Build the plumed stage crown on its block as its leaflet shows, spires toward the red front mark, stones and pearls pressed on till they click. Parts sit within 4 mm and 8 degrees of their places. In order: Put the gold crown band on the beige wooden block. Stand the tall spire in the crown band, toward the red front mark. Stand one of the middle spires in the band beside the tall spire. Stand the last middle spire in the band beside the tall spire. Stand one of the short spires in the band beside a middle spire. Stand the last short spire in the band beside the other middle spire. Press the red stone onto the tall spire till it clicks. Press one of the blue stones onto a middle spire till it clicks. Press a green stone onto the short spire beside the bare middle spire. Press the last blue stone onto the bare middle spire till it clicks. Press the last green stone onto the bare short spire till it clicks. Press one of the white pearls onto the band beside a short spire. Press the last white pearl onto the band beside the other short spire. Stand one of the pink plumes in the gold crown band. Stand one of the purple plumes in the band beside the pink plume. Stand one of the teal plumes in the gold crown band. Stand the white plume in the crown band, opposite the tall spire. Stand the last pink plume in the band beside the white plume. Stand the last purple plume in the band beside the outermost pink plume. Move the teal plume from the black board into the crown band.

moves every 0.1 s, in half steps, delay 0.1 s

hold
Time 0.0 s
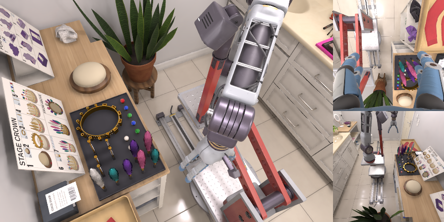C558 R535666310500600500411500454126t518426647i518574647m482574647r482426647e568583396

R501496498
R501486498e503484497
R501478498e505474497
R500480500e505474497
hold
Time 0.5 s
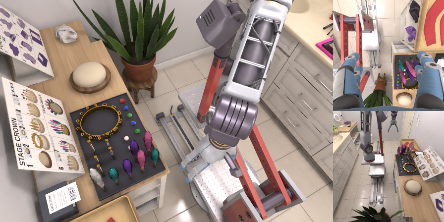C558 R535663309500600500411500454126t518426647i518574647m482574647r482426647e569580396

R499498502
hold
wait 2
B499500502
B497500511
B494500525
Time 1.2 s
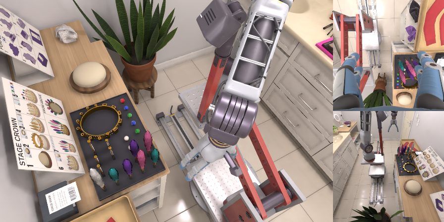C558 R535662310500600500411500453126t518426647i518574647m482574647r482426647e569579395

B491500541
B487500554
B484501564
B482502572
B481503576
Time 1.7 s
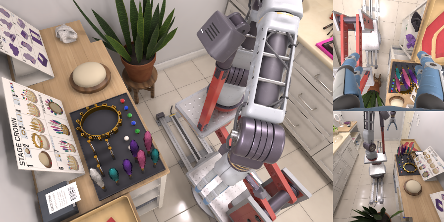C558 R547662294500600500420500441126t518426647i518574647m482574647r482426647e567579384

B482504577
B483505575
B484505569
B486505560
B489505548
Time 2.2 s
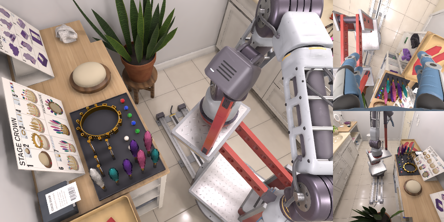C558 R570662270500600500438500421126t518426647i518574647m482574647r482426647e566579362

B493503534
B496502518
hold
hold
hold
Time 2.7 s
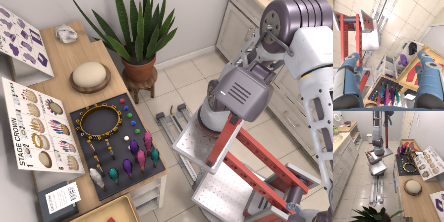C558 R581662262500600500447500415126t518426647i518574647m482574647r482426647e566579353

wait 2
Rt500498499i500502499m500502499r500498499
Rt500491495i500509495m500509495r500491495
Rt500482488i500519489m500519489r500481489
Rt500477484i500524485m500524485r500476485
Rt500482485i500521486m500521486r500479486
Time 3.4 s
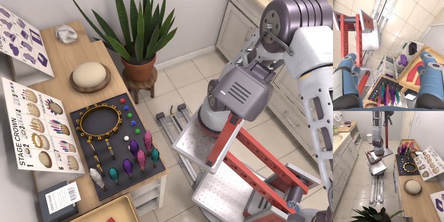C558 R581662262500600500447500415126t518413639i518586640m482586640r482414640e566579353

Rt500490491
hold
hold
hold
R491490508500498500500t500501501i500498501m500498501r500502501
R480476517500496500500t500504503i500494504m500494504r500506504
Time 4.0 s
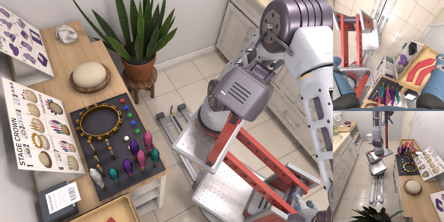C558 R581662262500600500447500415126t518399627i518602629m482602629r482398629e566579353

R463454531500492500500t500501501i500499501m500499501r500501501
R447436544500490500500
R433422553500486500500
R425418557500486500500
R417428553502486501500
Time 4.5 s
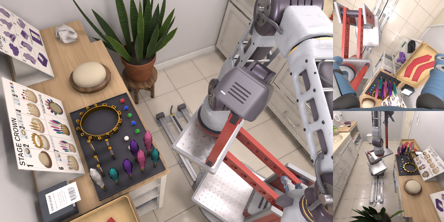C558 R570650271501600500453500411126t518401628i518601630m482601630r482399630e563576364

R407442547502484501500
R392464536502484501500
R382480530502484501500
R376494528502486501500
R375498532500486503500
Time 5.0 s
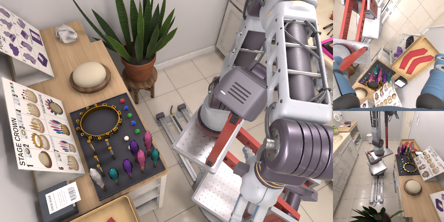C558 R545637282501600500466500406126t518400628i518601630m482601630r482399630e561574375

R374502539500484503500
R377502548500484503500
R381502556502484501500
R384500564502486501500
R389502571503486503500
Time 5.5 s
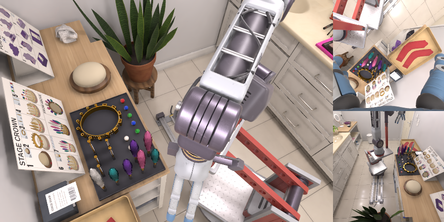C558 R513636293501600500479500402126t518400628i518601630m482601630r482399630e558574376

R392504576502484504500
R398510581500484503500
R402516587502484501500
R406522591502486501500
R408526592502486501500
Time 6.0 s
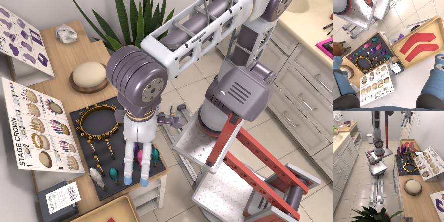C558 R484638315501600500495500400126t518400628i518601630m482601630r482399630e555574378

R412528593502484501500
R413532592503484503500
R420544590503484503500
R428560583502486501500
R439578577502486501500
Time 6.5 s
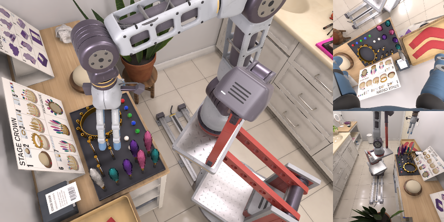C558 R465646336501600500507500400126t518400628i518601630m482601630r482399630e549575377

R449594572502484501500
R454602569502484501500
R454606569502484501500
R457606568502486501500
R457606568500486503500
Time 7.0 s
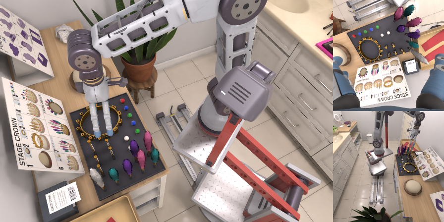C558 R450671357501600500522500402126t518400628i518601630m482601630r482399630e535578378

R457604568500484503500
R457606568502484501500
R457604566502484501500
R457606566502486501500
R458604567502486501500
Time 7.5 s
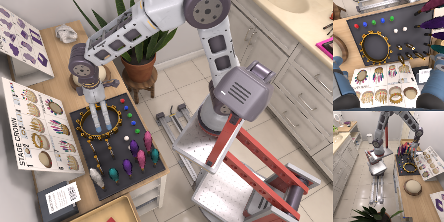C558 R440696373500600500534500406126t518400628i518601630m482601630r482399630e520583380

R460602565500486500500
R466592555500488500500
R472580542502490501500
R485556524
R494534510
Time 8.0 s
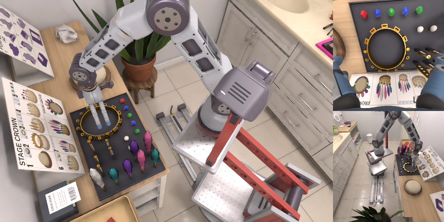C558 R431720388501600500544499410126t518400628i518601630m482601630r482399630e501594386

R499514504
R499506502
hold
hold
R501510498500498500500
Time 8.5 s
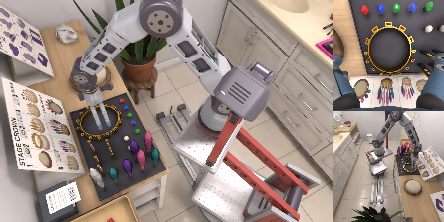C558 R430725389500600500545500411126t518400628i518601630m482601630r482399630e498596387

R501524498
R501546498
R501562496
R501574496500498500500
R503572497
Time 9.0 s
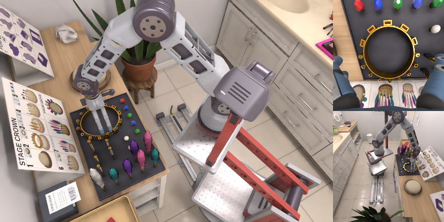C558 R430735389500600500546500411126t518400628i518601630m482601630r482399630e493600387

R501566498
R500556500
R500538500
R500522500
hold
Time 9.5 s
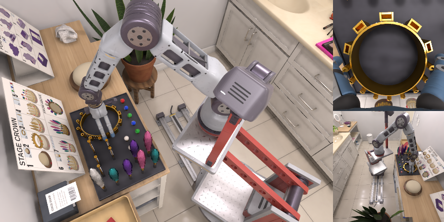C558 R430749389500600500547500411126t518400628i518601630m482601630r482399630e484608387

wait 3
Rt500501501i500499500m500499500r500501500
Rt500505504i500495502m500495502r500505502
Rt500508507i500492504m500492504r500508504
Rt500510508i500490506m500490506r500510506
Rt500511508i500490507m500490507r500510507
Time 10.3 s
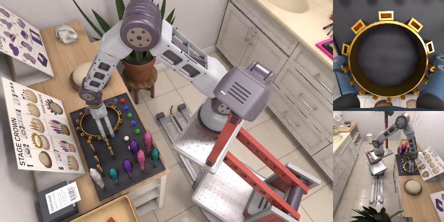C558 R430750389500600500546500411126t518406634i518594633m482594633r482406633e484609387

Rt500511508i500489508m500489508r500511508
Rt500511507i500489508m500489508r500501500
Rt500501500i500495502m500493503r500507503
Rt500509503i500484506m500481508r500519508
Rt500517506i500472509m500469510r500531512
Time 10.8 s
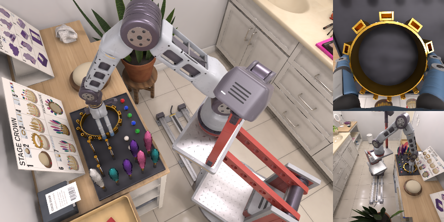C558 R430749389500600500547500411126t519413639i518586639m482588638r482411637e484608387

Rt500520507i500470509m500467510r500534512
Ri500472509m500469510r500534512
Ri500473509
hold
hold
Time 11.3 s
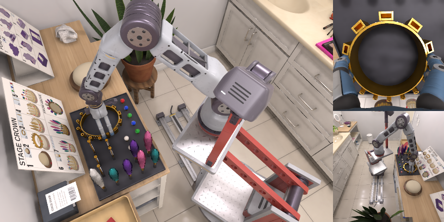C558 R430749389500600500547500412126t519416639i518583640m482586638r482412637e484608387

R500494500
R500484500
R500466500
R500450503
R495436515
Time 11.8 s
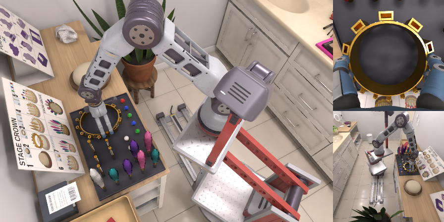C558 R430745389500600500547500411126t519416639i518583640m482586638r482412637e486607387

R490434531
R479444558
R469458582t499518507i500474509r500534512
R462470602500502500500
R459474612
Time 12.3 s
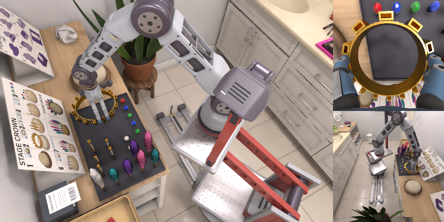C558 R426731402500600500547500411126t519416639i518583640m482586638r482412637e492601392

R458478617
R458478617
R458480617
R458480617502502501500i501475508m501470510r501535512
R459480615
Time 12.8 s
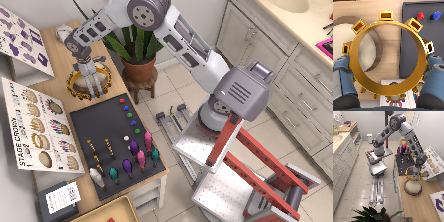C558 R414725435500600500546500411126t519416639i518583640m482586638r482412637e488609410

R460482611
R466490595
R474498573
R483504544
R492508522
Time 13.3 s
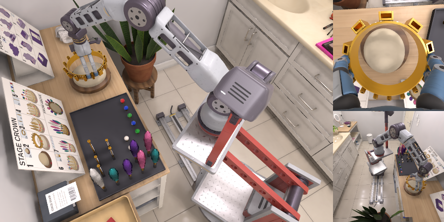C558 R406723456500600500545500411126t519416639i518583639m482586638r482412637e484618420

R498506506
hold
Rt498519508i501476509m501470511r501535512
hold
hold
R498506499
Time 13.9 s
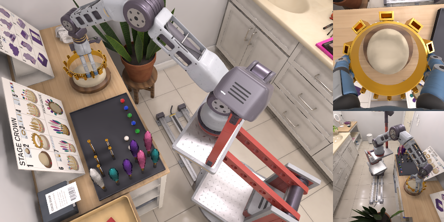C558 R406725458499600500545501411126t518416640i518584639m482587638r482413638e483620422

R497518500t499518507i501474509m501469511r501534511
R497536500500498503500
R499548502499498504500
R499556502
R499556502
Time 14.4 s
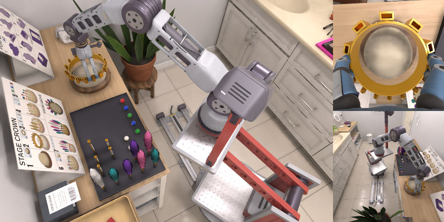C558 R405733458498600500546501411126t518416640i518584639m482587638r482413638e482623422

R498544499
R500530500
R500512500
Ri501474509m501468511r501534511
hold
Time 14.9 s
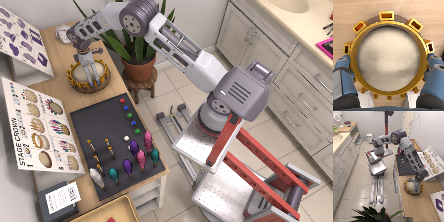C558 R405741458498600500546501411126t518416640i518584639m482587638r482413638e479628424

hold
R500500500
R502504501
R502506504
R502508504
R500508503
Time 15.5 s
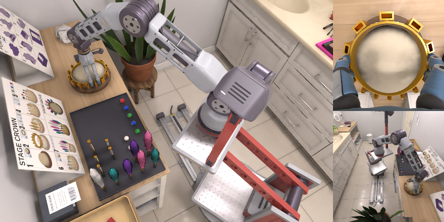C558 R405742458498600500546501411126t518416640i518584639m482587638r482413638e479628424

R500510500
R500510500
R500510500
R500508500
R500500500t499517506i501474509m501467511r501534511
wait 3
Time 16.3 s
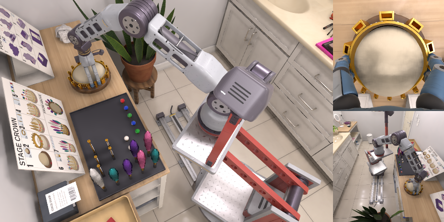C558 R405744458498600500546501411126t518415639i518586638m482588638r482412637e478630425

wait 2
Rt499516506i501475509m501468511r501532511
Rt499507503i500488505m500485507r500515507
Rt500499500i500500501m500500501r500500501
Ri500501500m500501500r500499500
Rt500500499m500500499r500500499
Rt500500499i500499499m500499499r500501499
Rt500499499i500500499m500500499r500500499
Rt500494495i500505496m500505497r500494497
Rt500487491i500513493m500511494r500488494
Rt500487490i500515491m500513492r500488492
Ri500510494m500508495r500493495
hold
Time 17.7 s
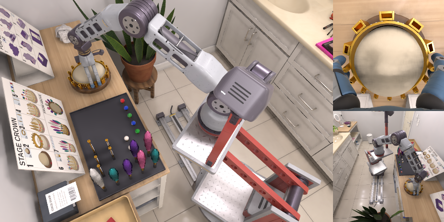C558 R405744458498600500546501411126t519403630i518598631m482599631r482400630e478630425

hold
R500498500
R500496500r500499499
R500480500
R500460500
R500436500
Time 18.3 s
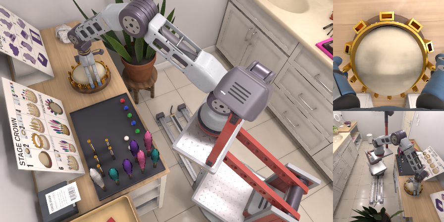C558 R405743458498600500546501411126t519400627i518602629m482602629r482399629e479629424

R500420500
R500418500
R500436500
R500464500
hold
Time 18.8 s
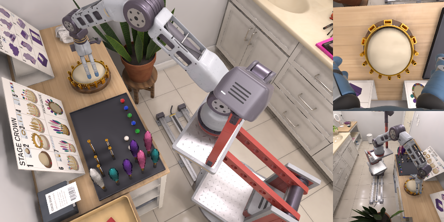C558 R405725458497600500546501411126t519400627i518602629m482602629r482399629e483620422

hold
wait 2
Rt500499500
Rt500503504i500496503m500496504r500503503
Rt500512511i500487510m500486510r500512509
Rt500521516i500478515m500477515r500522515
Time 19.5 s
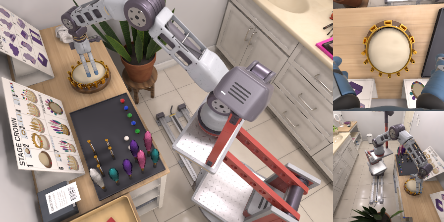C558 R405723458498600500546501411126t519401630i518600630m482601630r482400630e484620422

Rt500522514i500477514m500476514r500524514
Rt500515509i500483509
hold
hold
Rr500501501
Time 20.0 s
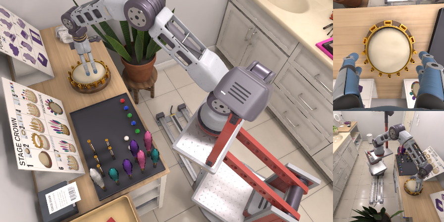C558 R405723458498600500546501411126t519425646i518575646m482575646r482425646e484620422

R503498497500502500500t500502500i500497501m500497501r500504501
R505498485500506500500t500506500i500493501m500493501r500507501
R509496465500514500500t500509500i500490500m500490500r500510500
R514492435500524500500t500510500i500489500m500489500r500510500
R520486409500536500500t500509499i500490499m500490499r500510499
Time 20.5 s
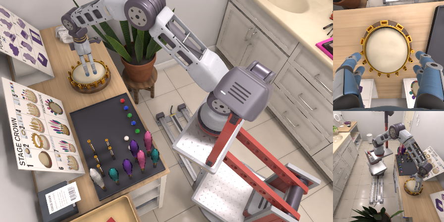C558 R406723454498600500540501408115t519434647i518565647m482566647r482435647e485616418

R524484389498544499500t500507500i500490500m500490500r500510500
R528484379498548499500t500506500i500490500m500490500r500511500
R529484374498548499500t500506500i500489500m500489500r500511500
R529484374497550500500t500507500i500489500m500489500r500511500
R529484374497550500500t500508500i500489500m500488500r500511500
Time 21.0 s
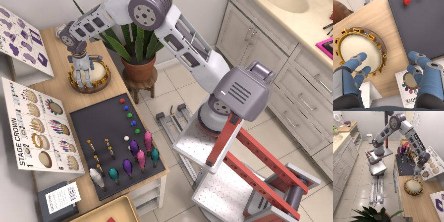C558 R412719427498600501505501400091t519444647i518551647m482552647r482449647e490605405

R529484374498550499500t500508500i500489500m500488500r500511500
R529484374497550497500t500508500i500488500m500488500r500512500
R528484376497550497500t500508500i500488500m500489500r500512500
R528484376498548499500t500509500i500488500m500489500r500512500
R529486374498548499500t500509500i500488500m500488500r500512500
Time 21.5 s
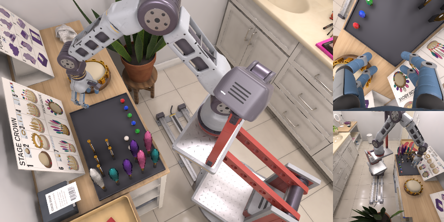C558 R420715395499600500461500408062t519457647i518534647m482534647r482466647e497597389

R530484376497550500500t500510500i500489500m500489500r500511500
R530484376498550499500t500510500i500495500m500495500r500506500
R528484376498550499500t500511500i500496500m500496500r500504500
R526488380498548499500t500511500
R524494399497540500500t500504499i500492498m500492498r500507498
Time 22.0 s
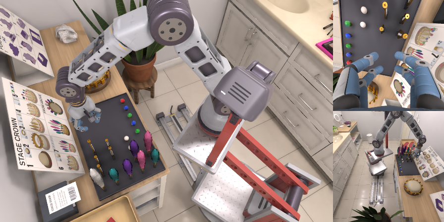C558 R427711363500600501426500433034t519472647i518522647m482522647r482479647e503592374

R518502421498532499500t500511496i500480493m500480493r500519493
R509508453498520499500t500502500i500501500m500501500r500499500
R504508477498510499500t500506499i500496499m500496499r500504499
R502506494t500497502i500511503m500511503r500489503
Rt500498501
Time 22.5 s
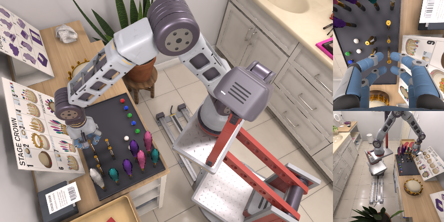C558 R431711345500600500412500453015t519482646i518513645m482513645r482487645e504593367

R500500500
Ri500503501m500503501r500497501
R500502500
R498510499
R498520499
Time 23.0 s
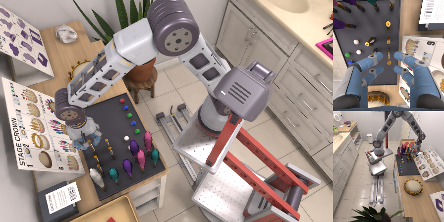C558 R431712345500600500411500453024t519480646i518520646m482520646r482480647e504593367

R498538499
R498554499
R498564499
R500566500
R500558500
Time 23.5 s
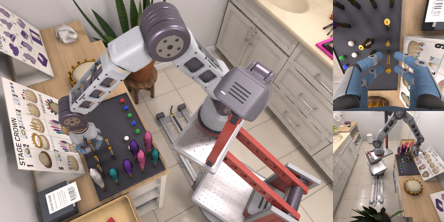C558 R431722344501600500411500453024t519480646i518520647m482520647r482480647e499597365

R500548500
R500530500
R500516500
R500506500
hold
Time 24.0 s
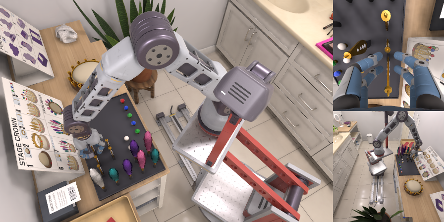C558 R431733344500600500411500453024t519480646i518520647m482520647r482480647e493602363

hold
Rm500499500r500501500
Rm500486496r500514496
Rm500485494r500515494
Rm500485494r500515494
Rm500486493r500514493
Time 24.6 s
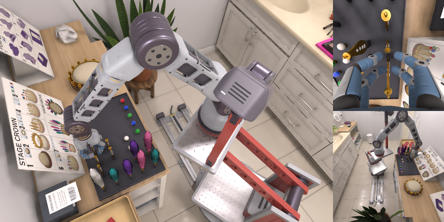C558 R431733344500600500411500453024t519480646i518520647m482510644r482490644e493602363

Rm500486492r500514492
hold
hold
Rm500487493r500513493
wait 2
R500492500
R500480500
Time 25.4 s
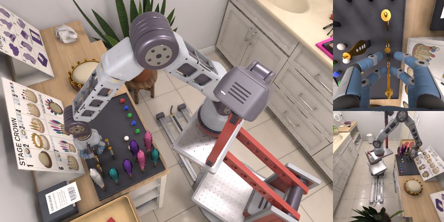C558 R431733344500600500411500453024t519480646i518520647m482507642r482493642e493602363

R500462500
R499450504
R499446523
R498454546
R499468578
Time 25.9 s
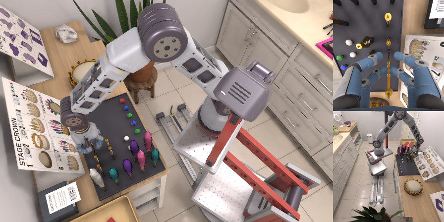C558 R431722347500600500411500453024t519480646i518520647m482507642r482493642e498597366

R497482605
R497492624
R494494629
R494494632502500501500
R496496634
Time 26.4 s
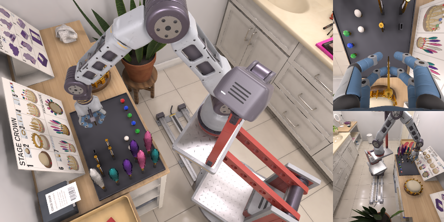C558 R430719376500600499411500453024t519480646i518520647m482507642r482493642e501594379

R497496632
R496496631
R496496631
R496496634
R496496634
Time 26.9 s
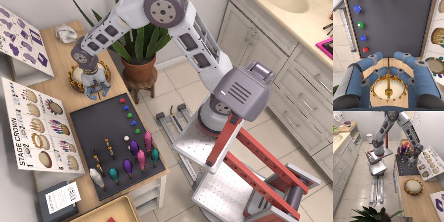C558 R429718410500600499412499453024t519480646i518520647m482507642r482493642e501594395

R497496632
R496496631
R496494631
R495498628
R497500624
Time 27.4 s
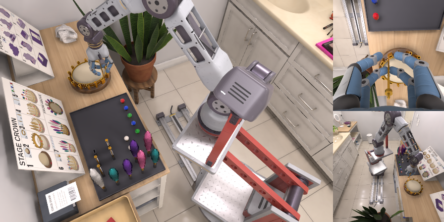C558 R428716444500600499412499453024t519480646i518520647m482507642r482493642e499599411

R498508601
R497516574
R497518540
R500516518
R500510503
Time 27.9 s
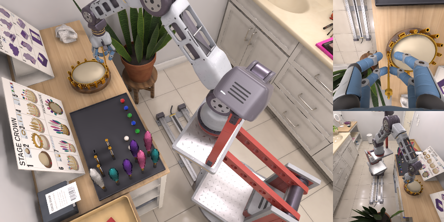C558 R427719464500600500412499453024t519480646i518520647m482507642r482493642e497607423

hold
hold
hold
R500502500
R500506500
R501510498
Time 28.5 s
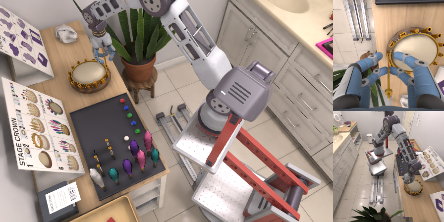C558 R427721465500600500412500453024t519480646i518520647m482507642r482493642e496607424

R501512498
R500512500
R500512500
R500512500
R500512500
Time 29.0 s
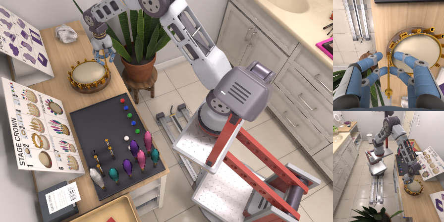C558 R427724464500600500412500453024t519480646i518520647m482507642r482493642e495608424

R500512500
R500512500
R500512500
R500512500
R500512500
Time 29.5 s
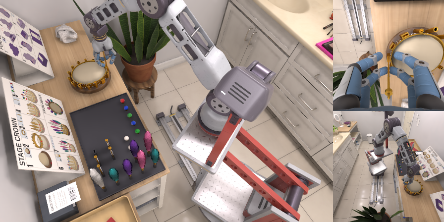C558 R427727464500600500412500453024t519480646i518520647m482507642r482493642e494610425

R500512500
R500508500
R500504500
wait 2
Rm500508500r500492500
Rm500507499r500493499
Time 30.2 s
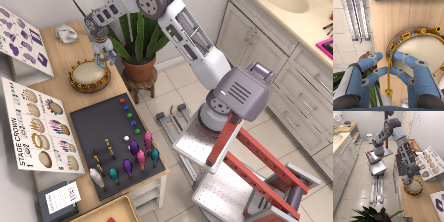C558 R427729464500600500412500453024t519480646i518520647m482507642r482493642e494611425

hold
Rm500510501r500490501
Rm500509504r500491504
Rm500505503r500495503
Rm500501503r500499503
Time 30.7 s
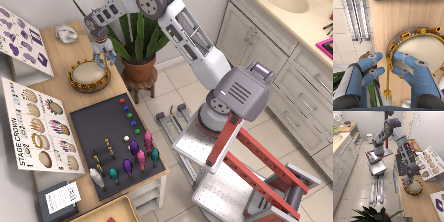C558 R427729464500600500412500453024t519480646i518520647m482519642r482481642e494611425

Rm500500503r500500503
hold
hold
hold
R500490500m500499500r500501500
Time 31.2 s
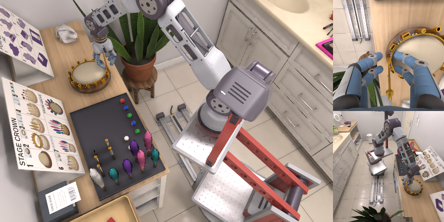C558 R427729464500600500412500453024t519480647i518520647m482521647r482479647e494611425

R500478500
R500458500
R500444500
R501432496
R502430489
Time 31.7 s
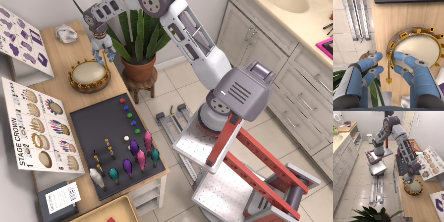C558 R427721464499600500412499453024t519480647i518520647m482520647r482480647e496607424

R506442466498500499500
R511460438497500497500
R516482408495500496500
R523496388495500496500
R525506376494500498500
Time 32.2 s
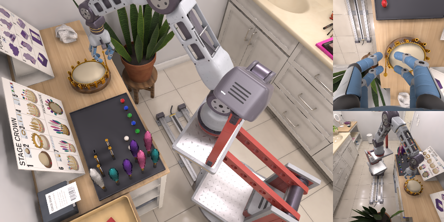C558 R429709452501600498412500453024t519480647i518520647m482520647r482480647e502599415

R526506372494500498500
R525508373493500496500
R526506372493500496500
R525506373493500496500
R526506372493500496500
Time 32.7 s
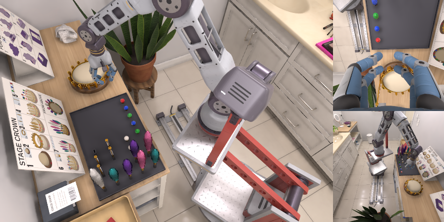C558 R436710420503600494412500453024t519480647i518520647m482520647r482480647e507591401

R525508373493500496500
R526506372494500498500
R526506372494500498500
R526506372493500496500
R525508373493500496500
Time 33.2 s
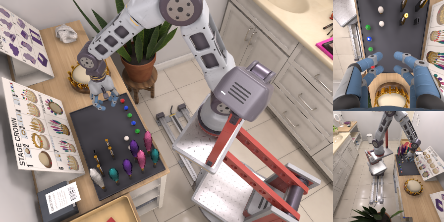C558 R443712386506599490412500453024t519480647i518520647m482520647r482480647e510588388

R525506373493500496500
R525506373491500498500
R523508378491500498500
R520510394494500498500
R515516415494500498500
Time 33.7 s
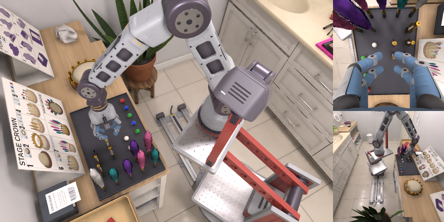C558 R449714354508598484411500453024t519480647i518520647m482520647r482480647e512587375

R510516445
R505514473
R502508491
hold
hold
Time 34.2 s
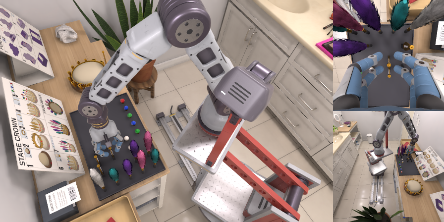C558 R452717341509598482411500453024t519480647i518520647m482520647r482480647e510589370

hold
R497510500
R496524499
R496546499
R497560500
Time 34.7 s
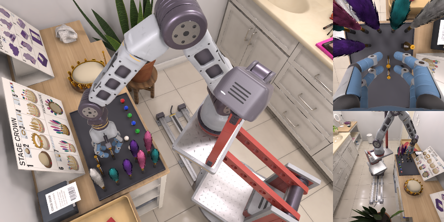C558 R451720341509598482411500454024t519480647i518520647m482520647r482480647e508590369

R499566502
R500558500
R501542498
R501524498
hold
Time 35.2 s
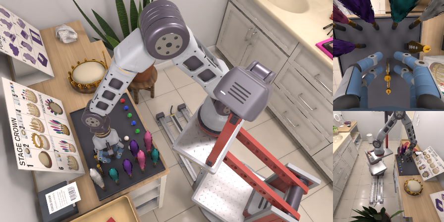C558 R451735341509598482411500454024t519480647i518520647m482520647r482480647e499597367

hold
hold
Rm500487497r500513497
Rm500485494r500515494
Rm500485494r500515494
Rm500486493r500514493
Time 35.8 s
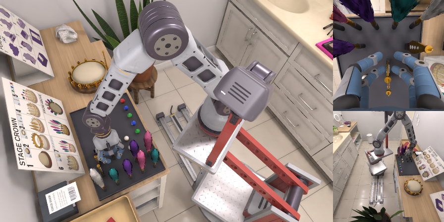C558 R451735341509598482411500453024t519480647i518520647m482511644r482489644e499597367

Rm500486492r500514492
hold
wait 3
R500492500
R499482502
R499464502
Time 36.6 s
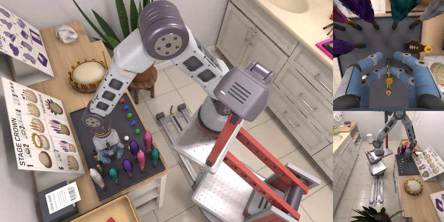C558 R451733341509598482411500454024t519480646i518520647m482507642r482493642e500596367

R499452504
R500446518500504500500
R499452541500506500500
R500466574501510498500
R500480601501514498500
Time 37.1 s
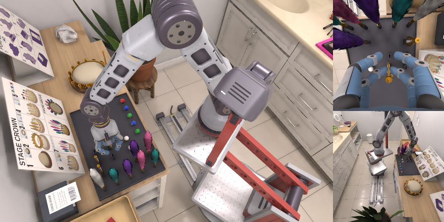C558 R451722346508598481410499456024t519480646i518520647m482507642r482493642e506591371

R500490619502518501500
R501492628502518501500
R501494630502518501500
R498494631502518501500
R494494629502518501500
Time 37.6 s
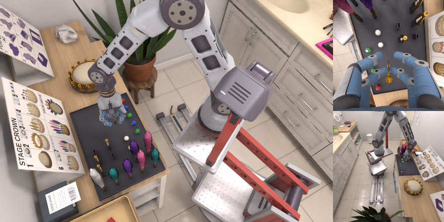C558 R451719378505598480404499471024t519480646i518520647m482507642r482493642e510587385

R485494627503518500500
R474494625503518500500
R461494622502520501500
R454496621500520500500
R451496619500518500500
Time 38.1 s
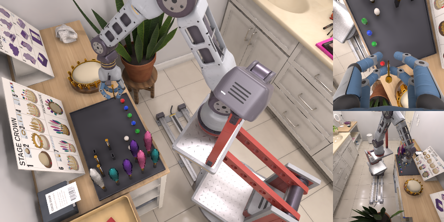C558 R444718410501598480401498487024t519480646i518520647m482507642r482493642e509590400

R449496620502518501500
R449494620502518501500
R449496617502518501500
R453498610502516501500
R463506589499514502500
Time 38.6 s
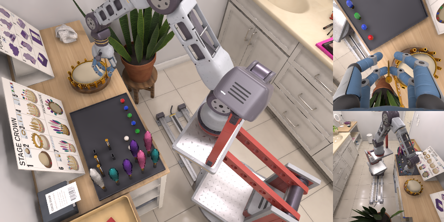C558 R431717441497598480400498503024t519480646i518520647m482507642r482493642e502599416

R472516566499510502500
R484520537502506501500
R493516515
hold
R500504500
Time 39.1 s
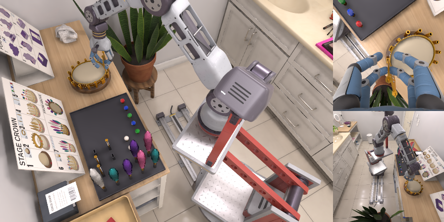C558 R426720453496598480400497509024t519480646i518520647m482507642r482493642e497607424

hold
hold
R500502500
R500506500
R502510501
R503512500
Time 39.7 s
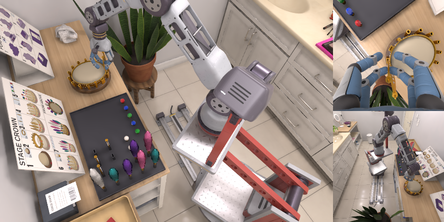C558 R426721453496598480400497509024t519480646i518520647m482507642r482493642e497607424

R503512500
R501510498
R500510500
R500512500
R500512500
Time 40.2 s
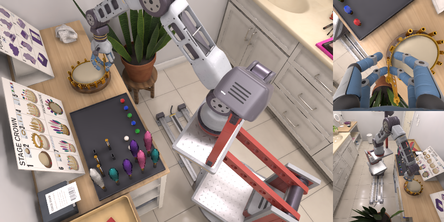C558 R427724453496598480400497509024t519480646i518520647m482507642r482493642e496608425

R500512500
R500512500
R500512500
R500510500
R500510500
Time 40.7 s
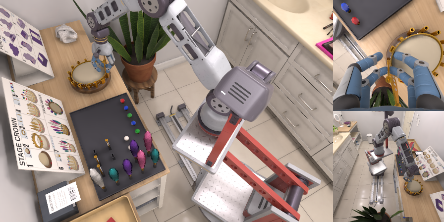C558 R427727453496598480400497509024t519480646i518520647m482507642r482493642e495610426

R500510500
R500512500
R500512500
R500512500
R500508500
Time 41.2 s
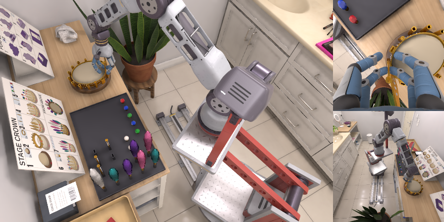C558 R427730453495598480400497509024t519480646i518520647m482507641r482493641e494611426

R500500500
hold
hold
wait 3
Rm500500499r500499500
Rm500507499r500493499
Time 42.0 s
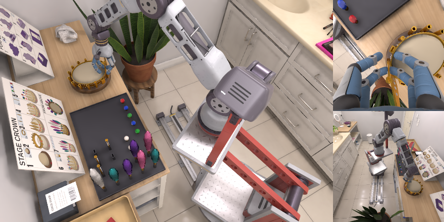C558 R427730453496598480400497509024t519480646i518520647m482507641r482493641e494611426

hold
Rm500507498r500493498
Rm500512503r500488503
Rm500507504r500493504
Rm500501503r500498503
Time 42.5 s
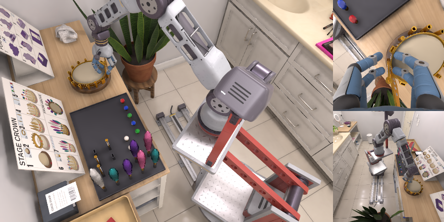C558 R427730453496598480400497509024t519480646i518520647m482519641r482481641e494611426

Rm500499503r500501503
Rm500500503r500500503
Rm500502503
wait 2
R500490500m500499500
R500478500r500501500
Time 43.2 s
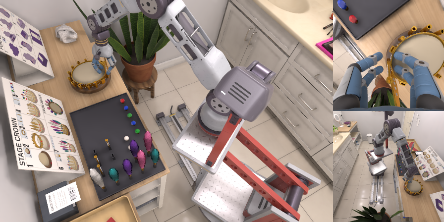C558 R427730453496598480400497509024t519480647i518520647m482521647r482479646e494611426

R500456500
R500442497498502499500
R502436486500508497500
R503444469500518494500
R507460440499534492500
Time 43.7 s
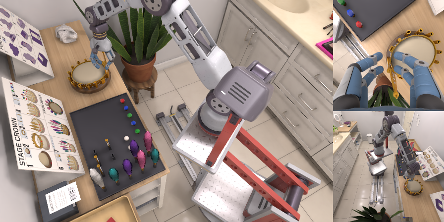C558 R427717451496598480401498513024t519480647i518520647m482520646r482480646e499604422

R508478414498550487500
R510492393497562485500
R511500383497568482500
R509502379497570482500
R509504379500572482500
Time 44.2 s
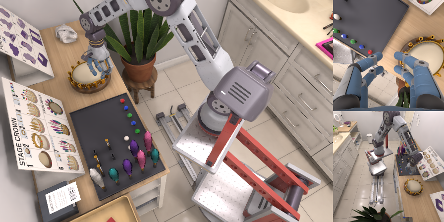C558 R429713430498598480416509554024t519480647i518520647m482520646r482480646e501597411

R512502379500572482500
R512504379500572482500
R511502380500572482500
R511504380502572483500
R511502380502572483500
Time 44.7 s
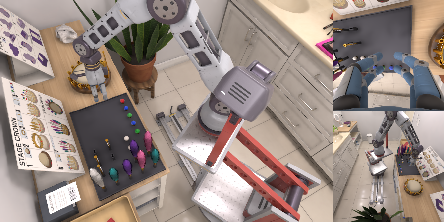C558 R432714398502598481467518592024t519480647i518520647m482520646r482480646e503593396

R512502379502572483500
R511502377502570483500
R512504379502570483500
R511504380502572483500
R511504380504572483500
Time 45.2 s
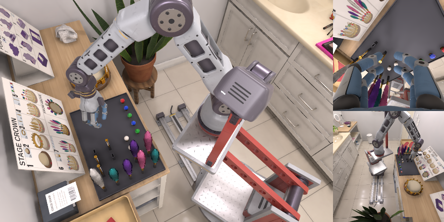C558 R435715367505598482530516594024t519480647i518520647m482520646r482480646e503592381

R509502379504572483500
R511504383504570483500
R509508397505560485500
R508514417503548487500
R505516449501532493500
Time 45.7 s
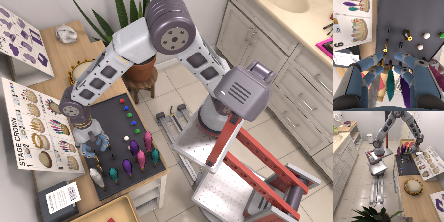C558 R438716337509598482580504560024t519480647i518520647m482520646r482480646e502594368

R501514474500518497500
hold
R500502497
hold
hold
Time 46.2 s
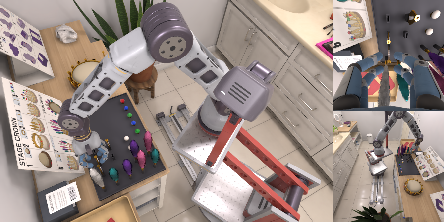C558 R438719330509598482589500546024t519480647i518520647m482520646r482480646e501596364

R503510500
R504524498
R504546495
R503562497
R501568498
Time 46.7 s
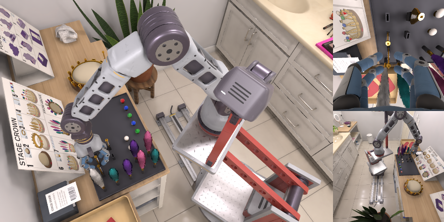C558 R439725329510598481589500546024t519480647i518520647m482520646r482480646e499597363

R500560500
R500542500
R500524500
R500508500
hold
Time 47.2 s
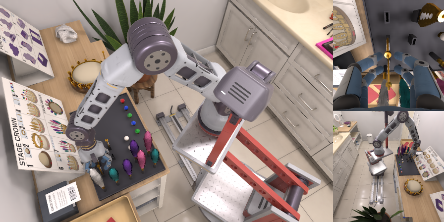C558 R439737329510598481589500546024t519480647i518520647m482520646r482480646e492604361

hold
hold
Rm500488497r500512497
Rm500485494r500515494
Rm500485494r500515494
Rm500486493r500514493
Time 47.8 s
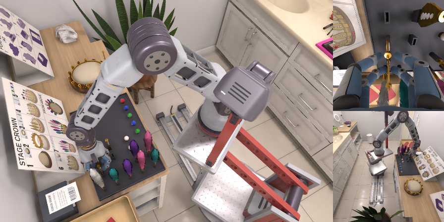C558 R439737329509598481589500546024t519480647i518520647m482509643r482491643e492604361

Rm500486492r500514492
hold
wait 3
R500492500
R500482500
R500464500
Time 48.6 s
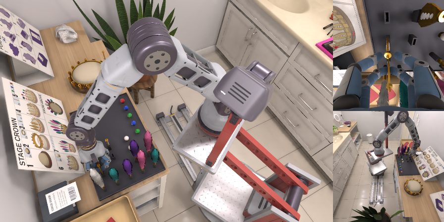C558 R439736329509598481589500546024t519480646i518520647m482508641r482493641e492604361

R502448501
R500430503500498500500
R499420507500496500500
R492424525501492498500
R485436548501490498500
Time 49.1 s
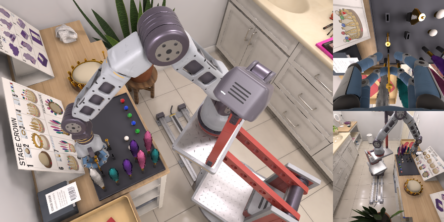C558 R439722330509598481588501548024t519480646i518520647m482508641r482493641e500597363

R472460579500488500500
R465480602500488500500
R461498616501488498500
R459502621503488500500
R458502622502488501500
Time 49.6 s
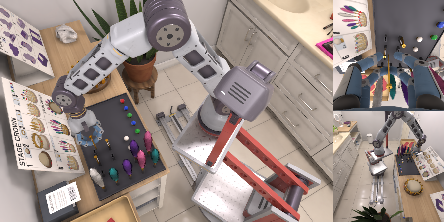C558 R432713350512598483583500556024t519480646i518520647m482508641r482493641e500595374

R458504622500488500500
R458504622500486500500
R460504624503486500500
R460502624503488500500
R460504624502488501500
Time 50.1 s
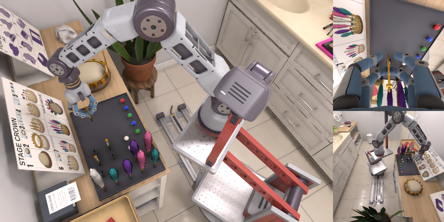C558 R422713382513598484576500565024t519480646i518520647m482508641r482493641e493600388

R465504623500488500500
R472504624500488500500
R483504628503488500500
R491502627503486500500
R495502628500486500500
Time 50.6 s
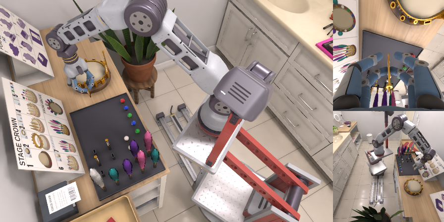C558 R414714418515598487567500574024t519480646i518520647m482508641r482493641e485610406

R497504629500488500500
R498504631500488500500
R498504628501488498500
R498504631501488498500
R498506628502488501500
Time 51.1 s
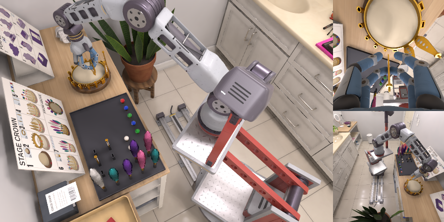C558 R413715448517598487559500580024t519480646i518520647m482508641r482493641e483619420

R498512619502488501500
R498522604501488498500
R499536575501490498500
R499542547500492500500
R500536521
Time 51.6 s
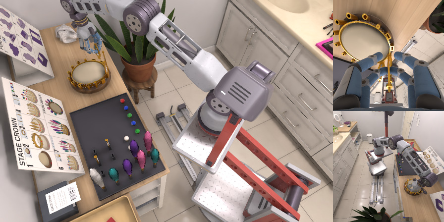C558 R413719476519598489551500586024t519480646i518520647m482508641r482493641e480637435

R499528507
hold
hold
R500500500
hold
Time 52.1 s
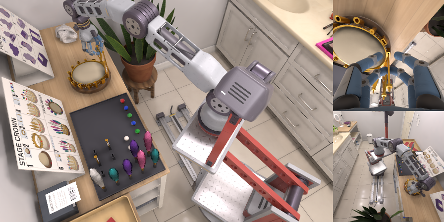C558 R413725479519598490549500587024t519480646i518520647m482508641r482493641e479641437

R500500500
hold
hold
R500498500
hold
hold
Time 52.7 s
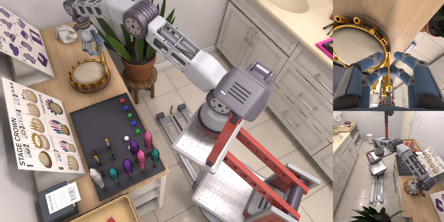C558 R413725479519598490549500587024t519480646i518520647m482508641r482493641e479641437

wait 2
R500506500
R500510500
R501512498
R501512498
R500512500
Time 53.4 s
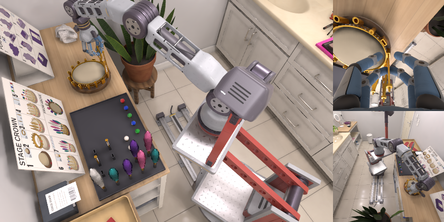C558 R413727479519598490549500587024t519480646i518520647m482508641r482493641e479641437

R500512500
R500512500
R500512500
R498512499
R500512500
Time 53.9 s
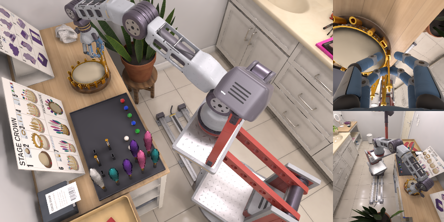C558 R413730479519598490549500587024t519480646i518520647m482508641r482493641e479642437

R500514500
R500512500
hold
R500502500
hold
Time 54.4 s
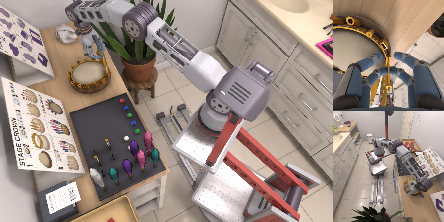C558 R413732479519598490549500587024t519480646i518520647m482508641r482493641e478644437

hold
Rm500508500r500491501
Rm500507499r500492500
Rm500507498
Rm500511501r500488502
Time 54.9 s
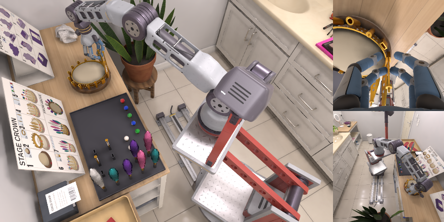C558 R413733479519598490549500587024t519480646i518520647m482512640r482489641e478644437

Rm500508504r500490504
Rm500502503r500495503
Rm500499503r500500503
Rm500499503r500501502
Rm500501503
Rm500502502r500500501
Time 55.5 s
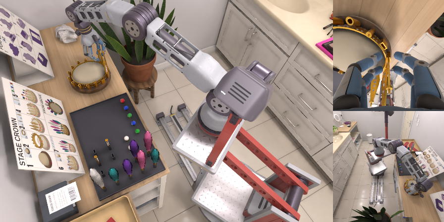C558 R413733479519598490549500587024t519480647i518520647m482521646r482479646e478644437

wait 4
R500502500
hold
hold
hold
R500490500m500499500r500501500
R500478500
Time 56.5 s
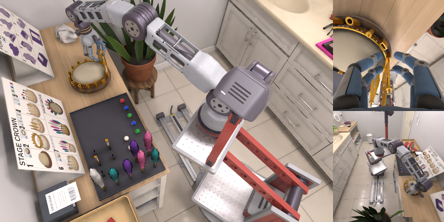C558 R413732479519598490549500587024t519480647i518520647m482521646r482479646e478643437

R500458500
R500440500r500501500
R500420500
R500412497
R506418481500502500500
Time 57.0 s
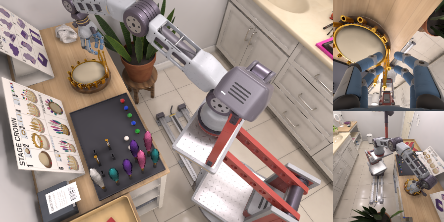C558 R413718479518598490549500587024t519480647i518520647m482520646r482480646e480639436

R511432459502506501500
R519458426504510501500
R525486400506514502500
R529506380505516504500
R530514376505516504500
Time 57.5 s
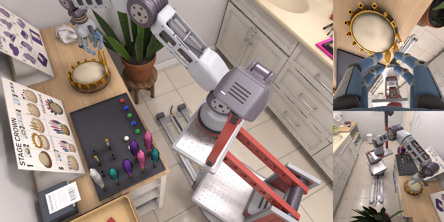C558 R417707462516598492556498583024t519480647i518520647m482520646r482480646e486620426

R531518371505518504500
R531516371506518505500
R531516371503518505500
R531518371503518505500
R530518373503518505500
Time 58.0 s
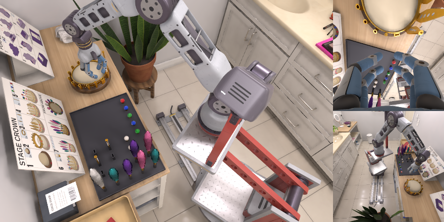C558 R426712426510599495570497572024t519480647i518520647m482520646r482480646e496600405

R531518371505516504500
R531518371505516504500
R531518371503518505500
R530516373503518505500
R530518373502518504500
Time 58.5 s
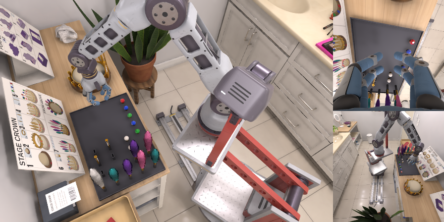C558 R433716396505600498579497561024t519480647i518520647m482520646r482480646e501593392

R531518371502518504500
R530518376502518507500
R527520392500514506500
R521524415500512503500
R513522445
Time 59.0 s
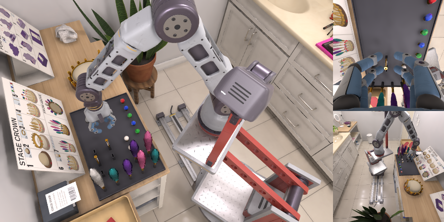C558 R440721365501600500587499549024t519480647i518520647m482520646r482480646e505591376

R506518471499504502500
hold
R500504497
R500500500500500500500
hold
hold
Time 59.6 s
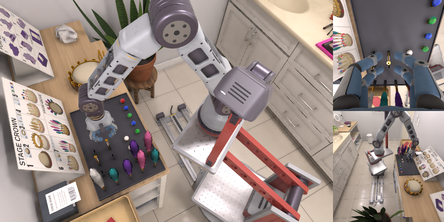C558 R441724360500600500589500546024t519480647i518520647m482520646r482480646e504592373

R500508500
R500520500
R500538500
R500550500
R498554499
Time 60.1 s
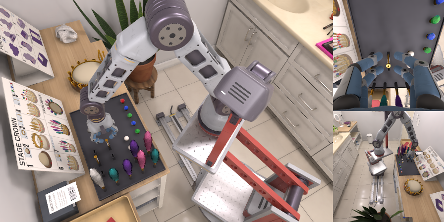C558 R441731360500600500589500546024t519480647i518520647m482520646r482480646e500595372

R498548499
R500534500
R502518501
R500506500
hold
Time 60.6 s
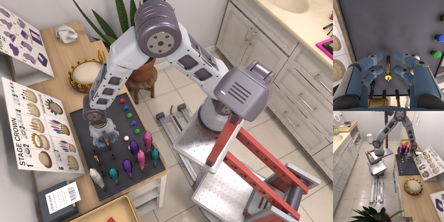C558 R441739360500600500589500546024t519480647i518520647m482520646r482480646e495599371

hold
hold
Rm500488497r500512497
Rm500485494r500515494
Rm500485494r500515494
Rm500486493r500514493
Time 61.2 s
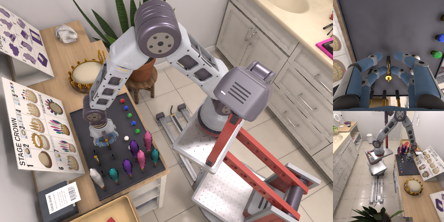C558 R441739360500600500589500546024t519480647i518520647m482509643r482491643e495599371

Rm500486492r500514492
hold
hold
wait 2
R500492500
R500480500
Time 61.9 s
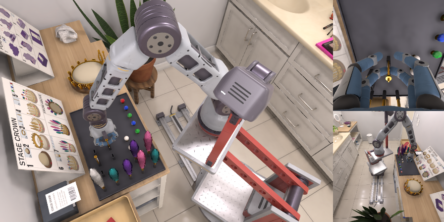C558 R441738360500600500589500546024t519480646i518520647m482507641r482493641e495599371

R499462502
R499450504500496500500
R496448517500486500500
R491454535500474500500
R483468562500458500500
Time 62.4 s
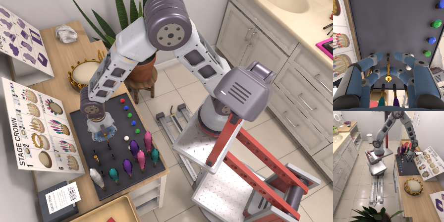C558 R441728362500600500585500552024t519480646i518520647m482507641r482493641e501594373

R479482582501444498500
R476492595501434498500
R475494600500428500500
R475496603502426501500
R474496604502426501500
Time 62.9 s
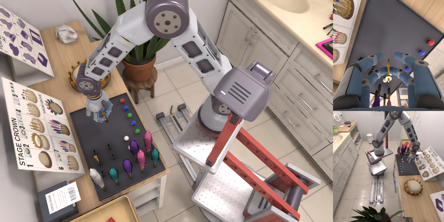C558 R435724384500600499546501589024t519480646i518520647m482507641r482493641e501593383

R475496603502426501500
R472496603500428500500
R474496601503428500500
R474498601502426501500
R476494601502426501500
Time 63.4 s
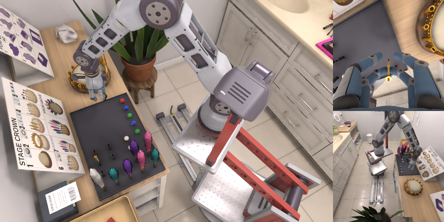C558 R428723411500600500483500599024t519480646i518520647m482507641r482493641e498597396

R475496603500428500500
R475496600503428500500
R476500595502432501500
R480508578502444501500
R485516558500458500500
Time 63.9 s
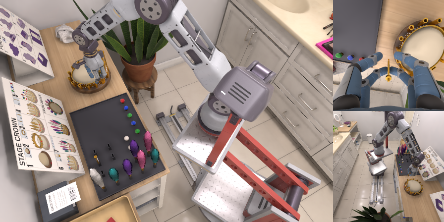C558 R422722436499600499429500570024t519480646i518520647m482507641r482493641e494603409

R491518532501474498500
R495516515
R499512504502498501500
hold
hold
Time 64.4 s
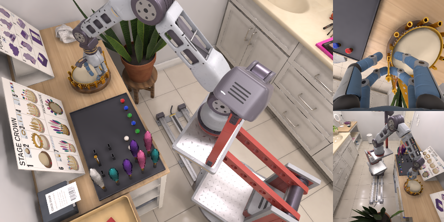C558 R420726443499600500419500558024t519480646i518520647m482507641r482493641e491607414

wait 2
R500504500
R502508501
R502510501
R502510501
R502512501
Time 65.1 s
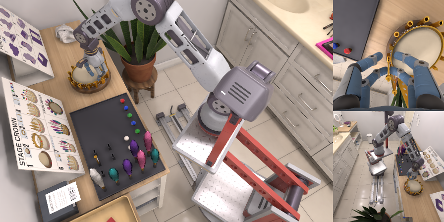C558 R421728443499600500419500558024t519480646i518520647m482507641r482493641e491608414

R502512501
R500512500
R500512500
R500500500
hold
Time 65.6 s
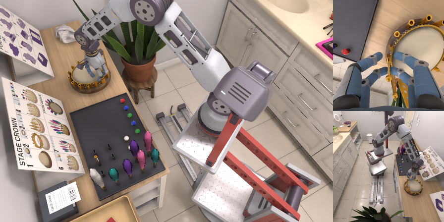C558 R421730443499600500419499558024t519480646i518520647m482507640r482493641e490609414

hold
hold
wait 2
R500494500
R500488500
R500484500
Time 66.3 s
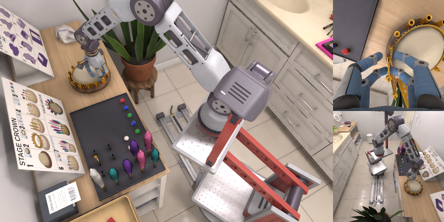C558 R421729443499600500419500558024t519480646i518520647m482507641r482493641e490608414

R499484502
hold
hold
R500500500
hold
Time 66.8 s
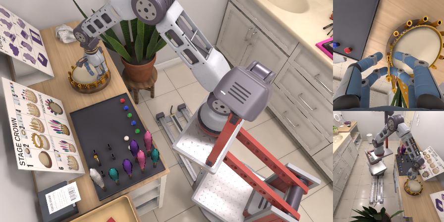C558 R421726443499600500419500558024t519480646i518520647m482507641r482493641e491607414

hold
R500504500
R498508499
R500512497
R500510497
R498512499
R498512499
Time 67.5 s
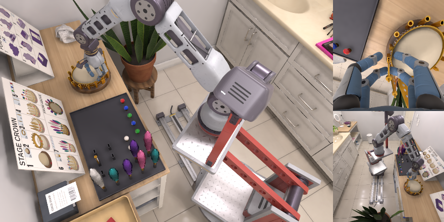C558 R420728443499600500419500558024t519480646i518520647m482507641r482493641e491608414

R500512500
R500510500
R500512500
R500512500
R500512500
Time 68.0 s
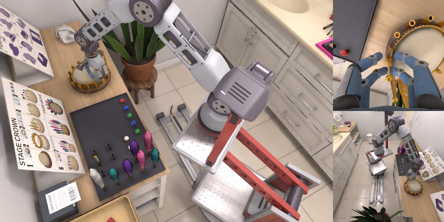C558 R420732443499600500419500558024t519480646i518520647m482507641r482493641e489610415

R500512500
R500510500
R500510500
hold
hold
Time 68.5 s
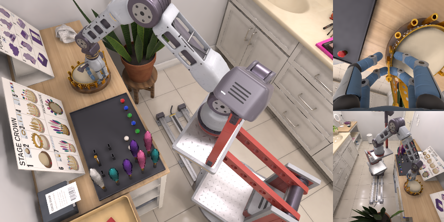C558 R420734443499600500419500558024t519480646i518520647m482507641r482493641e488611415

hold
hold
Rm500508499r500492499
Rm500507499r500493499
Rm500507498r500493498
Rm500511502r500489502
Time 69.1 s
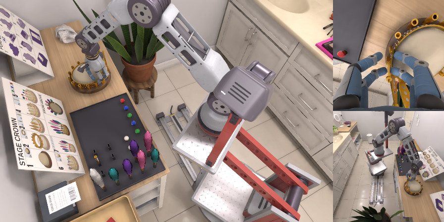C558 R420734443499600500419500558024t519480646i518520647m482513639r482488640e488611415

Rm500508504r500492504
Rm500502503r500497503
Rm500499503r500501503
Rm500499503r500501503
Rm500501503r500499503
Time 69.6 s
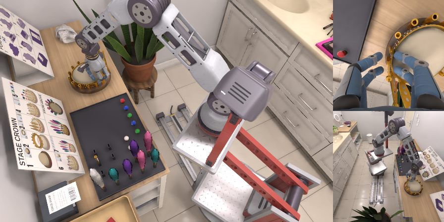C558 R420734443499600500419500558024t519480647i518520647m482519643r482481644e488611415

Rm500502502r500498502
hold
Rm500501501
Rm500500501r500501501
R500492500m500499500
R501480498m500499500r500501500
R501460498m500499500
R501446496500502500500
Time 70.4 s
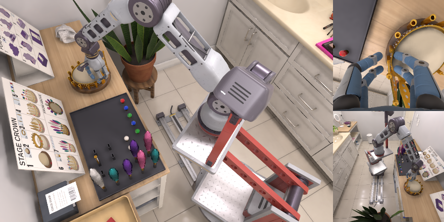C558 R420732442499600500419499558024t519480647i518520647m482521646r482480647e489610415

R503444479500512500500
R505454454500526500500
R510472424498544499500
R512486400498558499500
R514496385498566499500
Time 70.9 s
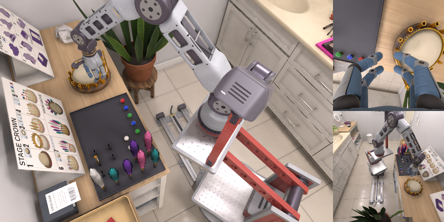C558 R422721431499600500434500575024t519480647i518520647m482520647r482480646e494602408

R516500380500568500500
R515502378500570500500
R516502377498570499500
R516500377497572500500
R516502377499572502500
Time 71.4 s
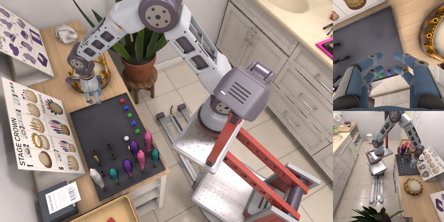C558 R426721400500600500490500599024t519480647i518520647m482520647r482480646e497597393

R516500377500572500500
R515502378498570499500
R516502380498570499500
R515502378497570500500
R515502378499572502500
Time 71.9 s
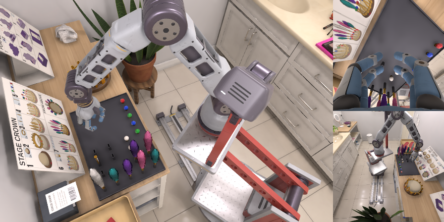C558 R430721368500600501550499586024t519480647i518520647m482520647r482480646e499595378

R517502382500570500500
R514508398498560499500
R511512420497546500500
R506516450497530500500
R504512474500516500500
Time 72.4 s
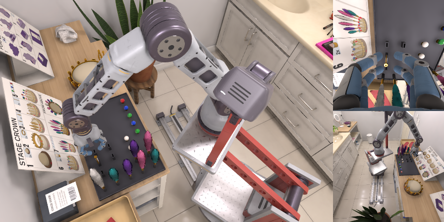C558 R433723343500600500586500550024t519480647i518520647m482520647r482480646e500596365

R501508493
hold
hold
hold
R497508500
R497520500
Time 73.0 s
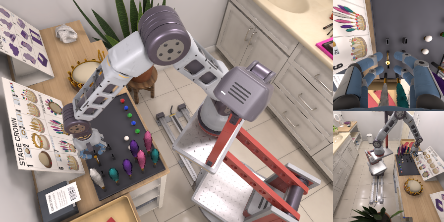C558 R434724341500600501589500546024t519480647i518520647m482520647r482480646e499597363

R496538499
R497550500
R497554500
R499548502
R500532500
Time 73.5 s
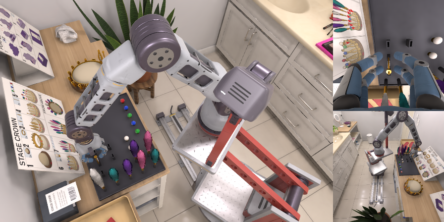C558 R433735341500600501589500547024t519480647i518520647m482520647r482480646e494602361

R500518500
hold
hold
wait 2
Rm500491500r500509500
Rm500485494r500515494
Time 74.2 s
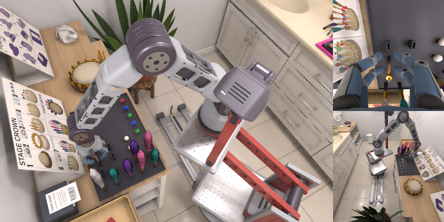C558 R433739341500600501589500547024t519480647i518520647m482520647r482480646e491604360

Rm500485494r500515494
Rm500485493r500515493
Rm500486492r500514492
hold
hold
hold
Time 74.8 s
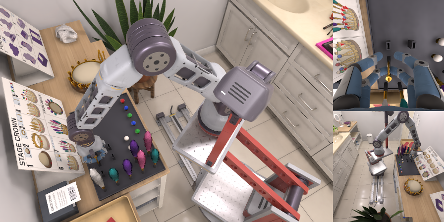C558 R433739341500600501589500547024t519480646i518520647m482508642r482493642e491604360

hold
R500492500
R500482500
R500464500
R499450504
R495444522500496500500
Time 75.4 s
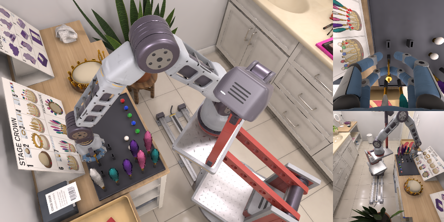C558 R433732341500600500588500547024t519480646i518520647m482508642r482493642e495601362

R489452546498490499500
R482466577498482499500
R475480603500478500500
R472488618500474500500
R471492626500472500500
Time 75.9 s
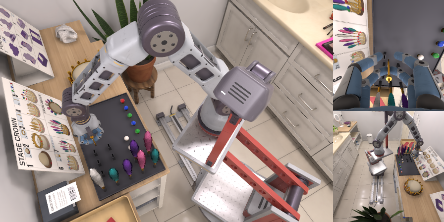C558 R429724358500600500582500558024t519480646i518520647m482508642r482493642e497597370

R470492630500472500500
R470494630502472501500
R470492630502472501500
R471492628503472500500
R470492630501472498500
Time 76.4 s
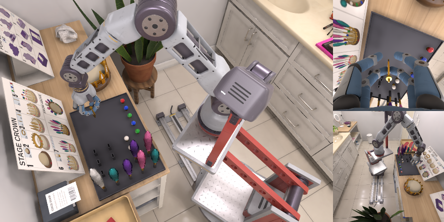C558 R421722392500600499564501576024t519480646i518520647m482508642r482493642e494599386

R471494628500472500500
R470492630502472501500
R470492627502470501500
R469492629500470500500
R470494630500472500500
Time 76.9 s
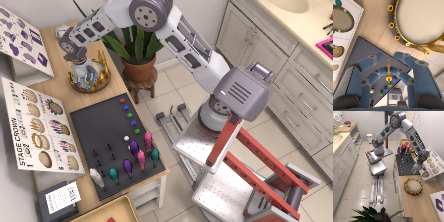C558 R413720425500600499543501591024t519480646i518520647m482508642r482493642e490605403

R470492630502472501500
R470492627502472501500
R470492627502472501500
R470496627500472500500
R472502621500472500500
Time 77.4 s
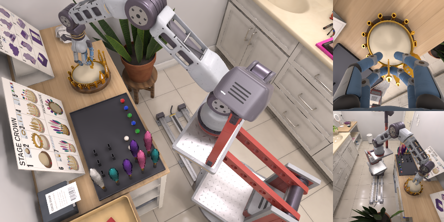C558 R406718458500600499518501598024t519480646i518520647m482508642r482493642e485617420

R476512608502474501500
R482526579502480501500
R488538551502484501500
R495538522
R498526506502496501500
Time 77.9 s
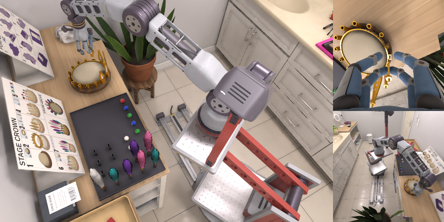C558 R401724480500600498499502600024t519480646i518520647m482508642r482493642e480635433

R500514500
hold
hold
hold
R500502500
R500506500
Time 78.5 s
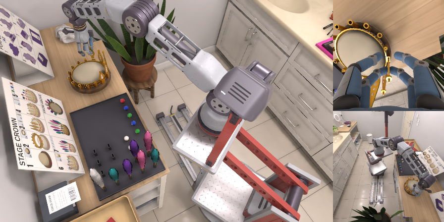C558 R401726480499600499499501600024t519480646i518520647m482508642r482493642e479637434

R503510500
R503510500
R502510501
R500512500
R500512500
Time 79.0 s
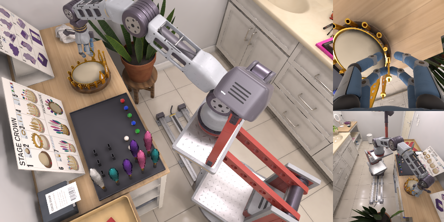C558 R401729480499600499499501600024t519480646i518520647m482508642r482493642e479638434

R501510498
R500510500
R500510500
R500512500
R500512500
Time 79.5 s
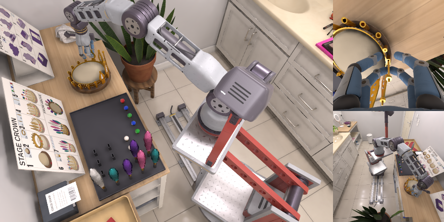C558 R401732480500600499499501600024t519480646i518520647m482508642r482493642e479639435

R500512500
R500510500
R500508500
hold
hold
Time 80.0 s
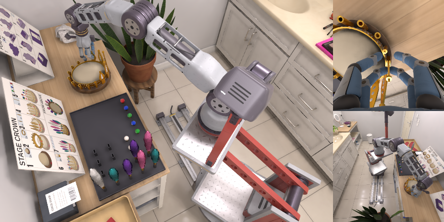C558 R401734480499600499499501600024t519480646i518520647m482507642r482493642e478640435

hold
Rm500508500r500492500
Rm500507499r500493499
Rm500507499r500493499
Rm500510501r500490501
Rm500509504r500491504
Rm500504503r500496503
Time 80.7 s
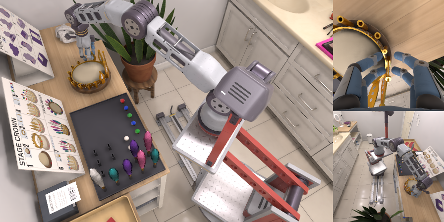C558 R401734480499600499499501600024t519480646i518520647m482516641r482485641e478640435

Rm500501503r500499503
Rm500500502r500500502
Rr500499502
hold
Rm500500501r500500501
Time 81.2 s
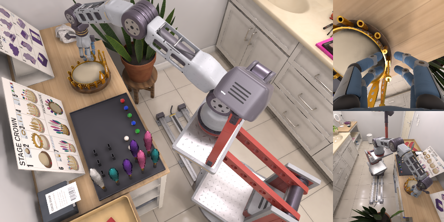C558 R401734480499600499499501600024t519480647i518520647m482521647r482479646e478640435

hold
Rt500497500i500503500m500501500r500499500
R500492500t500494500i500506500m500505500r500495500
R500480500
R501462498
R502448494
R510440479500502500500
R518444460500504500500
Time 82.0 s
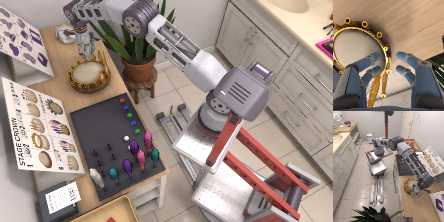C558 R401727479499600499499501600036t519474647i518526647m482526647r482474646e479636434

R532454432500506500500
R544464412498508499500
R556470401498510499500
R563476399500512500500
R573480399501512498500
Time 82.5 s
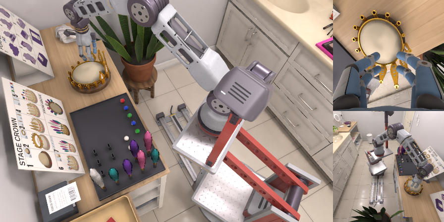C558 R410716462499600499505501600036t519474647i518526647m482526647r482474646e488615423

R579482405500510497500
R584484409498510499500
R585486410498512499500
R587488411498512499500
R582494417498510499500
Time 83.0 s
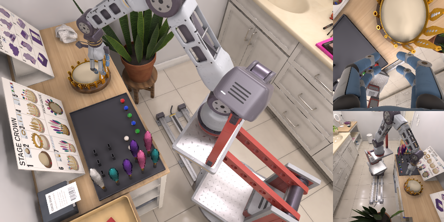C558 R431712437499600500515500599036t519474647i518526647m482526647r482474646e503595408

R568516430500510500500
R551544447500510500500
R530576468498512499500
R515598486498512499500
R504604495498508499500
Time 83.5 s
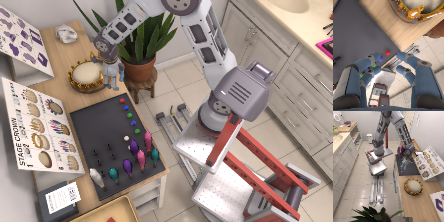C558 R447719421499600500524500597036t519474647i518526647m482526647r482474646e510589401

R501590498500506500500
R500564500
R500536500
R500514500
hold
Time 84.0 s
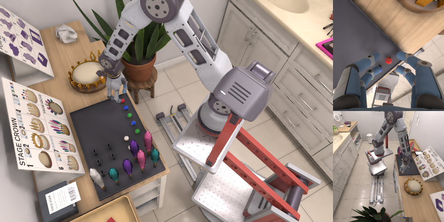C558 R447739420500600500529500596036t519474647i518526647m482526647r482474646e498598405

hold
hold
R499510502
R497520500
R497532500
R499538502
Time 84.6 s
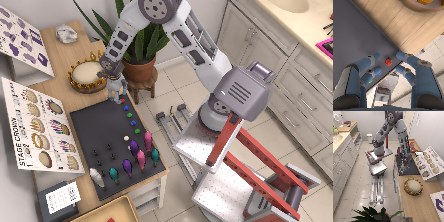C558 R447742421500600500529500596036t519474647i518526647m482526647r482474646e497600405

R499532502
R500520500
hold
hold
R500500500
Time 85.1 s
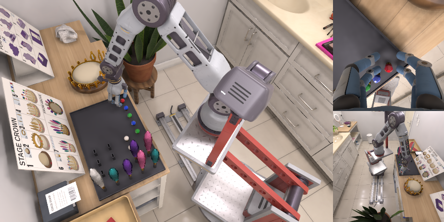C558 R447748421500600500529500596036t519474647i518526647m482526647r482474646e492603407

hold
Rm500492500r500510500
Rm500486496r500515495
Rm500485495r500515495
Rm500485494r500515494
Rm500485494r500515494
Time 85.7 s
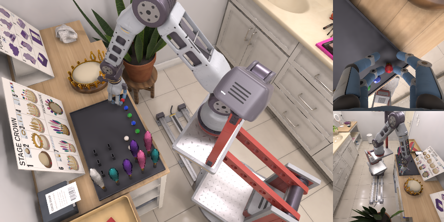C558 R447748421500600500529500596036t519474647i518526647m482517644r482484644e492603406

hold
Rm500485494r500514494
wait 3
R500492500
R500480500
R499456502500502500500
R498434506
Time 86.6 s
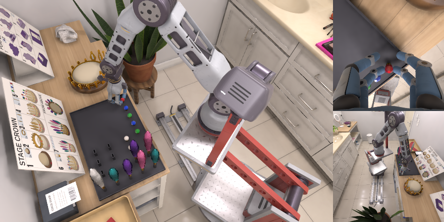C558 R447746421500600500529500596036t519474647i518526647m482517644r482484644e493602406

R490418521
R480414538
R468418562
R458426580
R452434593
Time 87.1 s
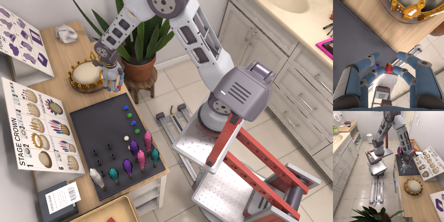C558 R443726428500600500530500595036t519474647i518526647m482517644r482484644e504594406

R448436598
R448436600500502500500
R446438599
R449440596
R451448590
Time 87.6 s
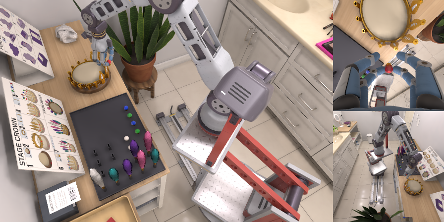C558 R430709453500600499531501595036t519474647i518526647m482517644r482484644e502599416

R463464574
R471486555
R484500531
R494508513
R499508502
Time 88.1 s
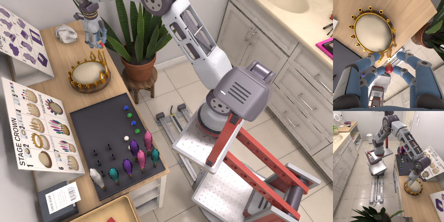C558 R421702470500600499531501595036t519474647i518526647m482517644r482484644e497607424

hold
hold
hold
R500502500
R500506500
R500510500
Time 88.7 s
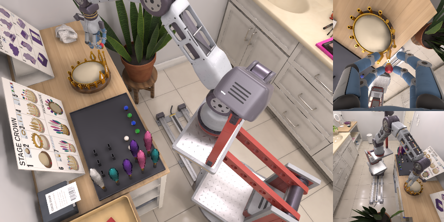C558 R421703470500600499531501595036t519474647i518526647m482517644r482484644e497607424

R498512499
R498512499
R498510499
R500510500
R500512500
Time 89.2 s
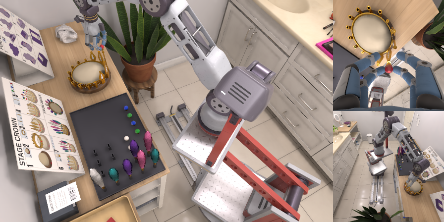C558 R420706470500600499531501595036t519474647i518526647m482517644r482484644e496608425

R500512500
R500512500
R500510500
R500512500
R500508500
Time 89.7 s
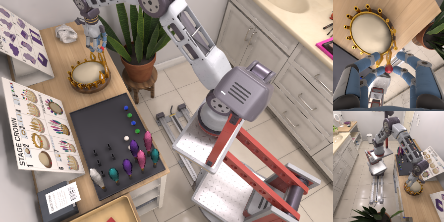C558 R420709470500600499531501595036t519474647i518526647m482517644r482484644e495609425

hold
hold
R500506500
hold
R500508500
hold
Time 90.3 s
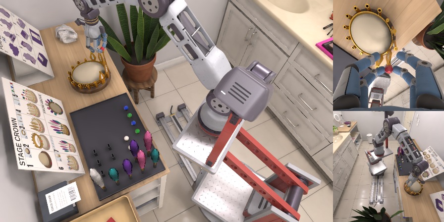C558 R420709470500600499531501595036t519474647i518526647m482517644r482484644e495609425

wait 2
Rm500508499r500492499
Rm500507498r500493498
hold
Rm500510501r500490501
Rm500506503r500494503
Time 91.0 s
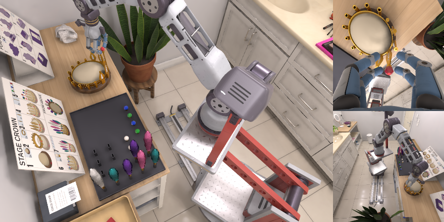C558 R420710470500600499531501595036t519474647i518526647m482522642r482478642e495610425

Rm500501503r500498503
Rm500499503r500501503
hold
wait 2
R500490500
R500476500
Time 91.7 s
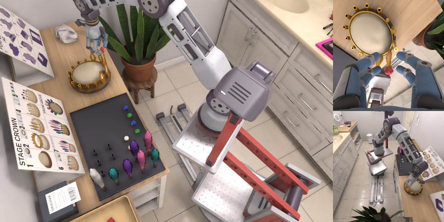C558 R420710470500600499531501595036t519474647i518526647m482526646r482474646e495610425

R500452500
R503438497
R510440482
R519458466
R531496442
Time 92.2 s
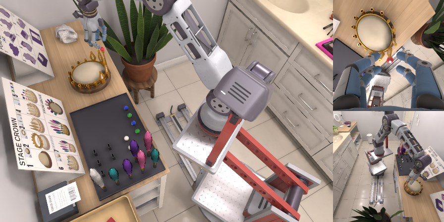C558 R422698468499600499531501595036t519474647i518526647m482526646r482474646e498605423

R540532423
R546560410
R550568406
R551572404
R551572404
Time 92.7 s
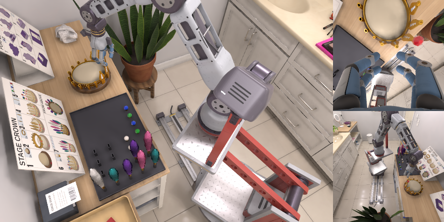C558 R433709447500600500531500595036t519474647i518526647m482526646r482474646e505596413

R552574405
R552572405500498500500
R551572404
R550570406
R544566419
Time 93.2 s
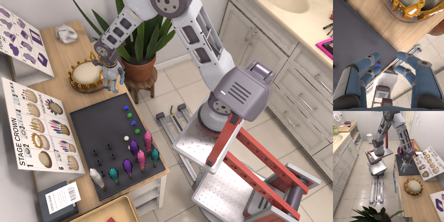C558 R446728422500600500530500595036t519474647i518526647m482526646r482474646e505593404

R535560438
R521544460
R510528479
R504512493
hold
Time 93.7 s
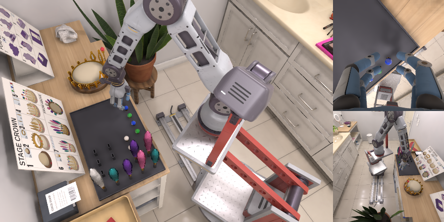C558 R452739410500600500530500595036t519474647i518526647m482526646r482474646e500595399

hold
hold
R500510500
R500520500
R500534500
R500538500
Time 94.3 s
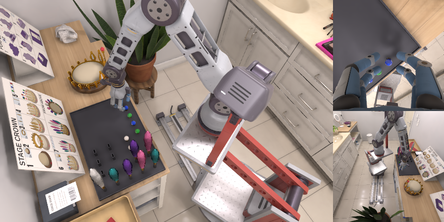C558 R452741410500600500530500595036t519474647i518526647m482526646r482474646e499597399

R500534500
R500520500
hold
hold
hold
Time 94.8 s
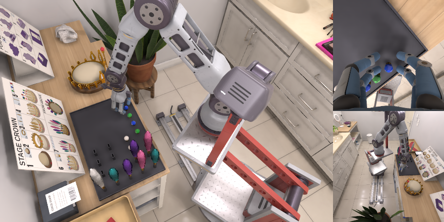C558 R452748410500600500530500595036t519474647i518526647m482526646r482474646e494601400

Rm500493502r500507502
Rm500485495r500515495
Rm500484495r500515495
Rm500485495r500515495
Rm500485494r500515494
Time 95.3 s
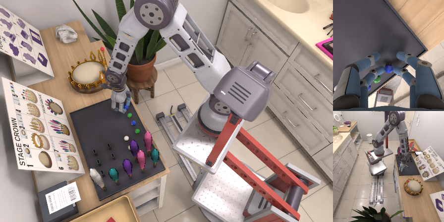C558 R452748410500600500530500595036t519474647i518526647m482517645r482483645e494601400

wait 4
R500492500
R499480502
R496458507
R490440518501502498500
R479426537500504500500
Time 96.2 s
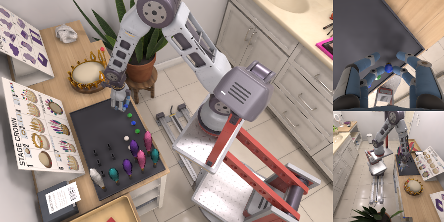C558 R452744411500600500530500595036t519474647i518526647m482516644r482484644e497598400

R466424558500506500500
R456424578500506500500
R447428589501506498500
R445430595501506498500
R445430595500506500500
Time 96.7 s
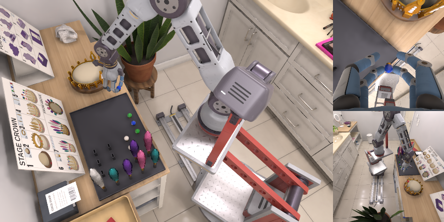C558 R443724426500600500534500594036t519474647i518526647m482516644r482484644e505593404

R446430596500508500500
R445430595500508500500
R445432595500506500500
R445430595502506501500
R445430595503506500500
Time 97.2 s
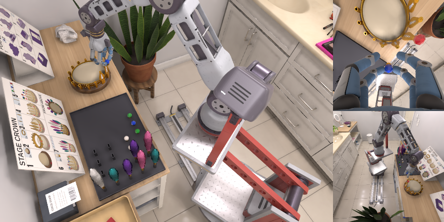C558 R429706451500600500540500592036t519474647i518526647m482516644r482484644e503598414

R445432595503508500500
R448448588500508500500
R455470577500506500500
R467512556500506500500
R480552536502506501500
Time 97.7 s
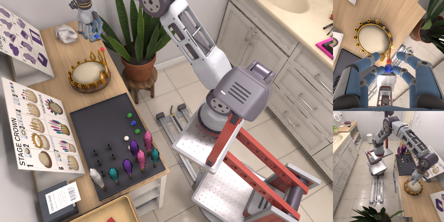C558 R416691474500600500545500589036t519474647i518526647m482516644r482484644e495610426

R491576516502506501500
R496580505
R500560500
R498536499
hold
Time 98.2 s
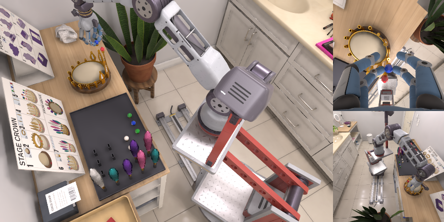C558 R413707479500600500549500587036t519474647i518526647m482516644r482484644e490618430

R500504500
hold
R500500500
hold
R500506500
R500510500
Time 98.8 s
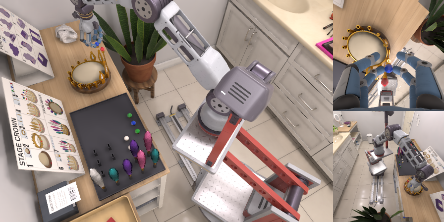C558 R413709479500600501549500587036t519474647i518526647m482516644r482484644e490618430

R500512500
R500512500
R502512501
R502512501
R500512500
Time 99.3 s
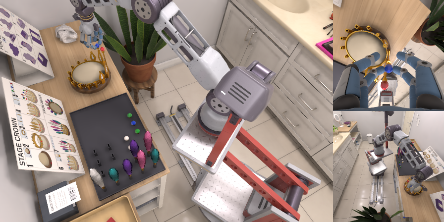C558 R413712479500600501549500587036t519474647i518526647m482516644r482484644e489619431

R500514500
R500512500
R500512500
R500512500
R500510500
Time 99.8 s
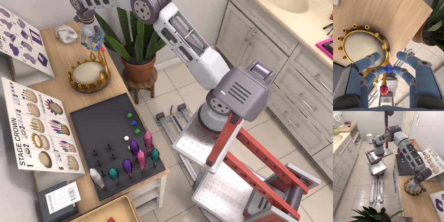C558 R413715479500600501549500587036t519474647i518526647m482516644r482484644e489620431

R500510500
hold
R500500500
hold
hold
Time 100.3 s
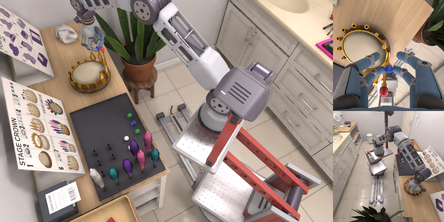C558 R413716479500600500549500587036t519474647i518526647m482516644r482484644e488620431

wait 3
Rm500494498r500506498
Rm500508499r500492499
Rm500507498r500493498
Rm500507498r500493498
Rm500509501r500491501
Rm500505503r500495503
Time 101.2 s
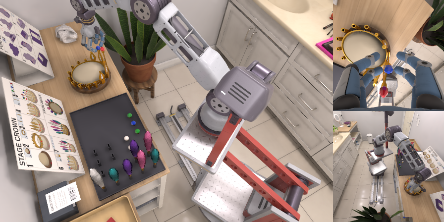C558 R413716479500600501549500587036t519474647i518526647m482522642r482478642e488620431

Rm500501503r500499503
Rm500499503r500501503
hold
hold
hold
R500490500
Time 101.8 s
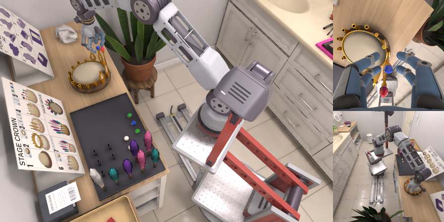C558 R413716479500600501549500587036t519474647i518526647m482527647r482474647e488620431

R500476500
R500450500
R501430498
R504414493
R507412485
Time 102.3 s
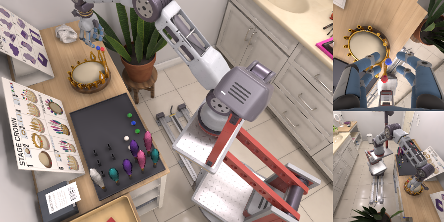C558 R413702478499600501549500587036t519474647i518526647m482526647r482474647e491616429

R520442464498498499500
R534480442498496499500
R545522420500494500500
R552544405500492500500
R557558396498492499500
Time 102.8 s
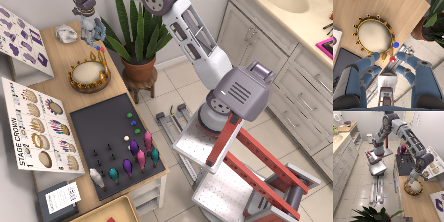C558 R421698465499600501546500589036t519474647i518526647m482526647r482474647e498605422

R559560398498492499500
R559562398500492500500
R556560398500492500500
R557560396498494499500
R558560399498494499500
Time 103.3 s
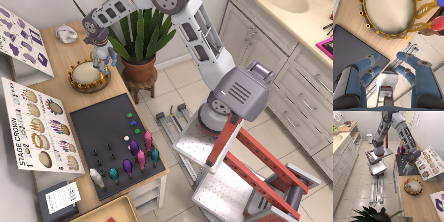C558 R436713438500600501539499592036t519474647i518526647m482526647r482474647e505594409

R558560399500492500500
R556560398500492500500
R557560396498492499500
R556560401497492500500
R549556415497494500500
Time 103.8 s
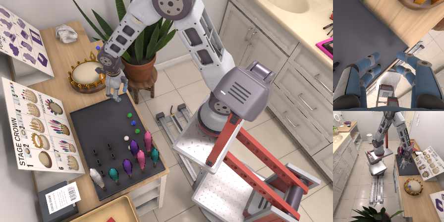C558 R452731409500600500532500595036t519474647i518526647m482526647r482474647e506591397

R539552433498496499500
R524540457500496500500
R512526476
R505512491
R501504498
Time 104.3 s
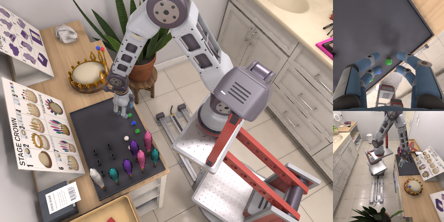C558 R458739399500600501530500595036t519474647i518526647m482526647r482474647e502593393

hold
hold
R500508500
R502520501
R502534501
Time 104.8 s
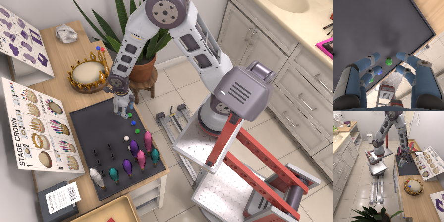C558 R458741399500600500530500595036t519474647i518526647m482526647r482474647e501594393

R502538501
R500532500
R500518500
R500508500
hold
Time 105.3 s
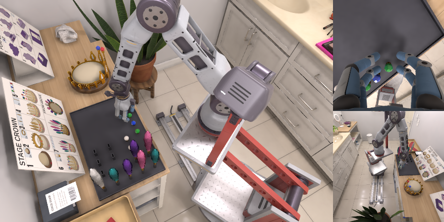C558 R458748399500600500530500595036t519474647i518526647m482526647r482474647e496598394

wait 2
Rm500493502r500507502
Rm500484495r500516495
Rm500484495r500516495
Rm500485495r500515495
Rm500485494r500515494
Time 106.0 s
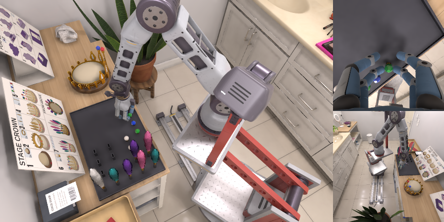C558 R458748399500600500530500595036t519474647i518526647m482517645r482483645e495598394

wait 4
R500494500
R499484502500498500500
R492470509500492500500
R482458521498482499500
R466450539500466500500
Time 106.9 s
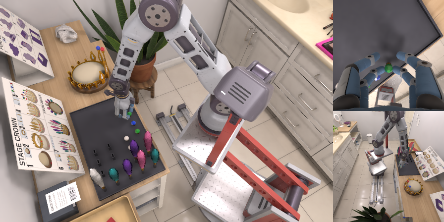C558 R457745400500600500528500596036t519474647i518526647m482516645r482484645e498596394

R453446555500452500500
R443446567500442500500
R435446573500438500500
R433446575500434500500
R435446576502434501500
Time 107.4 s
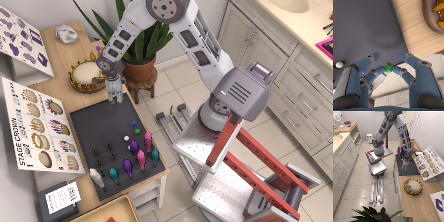C558 R445731414500600500485500599036t519474647i518526647m482516645r482484645e502594400

R435446576502434501500
R435448576502434501500
R436452571500436500500
R441458568500440500500
R453476555503452500500
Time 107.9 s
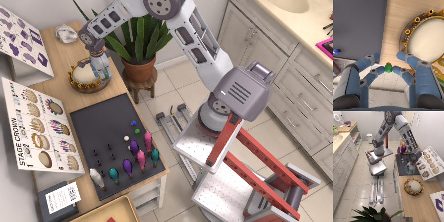C558 R428717434499600499433500574036t519474647i518526647m482516645r482484645e500598407

R467492538502466501500
R482506518502482501500
R492510509500492500500
hold
hold
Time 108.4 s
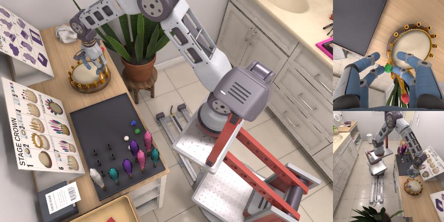C558 R421715442499600500416500554036t519474647i518526647m482516645r482484645e495603412

hold
hold
R500502500
R500506500
R499508502
R499510502
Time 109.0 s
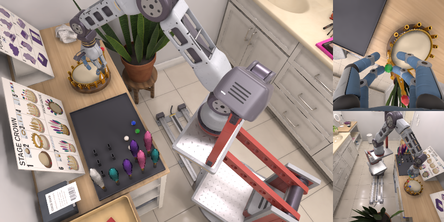C558 R421716442499600499415500553036t519474647i518526647m482516645r482484645e495603412

R499512502
R500512500
R500512500
R500512500
R500512500
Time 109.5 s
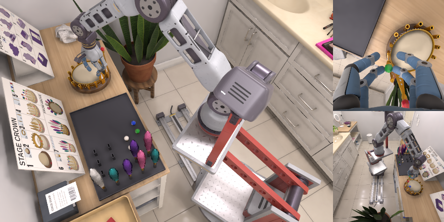C558 R420719443499600499416500554036t519474647i518526647m482516645r482484645e494604413

R500510500
R500510500
R500510500
R500510500
R500508500
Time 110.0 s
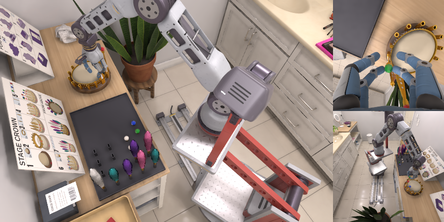C558 R420721443499600499416500554036t519474647i518526647m482516645r482484645e493605413

hold
hold
Rm500507500r500493500
Rm500508499r500492499
Rm500507498r500493498
Rm500510500r500490500
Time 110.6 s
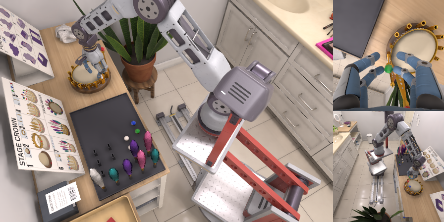C558 R420722443500600500416500553036t519474647i518526647m482521644r482479644e493606413

Rm500505502r500495502
Rm500502503r500498503
hold
hold
Rm500499501
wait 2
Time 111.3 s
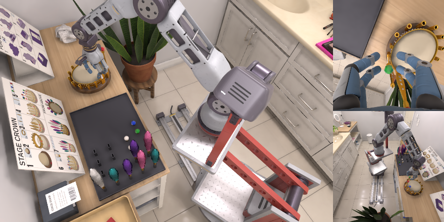C558 R420722443499600499416500554036t519474647i518526647m482526647r482474646e493606413

R500492500
R501480498500502500500
R502462494500508500500
R509454487500518500500
R526466467500532500500
R544486446500546500500
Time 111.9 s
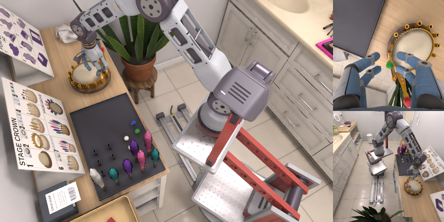C558 R421716441499600500419500559036t519474647i518526647m482526647r482474646e496602411

R560514425500556500500
R570534412500560500500
R575546406498562499500
R577548405498562499500
R577548405498562499500
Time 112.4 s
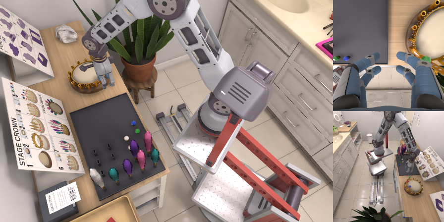C558 R436720422499600500455499589036t519474647i518526647m482526647r482474646e504593402

R577546405498562499500
R577546405498562499500
R572546407500560500500
R563546420500552500500
R551544438498542499500
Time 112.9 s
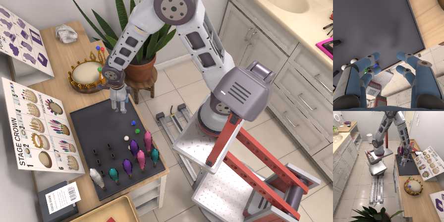C558 R456732398500600501509499600036t519474647i518526647m482526647r482474646e507590391

R533534462498526499500
R514522480499514502500
R504510493
hold
hold
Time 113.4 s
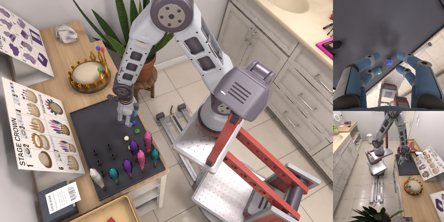C558 R463740388499600500530500595036t519474647i518526647m482526647r482474646e504591387

hold
R502510501
R502520501
R502532501
R502538501
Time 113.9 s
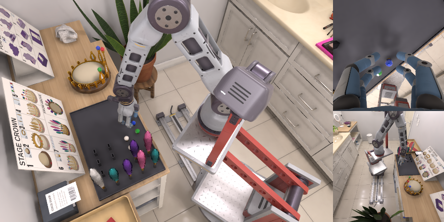C558 R464742389500600500530500595036t519474647i518526647m482526647r482474646e502592387

R502532501
R502520501
R500508500
hold
hold
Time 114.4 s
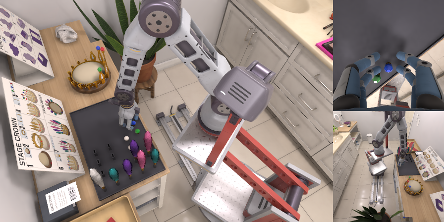C558 R464748389500600500530500595036t519474647i518526647m482526647r482474646e497596387

hold
Rm500492501r500507502
Rm500484495r500515495
Rm500484495r500515495
Rm500485494r500515494
Rm500485494r500515494
hold
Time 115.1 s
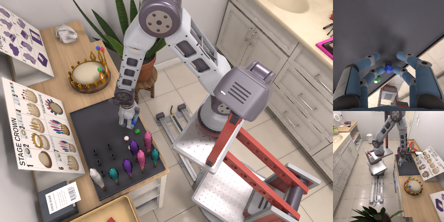C558 R464748389500600500530500595036t519474647i518526647m482516645r482483644e497596387

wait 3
R500492500
R499480504500498500500
R491464516500488500500
R481454531500476497500
R467448554500458497500
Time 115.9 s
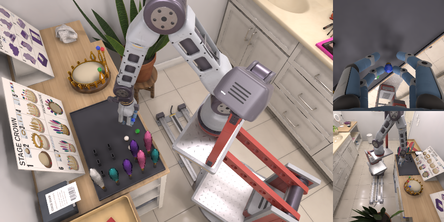C558 R463743391500600500525500597036t519474647i518526647m482516645r482483644e500594388

R457448574500442500500
R451446587500432500500
R449446590500430500500
R447448592500428500500
R447448592500426500500
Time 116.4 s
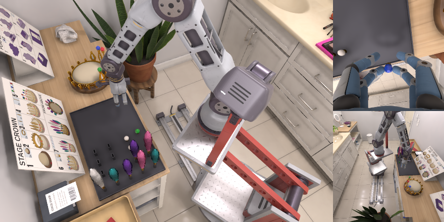C558 R451729411500600499471501596036t519474647i518526647m482516645r482483644e506591397

R447448592500426500500
R446448593500426500500
R446450593502426501500
R446450591502426501500
R447450589500428500500
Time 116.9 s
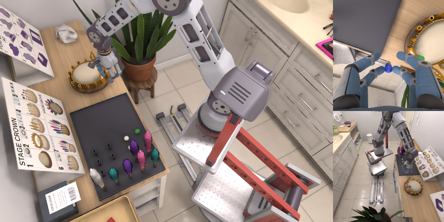C558 R436714437500600499415501553036t519474647i518526647m482516645r482483644e505594408

R450456586500432500500
R460472571500444500500
R471488552502458501500
R482504530502476501500
R492510512500490500500
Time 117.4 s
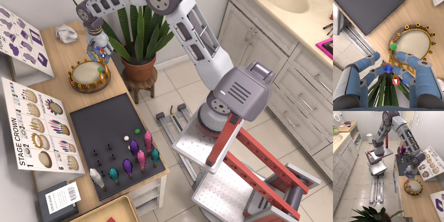C558 R427708453500600499401501512036t519474647i518526647m482516645r482483644e501599415

R497510503
hold
R500500500502500501500
hold
hold
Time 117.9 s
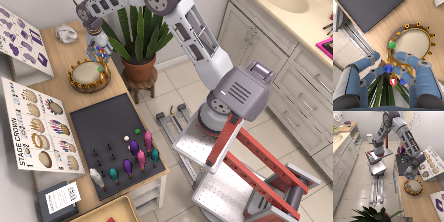C558 R427709454500600499400501510036t519474647i518526647m482516645r482483644e500601416

hold
R500504497
R500508497
R500512497
R500512500
R498512499
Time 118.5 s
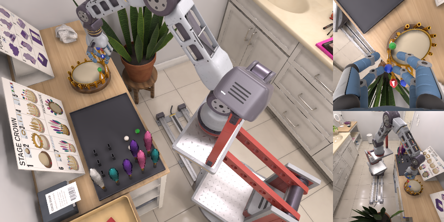C558 R427711453500600499400500510036t519474647i518526647m482516645r482483644e500601416

R501512498
R501512498
R500512500
R500512500
R500512500
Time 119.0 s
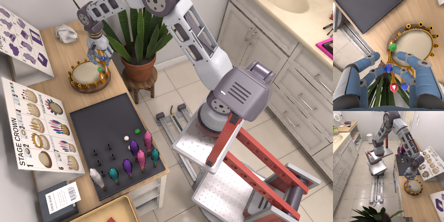C558 R427714453500600499400500510036t519474647i518526647m482516645r482483644e498602417

R500510500
R500510500
R501508498
hold
hold
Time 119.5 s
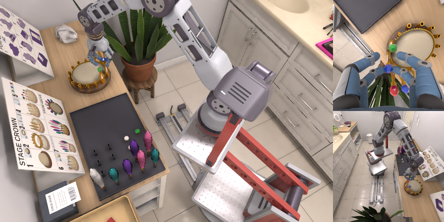C558 R427716453500600499400500510036t519474647i518526647m482516644r482483644e498603417

Rm500506500r500494500
Rm500507498r500492499
Rr500493498
Rm500509499r500490500
Rm500507502r500495502
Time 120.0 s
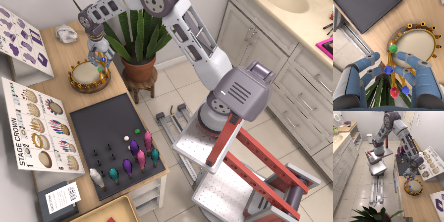C558 R427717453500600499400500510036t519474647i518526647m482522643r482477642e498603417

Rm500503503r500499503
hold
Rm500499502r500501502
hold
Rr500500501
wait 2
R500490500
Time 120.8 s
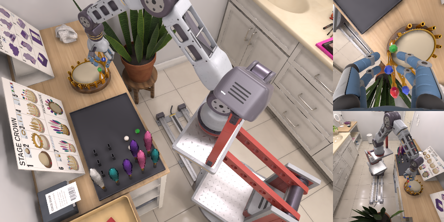C558 R427716453500600499400500510036t519474647i518526647m482526646r482474646e498603417

R500480497
R503474484500504500500
R509480462500508500500
R518498433500516500500
R524518407500522500500
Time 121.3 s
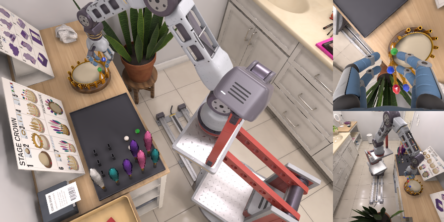C558 R428712446500600499401500516036t519474647i518526647m482526646r482474646e501599413

R529534390500526500500
R532542383500528500500
R541544382500530500500
R551542383498530499500
R561538389498528499500
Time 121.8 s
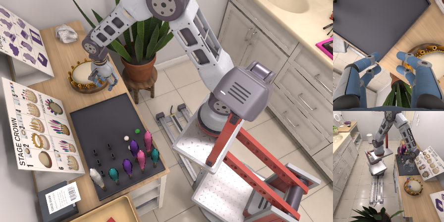C558 R437721419500600500407500538036t519474647i518526647m482526646r482474646e503594402

R570536394500528500500
R577534398500530500500
R580532398499530502500
R582532399497528500500
R580532400498528499500
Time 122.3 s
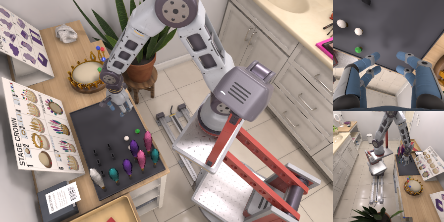C558 R455730392500600500420500560036t519474647i518526647m482526646r482474646e507589389

R569534414498524499500
R554534431500520500500
R535530456500514500500
R518522476
R507510492
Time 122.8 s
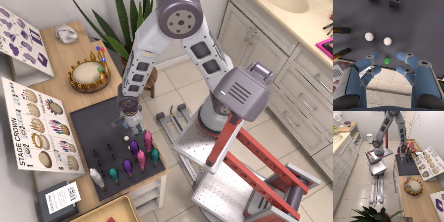C558 R470739374500600501432499573036t519474647i518526647m482526646r482474646e507589378

hold
hold
hold
R499510502
R499520502
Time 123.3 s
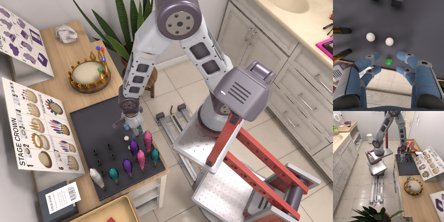C558 R470739374500600500432500573036t519474647i518526647m482526646r482474646e507590378

R500534503
R500538503
R499534502
R500520500
hold
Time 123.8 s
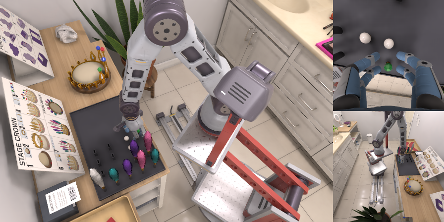C558 R470747374500600500432500573036t519474647i518526647m482526646r482474646e500594377

hold
R500500500
hold
Rm500492500r500508500
Rm500486497r500514497
Rm500485495r500515495
Rm500485494r500515494
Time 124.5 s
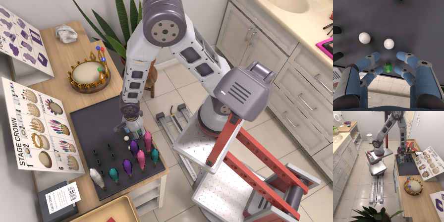C558 R470748374500600500432500573036t519474647i518526647m482517645r482483645e499595377

Rm500485494r500515494
Rm500485494r500515494
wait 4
R500492500
R497482503
R484470515500504500500
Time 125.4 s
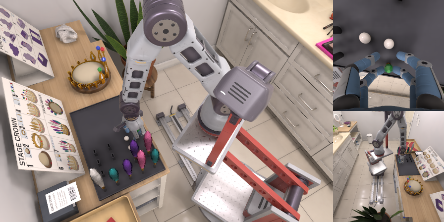C558 R470746374500600500432500573036t519474647i518526647m482516644r482484644e500594378

R468464531500506500500
R446466554500508500500
R427470572500510500500
R414474587500512500500
R410476592500514500500
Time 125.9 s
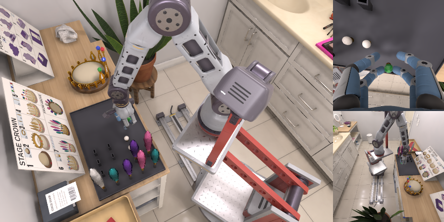C558 R457739387500600500437500578036t519474647i518526647m482516644r482484644e502592384

R408478595501514498500
R408478592501514498500
R408476592500512500500
R408478592502512501500
R408478595502514501500
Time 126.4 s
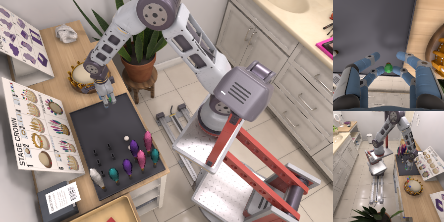C558 R434733411501600499447501585036t519474647i518526647m482516644r482484644e496598397

R409478593502514501500
R414476594502514501500
R419474597502514501500
R436470606500514500500
R450466613500512500500
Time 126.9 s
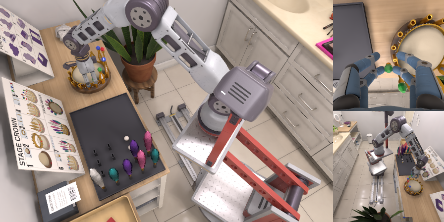C558 R410725438501600499459501591036t519474647i518526647m482516644r482484644e485612412

R465460618502512501500
R472458621503514500500
R475460621501514498500
R477466615500512500500
R482480595502510501500
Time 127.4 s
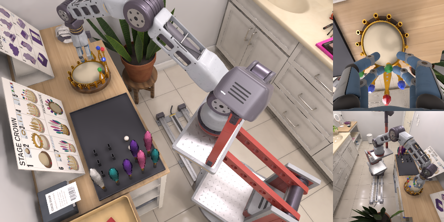C558 R403716466501600499469501595036t519474647i518526647m482516644r482484644e483622424

R487494570502508501500
R491508538
R498510517
R497508503
hold
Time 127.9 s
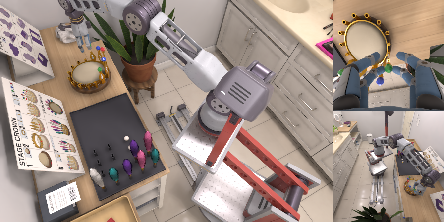C558 R401716479501600500473501596036t519474647i518526647m482516644r482484644e480633432

hold
hold
R501502498
R501506498
R501508498
R501510498
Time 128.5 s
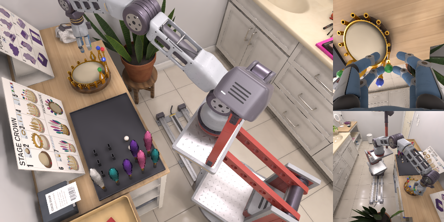C558 R401717479501600500473500596036t519474647i518526647m482516644r482484644e480633432

R501510498
R500512500
R502512501
R502512501
R501510498
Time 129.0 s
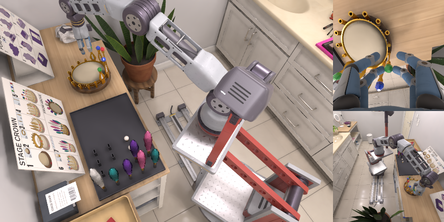C558 R401720479501600500473500596036t519474647i518526647m482516644r482484644e480634433

R498512499
R500510500
R500512500
R500510500
hold
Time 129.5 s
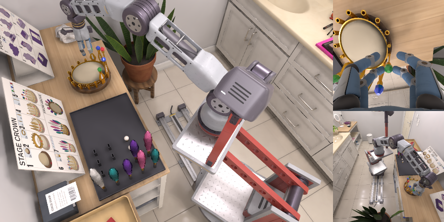C558 R401722479501600500473500596036t519474647i518526647m482516644r482484644e480634433

hold
R500500500
hold
hold
hold
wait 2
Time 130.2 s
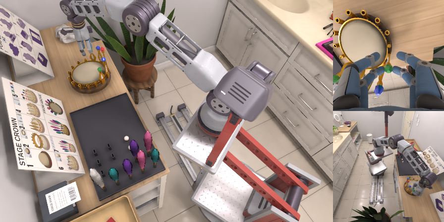C558 R401722479501600500473500596036t519474647i518526647m482516644r482484644e480635433

Rm500509500r500491500
Rm500507498r500492499
Rr500493498
Rm500510500r500491500
Rm500506503r500496502
Rm500502503r500499503
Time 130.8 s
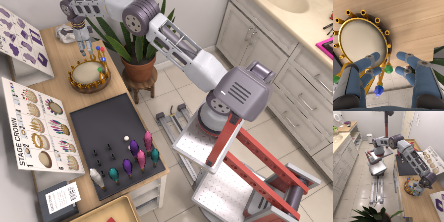C558 R401722479501600500473500596036t519474647i518526647m482525643r482474643e480635433

Rm500499503r500501503
hold
hold
hold
R500492500
R500478500
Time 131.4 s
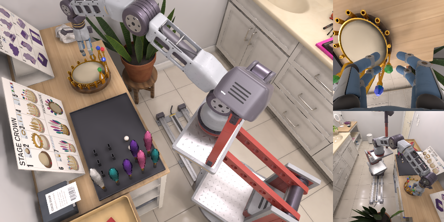C558 R401722479501600500473500596036t519474647i518526647m482526646r482474647e480635433

R501454498
R503436497500502500500
R509432484500504500500
R519442463500506500500
R532468435500508500500
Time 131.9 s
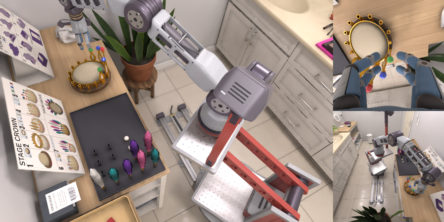C558 R403709476501600500475500597036t519474647i518526647m482526646r482474647e482629431

R543494413500512500500
R550516398500514500500
R554524391500516500500
R557528388498516499500
R557528388498516499500
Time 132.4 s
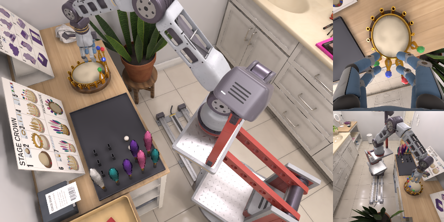C558 R414710452500600501486499599036t519474647i518526647m482526646r482474647e491609418

R557528388498516499500
R557528388500516500500
R557528388500516500500
R557528388498516499500
R556528389497516500500
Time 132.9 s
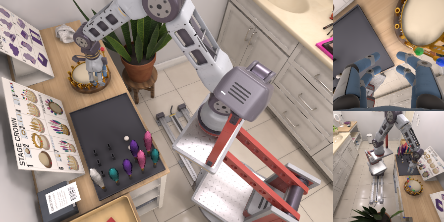C558 R429717423500600501500499600036t519474647i518526647m482526646r482474647e500597403

R556528389499516502500
R557528388500516500500
R557530388498516499500
R557530388498516499500
R556530389498516499500
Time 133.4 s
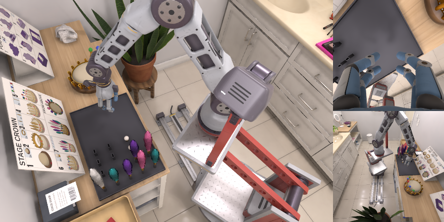C558 R444725395500600500515500599036t519474647i518526647m482526646r482474647e505591390

R553532392499516502500
R549536403499516502500
R540542423498512499500
R527548447498510499500
R515542471
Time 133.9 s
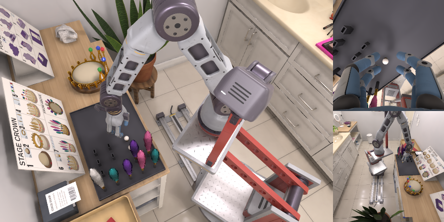C558 R456734371500600501528499596036t519474647i518526647m482526646r482474647e506590377

R505528488
R501514498
R502506501500502500500
hold
hold
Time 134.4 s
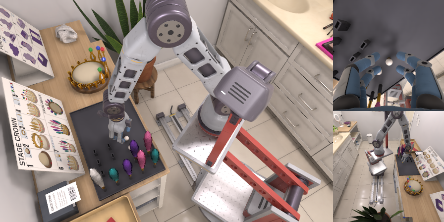C558 R457740368500600500530500595036t519474647i518526647m482526646r482474647e501593375

R500508500
R500518500
R502532501
R502538501
R502532501
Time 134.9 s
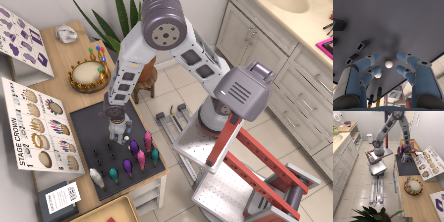C558 R457744368500600500530500595036t519474647i518526647m482526646r482474647e499596374

R500518500
R500508500
hold
hold
Rm500491501r500508500
Rm500485496r500515496
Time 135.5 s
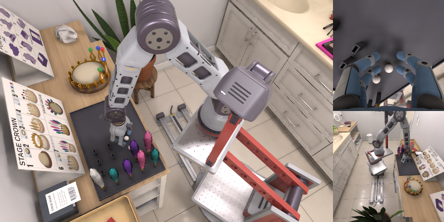C558 R457748368500600500530500595036t519474647i518526647m482526646r482474647e495598374

Rm500485495r500515495
Rm500485494r500515494
Rm500485494r500515494
Rm500485494r500515494
Rm500486494
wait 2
R500492500
R497484503
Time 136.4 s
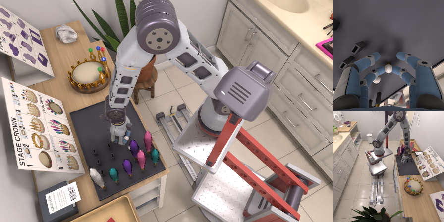C558 R457748368500600500530500595036t519474647i518526647m482515644r482484644e495598374

R490472515500494500500
R480466530500490500500
R464462554500482500500
R449464575500476500500
R440468591500470500500
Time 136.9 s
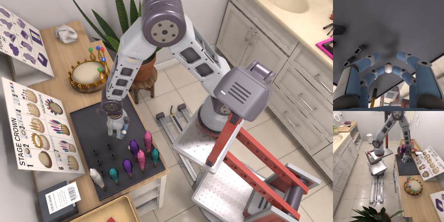C558 R453741374500600500523500597036t519474647i518526647m482515644r482484644e499595378

R435470597500468500500
R434472601500468500500
R433472603500468500500
R431472602502468501500
R431472602502466501500
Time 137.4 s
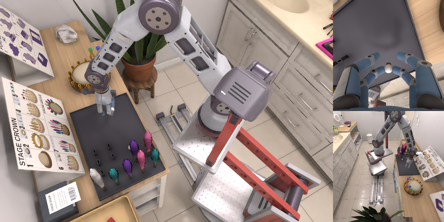C558 R437733399500600499496501600036t519474647i518526647m482515644r482484644e497597392

R432472600503466500500
R434472601503468500500
R435476597502468501500
R439480593500470500500
R450492573500476500500
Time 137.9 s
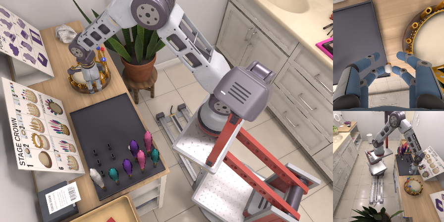C558 R420726425500600500467500594036t519474647i518526647m482515644r482484644e491604405

R464504554502484501500
R481510528502490501500
R492512512
R497508500
hold
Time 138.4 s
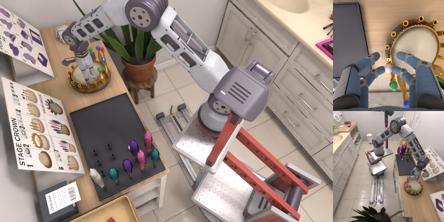C558 R411726437500600500454500589036t519474647i518526647m482515644r482484644e486611411

hold
hold
R500502500
R500506500
R500510500
R500510500
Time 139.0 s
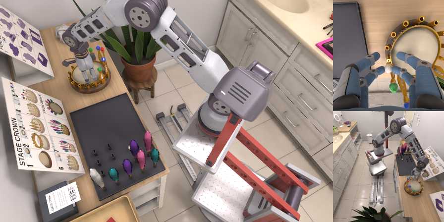C558 R411727437500600500454500589036t519474647i518526647m482515644r482484644e486612411

R500510500
R500512500
R500512500
R500512500
R500510500
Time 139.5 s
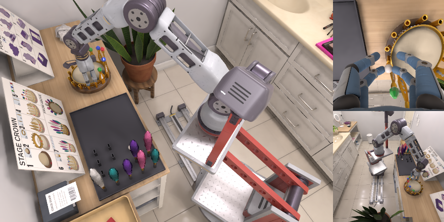C558 R411730437500600500454500589036t519474647i518526647m482515644r482484644e485613412

R500512500
R500512500
R500512500
R500510500
R500508500
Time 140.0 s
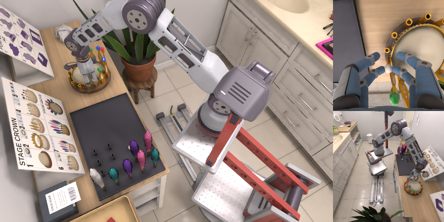C558 R411733437500600500454500589036t519474647i518526647m482515644r482484644e484614412

hold
R500500500
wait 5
Rm500490496r500510496
Rm500508499r500492499
Rm500507498r500493498
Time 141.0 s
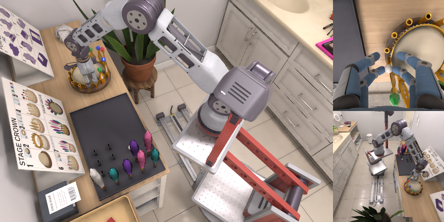C558 R411733437500600500454500589036t519474647i518526647m482516644r482484644e484615412

Rm500507498r500493498
Rm500510501r500490501
Rm500506503r500494503
Rm500502503r500498503
Rm500500503r500501503
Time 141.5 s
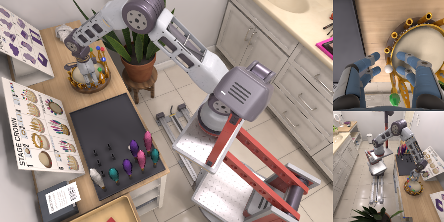C558 R411733437500600500454500589036t519474647i518526647m482527644r482473644e484615412

Rm500499502r500501502
hold
hold
R500492500
R501480498
R505462494500504500500
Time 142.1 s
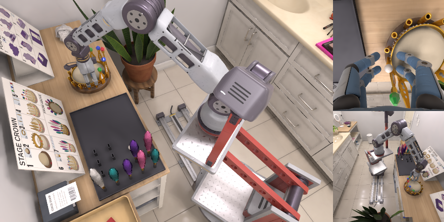C558 R411731437500600500454500589036t519474647i518526647m482526647r482474647e484614412

R510454485500508500500
R523458464500514500500
R537472442500520500500
R551492420500524500500
R561510405498526499500
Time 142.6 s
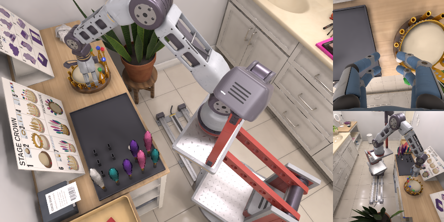C558 R419723426499600500467499594036t519474647i518526647m482526647r482474647e492604405

R567520397498528499500
R569518396498528499500
R569518396500528500500
R567520397500528500500
R569520396498528499500
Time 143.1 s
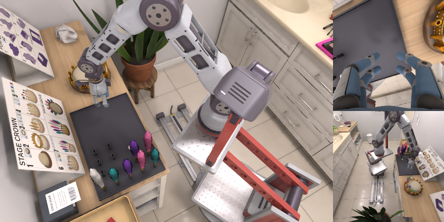C558 R434728402500600501489499599036t519474647i518526647m482526647r482474647e498596394

R567520394498528499500
R567520394498528499500
R567520397498528499500
R567520397497526500500
R565522400497526500500
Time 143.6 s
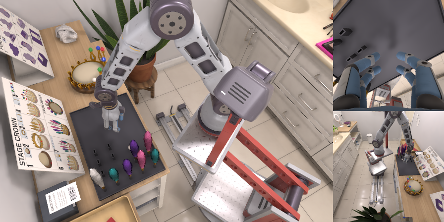C558 R453734372500600500516500599036t519474647i518526647m482526647r482474647e504591378

R555524415498522499500
R543524434498518499500
R528522458500512500500
R514516478
R504508493498502499500
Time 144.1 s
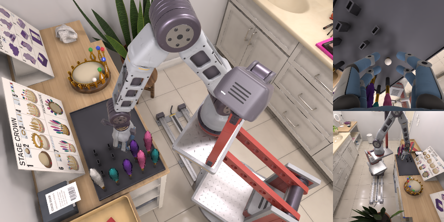C558 R463739357500600501530499596036t519474647i518526647m482526647r482474647e505592369

hold
hold
R500500500
R500502500
R500510500
R500520503
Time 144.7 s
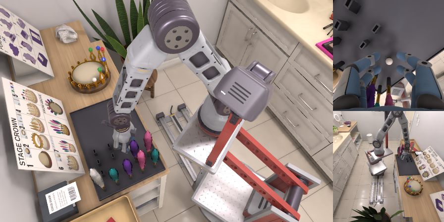C558 R463740357500600500530500595036t519474647i518526647m482526647r482474647e504592368

R500532503
R500538503
R499532502
R500520500
hold
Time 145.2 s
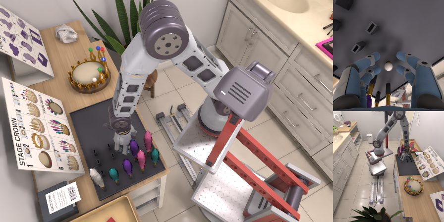C558 R463747357501600500530500595036t519474647i518526647m482526647r482474647e498597367

hold
R500500500
hold
Rm500492500r500508500
Rm500485496r500514496
Rm500485495r500515495
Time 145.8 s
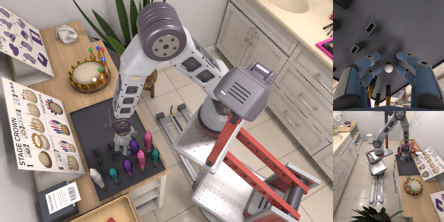C558 R463748357500600500530500595036t519474647i518526647m482520646r482480646e497598367

Rm500485494r500515494
Rm500485494r500515494
Rm500485494r500515494
Rr500514494
Rm500486494
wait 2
R500492500
R497484503
R490472515500496500500
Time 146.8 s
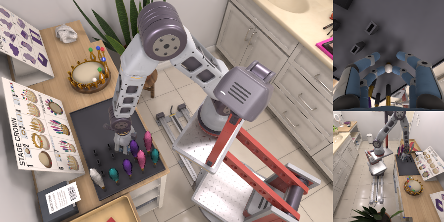C558 R463747357500600500530500595036t519474647i518526647m482515644r482485644e498597367

R475466532500494500500
R457464556500490500500
R440468575500486500500
R430470590500484500500
R425474596502482501500
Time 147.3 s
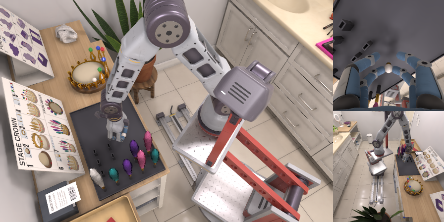C558 R453739370500600499522501598036t519474647i518526647m482515644r482485644e501594375

R422476599502482501500
R422476599500480500500
R424476601501480498500
R422478599503482500500
R424478598502482501500
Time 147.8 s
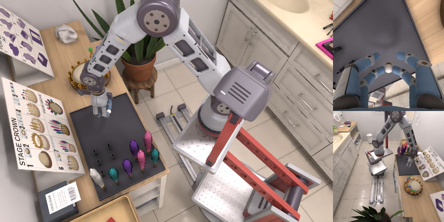C558 R434732396501600499505501600036t519474647i518526647m482515644r482485644e496597389

R424476601500482500500
R428474602500482500500
R430474603502482501500
R437472607502482501500
R444472611502482501500
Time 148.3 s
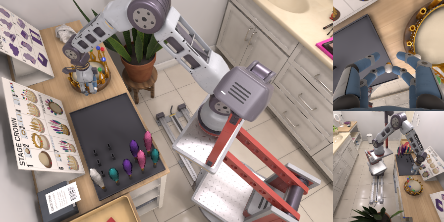C558 R415726422501600499489501599036t519474647i518526647m482515644r482485644e489606402

R450470613500482500500
R450470613500480500500
R449470614502480501500
R452470614502482501500
R453472613500482500500
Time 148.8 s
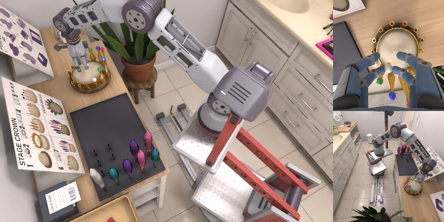C558 R402718451500600499472501596036t519474647i518526647m482515644r482485644e483618417

R454480608500482500500
R460502590502482501500
R470528569502484501500
R482550540502486501500
R490562521500490500500
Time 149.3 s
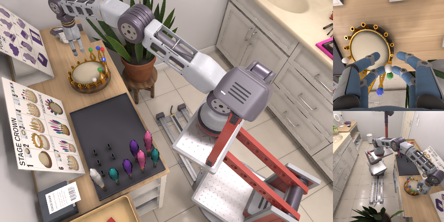C558 R392718474501600499457501590036t519474647i518526647m482515644r482485644e475641430

R496548505
R499534502502498501500
hold
hold
R498500499
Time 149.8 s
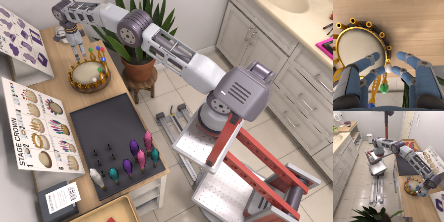C558 R391727476500600500454500589036t519474647i518526647m482515644r482485644e473648432

hold
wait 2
R502502501
R502506501
R502510501
R501512498
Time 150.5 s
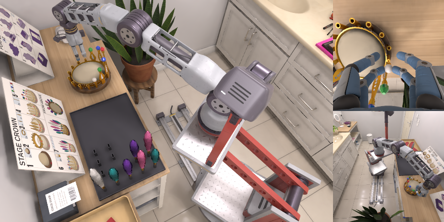C558 R391728476500600500454500589036t519474647i518526647m482515644r482485644e473648432

R501512498
R500510500
R499512502
R500512500
R500512500
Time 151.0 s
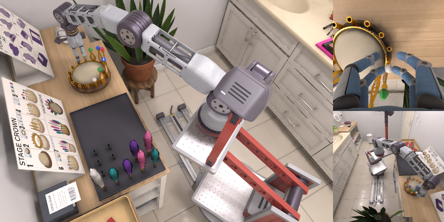C558 R391731476500600500454500589036t519474647i518526647m482515644r482485644e473649432

R500510500
R500512500
R500512500
R500510500
hold
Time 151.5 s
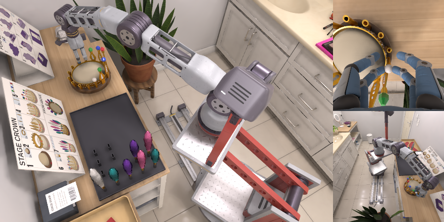C558 R391733476500600500454500589036t519474647i518526647m482515644r482485644e473650432

hold
R500500500
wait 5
Rm500508499r500492499
Rm500507498r500493498
Rm500507498
Rm500511501r500490501
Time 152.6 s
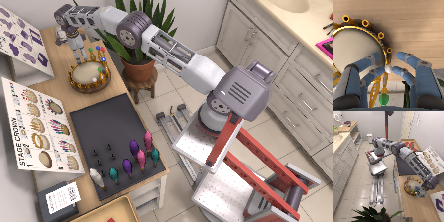C558 R392733476500600500454500589036t519474647i518526647m482519643r482481642e473650433

R500500500m500507503r500494503
Rm500503503r500498503
Rm500499503r500500503
Rm500499502
hold
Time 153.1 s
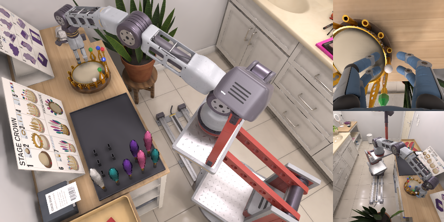C558 R392733476500600500454500589036t519474647i518526647m482527645r482474645e473650432

hold
R500490500
R500478500
R500452500
R500430500
R500410500
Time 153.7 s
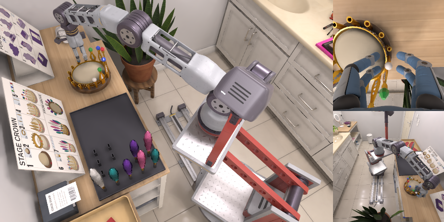C558 R392729476500600500454500589036t519474647i518526647m482527646r482474646e473648432

R500410500
R500428500
R500452500
R500478500
hold
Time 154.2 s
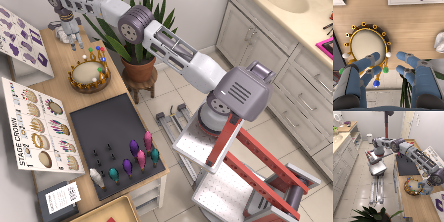C558 R391709476500600500454500589036t519474647i518526647m482527646r482474646e475643431

hold
hold
hold
R503490500
R504474498e501498498
R504456498e501510498
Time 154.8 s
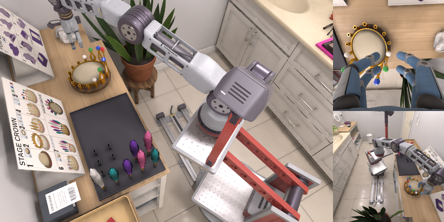C558 R392708476500600500454500589036t519474647i518526647m482527646r482474646e475643431

R505448497500500500500e498528499
R511452494e503528497
R518458489e505524494
R518466489e511512491
hold
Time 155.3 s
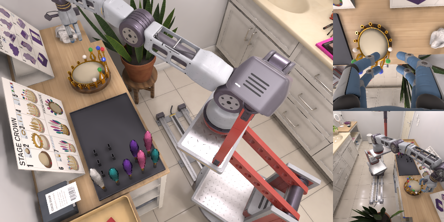C558 R394696474501600499454501589036t519474647i518526647m482527646r482474646e476646431

hold
hold
hold
hold
hold
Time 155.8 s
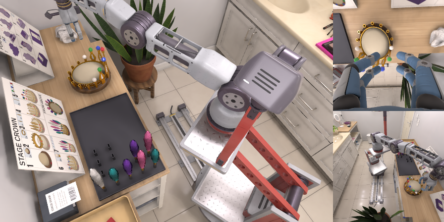C558 R395694474500600500454501589036t519474647i518526647m482527646r482474646e477647430

R503498500e503480500
R504498501e504468501 B500500501
Re504466501 B501499502
R503502503
R506500505500502500500 B502499502
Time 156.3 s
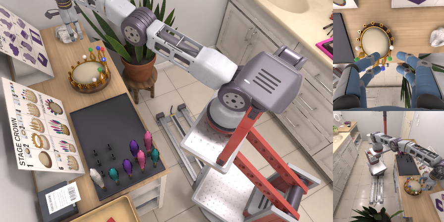C558 R395694473501600499454501589036t519474647i518526647m482527646r482474646e478641429

R509496508 B502499503
R506500508 B502499504
R512498508500502500500 B503499505
R512500508 B503498505
R514500512500502500500 B503497505
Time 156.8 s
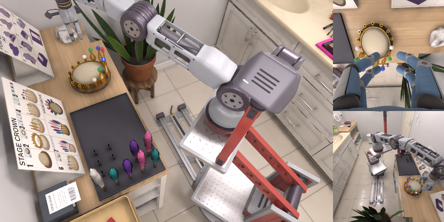C558 R395694473500600499454501589036t519474647i518526647m482527646r482474646e478636429

R515500513500502500500 B504498506
R516502512500502500500 B504498507
R516500512500504500500 B504497508
R520496514 B505497507
R518500513500502500500 B506497508
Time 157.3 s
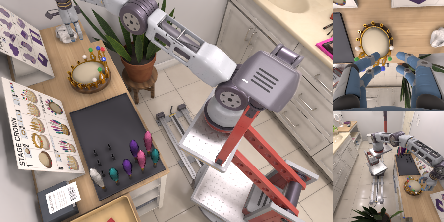C558 R396694473501600499454501589036t519474647i518526647m482527646r482474646e479629429

R523498517500504500500 B505496509
R523500517 B505496510
R524500518500504500500 B506497510
R524500515500504500500 B507496510
R526498519500504500500 B507495511
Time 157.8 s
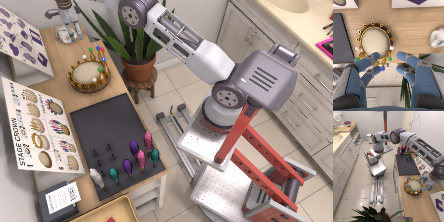C558 R395694473501600499454501589036t519474647i518526647m482527646r482474646e478623429

R527500521500504500500 B507495512
R527502521500506500500 B507495512
R530498520500506500500 B508495512
R530500520500506500500 B508494513
R531500522 B508494514
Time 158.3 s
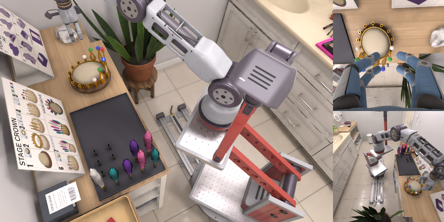C558 R395694473500600499454501589036t519474647i518526647m482527646r482474646e477617429

R534498524500506500500 B508494514
R531502522501506498500 B509493514
R534498524501506498500 B509493515
R533502523500506500500 B510493515
R536498523500506500500 B509492516
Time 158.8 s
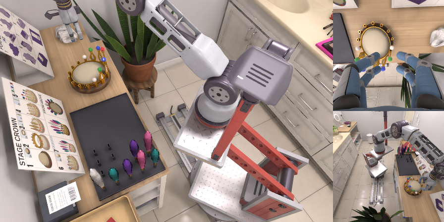C558 R395694473501600500454501589036t519474647i518526647m482527646r482474646e476611430

R536498526500506500500 B509491516
R537500527500506500500 B510492517
R537500527500506500500 B511492517
R537502524500506500500 B510491517
R540498527500508500500 B510490517
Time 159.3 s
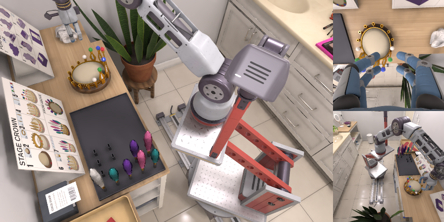C558 R395694472500600500453501588036t519474647i518526647m482527646r482474646e475605430

R539500525500508500500 B510490518
R539500528500508500500 B511490519
R540500527500506500500 B511490519
R540500527500506500500 B511489519
R542498528500508500500 B510488519
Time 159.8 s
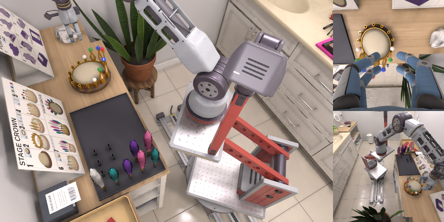C558 R395694472500600500453500588036t519474647i518526647m482527646r482474646e474599431

R540500527498508499500 B511488520
R542500528500508500500 B511488520
R540500527501508498500 B511487520
R542498528501508498500 B511487520
R539500525500508500500 B511487521
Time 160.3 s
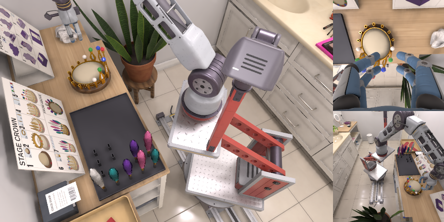C558 R395694472500600500453500589036t519474647i518526647m482527646r482474646e473595432

R543500527500508500500 B511487521
R545500528500508500500 B511486521
R540502527500508500500 B510486521
R542500528500510500500 B510486522
R539500525498508499500 B511486522
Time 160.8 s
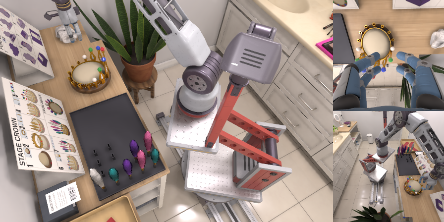C558 R395694472500600500453500588036t519474647i518526647m482527646r482474646e471590433

R540498527500508500500 B511484522
R542500528500508500500 B510484521
R543500527500510500500 B510484522
R539500525500510500500 B510485522
R539500525501508498500 B509484522
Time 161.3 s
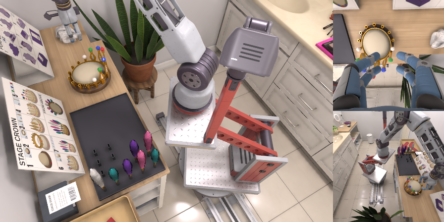C558 R395694471500600499453501588036t519474647i518526647m482527646r482474646e469586434

R539500525501508498500 B509484522
R540500527500508500500 B509483522
R537502524500510500500 B509483523
R540498527500510500500 B509483522
R536500523498508499500 B508483522
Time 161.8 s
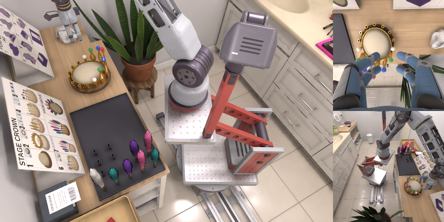C558 R395694472500600500453500588036t519474647i518526647m482527646r482474646e468583435

R537498527500508500500 B508483522
R536500523500508500500 B508483523
R534500522500508500500 B507483523
R536500526500508500500 B507483522
R533502523501510498500 B507483522
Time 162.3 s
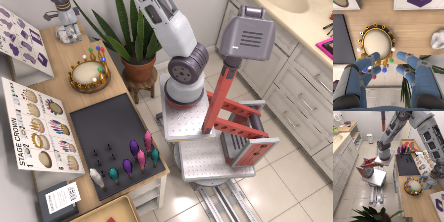C558 R395694471500600499453501588036t519474647i518526647m482527646r482474646e467580437

R533500523501510498500 B506483522
R533498523500508500500 B506483522
R533500523500508500500 B506483521
R531500522500508500500 B506482521
R531500522500508500500 B505483521
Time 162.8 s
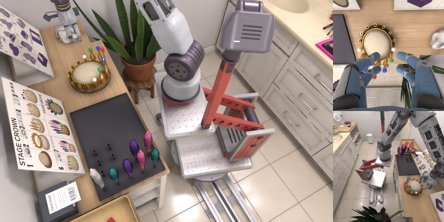C558 R395694471500600500453500588036t519474647i518526647m482527646r482474646e466578438

R529500522500508500500 B505483522
R530498520500510500500 B505483521
R527502521498508499500 B504483521
R529500522500508500500 B504484521
R527500521500508500500 B504484521
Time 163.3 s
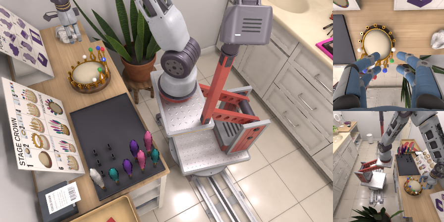C558 R395694470500600499453501588036t519474647i518526647m482527646r482474646e465576440

R525500517500508500500 B503484520
R524500521500508500500 B503484519
R524500518501508498500 B503484519
R523500520501508498500 B502484520
R523498520500508500500 B502485520
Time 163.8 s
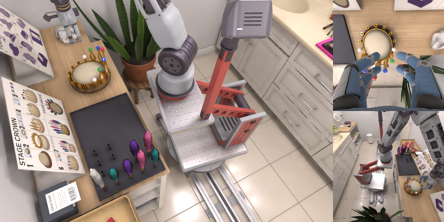C558 R395694470501600500453501588036t519474647i518526647m482527646r482474646e464574441

R521500518500506500500 B502486519
R523500517500506500500 B502486518
R521500518500508500500 B502486518
R518502516500508500500 B501486518
R518500516500506500500 B501486517
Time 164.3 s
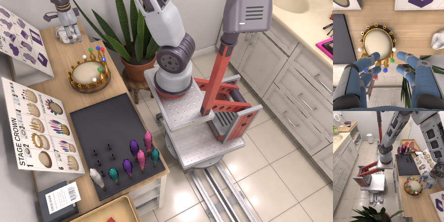C558 R395694470500600500453500588036t519474647i518526647m482527646r482474646e464573442

R518500516500506500500 B501487517
R515500516500506500500 B501487516
R518498516500506500500 B500488516
R514502515500506500500 B500488516
R517498514500506500500 B500488516
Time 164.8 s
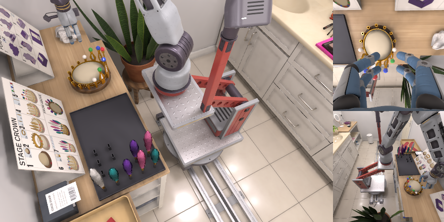C558 R395694470500600500452501588036t519474647i518526647m482527646r482474646e464572443

R512502513500506500500 B501488515
R514500515500506500500 B500489514
R512500513500506500500 B500490514
R514498515500506500500 B500490513
R509502511 B500490513
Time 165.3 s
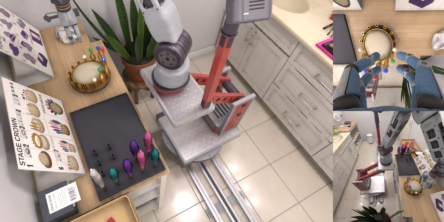C558 R396694469500600500452500588036t519474647i518526647m482527646r482474646e464571444

R512500513501504498500 B499491512
R511500509501506498500 B499492512
R511498512500506500500 B500492512
R508500509 B500492511
R508500509500504500500 B499492510
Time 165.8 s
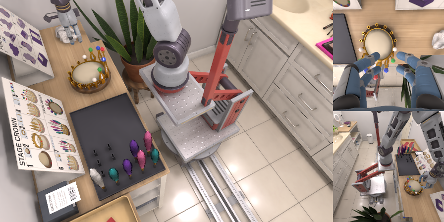C558 R396694469501600500452500588036t519474647i518526647m482527646r482474646e464571445

R509500511500504500500 B499493510
R508500509500504500500 B499493510
R506500508 B499494509
R506500508500504500500 B500494508
R506500508 B500494508
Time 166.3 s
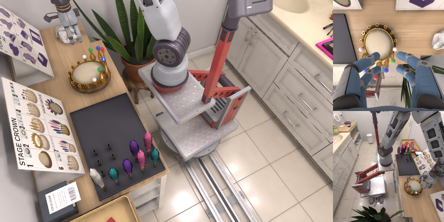C558 R396694469500600500452500588036t519474647i518526647m482527646r482474646e464570446

R505500507 B499495507
R505500507500502500500 B499495506
R503502505500504500500 B500496506
R503500505 B500496506
R503500503 B499497505
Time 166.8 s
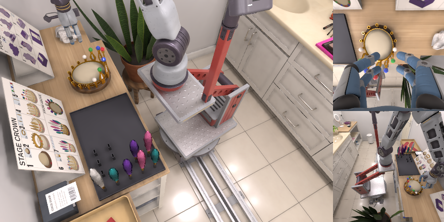C558 R395694469500600500452500588036t519474647i518526647m482527646r482474646e464570446

R505500504500502500500 B499497504
R505500504 B500497504
hold
R500500503 B500499502
R500500503 B499499502
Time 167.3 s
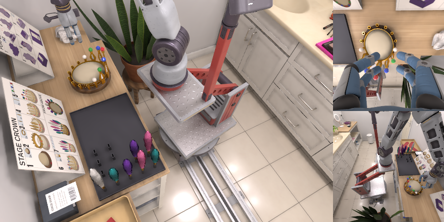C558 R396694469500600500452500588036t519474647i518526647m482527646r482474646e464570446

hold
hold
R500500500
hold
hold
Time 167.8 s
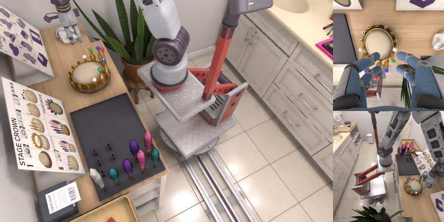C558 R396694469500600500452500587036t519474647i518526647m482527646r482474646e464570447

hold
R509498489500492500500t500496500i500503500m500503500r500497500
R522496474500482500500i500504500r500496500
R542494449500466500500m500503500
R557492428500452500500
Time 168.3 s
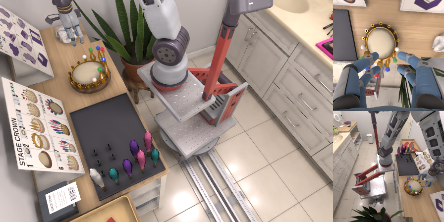C558 R399693465500600500444500583042t519471647i518529647m482529647r482471646e466569445

R571490411500442500500
R578490403500436500500
R583490400498434499500
R583488400498432499500
R582488399498432499500
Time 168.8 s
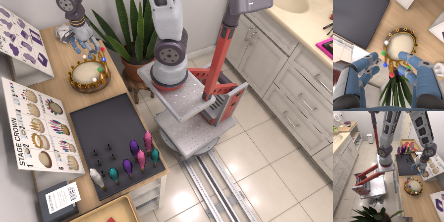C558 R418691442500600500409500542044t519470647i518530647m482530647r482470646e483562435

R582488399498432499500
R582488399498432499500
R582488399498432499500
R582490399498432499500
R582490399498434499500
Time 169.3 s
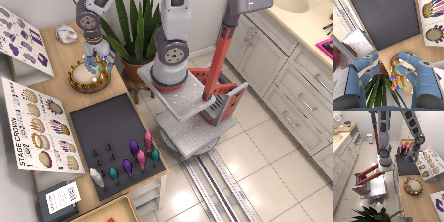C558 R439688416500600501401500483044t519470647i518530647m482530647r482470646e504559431

R582488399498434499500
R580488398497432497500
R580488398497432497500
R580488398498432499500
R583488397498432499500
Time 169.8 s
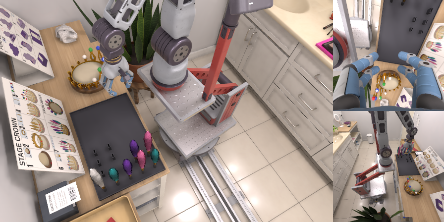C558 R460685390499600501429500430044t519470647i518530647m482530647r482470646e513559436

R582488396497432497500
R582488396498434496500
R582488396500434497500
R580494400500434497500
R574502408498434499500
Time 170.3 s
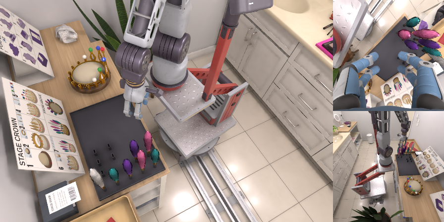C558 R481682364499600501481501402044t519470647i518530647m482530647r482470646e509559433

R558516426497444497500
R540528447498456496500
R520530470500472497500
R509526487498484499500
hold
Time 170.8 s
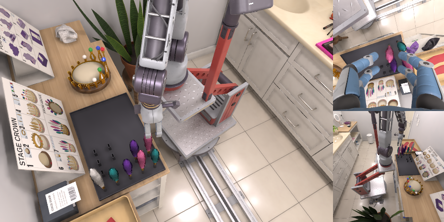C558 R492687350500600501521501402044t519470647i518530647m482530647r482470646e505560419

hold
R500500500
hold
R500502500
R500510500
R501520498
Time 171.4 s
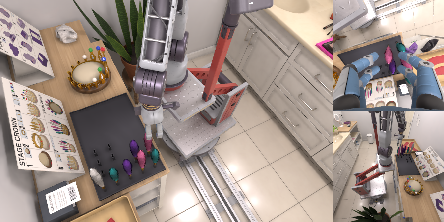C558 R492689350500600500522500402044t519470647i518530647m482530647r482470646e505560417

R501538498
R500554497
R501566498
R500568500
R500560500
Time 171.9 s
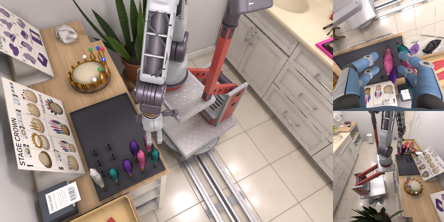C558 R493701350500600500522500402044t519470647i518530647m482530647r482470646e503562407

R500550500500500500500
R502534501
R500520500
hold
hold
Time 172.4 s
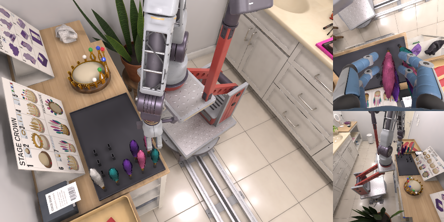C558 R493711350500600500522500402044t519470647i518530647m482530647r482470646e501566396

hold
Rm500492502r500507502
Rm500486497r500514498
Rm500485496r500515497
Rm500484495r500515495
Rm500486496r500515495
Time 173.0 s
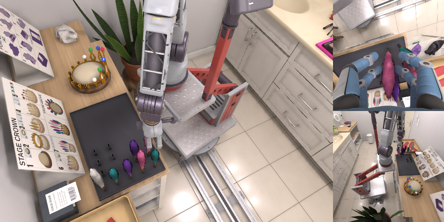C558 R492711350500600500522500402044t519470647i518530647m482519645r482480646e501566396

Rm500485494r500515494
Rm500486494
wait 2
R500492500
R500480500
R500462500
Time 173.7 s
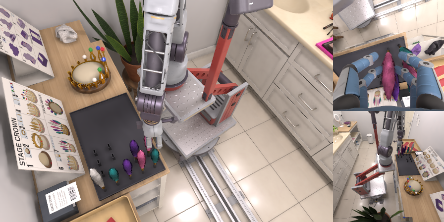C558 R493710350500600500522500402044t519470647i518530647m482519645r482480645e501565396

R497448500
R487444510
R470448522503500500500
R444462544504500498500
R419478560504500498500
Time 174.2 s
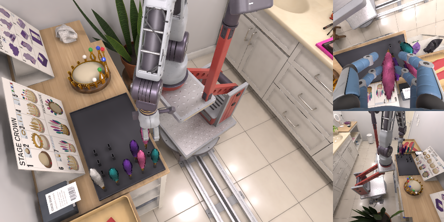C558 R488697353500600501522501402044t519470647i518530647m482519645r482480645e503562409

R403490573505500497500
R397494577505500497500
R391496581507500498500
R390496582506500500500
R390496582507500498500
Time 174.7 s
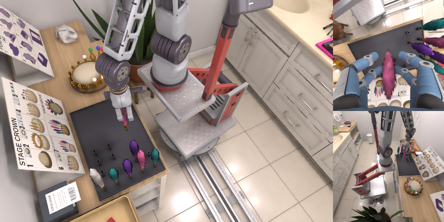C558 R460694374504600504522503402044t519470647i518530647m482519645r482480645e497560419

R393496582507500498500
R391498581507500498500
R390496582506500500500
R390496582507500498500
R391496581507500498500
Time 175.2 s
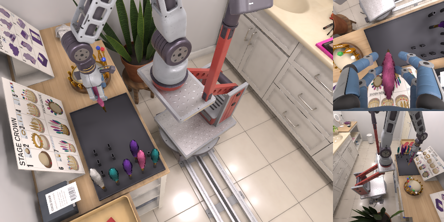C558 R435693393507599507522506403044t519470647i518530647m482519645r482480645e489562420

R390498579507500498500
R390496582507500498500
R390498582508500499500
R390498582507500498500
R392498579507498498500
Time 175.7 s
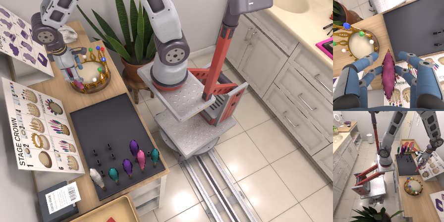C558 R408692414510599512522510403044t519470647i518530647m482519645r482480645e472566423

R397500577507500498500
R416508565506500500500
R437518549
R467520529503498500500
R485518514
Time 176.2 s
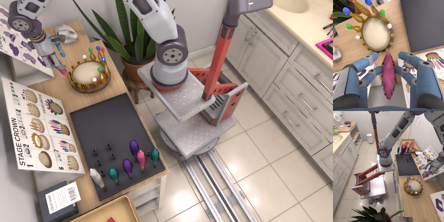C558 R387694431512598515522512403044t519470647i518530647m482519645r482480645e455574427

R497510503502500501500
R500504500
hold
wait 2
R500504500
R500508503
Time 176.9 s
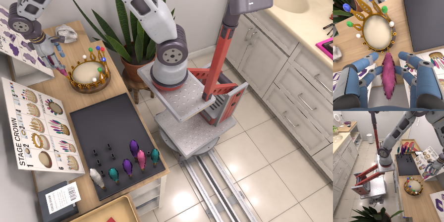C558 R386696432512598516522513403044t519470647i518530647m482519645r482480645e452575428

R500512503
R502512501
R502512501
R502510501
R500510503
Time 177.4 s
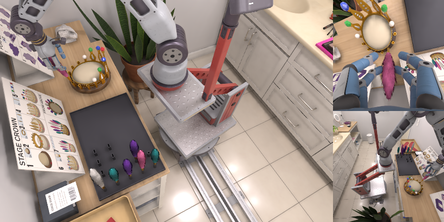C558 R386698432512598516522513403044t519470647i518530647m482519645r482480645e451576428

R502510501
R503512503
R503512503
R500512503
R500512503
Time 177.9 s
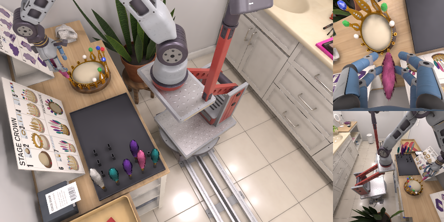C558 R387701433512598516522513403044t519470647i518530647m482519645r482480645e449577428

R502512501
R503510503
R502510501
R500510503
R502512501
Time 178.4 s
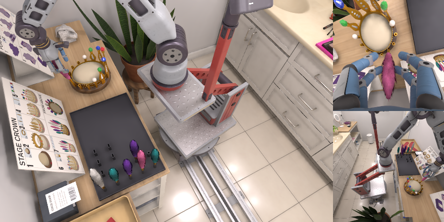C558 R387704433512598516522513403044t519470647i518530647m482519645r482480645e448578428

R503510503
R502506501
hold
hold
Rm500509500r500490500
Rm500508499r500491499
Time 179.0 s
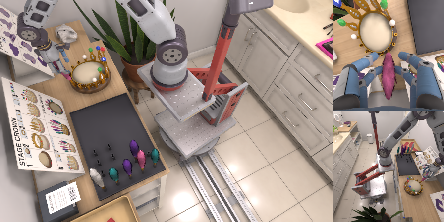C558 R387706434512598516522513403044t519470647i518530647m482519645r482480645e447578428

Rm500507498
Rm500511500r500490500
Rm500507502r500495502
Rm500504503r500498502
hold
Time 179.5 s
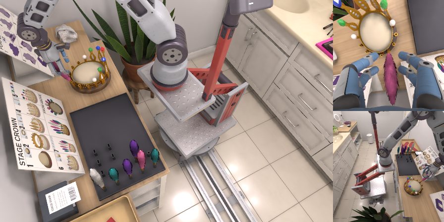C558 R387706434512598516522513403044t519470647i518530647m482532646r482468646e447578428

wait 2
R498492499m500499500r500501500
R497480497
R495460493m500499500r500501500
R494444489
R492432485
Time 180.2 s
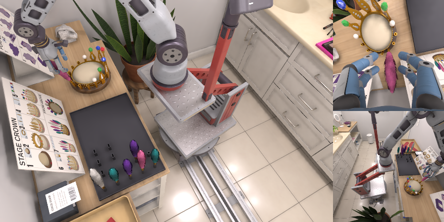C558 R386700433512598516522513403044t519470647i518530647m482531646r482469646e449577428

R496430480500498500500
R513442469498492499500
R536458455496486499500
R562480437494480498500
R582494423493474499500
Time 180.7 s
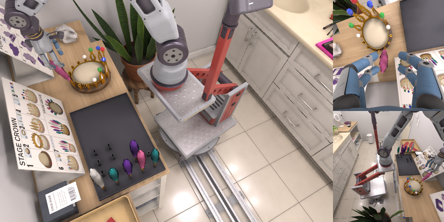C558 R390686424511598515529512405044t519470647i518530647m482531646r482470646e459571426

R591504415493470499500
R597506415491470498500
R598508413491470498500
R598508413490468499500
R597506412492468501500
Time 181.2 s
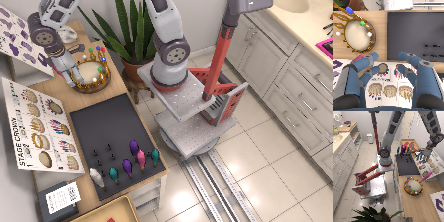C558 R415687402508599512553506415044t519470647i518530647m482531646r482470646e476565421

R596506413493468499500
R597506412493470499500
R597508412490470499500
R597508412490468499500
R597508412492468501500
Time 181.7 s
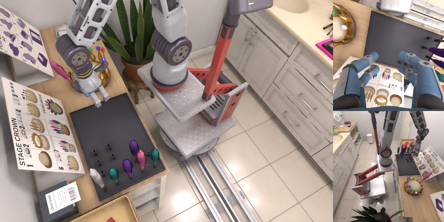C558 R439689380504600507575502433044t519470647i518530647m482531646r482470646e490562418

R597506412493468502500
R597506412492468501500
R597508412493468499500
R594510415494470500500
R581512424494474500500
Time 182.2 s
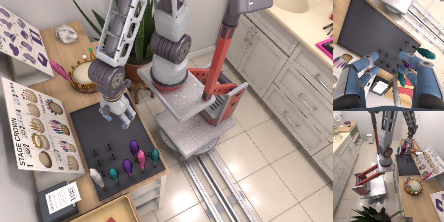C558 R464691357501600503591500457044t519470647i518530647m482531646r482470646e497561414

R565516440494480500500
R540518460496488499500
R521514479497494500500
R507508492
R501502498498498499500
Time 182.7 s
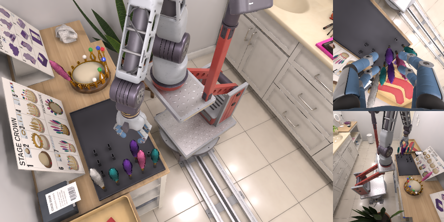C558 R476694346499600500595501470044t519470647i518530647m482531646r482470646e499563407

hold
R500500500
R501502498
R500512500
R500526500
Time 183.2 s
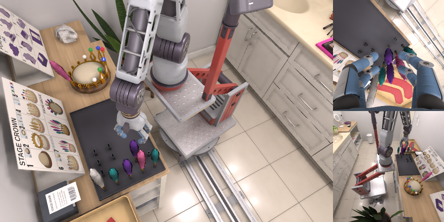C558 R476695346500600500595500470044t519470647i518530647m482531646r482470646e499563407

R502550501
R503568500
R500574500
R500566500
R500546500
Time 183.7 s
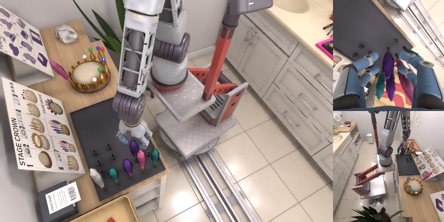C558 R477710346500600500595500470044t519470647i518530647m482531646r482470646e495566396

R500528500
hold
hold
hold
hold
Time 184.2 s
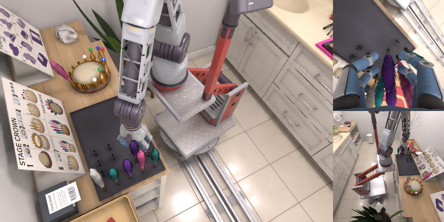C558 R477715346500600500595500470044t519470647i518530647m482531646r482470646e492569390

Rm500491500r500509500
Rm500489499r500511499
Rm500486497r500514497
Rm500486497r500514497
Rm500487496r500513496
Rm500486495r500514495
Rm500485495r500514495
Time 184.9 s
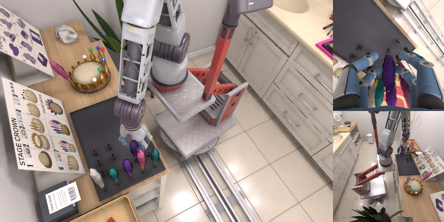C558 R477715346500600500595500470044t519470647i518530647m482519645r482480645e492569390

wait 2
R500492500
R500482500
R502466501
R499452502
R492444509502504501500
R479448521503506500500
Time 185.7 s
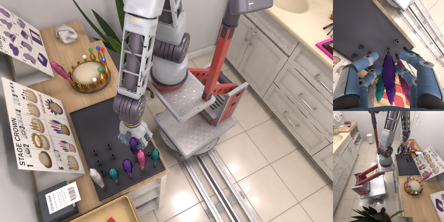C558 R477708346500600500595500470044t519470647i518530647m482519645r482480645e494566396

R459460541504512498500
R438474560504518498500
R424486577506522500500
R414492587508524499500
R410496592510526501500
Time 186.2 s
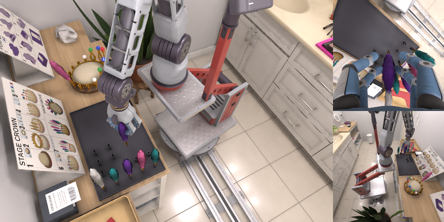C558 R465699358501600502591500459044t519470647i518530647m482519645r482480645e494563408

R408496592510526501500
R410496592509526502500
R409496591509526502500
R410496592510526503500
R408496592510526503500
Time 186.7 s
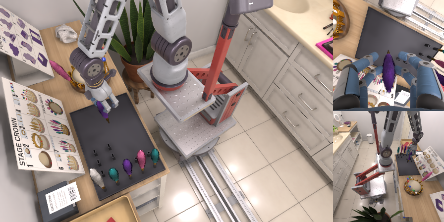C558 R442698382503600509579503439044t519470647i518530647m482519645r482480645e487563415

R408496592510526503500
R408496592510526503500
R410496592510524503500
R410496592510524503500
R410498589510524503500
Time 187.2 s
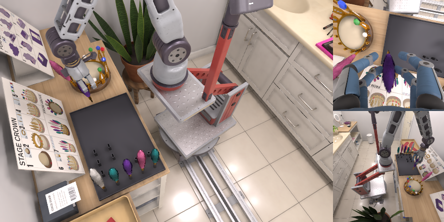C558 R419696406504599515563509423044t519470647i518530647m482519645r482480645e476565420

R414502584510524503500
R432510570507520504500
R452516553506514502500
R473518532
R487516515503502503500
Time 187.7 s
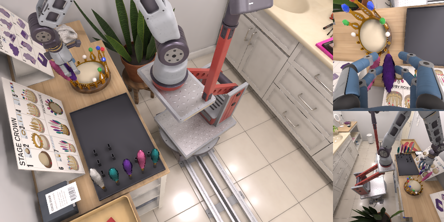C558 R400697426506598520548515413044t519470647i518530647m482519645r482480645e463570424

R496510505
hold
hold
hold
R500502500
R500506500
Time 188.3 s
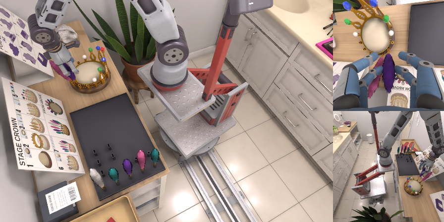C558 R399700428505598521547516413044t519470647i518530647m482519645r482480645e460571425

R499510502
R499512502
R500512503
R502512501
R500510503
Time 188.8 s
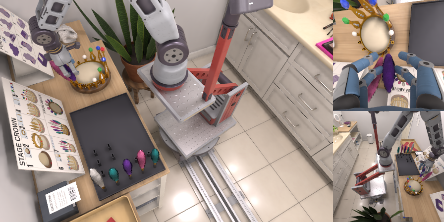C558 R398702428505598521547517413044t519470647i518530647m482519645r482480645e459572425

R500510503
R500512503
R502512501
R502512501
R500510503
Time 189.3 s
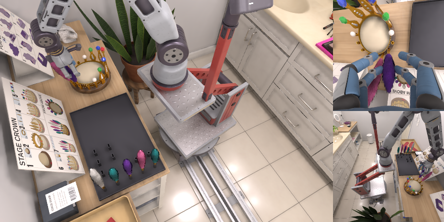C558 R398705428505598521547516413044t519470647i518530647m482519645r482480645e457573425

R500510503
R500510503
R500512503
R500512503
R502510501
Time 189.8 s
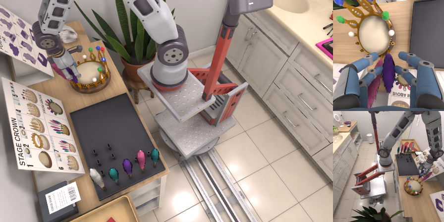C558 R399708429505598521547516413044t519470647i518530647m482519645r482480645e455574425

R502510501
R500508503
hold
R500504500
hold
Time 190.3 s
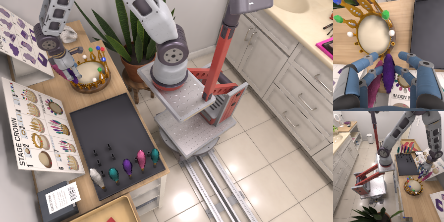C558 R399710430505598521547517413044t519470647i518530647m482519645r482481645e454574425

hold
Rm500510500r500490500
R502504501m500509499r500491499
hold
Rm500510500r500490500
Rm500505501r500495501
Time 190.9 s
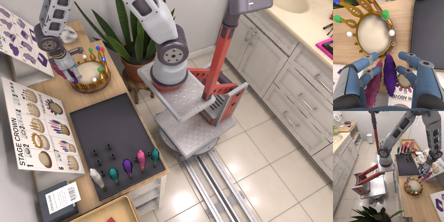C558 R399710430505598521547517413044t519470647i518530647m482528645r482472644e454574425

Rm500503502r500497502
Rr500500502
Rm500499501r500501501
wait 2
R500490497t500501500i500498500m500499500r500501500
R498478496t499500500i500500499m500499500r500502500
R498458490t500499500i500500499m500499500
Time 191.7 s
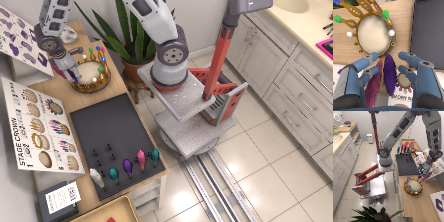C558 R399709429505598521547516413043t518470647i518529647m482531647r482469646e455574425

R499442486t500499500i500501500r500501500
R503432479
R513436472
R536454455497500500500
R561474439
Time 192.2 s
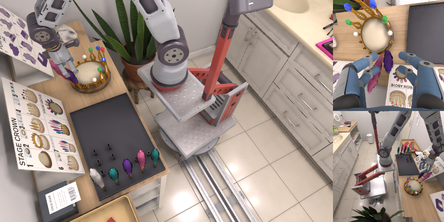C558 R400696425505598521547517413044t518470647i518530646m482530647r482470647e464569424

R584492424494500500500
R597502418494500500500
R603506414492500501500
R601506413492500501500
R604506413493500499500
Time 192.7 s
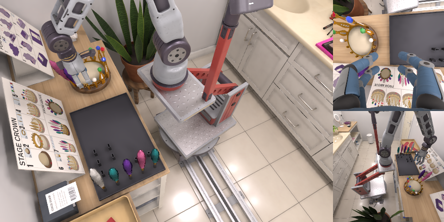C558 R420693406503598517547514413044t518470647i518530647m482530647r482470647e480564420

R603508411493500499500
R603508411492500501500
R604506413492502501500
R604506413492500501500
R603508411493500499500
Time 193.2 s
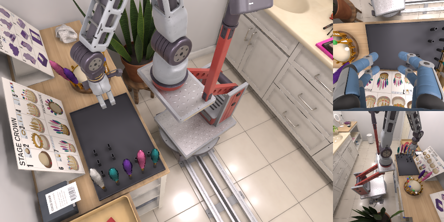C558 R447694383502599512546510412044t518470647i518530647m482530647r482470647e492561418

R603508411491500498500
R603506411491500498500
R603506411492500501500
R601508410492500501500
R603508411493500499500
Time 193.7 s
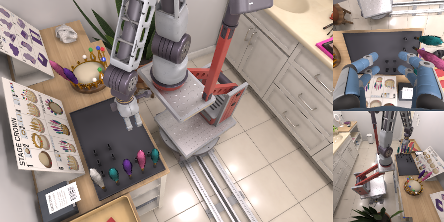C558 R473696361500600507546506412044t518470647i518530647m482530647r482470647e499561412

R600508414491500498500
R588512422493500499500
R572516438493500499500
R545518460
R524514478
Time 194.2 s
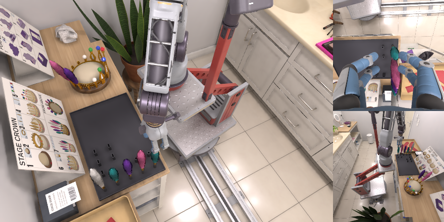C558 R497699341499600502546502411044t518470647i518530647m482530647r482470647e504564401

hold
R503504497
hold
hold
R499510502
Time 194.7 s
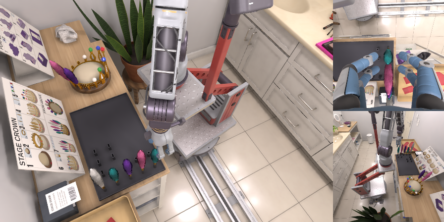C558 R500701338500600500547500411044t518470647i518530647m482530647r482470647e505565397

R500524503
R500544503
R502560501
R502566501
R502560501
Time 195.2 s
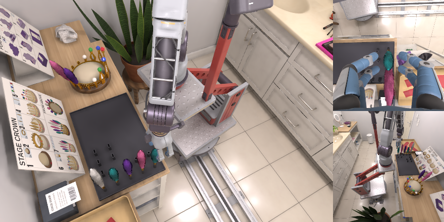C558 R500709338500600500546500411044t518470647i518530647m482530647r482470647e504568390

R500540500
R500522500
R500508500
hold
hold
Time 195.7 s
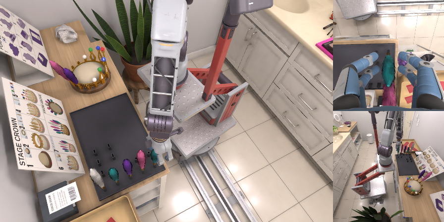C558 R500718338500600500546500411044t518470647i518530647m482530647r482470647e503572382

hold
Rm500492502r500508502
Rm500486497r500514497
Rm500485496r500515496
Rm500484495r500516495
Rm500486495r500514495
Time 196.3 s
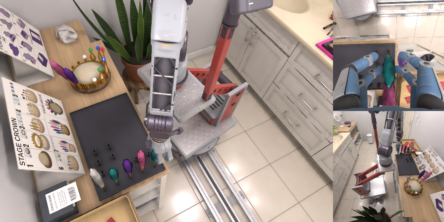C558 R500718338500600500546500411044t518470647i518530647m482520645r482481645e503572382

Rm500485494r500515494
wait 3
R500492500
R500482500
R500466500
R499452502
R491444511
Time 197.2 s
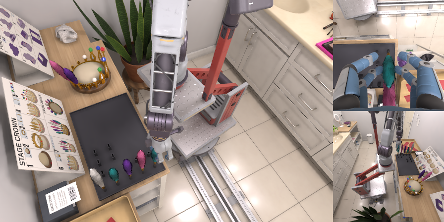C558 R500715338500600500546500411044t518470647i518530647m482520645r482481645e504570385

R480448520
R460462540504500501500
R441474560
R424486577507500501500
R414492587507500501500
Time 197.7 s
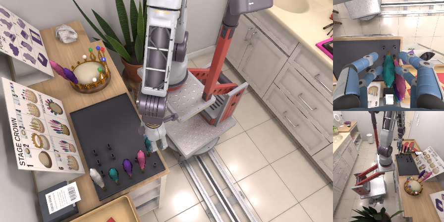C558 R492704346500600502547501412044t518470647i518530647m482516644r482484644e502564400

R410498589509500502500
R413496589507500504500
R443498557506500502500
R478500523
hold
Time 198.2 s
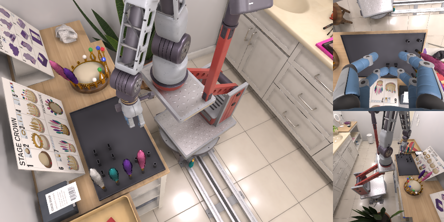C558 R472702367500600507546506412044t518470647i518530647m482507640r482493640e497562411

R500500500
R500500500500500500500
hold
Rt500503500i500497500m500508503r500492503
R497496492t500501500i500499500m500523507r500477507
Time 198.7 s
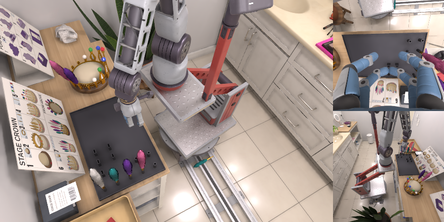C558 R472702367499600507546507412044t518470647i518530647m482507640r482493640e497562411

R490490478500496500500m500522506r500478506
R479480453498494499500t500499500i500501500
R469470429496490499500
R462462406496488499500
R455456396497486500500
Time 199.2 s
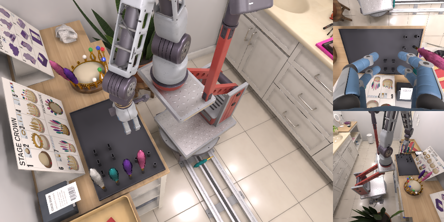C558 R468698358500600506550505414043t518471647i518529647m482529646r482471646e496563408

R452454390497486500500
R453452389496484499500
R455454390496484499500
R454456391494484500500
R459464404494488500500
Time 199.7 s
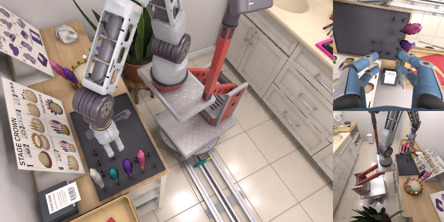C558 R456687330500600503561503421043t518470647i518530647m482530646r482471646e490567396

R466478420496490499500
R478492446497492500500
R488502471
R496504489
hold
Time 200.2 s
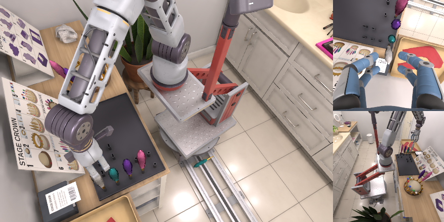C558 R449682313500600501568501426043t518470647i518530647m482530646r482471646e485572386

hold
R502508501
R502518501
R502538504
R502554504
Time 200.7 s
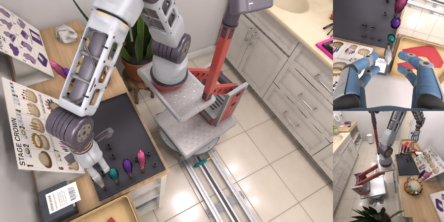C558 R449684312500600500568500426043t518470647i518530647m482530646r482471646e485573385

R502568501
R500568500
R500562500
R500550500
R500534500
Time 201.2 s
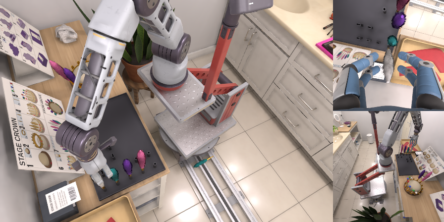C558 R449699313500600501568501426043t518470647i518530647m482530646r482471646e481577379

R500518500
R500508500
hold
hold
hold
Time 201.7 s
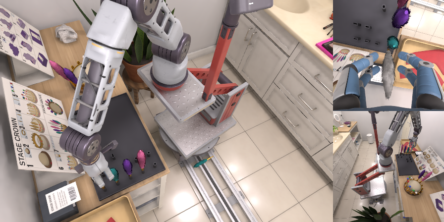C558 R449704313500600500568500426043t518470647i518530647m482530646r482471646e480579376

Rm500493502r500507502
Rm500486497r500514497
Rm500485496r500515496
Rm500485495r500515495
Rm500486496r500514496
Rm500486495r500514495
hold
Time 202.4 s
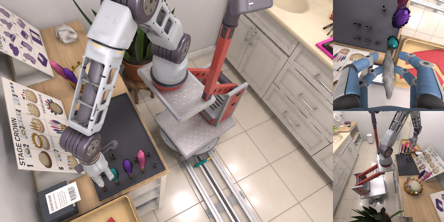C558 R449704313500600500568500426043t518470647i518530647m482519645r482481645e480579376

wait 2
R500490500
R500480500
R500464500
R499450502
R492440512500498500500
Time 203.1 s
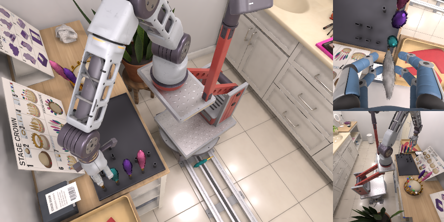C558 R449699313500600500568500426043t518470647i518530647m482519645r482481645e481578378

R484438528501496498500
R468442552501494496500
R455448574501492496500
R442454592503490497500
R437456601503488497500
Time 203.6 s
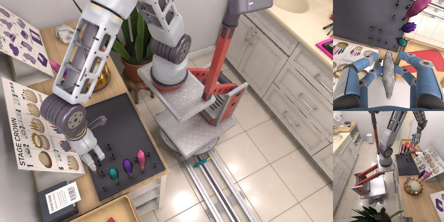C558 R441684325502600500571499430043t518470647i518530647m482519645r482481645e483571390

R436458606504488495500
R434458604504488495500
R434458604504488495500
R434456607504488495500
R434456607504488495500
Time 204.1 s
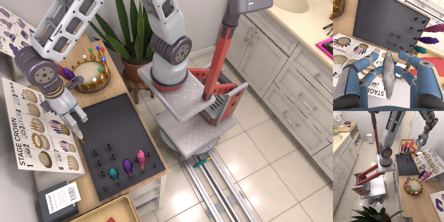C558 R425673352506600503578497438043t518470647i518530647m482519645r482481645e482566406

R434456604504488495500
R434458604504488495500
R434458604504488495500
R433458606504488495500
R433456606504488495500
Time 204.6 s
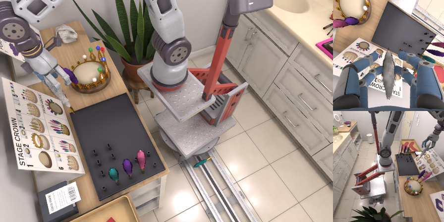C558 R408662379510599505584494447043t518470647i518530647m482519645r482481645e480564416

R433456606504488495500
R434456604504488495500
R434458604504488495500
R434458604502488494500
R434458604501488496500
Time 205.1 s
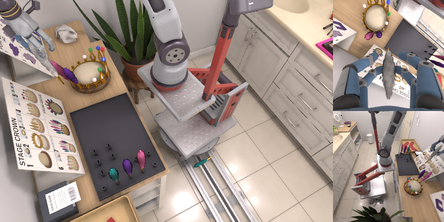C558 R389649409514599508590490457043t518470647i518530647m482519645r482481645e471566424

R434458604501488496500
R436458606502488494500
R435462603502488494500
R445482592503490497500
R455508574503492497500
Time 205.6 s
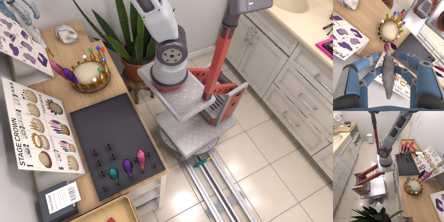C558 R375640434518598510593487466043t518470647i518530647m482519645r482481645e459571430

R474552549503494497500
R487588528
R500614513
R503626505
R507628501
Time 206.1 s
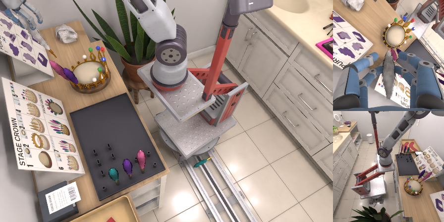C558 R370659443519597511594485469043t518470647i518530647m482519645r482481645e450576434

R506626502
R507610504
R507590504
R506558502
R504534501
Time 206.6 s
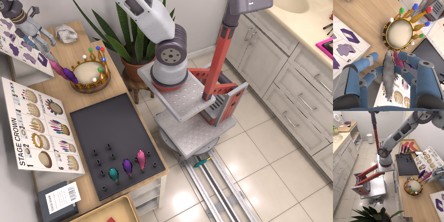C558 R372687444519597512594485468043t518470647i518530647m482519645r482481645e444581434

R503512503
hold
R500500500
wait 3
R500502500
R503506500
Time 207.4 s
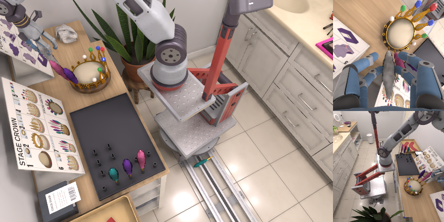C558 R372690444519598512594486468043t518470647i518530647m482519645r482481645e442582435

R503510500
R504510498
R503510500
R504510501
R503512503
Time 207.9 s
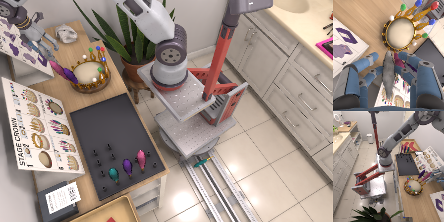C558 R373692444519598512594486468043t518470647i518530647m482519645r482481645e442582434

R502512501
R502512501
R502510501
R503510503
R502510501
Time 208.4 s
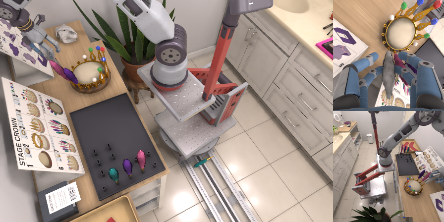C558 R373695445519597512594486468043t518470647i518530647m482519645r482481645e441583435

R502512501
R503512500
R504510501
R503510503
R502510501
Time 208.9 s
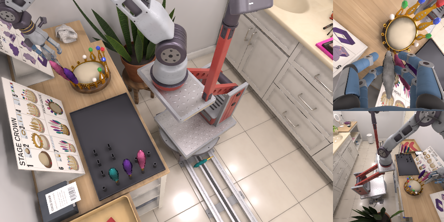C558 R374698445519597512594486468043t518470647i518530647m482519645r482481645e441583435

R502510501
R502508501
hold
hold
Rm500508500r500492500
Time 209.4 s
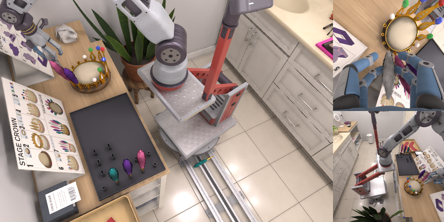C558 R374700445519598512594486468043t518470647i518530647m482519645r482481645e440584435

Rm500509499r500491499
hold
Rm500511500r500489500
Rm500507502r500493502
Rm500504502r500496502
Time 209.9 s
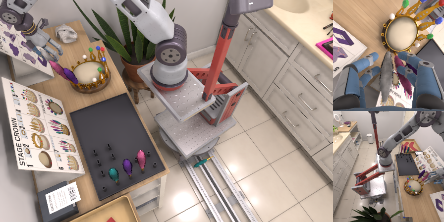C558 R374700445519598512594486468043t518470647i518530647m482531645r482469645e440584435

Rm500500502r500500502
hold
hold
Rm500499500
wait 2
R498492499m500498500r500501500
R495480496
R491462495m500499500r500501500
R490446494r500501500
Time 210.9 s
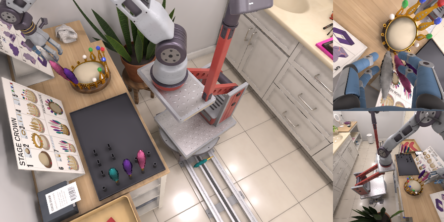C558 R374697445519598512594486468043t518470647i518530647m482530647r482469647e441583435

R489434491
R490432487
R505442473499500502500
R524456454499502502500
R546476431499504502500
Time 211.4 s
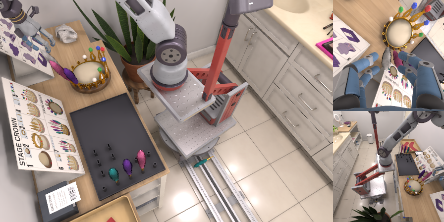C558 R372683442518598511594486468043t518470647i518530647m482530647r482470647e446579433

R563492414497506503500
R575500404499506504500
R578504401499506504500
R579506399496506505500
R579504399496506505500
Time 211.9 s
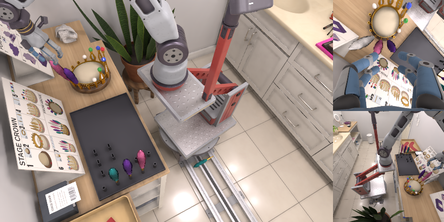C558 R390680417515598510593490464043t518470647i518530647m482530647r482470647e463570424

R579504399496506505500
R579506399497506503500
R579504402497506503500
R581506403496506505500
R587504408496506505500
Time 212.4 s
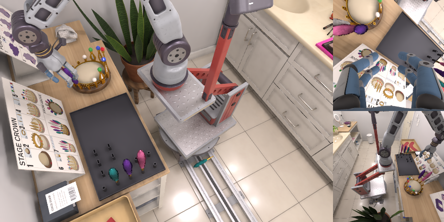C558 R408682394511599508591493460043t518470647i518530647m482530647r482470647e474566418

R591504412496506505500
R598504420496506505500
R602506424
R604504426496506502500
R604506426495506503500
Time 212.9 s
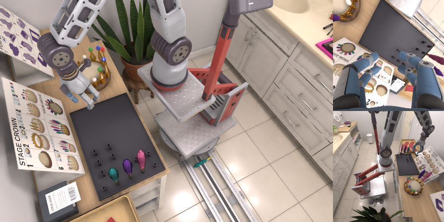C558 R433683372507600505590496456043t518470647i518530647m482530647r482470647e487563415

R605504427496506505500
R605504427497506503500
R605504427497506503500
R604504426495506503500
R604506426495506503500
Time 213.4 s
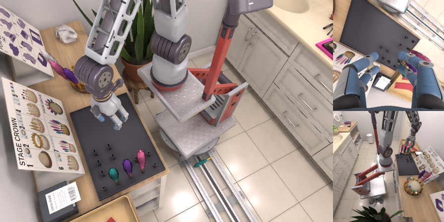C558 R460684353503600503587499451043t518470647i518530647m482530647r482470647e496561413

R601506429496506502500
R586510437497504500500
R567514450497504500500
R543516468
R523514483
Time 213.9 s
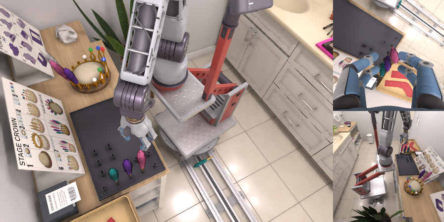C558 R483686336500600501585501447043t518470647i518530647m482530647r482470647e501563406

hold
hold
hold
hold
R500508497
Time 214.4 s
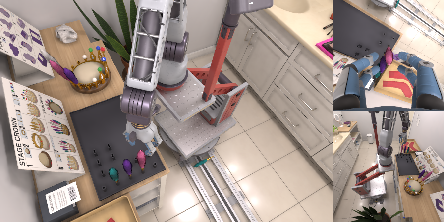C558 R486688334500600500585500447043t518470647i518530647m482530647r482470647e501563404

R500520497
R500540497
R500554497
R500566497
R500568500
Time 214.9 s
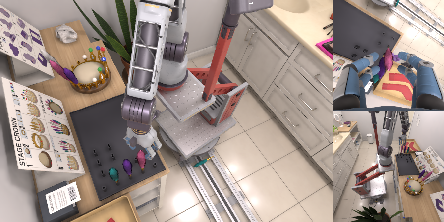C558 R486697333500600500584500447043t518470647i518530647m482530647r482470647e500565398

R500562500
R500552500
R502534501
R502518501
R500506500
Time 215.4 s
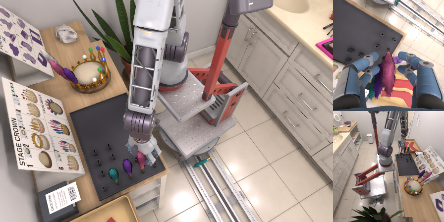C558 R486710334500600500584500446043t518470647i518530647m482530647r482470647e497570387

hold
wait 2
Rm500492501r500508501
Rm500486497r500515497
Rm500485497r500515497
Rm500485496r500515496
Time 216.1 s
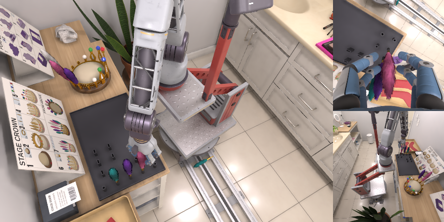C558 R486711334500600500584500446043t518470647i518530647m482524647r482476647e497570386

Rm500486496r500515495
Rm500485494r500515494
hold
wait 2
R500492500m500486495
R500480500
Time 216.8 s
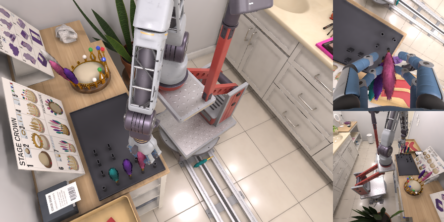C558 R486711334500600500584500446043t518470647i518530647m482520645r482481645e497570386

R500462500
R499448502
R490440515
R478442531
R460452555500500497500
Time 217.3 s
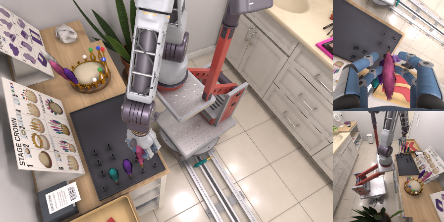C558 R484699335500600500584500446043t518470647i518530647m482520645r482481645e499566395

R445464579
R431470596501500496500
R426474605
R423476608501500496500
R423476611503500497500
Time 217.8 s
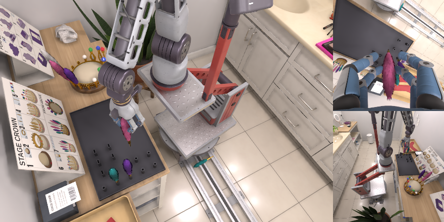C558 R469690358504600499584496447043t518470647i518530647m482520645r482481645e499561415

R422476609504500495500
R423476608503500497500
R423476608503500497500
R422476609503500497500
R417476606504500495500
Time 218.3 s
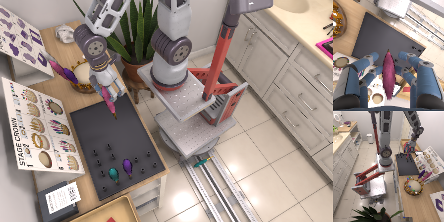C558 R447683388509600499584492446043t518470647i518530647m482520645r482481645e502559428

R414476603503500497500
R409478596503500497500
R402478592504500495500
R396478587504500495500
R394478586503498497500
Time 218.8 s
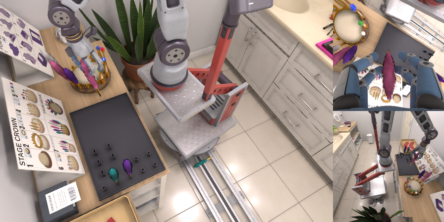C558 R426677411513599500583489446043t518470647i518530647m482520645r482481645e495560428

R394478583503498497500
R393478585504500495500
R393478585504500495500
R394478583503500497500
R396478584501500496500
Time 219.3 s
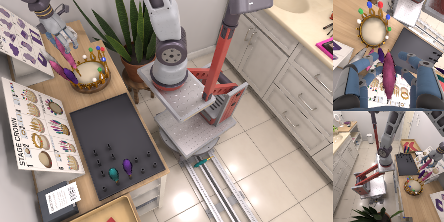C558 R400671432517599501583486446043t518470647i518530647m482520645r482481645e475564431

R396480584501500496500
R397482583501500496500
R404488578
R423512565501500498500
R444542550501500498500
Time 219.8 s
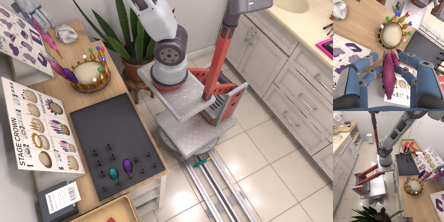C558 R373668455521598501583483446043t518470647i518530647m482520645r482481645e449578441

R471580528501500498500
R494606513
R509608502
R510592501
R508562499
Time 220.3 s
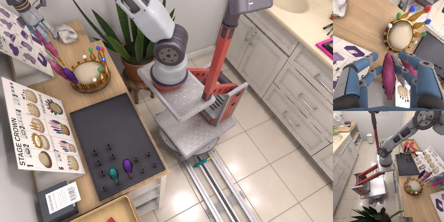C558 R370691459522598501582482446043t518470647i518530647m482520645r482481645e439586444

R506536500
R504516501
hold
R500500500
hold
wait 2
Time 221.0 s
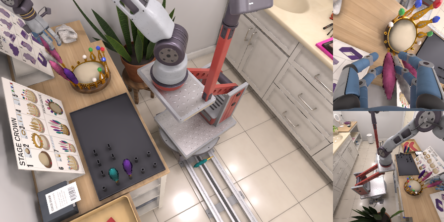C558 R371696459522598501582482446043t518470647i518530647m482520645r482481645e438587445

R500502500
R501506498
R504510498
R504510498
R503510500
R503510500
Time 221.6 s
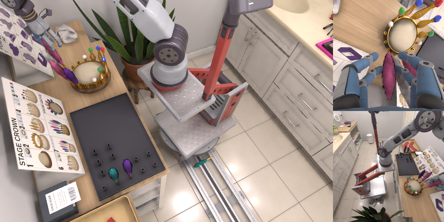C558 R371698459522598501582482446043t518470647i518530647m482520645r482481645e437587444

R503512500
R503512500
R502510501
R503510500
R503510500
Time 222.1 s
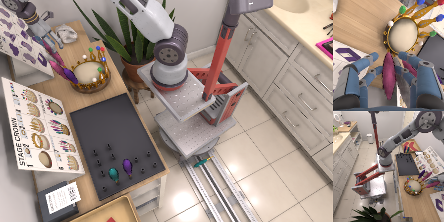C558 R372701459522598501582482446043t518470647i518530647m482520645r482481645e437588445

R503512500
R502510501
R503512500
R503510500
R503512500
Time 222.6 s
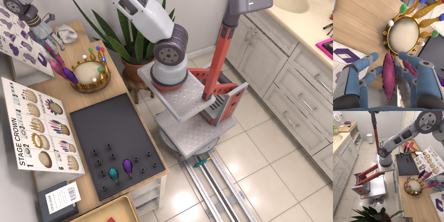C558 R373704459522598501582482446043t518470647i518530647m482520645r482481645e436589445

R502510501
R503510500
R503508500
hold
hold
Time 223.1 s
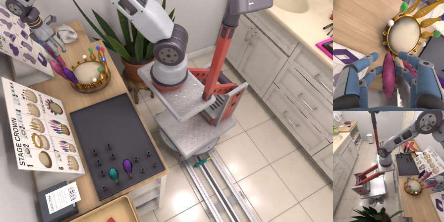C558 R373706459522598501582483446043t518470647i518530647m482520645r482481645e435589445

Rm500508500r500492500
Rm500509500r500491500
Rm500509499r500491499
Rm500511500r500489500
Rm500506501r500494501
Rm500502502r500497502
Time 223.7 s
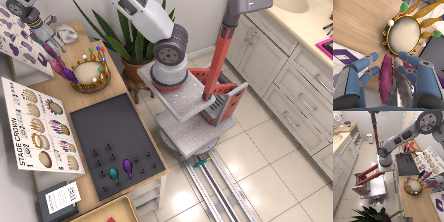C558 R373706459522598501582482446043t518470647i518530647m482531645r482469645e435589445

Rr500501501
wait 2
R497492500m500499500r500501501
R494480500m500499500r500501501
R492460501
R487444500m500499500r500501500
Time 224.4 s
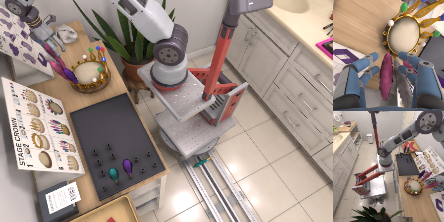C558 R373705459522598501582482446043t518470647i518530647m482531646r482469647e436589445

R484432500
R484426497
R494428489
R505436475500500503500
R528456453
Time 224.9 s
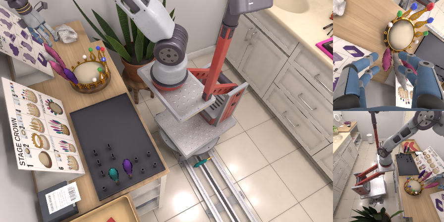C558 R370688458521598501582483446043t518470647i518530647m482530646r482470647e440584443

R550474430500500503500
R567494413500500503500
R577502405499500504500
R580508400499500504500
R580508400499500504500
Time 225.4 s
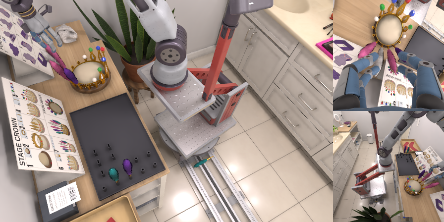C558 R383682440518598502583486446043t518470647i518530647m482530646r482470647e454574435

R580508400499500504500
R580508400497500503500
R582508399497500503500
R580508400499500504500
R580508400499500504500
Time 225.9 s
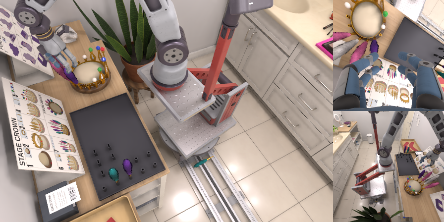C558 R403684414514599501584489446043t518470647i518530647m482530646r482470647e470566426

R580508400499500504500
R580508400497500503500
R580508400497500503500
R579508399497500503500
R580508400497500503500
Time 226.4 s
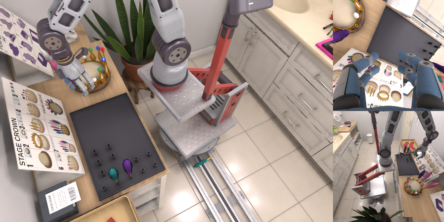C558 R426687385509600501584493446043t518470647i518530647m482530646r482470647e485563418

R580508400497500503500
R580508400499500504500
R580508398499500504500
R580508398497500503500
R579508399497500503500
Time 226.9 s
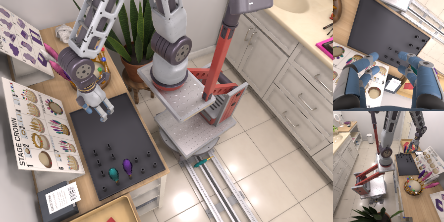C558 R445688362505600502584497446043t518470647i518530647m482530646r482470647e490562413

R577508398497500503500
R579508399497500503500
R576508402497500503500
R567514416497500503500
R552518431
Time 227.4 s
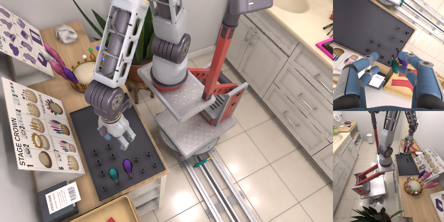C558 R465690337501600501584499446043t518470647i518530647m482530646r482470647e494565401

R532518456
R515514479
R505508491
hold
hold
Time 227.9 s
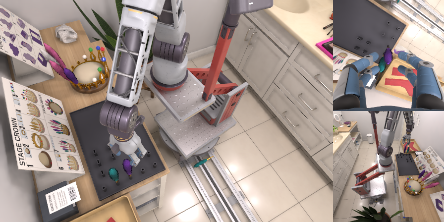C558 R473694326500600500584500446043t518470647i518530647m482530646r482470647e495567393

hold
R499512502
R497526503
R497550503
R499568502
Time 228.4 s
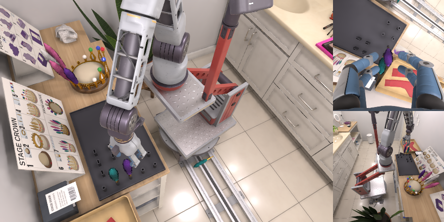C558 R473698327501600500584499446043t518470647i518530647m482530646r482470647e494568391

R499576502
R500568503
R500546500
R500528500
hold
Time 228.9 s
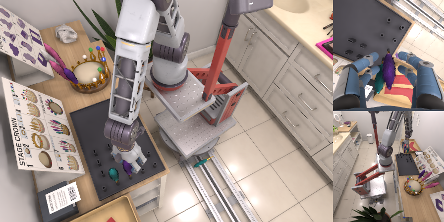C558 R473714327501600500584499446043t518470647i518530647m482530646r482470647e490574380

R500504500
hold
hold
Rm500492502r500508501
Rm500486497r500515497
Rm500485496r500515496
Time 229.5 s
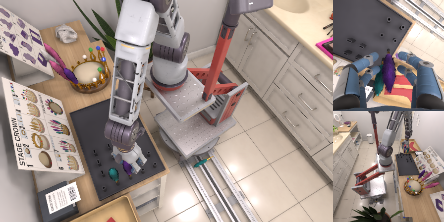C558 R473715327501600500584499446043t518470647i518530647m482527648r482473647e490575379

Rm500484495r500515495
Rm500486495r500514495
Rm500485494r500515494
hold
hold
Rm500486495
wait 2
R500492500
R500480500
R500464500
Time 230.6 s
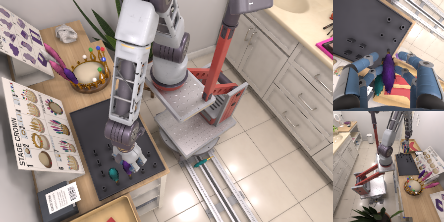C558 R473714327501600500584499446043t518470647i518530647m482519645r482480645e490575380

R502448501
R498436506
R493432515
R480442536
R469456560500500497500
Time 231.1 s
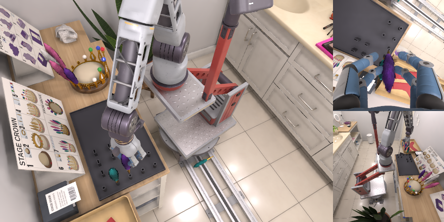C558 R472699329500600499584499446043t518470647i518530647m482519645r482481645e494567393

R456476588498500496500
R447492608498500496500
R442500616500500497500
R442502616500500497500
R444502618500500497500
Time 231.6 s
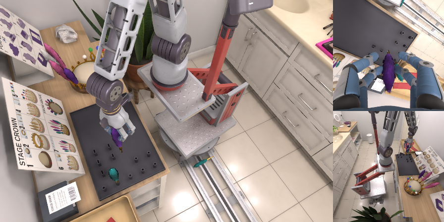C558 R461695351504600498584496447043t518470647i518530647m482519645r482481645e493563407

R442502619501500496500
R441502618501500496500
R441502618500500497500
R441502618500500497500
R439500619500500497500
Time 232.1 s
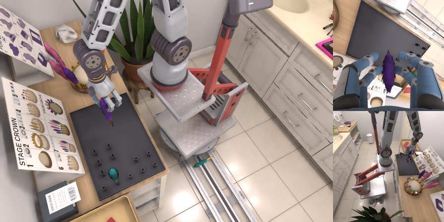C558 R446695381508600496584491447043t518470647i518530647m482519645r482481645e492561420

R435502616501500496500
R430502612
R420502605503500497500
R417500603501500496500
R411502600
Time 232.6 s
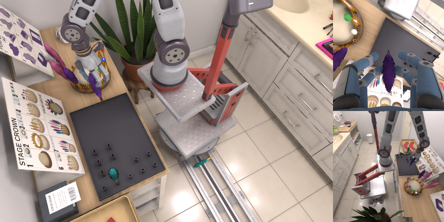C558 R430695410511599495584488447043t518470647i518530647m482519645r482481645e484562427

R411502600500500497500
R408502598500500497500
R408502598501500496500
R411502597501500496500
R410502599
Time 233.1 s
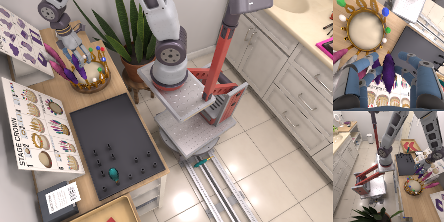C558 R407695436515599493583484447043t518470647i518530647m482519645r482481645e466568435

R410502599500500497500
R411502597500500497500
R415504596500500497500
R420506590500500497500
R436514571500500497500
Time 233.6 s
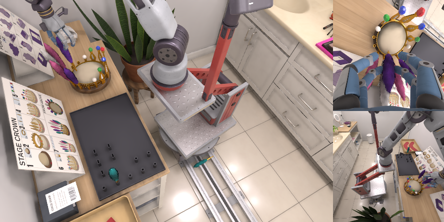C558 R385696461519598492582480447043t518470647i518530647m482519645r482481645e448579448

R454520553
R478520529501500498500
R492516512
R499508502
R500504500
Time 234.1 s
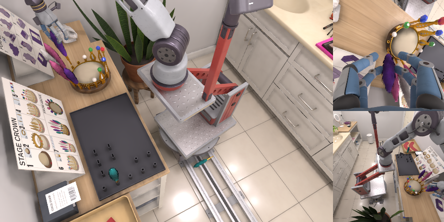C558 R375700473521597492582478447043t518470647i518530647m482519645r482481645e438589454

hold
hold
hold
R500504497
R502508494
R504510495
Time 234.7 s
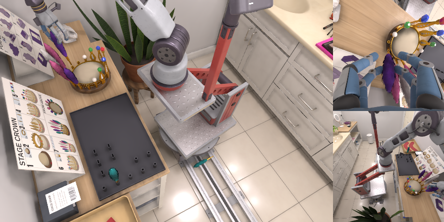C558 R375701473521598492582478447043t518470647i518530647m482519645r482481645e438589454

R503510497
R501512498
R501512498
R503512500
R503512500
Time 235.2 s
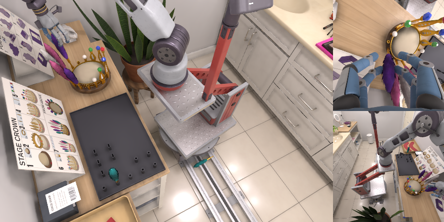C558 R375704472521597492582478447043t518470647i518530647m482519645r482481645e437589454

R503512500
R503512500
R503512500
R503510500
R503510497
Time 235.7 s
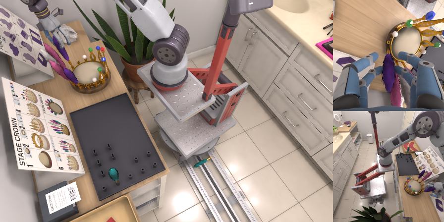C558 R376707472521598492582478447043t518470647i518530647m482519645r482481645e436590455

R503512497
R501512498
R502510501
R502506501
hold
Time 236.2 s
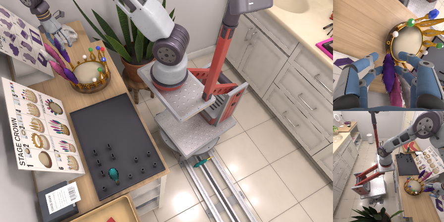C558 R376710472521598492582478447043t518470647i518530647m482519645r482481645e436591455

hold
Rm500507500r500492500
Rm500509500r500491500
Rm500509499r500491499
Rm500511500r500489500
Rm500506501r500494501
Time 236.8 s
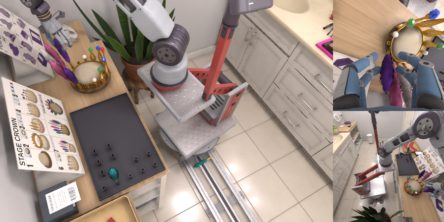C558 R377710472521598492582478447043t518470647i518530647m482526645r482473644e436591455

Rm500503502r500497502
Rm500499502r500501502
hold
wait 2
R498492499m500499500r500501500
R496480502r500501500
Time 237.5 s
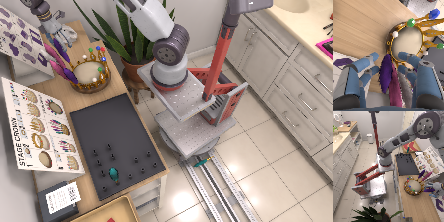C558 R377710472521597492582478447043t518470647i518530647m482531647r482469647e436591455

R492460503
R488442505
R487428502
R490426499
R503434481500502503500
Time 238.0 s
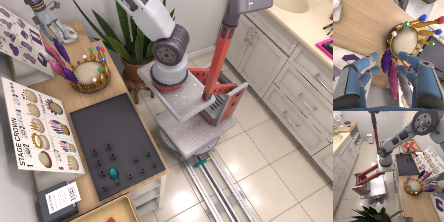C558 R374697472521598492582478447043t518470647i518530647m482530647r482470647e439588454

R518450458500504503500
R537472426503504503500
R552492405503504503500
R564502392502506504500
R565506390502506504500
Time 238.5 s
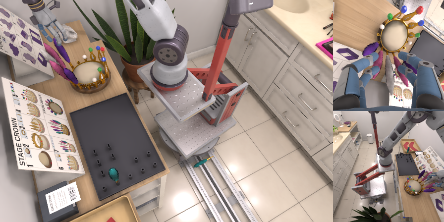C558 R382688456517598493581482444043t518470647i518530647m482530647r482470647e449578445

R565508387502506504500
R565508387
R567508386500504503500
R565508387502506504500
R568506387502506504500
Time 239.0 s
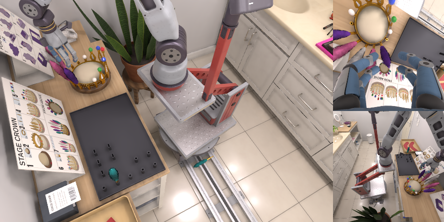C558 R401690424513599495578487439043t518470647i518530647m482530647r482470647e466568430

R567508389500506503500
R565508387500506503500
R565508387500506503500
R567508386500504503500
R565508387500504503500
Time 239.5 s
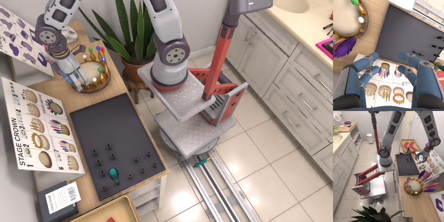C558 R418692395509600497576491435043t518470647i518530647m482530647r482470647e476565421

R565508387500506503500
R565506387500506503500
R567508386500506503500
R565508384499504504500
R565508384499504504500
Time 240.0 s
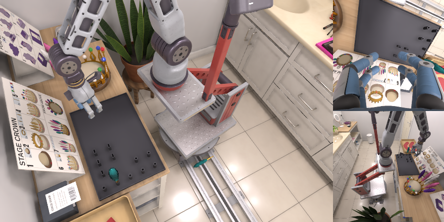C558 R433694369506600498573494432043t518470647i518530647m482530647r482470647e481564413

R564508386500506503500
R565508384500506503500
R565508384500506503500
R567508386500504503500
R563510390500504503500
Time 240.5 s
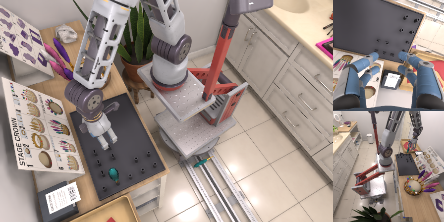C558 R450696340502600500570498428043t518470647i518530647m482530647r482470647e485567399

R554514404500504503500
R542518423500504503500
R528518453
R514514475
hold
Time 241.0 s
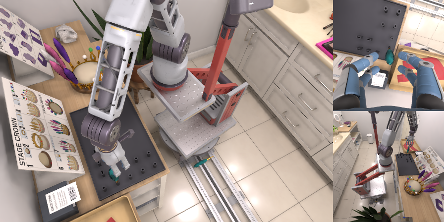C558 R461700320499600501568501427043t518470647i518530647m482530647r482470647e488572384

hold
R500500500
hold
R500502500
R500512500
R500524500
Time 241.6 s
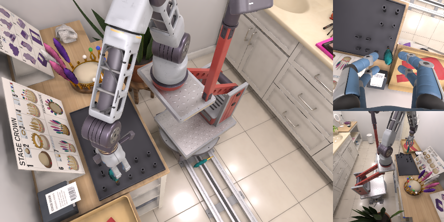C558 R462701319500600500568500427043t518470647i518530647m482530647r482470647e488573383

R500544500
R499560502
R498568499
R498560499
R500540500
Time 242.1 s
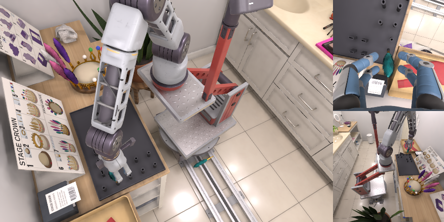C558 R462714319500600500568500427043t518470647i518530647m482530647r482470647e485578376

R500522500
R500508500
R500504500
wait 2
Rm500491500r500509500
Rm500488499r500512499
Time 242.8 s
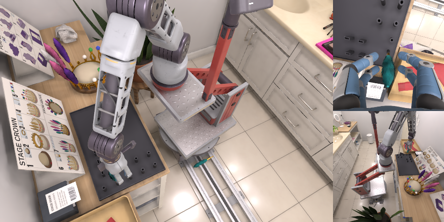C558 R462719319500600500568500427043t518470647i518530647m482530647r482470647e483581373

Rm500485497r500514497
Rm500485496r500514496
Rm500485494r500515495
Rm500485494r500515494
hold
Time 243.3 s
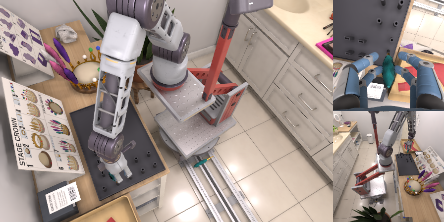C558 R462719319500600500568500427043t518470647i518530647m482520646r482480646e483581373

hold
hold
R500492500
R500480500
R500462500
R499448502
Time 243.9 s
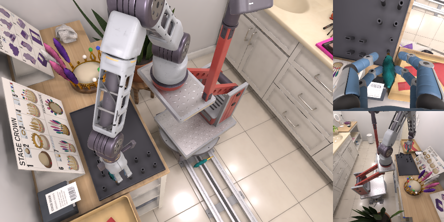C558 R462716319500600500568500427043t518470647i518530647m482519645r482480645e484579375

R493444515
R485448532498500499500
R471462562
R460474587500500497500
R448488606498500496500
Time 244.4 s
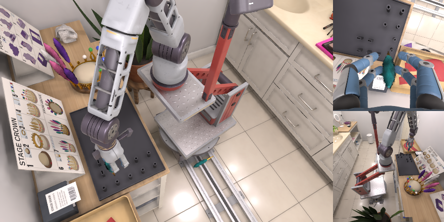C558 R458704326500600499568499427043t518470647i518530647m482519645r482480645e486572385

R445492616
R441494621497502497500
R444494621
R443494622498500499500
R442494619500500497500
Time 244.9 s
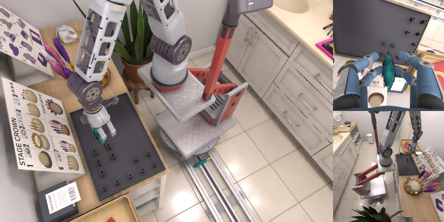C558 R444702355503600496567495426043t518470647i518530647m482519645r482480645e482566403

R441494621500500497500
R441494621498500499500
R443494622498500499500
R441494621500500497500
R442494619500500497500
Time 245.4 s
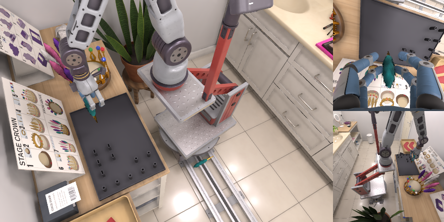C558 R430700386506600493567491427043t518470647i518530647m482519645r482480645e479564418

R441494621500500497500
R441494621500500497500
R441494621500500497500
R439494619498500499500
R439494619498500499500
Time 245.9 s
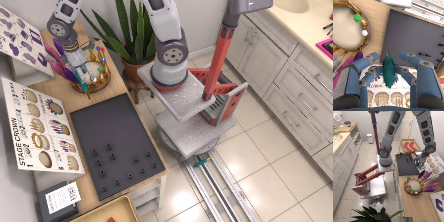C558 R415699417509599491567487427043t518470647i518530647m482519645r482480645e472565429

R440496622500500497500
R440494622500500497500
R440494622500500497500
R441494621500500497500
R439496619500500497500
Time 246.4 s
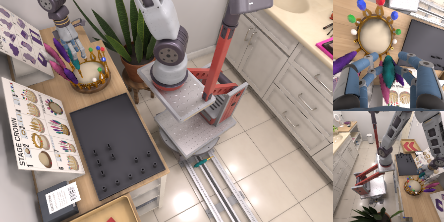C558 R399697452511599488566483427043t518470647i518530647m482519645r482480645e459572445

R441496618498500496500
R447502610
R455512598498500499500
R470528569498500499500
R483540541
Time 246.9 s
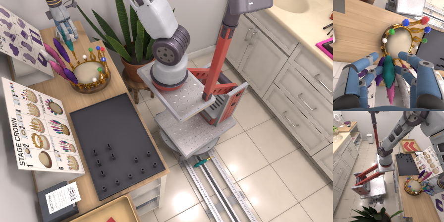C558 R387697477514598486566480427043t518470647i518530647m482519645r482480645e449581457

R494536516
R500526503
hold
R501504498
hold
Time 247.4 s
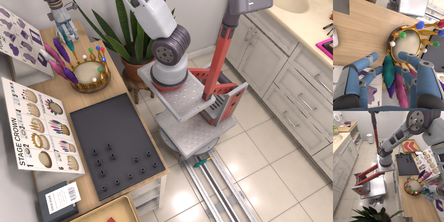C558 R384704483514598486566480428043t518470647i518530647m482519645r482480645e444585461

hold
hold
R501504496
R502508494
R502510494
R501510496
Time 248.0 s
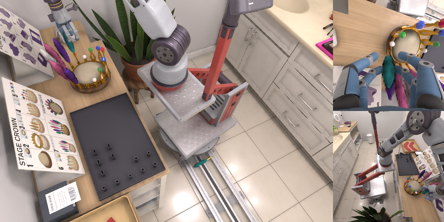C558 R385706482514598486566480428043t518470647i518530647m482519645r482480645e444586461

R500510497
R501510498
R503510500
R503512500
R501512498
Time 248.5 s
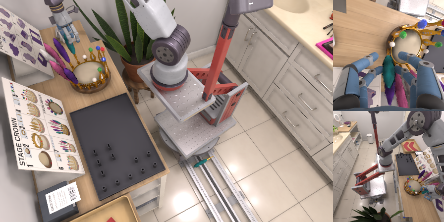C558 R385708481514598486566480427043t518470647i518530647m482519645r482480645e443586461

R501512498
R503510497
R503510497
R501510498
R501512498
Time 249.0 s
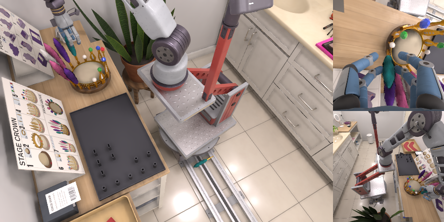C558 R386711481514598486566480427043t518470647i518530647m482519645r482480645e442587461

R501512498
R501510498
R501510498
R501510498
hold
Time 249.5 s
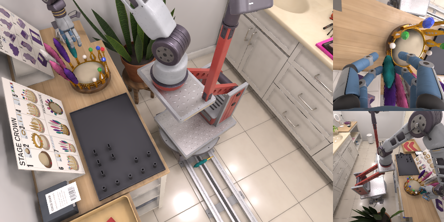C558 R386714480514598486566480427043t518470647i518530647m482519645r482480645e441588462

hold
Rm500508500r500492500
Rm500509500r500491500
Rm500509499r500491499
Rm500511500r500489500
Rm500506501r500494501
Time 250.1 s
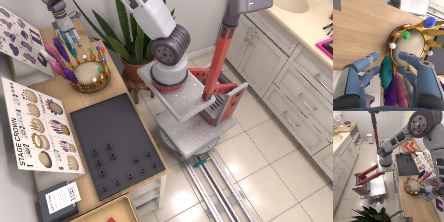C558 R386714480514598486566480427043t518470647i518530647m482528645r482472644e441589462

Rm500503502r500498502
Rm500499501
Rr500502501
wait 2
R499492502
R497480503
R495460506
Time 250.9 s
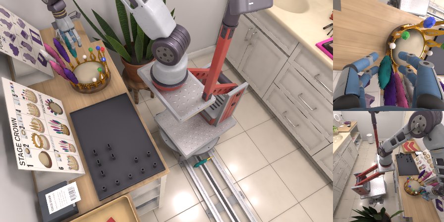C558 R386713480514598486566480427043t518470647i518530647m482531646r482469646e442588462

R492446506
R497436500
R507438485
R525446458502504501500
R543458432504506501500
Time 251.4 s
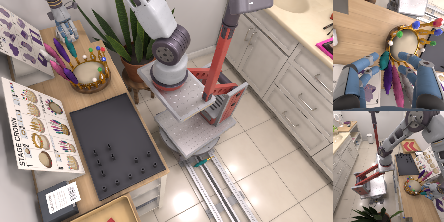C558 R386699479514598486566480427043t518470647i518530647m482531646r482469646e449581457

R559464411506506502500
R568470400505508504500
R572472395505508504500
R570474394503508503500
R570474394504508501500
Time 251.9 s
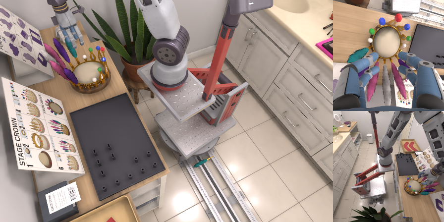C558 R400691458510599490562486423043t518470647i518530647m482531646r482469646e464569445

R570474394503508503500
R570474394503508503500
R570474394503508503500
R570474394503508503500
R570474394505508504500
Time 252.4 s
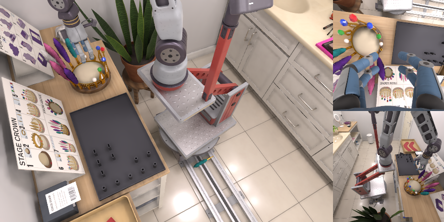C558 R418685431507600493556491418043t518470647i518530647m482531646r482469646e486561433

R570474394503508503500
R570472394503508503500
R570472394503508503500
R567474394502508504500
R564476402500508503500
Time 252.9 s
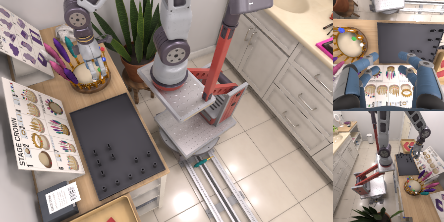C558 R436678404502600498550497414043t518470647i518530647m482531646r482469646e507559431

R557478412502506501500
R542482433502504501500
R527488457
R511494481498502499500
hold
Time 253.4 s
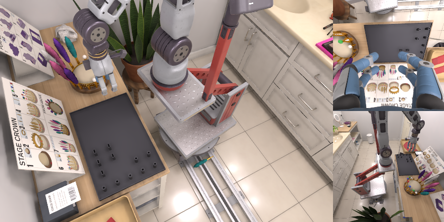C558 R449673385499600501546501411043t518470647i518530647m482531646r482469646e511559434

hold
R498500499
hold
hold
B500498496
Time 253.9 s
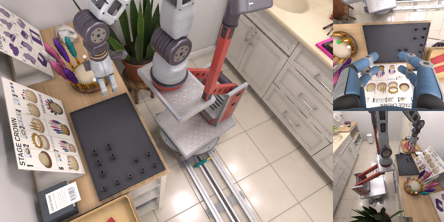C558 R450673384500600500546500411043t518470647i518530647m482531646r482469646e511559434

B499493483
B498486464
B497479447
B497475437
B498473433
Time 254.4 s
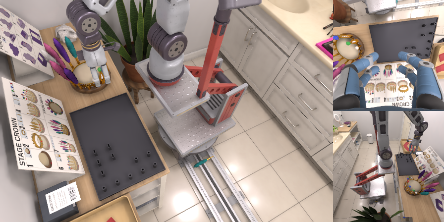C558 R440673398500600500538500407043t518470647i518530647m482531646r482469646e506559443

B500475437
B501479447
B501485462
B501493481
hold
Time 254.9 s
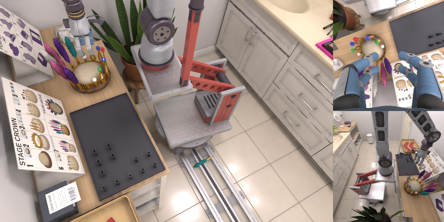C558 R422673433500600500518500402043t518470647i518530647m482531646r482469646e496559464

hold
hold
hold
hold
hold
B500500503
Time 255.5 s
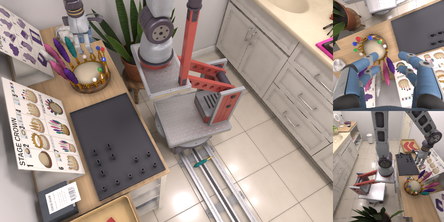C558 R421673434500600500517500402043t518470647i518530647m482531646r482469646e495559464

B500500509
B500501516
B500501524
B499501532
B499501539
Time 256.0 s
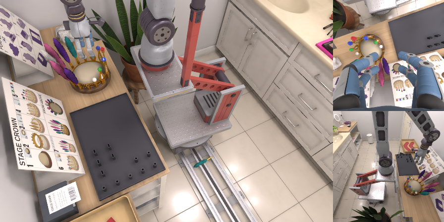C558 R425673426500600500524500403043t518470647i518530647m482531646r482469646e497559461

B500501546
B501501552
B500501558
B500502564
B500502570
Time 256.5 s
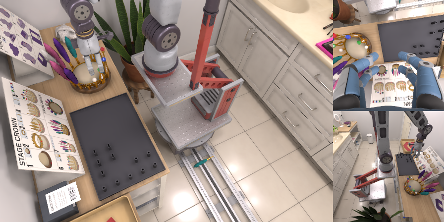C558 R437673405500600500540500408043t518470647i518530647m482531646r482469646e501559453

B500502574
B500502578
B501503581
B501503584
B501503586
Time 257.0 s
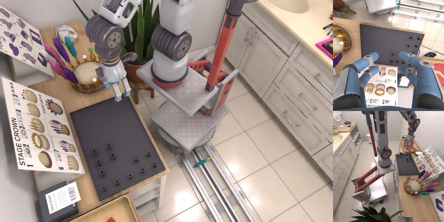C558 R463673376500600500563500423043t518470647i518530647m482531646r482469646e511559440

B501503588
B501503589
B502502589
B502502588
B501502586
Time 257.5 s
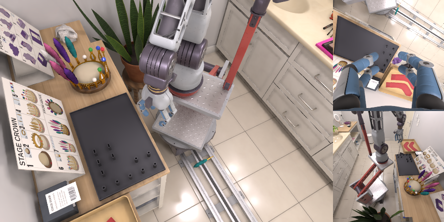C558 R505673351500600500586500449043t518470647i518530647m482531646r482469646e530559426

B501502584
B502502582
B502502579
B502501575
B502501570
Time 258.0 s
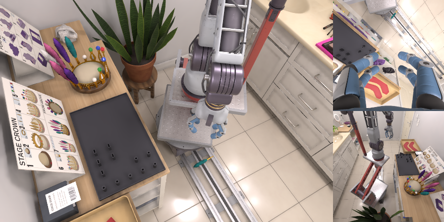C558 R541673342500600500596500473043t518470647i518530647m482531646r482469646e544559422

B502501565
B502501560
B501501554
B501501548
B501500540
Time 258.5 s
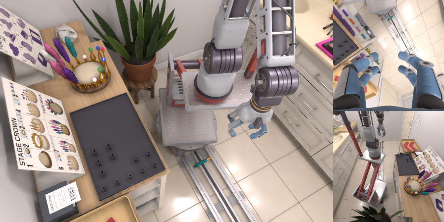C558 R571673342500600500600500495043t518470647i518530647m482531646r482469646e557559421

B501500533
B500500526
B500500519
B500500511
B500500506
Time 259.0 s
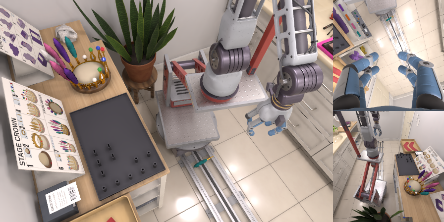C558 R585673344500600500600500505043t518470647i518530647m482531646r482469646e564559421

B500500511
B498500524
B497499539
B496499552
B495499563
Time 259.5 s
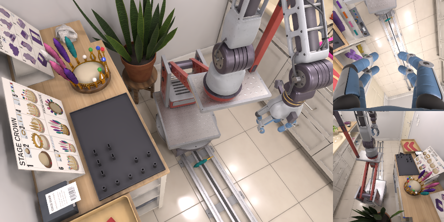C558 R595673348500600500599500513043t518470647i518530647m482531646r482469646e567559423

B494499571
B493499576
B493500578
B493500576
B494500571
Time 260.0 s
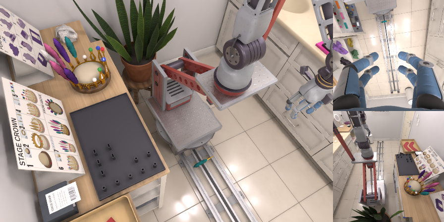C558 R629673369500600500591500541043t518470647i518530647m482531646r482469646e582559433

B495500564
B496501554
B496501541
B497501527
B499500513
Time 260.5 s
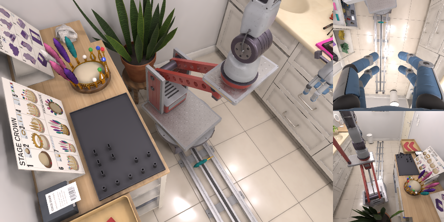C558 R646673386500600500583500556043t518470647i518530647m482531646r482469646e588559441

hold
hold
hold
hold
R500502500
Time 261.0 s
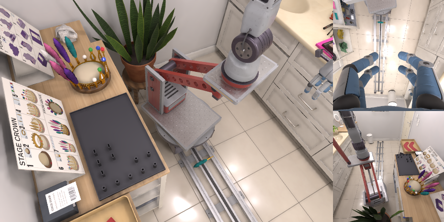C558 R647673387500600500582500557043t518470647i518530647m482531646r482469646e589559442

R501506498
R501512498e501512498
R501518498e500524500
R501526498e497532500
R500532500e498536499
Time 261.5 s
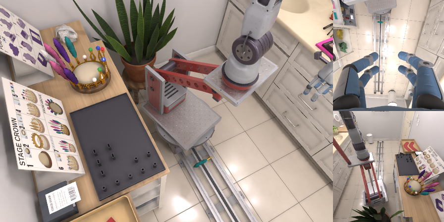C558 R647677387500600500582500557043t518470647i518530647m482531646r482469646e589563441

R500540500e498542499
R500544500e498546499
R503550500e503546497
R502556501e505546494
R500552500e504546495
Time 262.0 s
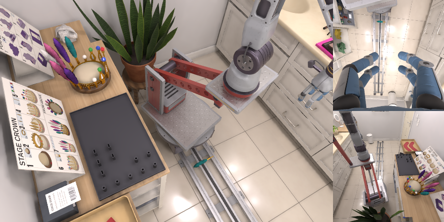C558 R648688387500600500582500557043t518470647i518530647m482531646r482469646e589572441

R500544500e498546499
R500540500e496546502
R500544500e498546499
R499544502e497546500
R499544502e497546500
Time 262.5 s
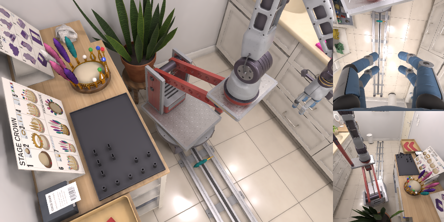C558 R647700387500600500582500557043t518470647i518530647m482531646r482469646e589584440

R499544502e497546500
R500542500e497546500
R500544500e497546500
R500542500e497546500
R500546500e500546500
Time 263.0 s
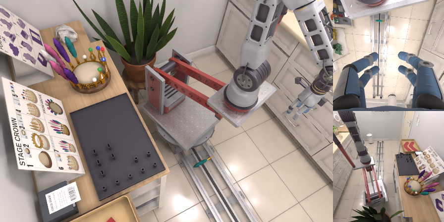C558 R647711387500600500582500557043t518470647i518530647m482531646r482469646e589596441

R499544502e499546502
R500544500e497546500
R500544500e499546502
R500544500e499546502
R499542502e496546502
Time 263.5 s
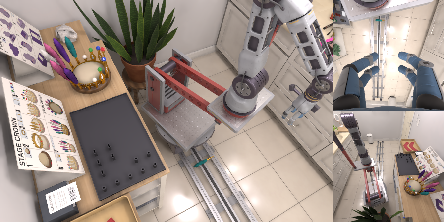C558 R647723387500600500582500557043t518470647i518530647m482531646r482469646e588607441

R499544502e500544500
R500542500e500544500
R500544500e500544500
R500542500e499546502
R499546502e499546502
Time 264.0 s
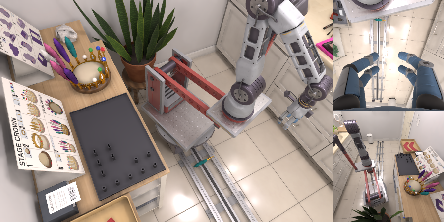C558 R647734387500600500582500557043t518470647i518530647m482531646r482469646e588619441

R499546502e499546502
R499544502e499546502
R500542500e499544502
R500544500e500544500
R500544500e500544500
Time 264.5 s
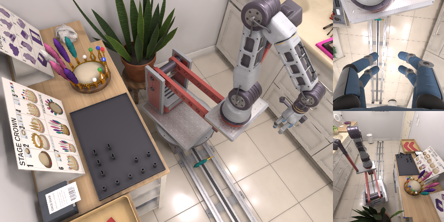C558 R647745387500600500582500557043t518470647i518530647m482531646r482469646e588631441

R499542502e499544502
R499544502e500542500
R499544502e500542500
R500542500e500542500
R500540500e499542502
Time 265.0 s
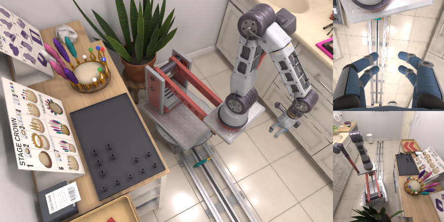C558 R647756388500600500582500557043t518470647i518530647m482531646r482469646e588642441

R500542500e500542500
R500542500e500542500
R500542500e500542500
R500540500e499542502
R500534500e497542503
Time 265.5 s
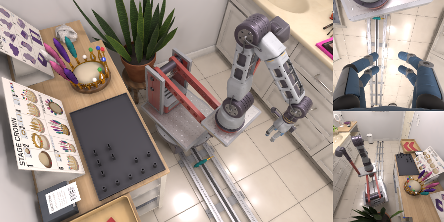C558 R647767388500600500582500557043t518470647i518530647m482531646r482469646e588653441

R501528498e496538505
R500522500e497528503
R500514500e500516500
R501506498
hold
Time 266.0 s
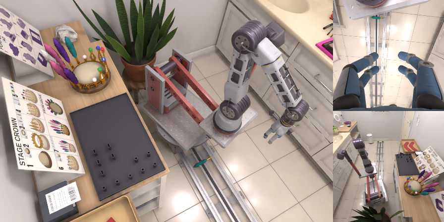C558 R647773387500600500582500557043t518470647i518530647m482531646r482469646e587661442

hold
hold
R495510490500502500500m500499500r500501500
R490520478502504501500
R483538456502508501500
R477552438503512500500
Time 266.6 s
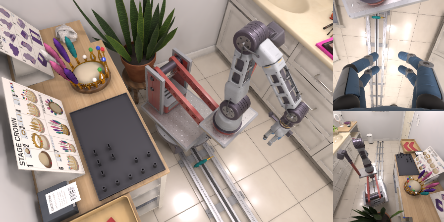C558 R646775384500600501583500555043t518470647i518530647m482531646r482470646e592660439

R468568420504514501500
R465576409505516504500
R463580402505518504500
R463582402503518503500
R461582401503518503500
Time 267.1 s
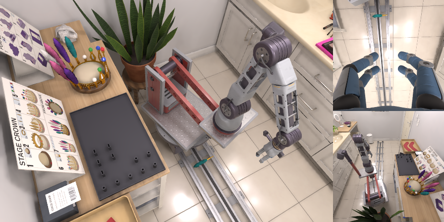C558 R638792365499600505590499544043t518470647i518530647m482531646r482470646e607660418

R462582404502518504500
R461584411505518504500
R460586424506518502500
R454592450509520502500
R449596477510520501500
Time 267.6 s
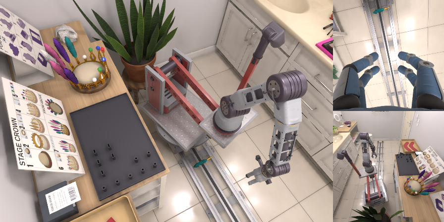C558 R628813342498599511596498529043t518470647i518530647m482531646r482470646e615670383

R445602506514522499500
R441606526518522497500
R439608537520522499500
R438608542520520499500
R438608542521520500500
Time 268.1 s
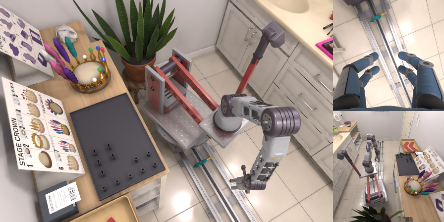C558 R614839344503597525599495510043t518470647i518530647m482531646r482470646e609688356

R438608542521522500500
R439608540521522500500
R439608540523520501500
R439610543521518503500
R439608543521520503500
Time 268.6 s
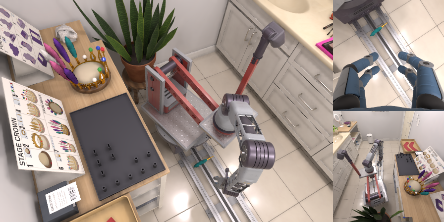C558 R598867355510590543599494490043t518470647i518530647m482531646r482470646e592716335

R445604542521524503500
R451598545520528504500
R463590550520536504500
R474580554519544503500
R486572556519550503500
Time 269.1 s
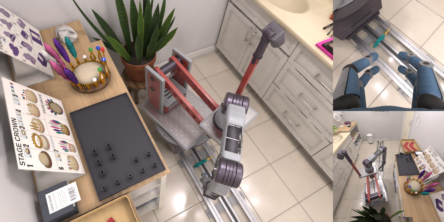C558 R585893367520580556594500466043t518470647i518530647m482531646r482470646e571748328

R492568559521554503500
R493566560524556502500
R493564560527554502500
R493564560528550501500
R493562560530544499500
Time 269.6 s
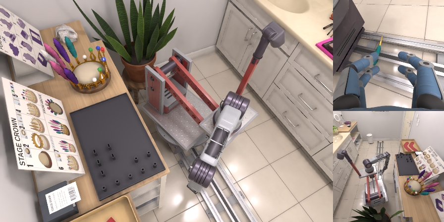C558 R583911383546569556568513428043t518470647i518530647m482531646r482470646e548773337

R490556560526534501500
R485548561520524501500
R480542560510512501500
R477536557504504501500
R478530553
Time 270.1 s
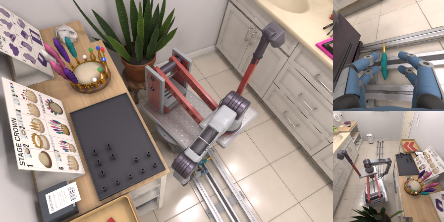C558 R581924398561558554546529416043t518470647i518530647m482531646r482470646e532794354

R481524544500500500500
R485518532
R490510521
R497506510
hold
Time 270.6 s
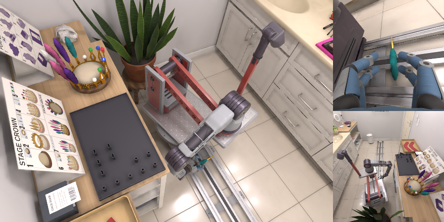C558 R576930408562557554546529416043t518470647i518530647m482531646r482470646e524800364

hold
hold
R506502502498500499500
R513506506495500496500
R527512515492502493500
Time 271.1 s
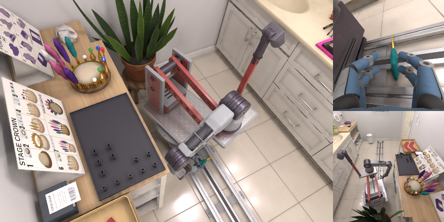C558 R577930409562558553546528416043t518470647i518530647m482531646r482470646e524801365

R534516522488502492500
R542520525487504491500
R544520525486504488500
R541522522488502490500
R534524519490502494500
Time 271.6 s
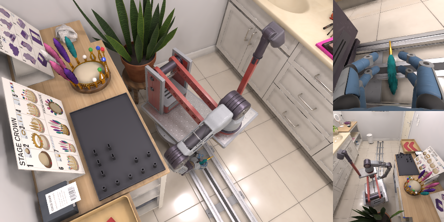C558 R586934414567558547546517413043t518470647i518530647m482531646r482470646e523807370

R522524514493502496500
R516524512
R510526506
R509524505
R506518502
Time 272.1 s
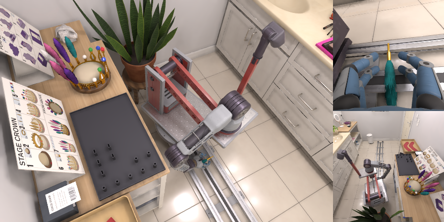C558 R592941417570557543546511412043t518470647i518530647m482531646r482470646e524814374

R504512501
R503506500
hold
hold
hold
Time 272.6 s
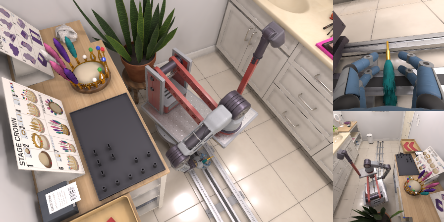C558 R593943418570558543545511412043t518470647i518530647m482531646r482470646e526817374

Rm500493502r500507502
Rm500486498r500514497
Rm500486497r500515497
Rm500485495r500515495
Rm500487497r500512497
Rm500489497r500512497
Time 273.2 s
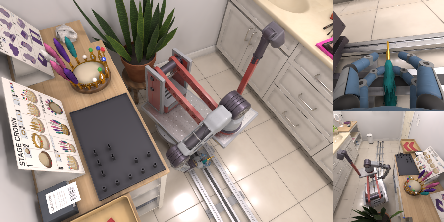C558 R593943418570558543545511412043t518470647i518530647m482515644r482485644e526817374

Rm500488497r500512497
Rm500488496r500512496
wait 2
R500496500
R500488500
R498474499
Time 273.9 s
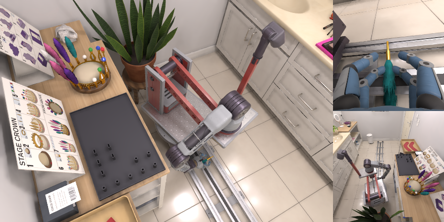C558 R593942417570558543545511412043t518470647i518530647m482514645r482486645e525816374

R495462493
R490452487
R486450480
R486460480
R489474485501500498500
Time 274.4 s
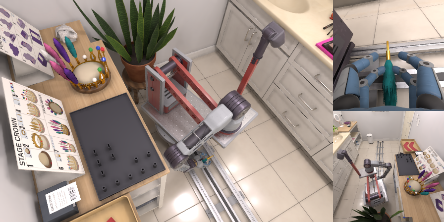C558 R590931414569558543546511412043t518470647i518530647m482514645r482486645e523805369

R495486493
hold
hold
hold
R498496490
R495488478
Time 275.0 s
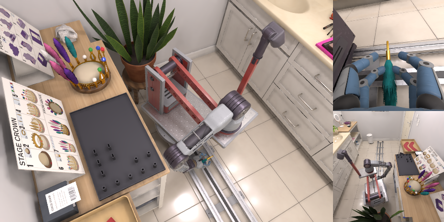C558 R590929412570557543546511412043t518470647i518530647m482514645r482486645e523803368

R491476458
R487464441497498500500
R486454427493494502500
R488446421490486505500
R493442423484474507500
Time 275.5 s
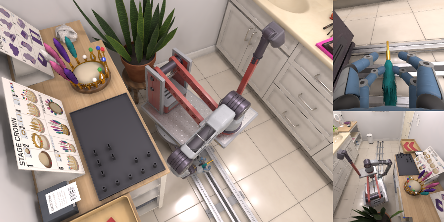C558 R587920397566560544550508414043t518470647i518530647m482514645r482486645e530790354

R496440428478462507500
R499440433477454509500
R501438435478448510500
R502438436479444509500
R504440437484444507500
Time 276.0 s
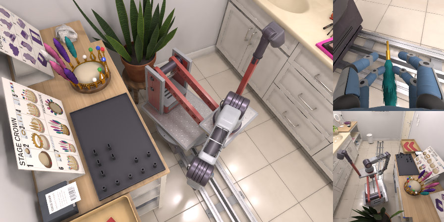C558 R586906381543573553577500437043t518470647i518530647m482514645r482486645e548769337

R504446443489448506500
R502454452495454506500
R502468464497466503500
R500480476499478502500
R499490489
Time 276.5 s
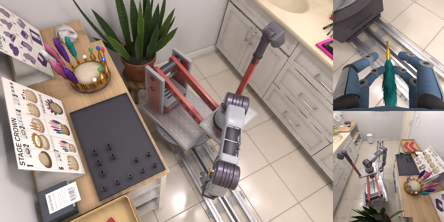C558 R585895369518579559596500472043t518470647i518530647m482514645r482486645e571751328

hold
R500500500500500500500
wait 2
R500496500
R500490500e501492498
R501484498e503484497
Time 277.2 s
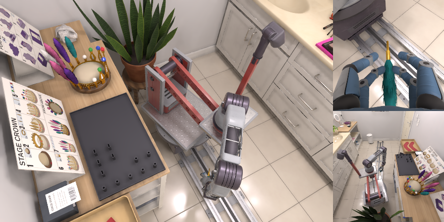C558 R585893369516579559597500474043t518470647i518530647m482514645r482486645e574749327

R501478498e501478496
R500472500e501472496
R500464500e500464494
R500456500e500458494
R500450500e500452494
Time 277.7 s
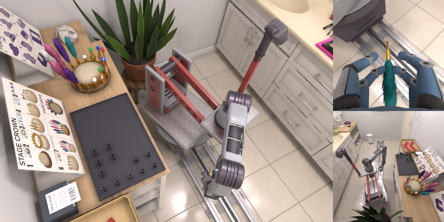C558 R585887368516579559597500474043t518470647i518530647m482514645r482486645e574743327

R500446500e500448497
R500448500e500448497
R499448502e500448497
R499450502e500450497
R500452500e500454497
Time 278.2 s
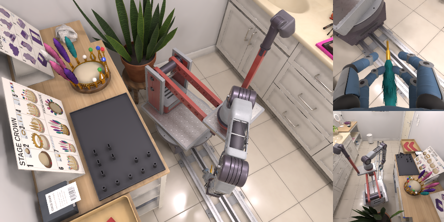C558 R585873368516579559597500474043t518470647i518530647m482514645r482486645e573729326

R500452500e501454498
R500456500e501456498
R500460500e501460498
R499462502e500464497
R499458502e500458500
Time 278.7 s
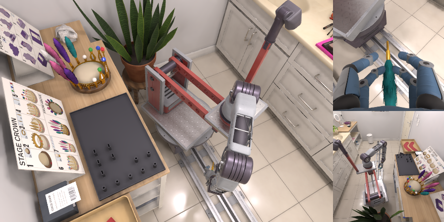C558 R585862368516579559597500474043t518470647i518530647m482514645r482486645e573717325

R500456500e500458500
R500458500e503460500
R500456500e502456501
R500464500e500464500
R500460500e502460501
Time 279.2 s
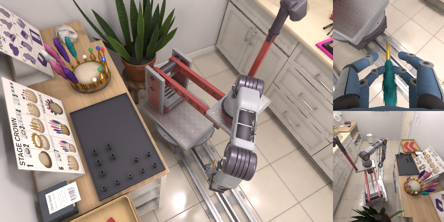C558 R585851369516579559597500474043t518470647i518530647m482514645r482486645e573707326

R499462502e500462500
R499456502e500456503
R499456502e500458503
R500454500e503452503
R500456500e503456503
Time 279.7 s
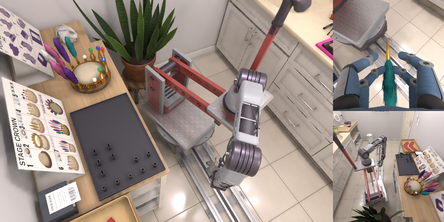C558 R585840369516579559597500474043t518470647i518530647m482514645r482486645e573696326

R500454500e502454504
R499452502e500454506
R499454502e500456506
R499456502e500456506
R500456500e503456505
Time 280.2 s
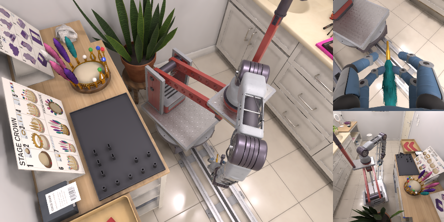C558 R585828369516579559597500474043t518470647i518530647m482514645r482486645e573684327

R500452500e502452507
R500456500e502456507
R498456499e501456508
R499454502e503454508
R500452500e502452510
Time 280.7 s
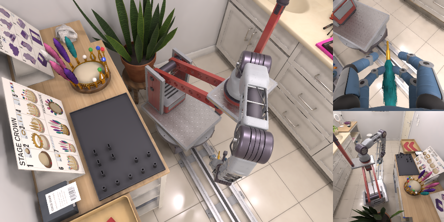C558 R585815369516579559597500474043t518470647i518530647m482514645r482486645e574670330

R500452500e505452510
R500454500e504454511
R500454500e501454511
R500460500e504460511
R500462500e502462513
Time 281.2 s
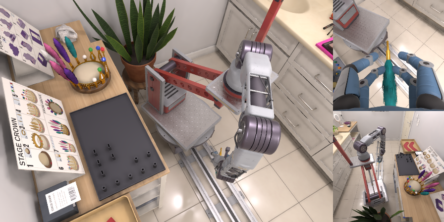C558 R585804369516579559597500474043t518470647i518530647m482514645r482486645e574660332

R500462500e502462513
R500466497e502466513
R501472498e502474510
R501480498e502480507
R501486498e502488504
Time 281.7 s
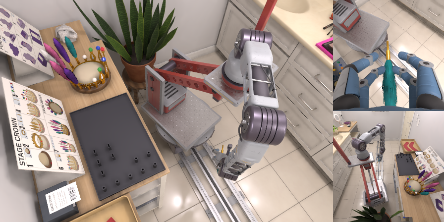C558 R585795369516579559597500474043t518470647i518530647m482514645r482486645e575651335

hold
hold
hold
R491490498497496500500
R481482494493494502500
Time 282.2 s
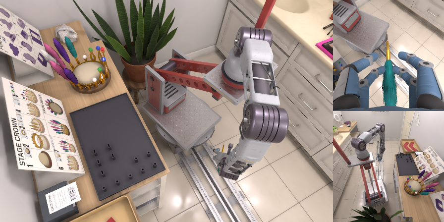C558 R585794369516579559597500474043t518470647i518530647m482514645r482486645e575650335

R469466490487496502500
R463452484482498503500
R454432476476500506500
R450422473474502509500
R448416471471506509500
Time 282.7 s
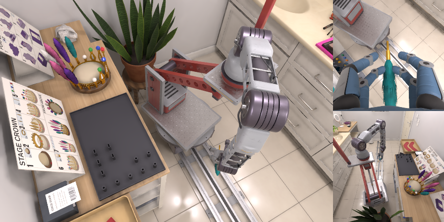C558 R576782364511588547597500477043t518470647i518530647m482514645r482486645e568630342

R451414471472510508500
R452408470472512508500
R451406468471512509500
R448402468472514511500
R444402470472514511500
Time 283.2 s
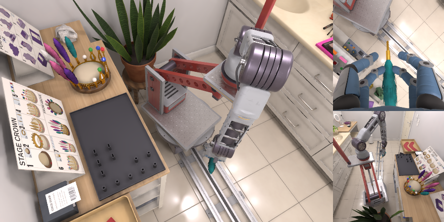C558 R564762356508597524595500469043t518470647i518530647m482514645r482486645e563607355

R441404470472512511500
R438410471471512512500
R432426468470514514500
R424444466469516515500
R417460465467516517500
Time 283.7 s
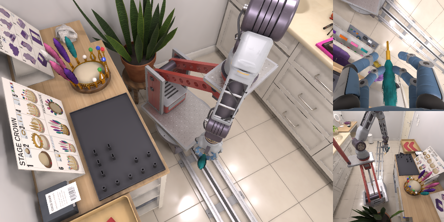C558 R548738347499600498591500458043t518470647i518530647m482514645r482486645e561586376

R410468467467516519500
R404470470467518519500
R402468476468518522500
R398462484468516522500
R397458491468516525500
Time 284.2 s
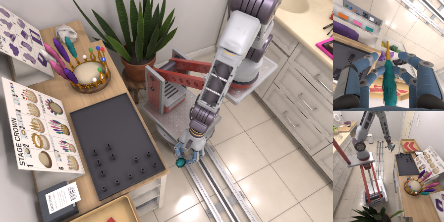C558 R525729339481594472583500444043t518470647i518530647m482514645r482486645e555582385

R399452495468518525500
R402452500471518525500
R406460509473516525500
R413474515475516523500
R424496521479516519500
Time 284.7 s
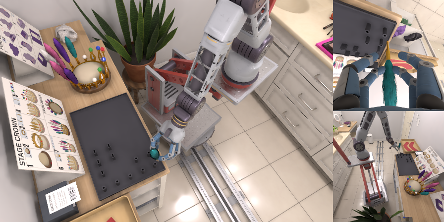C558 R498717337457577453574500433043t518470647i518530647m482514645r482486645e548581393

R434514525484516515500
R447526525487514512500
R458528524489512509500
R470524519492508506500
R481516510495506503500
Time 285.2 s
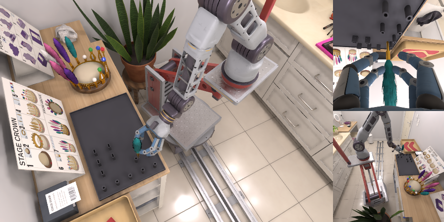C558 R482720343442564449565499424043t518470647i518530647m482514645r482486645e536588392

R492508503
hold
hold
hold
R500504500
R498510499
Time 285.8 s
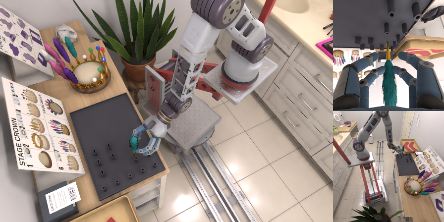C558 R479722345440562450563498422043t518470647i518530647m482514645r482486645e533591391

R496520499
R496524499
R498522499
R498516499
hold
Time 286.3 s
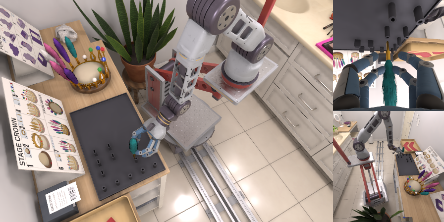C558 R478726344440562450563498422043t518470647i518530647m482514645r482486645e531595389

hold
hold
R502502501
R504504501
R503508500
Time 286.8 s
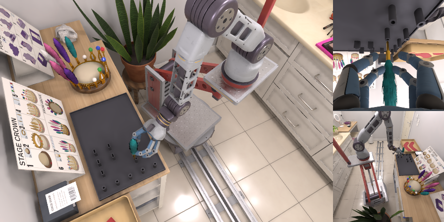C558 R478728344440562450563498422043t518470647i518530647m482514645r482486645e530596388

R503510500
R500512500
R500512500
R500512500
R500508500
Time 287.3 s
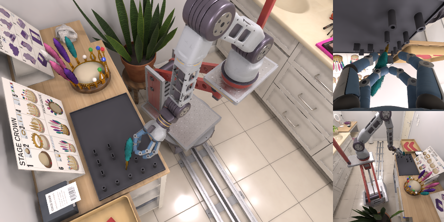C558 R479731344440562450563498422043t518470647i518530647m482507642r482494642e528598387

R500504500
hold
R500500500
hold
hold
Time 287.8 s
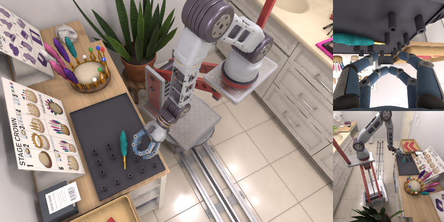C558 R479731344440562450563498422043t518470647i518530647m482507642r482494642e528599386

hold
hold
hold
hold
hold
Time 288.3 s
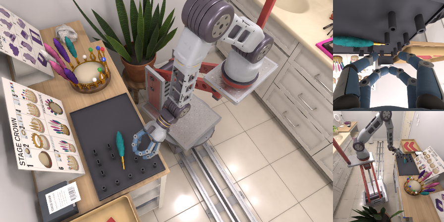C558 R479731344440562450563498422043t518470647i518530647m482507642r482494642e528599386

hold
hold
hold
R500494500t500501500i500499500m500522505r500478505
R502488501503500497500t500499500i500501500m500523505r500476505
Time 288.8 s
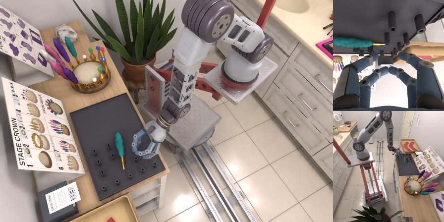C558 R479731344440562450563498422043t518470647i518530647m482507642r482494642e528599386

R508480507508500491500
R512474510513500485500t500499500i500501500
R520470517522498474500
R526470522530498468500
R530470526534498463500
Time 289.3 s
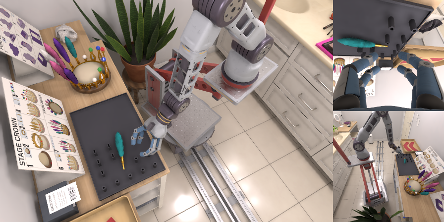C558 R482726347450575457563498423044t518470647i518530647m482529647r482470647e534590392

R532472525535498459500
R532472527538498456500
R531474529537500458500
R529476525532502459500
R520478523527504463500
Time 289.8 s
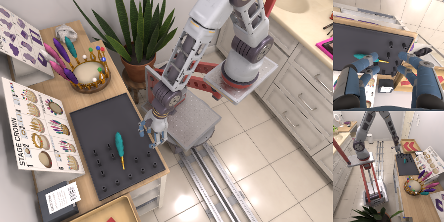C558 R491719355481597483564499423044t518470647i518530647m482529647r482470647e543580399

R507486519516512466500
R495496515502524473500
R482506511489534480500
R472510508480542483500
R466512505477546483500
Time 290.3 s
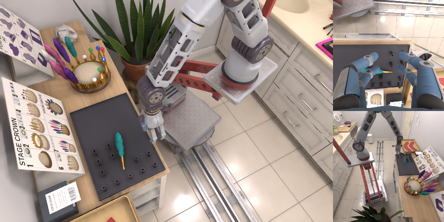C558 R491718359504599486543485411044t518470647i518530647m482529647r482470647e537582402

R465514504476546482500
R466514505476544482500
R466514505476544479500
R468514504477544478500
R465514504477542475500
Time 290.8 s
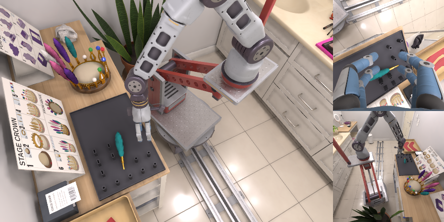C558 R483721359510593465505464407044t518470647i518530647m482529647r482470647e529586407

R466514505479542472500
R466514505481542470500
R468514504479540469500
R466514505478538468500
R466516505480536465500
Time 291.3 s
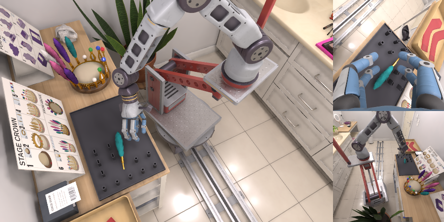C558 R475724360516581444461453421044t518470647i518530647m482529647r482470647e517594413

R468516504482536463500
R468514504483534462500
R468514504481532460500
R466516503483530459500
R465516504483530459500
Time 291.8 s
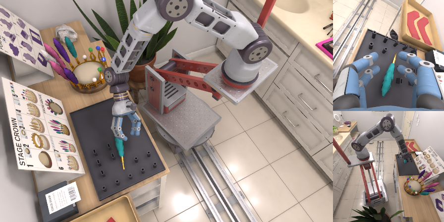C558 R466727360521564426425462445044t518470647i518530647m482529647r482470647e506607419

R466514503483528456500
R468516504483526456500
R469518505486522459500
R471518509487518463500
R475518510491512471500
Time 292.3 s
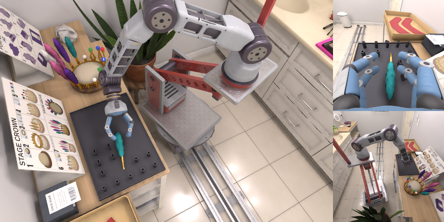C558 R458730361524545414406489468044t518470647i518530647m482529647r482470647e496622424

R482518511493508481500
R488514511495504490500
R493512508498502496500
hold
hold
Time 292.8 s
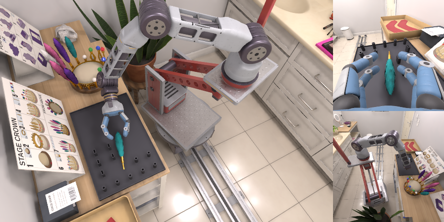C558 R454734363525538411404500473044t518470647i518530647m482529647r482470647e491632427

hold
R500508500
R498518499
R497530497
R497536497
R498536499
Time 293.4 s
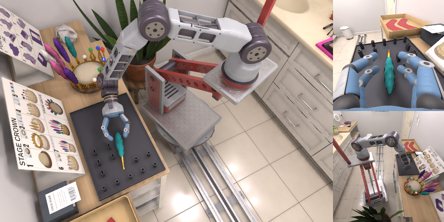C558 R454737363525538411404500473044t518470647i518530647m482529647r482470647e491635427

R499530502
R500524500
R500516500
R500508500
hold
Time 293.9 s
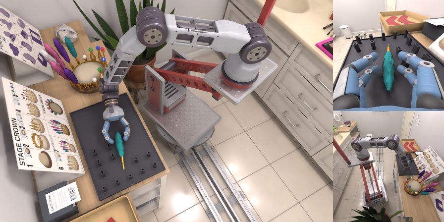C558 R454744363525538411404500473044t518470647i518530647m482529647r482470647e489641426

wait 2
Rm500491501r500508501
Rm500485497r500515497
Rm500484496r500515496
Rm500485495r500515495
Rm500485494r500515494
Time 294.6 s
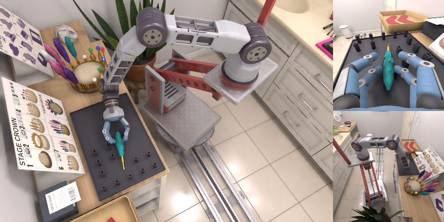C558 R454745363525538411404500473044t518470647i518530647m482519646r482480646e489642426

hold
hold
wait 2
R500494500
R500486500
R500470500
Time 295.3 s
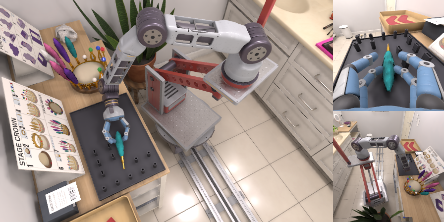C558 R454744363525538411404500473044t518470647i518530647m482519645r482480645e489641426

R499460502502498504500
R497448510506498511500
R494444516513496519500
R489442525519492530500
R488446529526488538500
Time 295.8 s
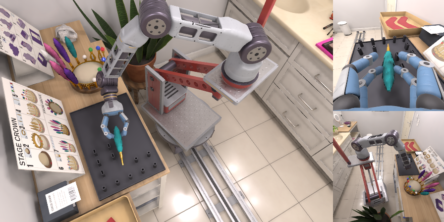C558 R453734365523543413404494472044t518470647i518530647m482519645r482480645e492629427

R486446535529486543500
R487448536530484542500
R487448536533482541500
R486448535533480541500
R484446534534478540500
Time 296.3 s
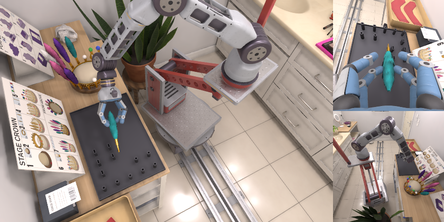C558 R449721374512570429415470456044t518470647i518530647m482519645r482480645e504607428

R486450535536476538500
R486448535537476537500
R484450537537476534500
R480454538536474531500
R475462542538470530500
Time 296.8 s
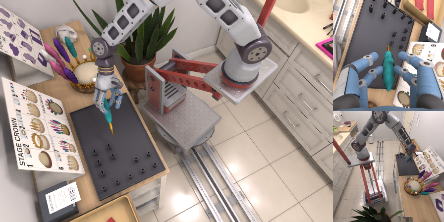C558 R444707385495591458442463427044t518470647i518530647m482519645r482480645e520589426

R465470549536466528500
R457478556534464524500
R449486562534464522500
R447490562534462522500
R445490564536460520500
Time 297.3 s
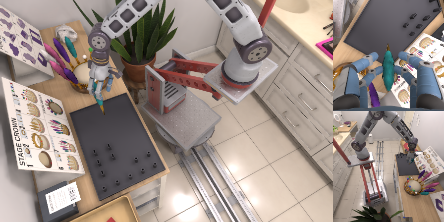C558 R435701398484597481472477407044t518470647i518530647m482519645r482480645e522587426

R445492567535460517500
R445492567538462514500
R447494565536462513500
R453500557532468509500
R460510553526474507500
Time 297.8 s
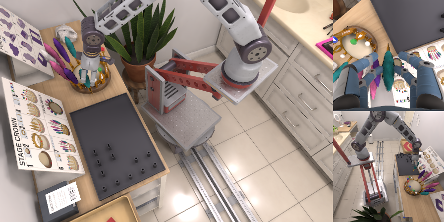C558 R420699417471596506512509401044t518470647i518530647m482519645r482480645e517591428

R469516542519484506500
R480520533510492503500
R487518521
R494512513
hold
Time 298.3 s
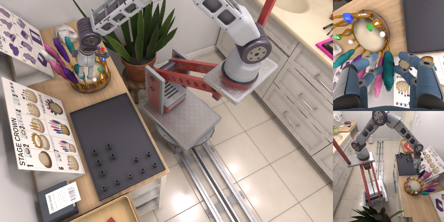C558 R413703426468594513521520404044t518470647i518530647m482519645r482480645e514594429

hold
R500502500
hold
hold
hold
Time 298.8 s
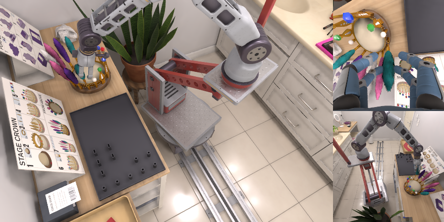C558 R413704427468594513521521404044t518470647i518530647m482519645r482480645e513595430

R500502500
R499506502
R500510503
R500512503
R500512503
R500512503
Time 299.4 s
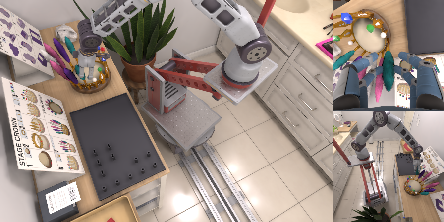C558 R413706427468594513521521404044t518470647i518530647m482519645r482480645e512596430

R500510503
R500512503
R500512503
R500512503
R500512503
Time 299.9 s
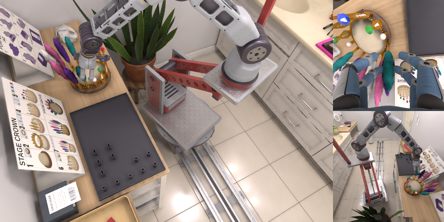C558 R413709428468594513521521404044t518470647i518530647m482519645r482480645e511597430

R499512504
R500512503
R499510502
R499510502
R497512503
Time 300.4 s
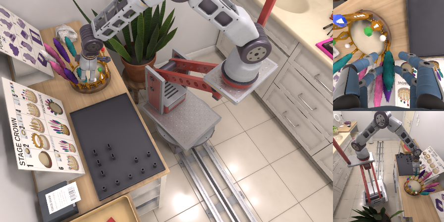C558 R413711429468594513521521404044t518470647i518530647m482519645r482480645e510598430

R500512503
R500512503
R500510503
R500512503
R500510503
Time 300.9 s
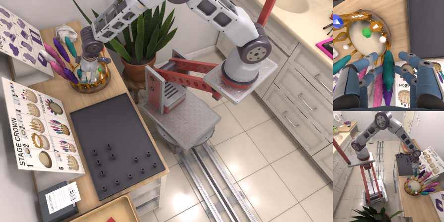C558 R413714429468594513521521404044t518470647i518530647m482519645r482480645e509599430

R499508502
hold
hold
R500500500
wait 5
Rm500510500r500490500
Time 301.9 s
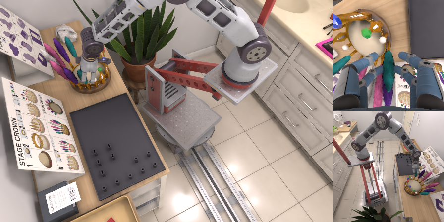C558 R413715430467594513521521404044t518470647i518530647m482519645r482481645e509600430

Rm500509499r500491499
Rm500509499
R501500498m500511500r500490500
Rm500506502r500495502
Rm500503502
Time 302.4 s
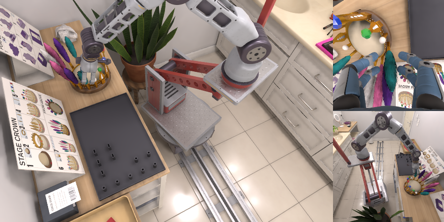C558 R413715430468594513521521404044t518470647i518530647m482531645r482470644e509600430

Rr500500502
Rm500498501r500501501
hold
Rm500499500
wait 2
R500492500
R501480496
R502462491
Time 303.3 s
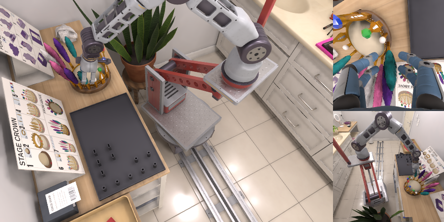C558 R413714429468594513521521404044t518470647i518530647m482531647r482469647e509600430

R503448487
R510436488
R525434487
R543440490
R553452490
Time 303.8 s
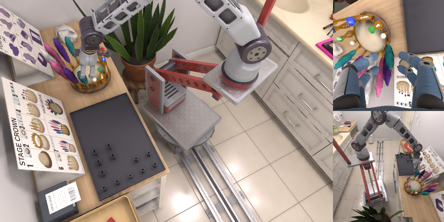C558 R417700426467594513521521404044t518470647i518530647m482531647r482469647e515592430

R549468495
R537480497
R521492500
hold
hold
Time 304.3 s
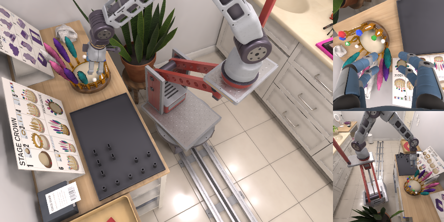C558 R426694425467594513521521404044t518470647i518530647m482531647r482469647e525583429

hold
hold
hold
hold
hold
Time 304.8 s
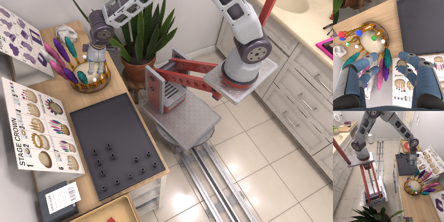C558 R426694425468594513521521404044t518470647i518530647m482531647r482469647e525584429

hold
hold
hold
hold
hold
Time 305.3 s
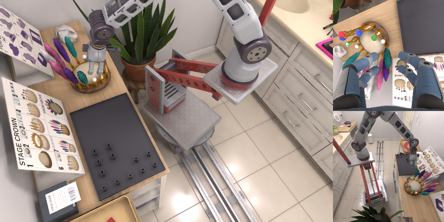C558 R426694425468594513521521404044t518470647i518530647m482531647r482469647e525584429

done
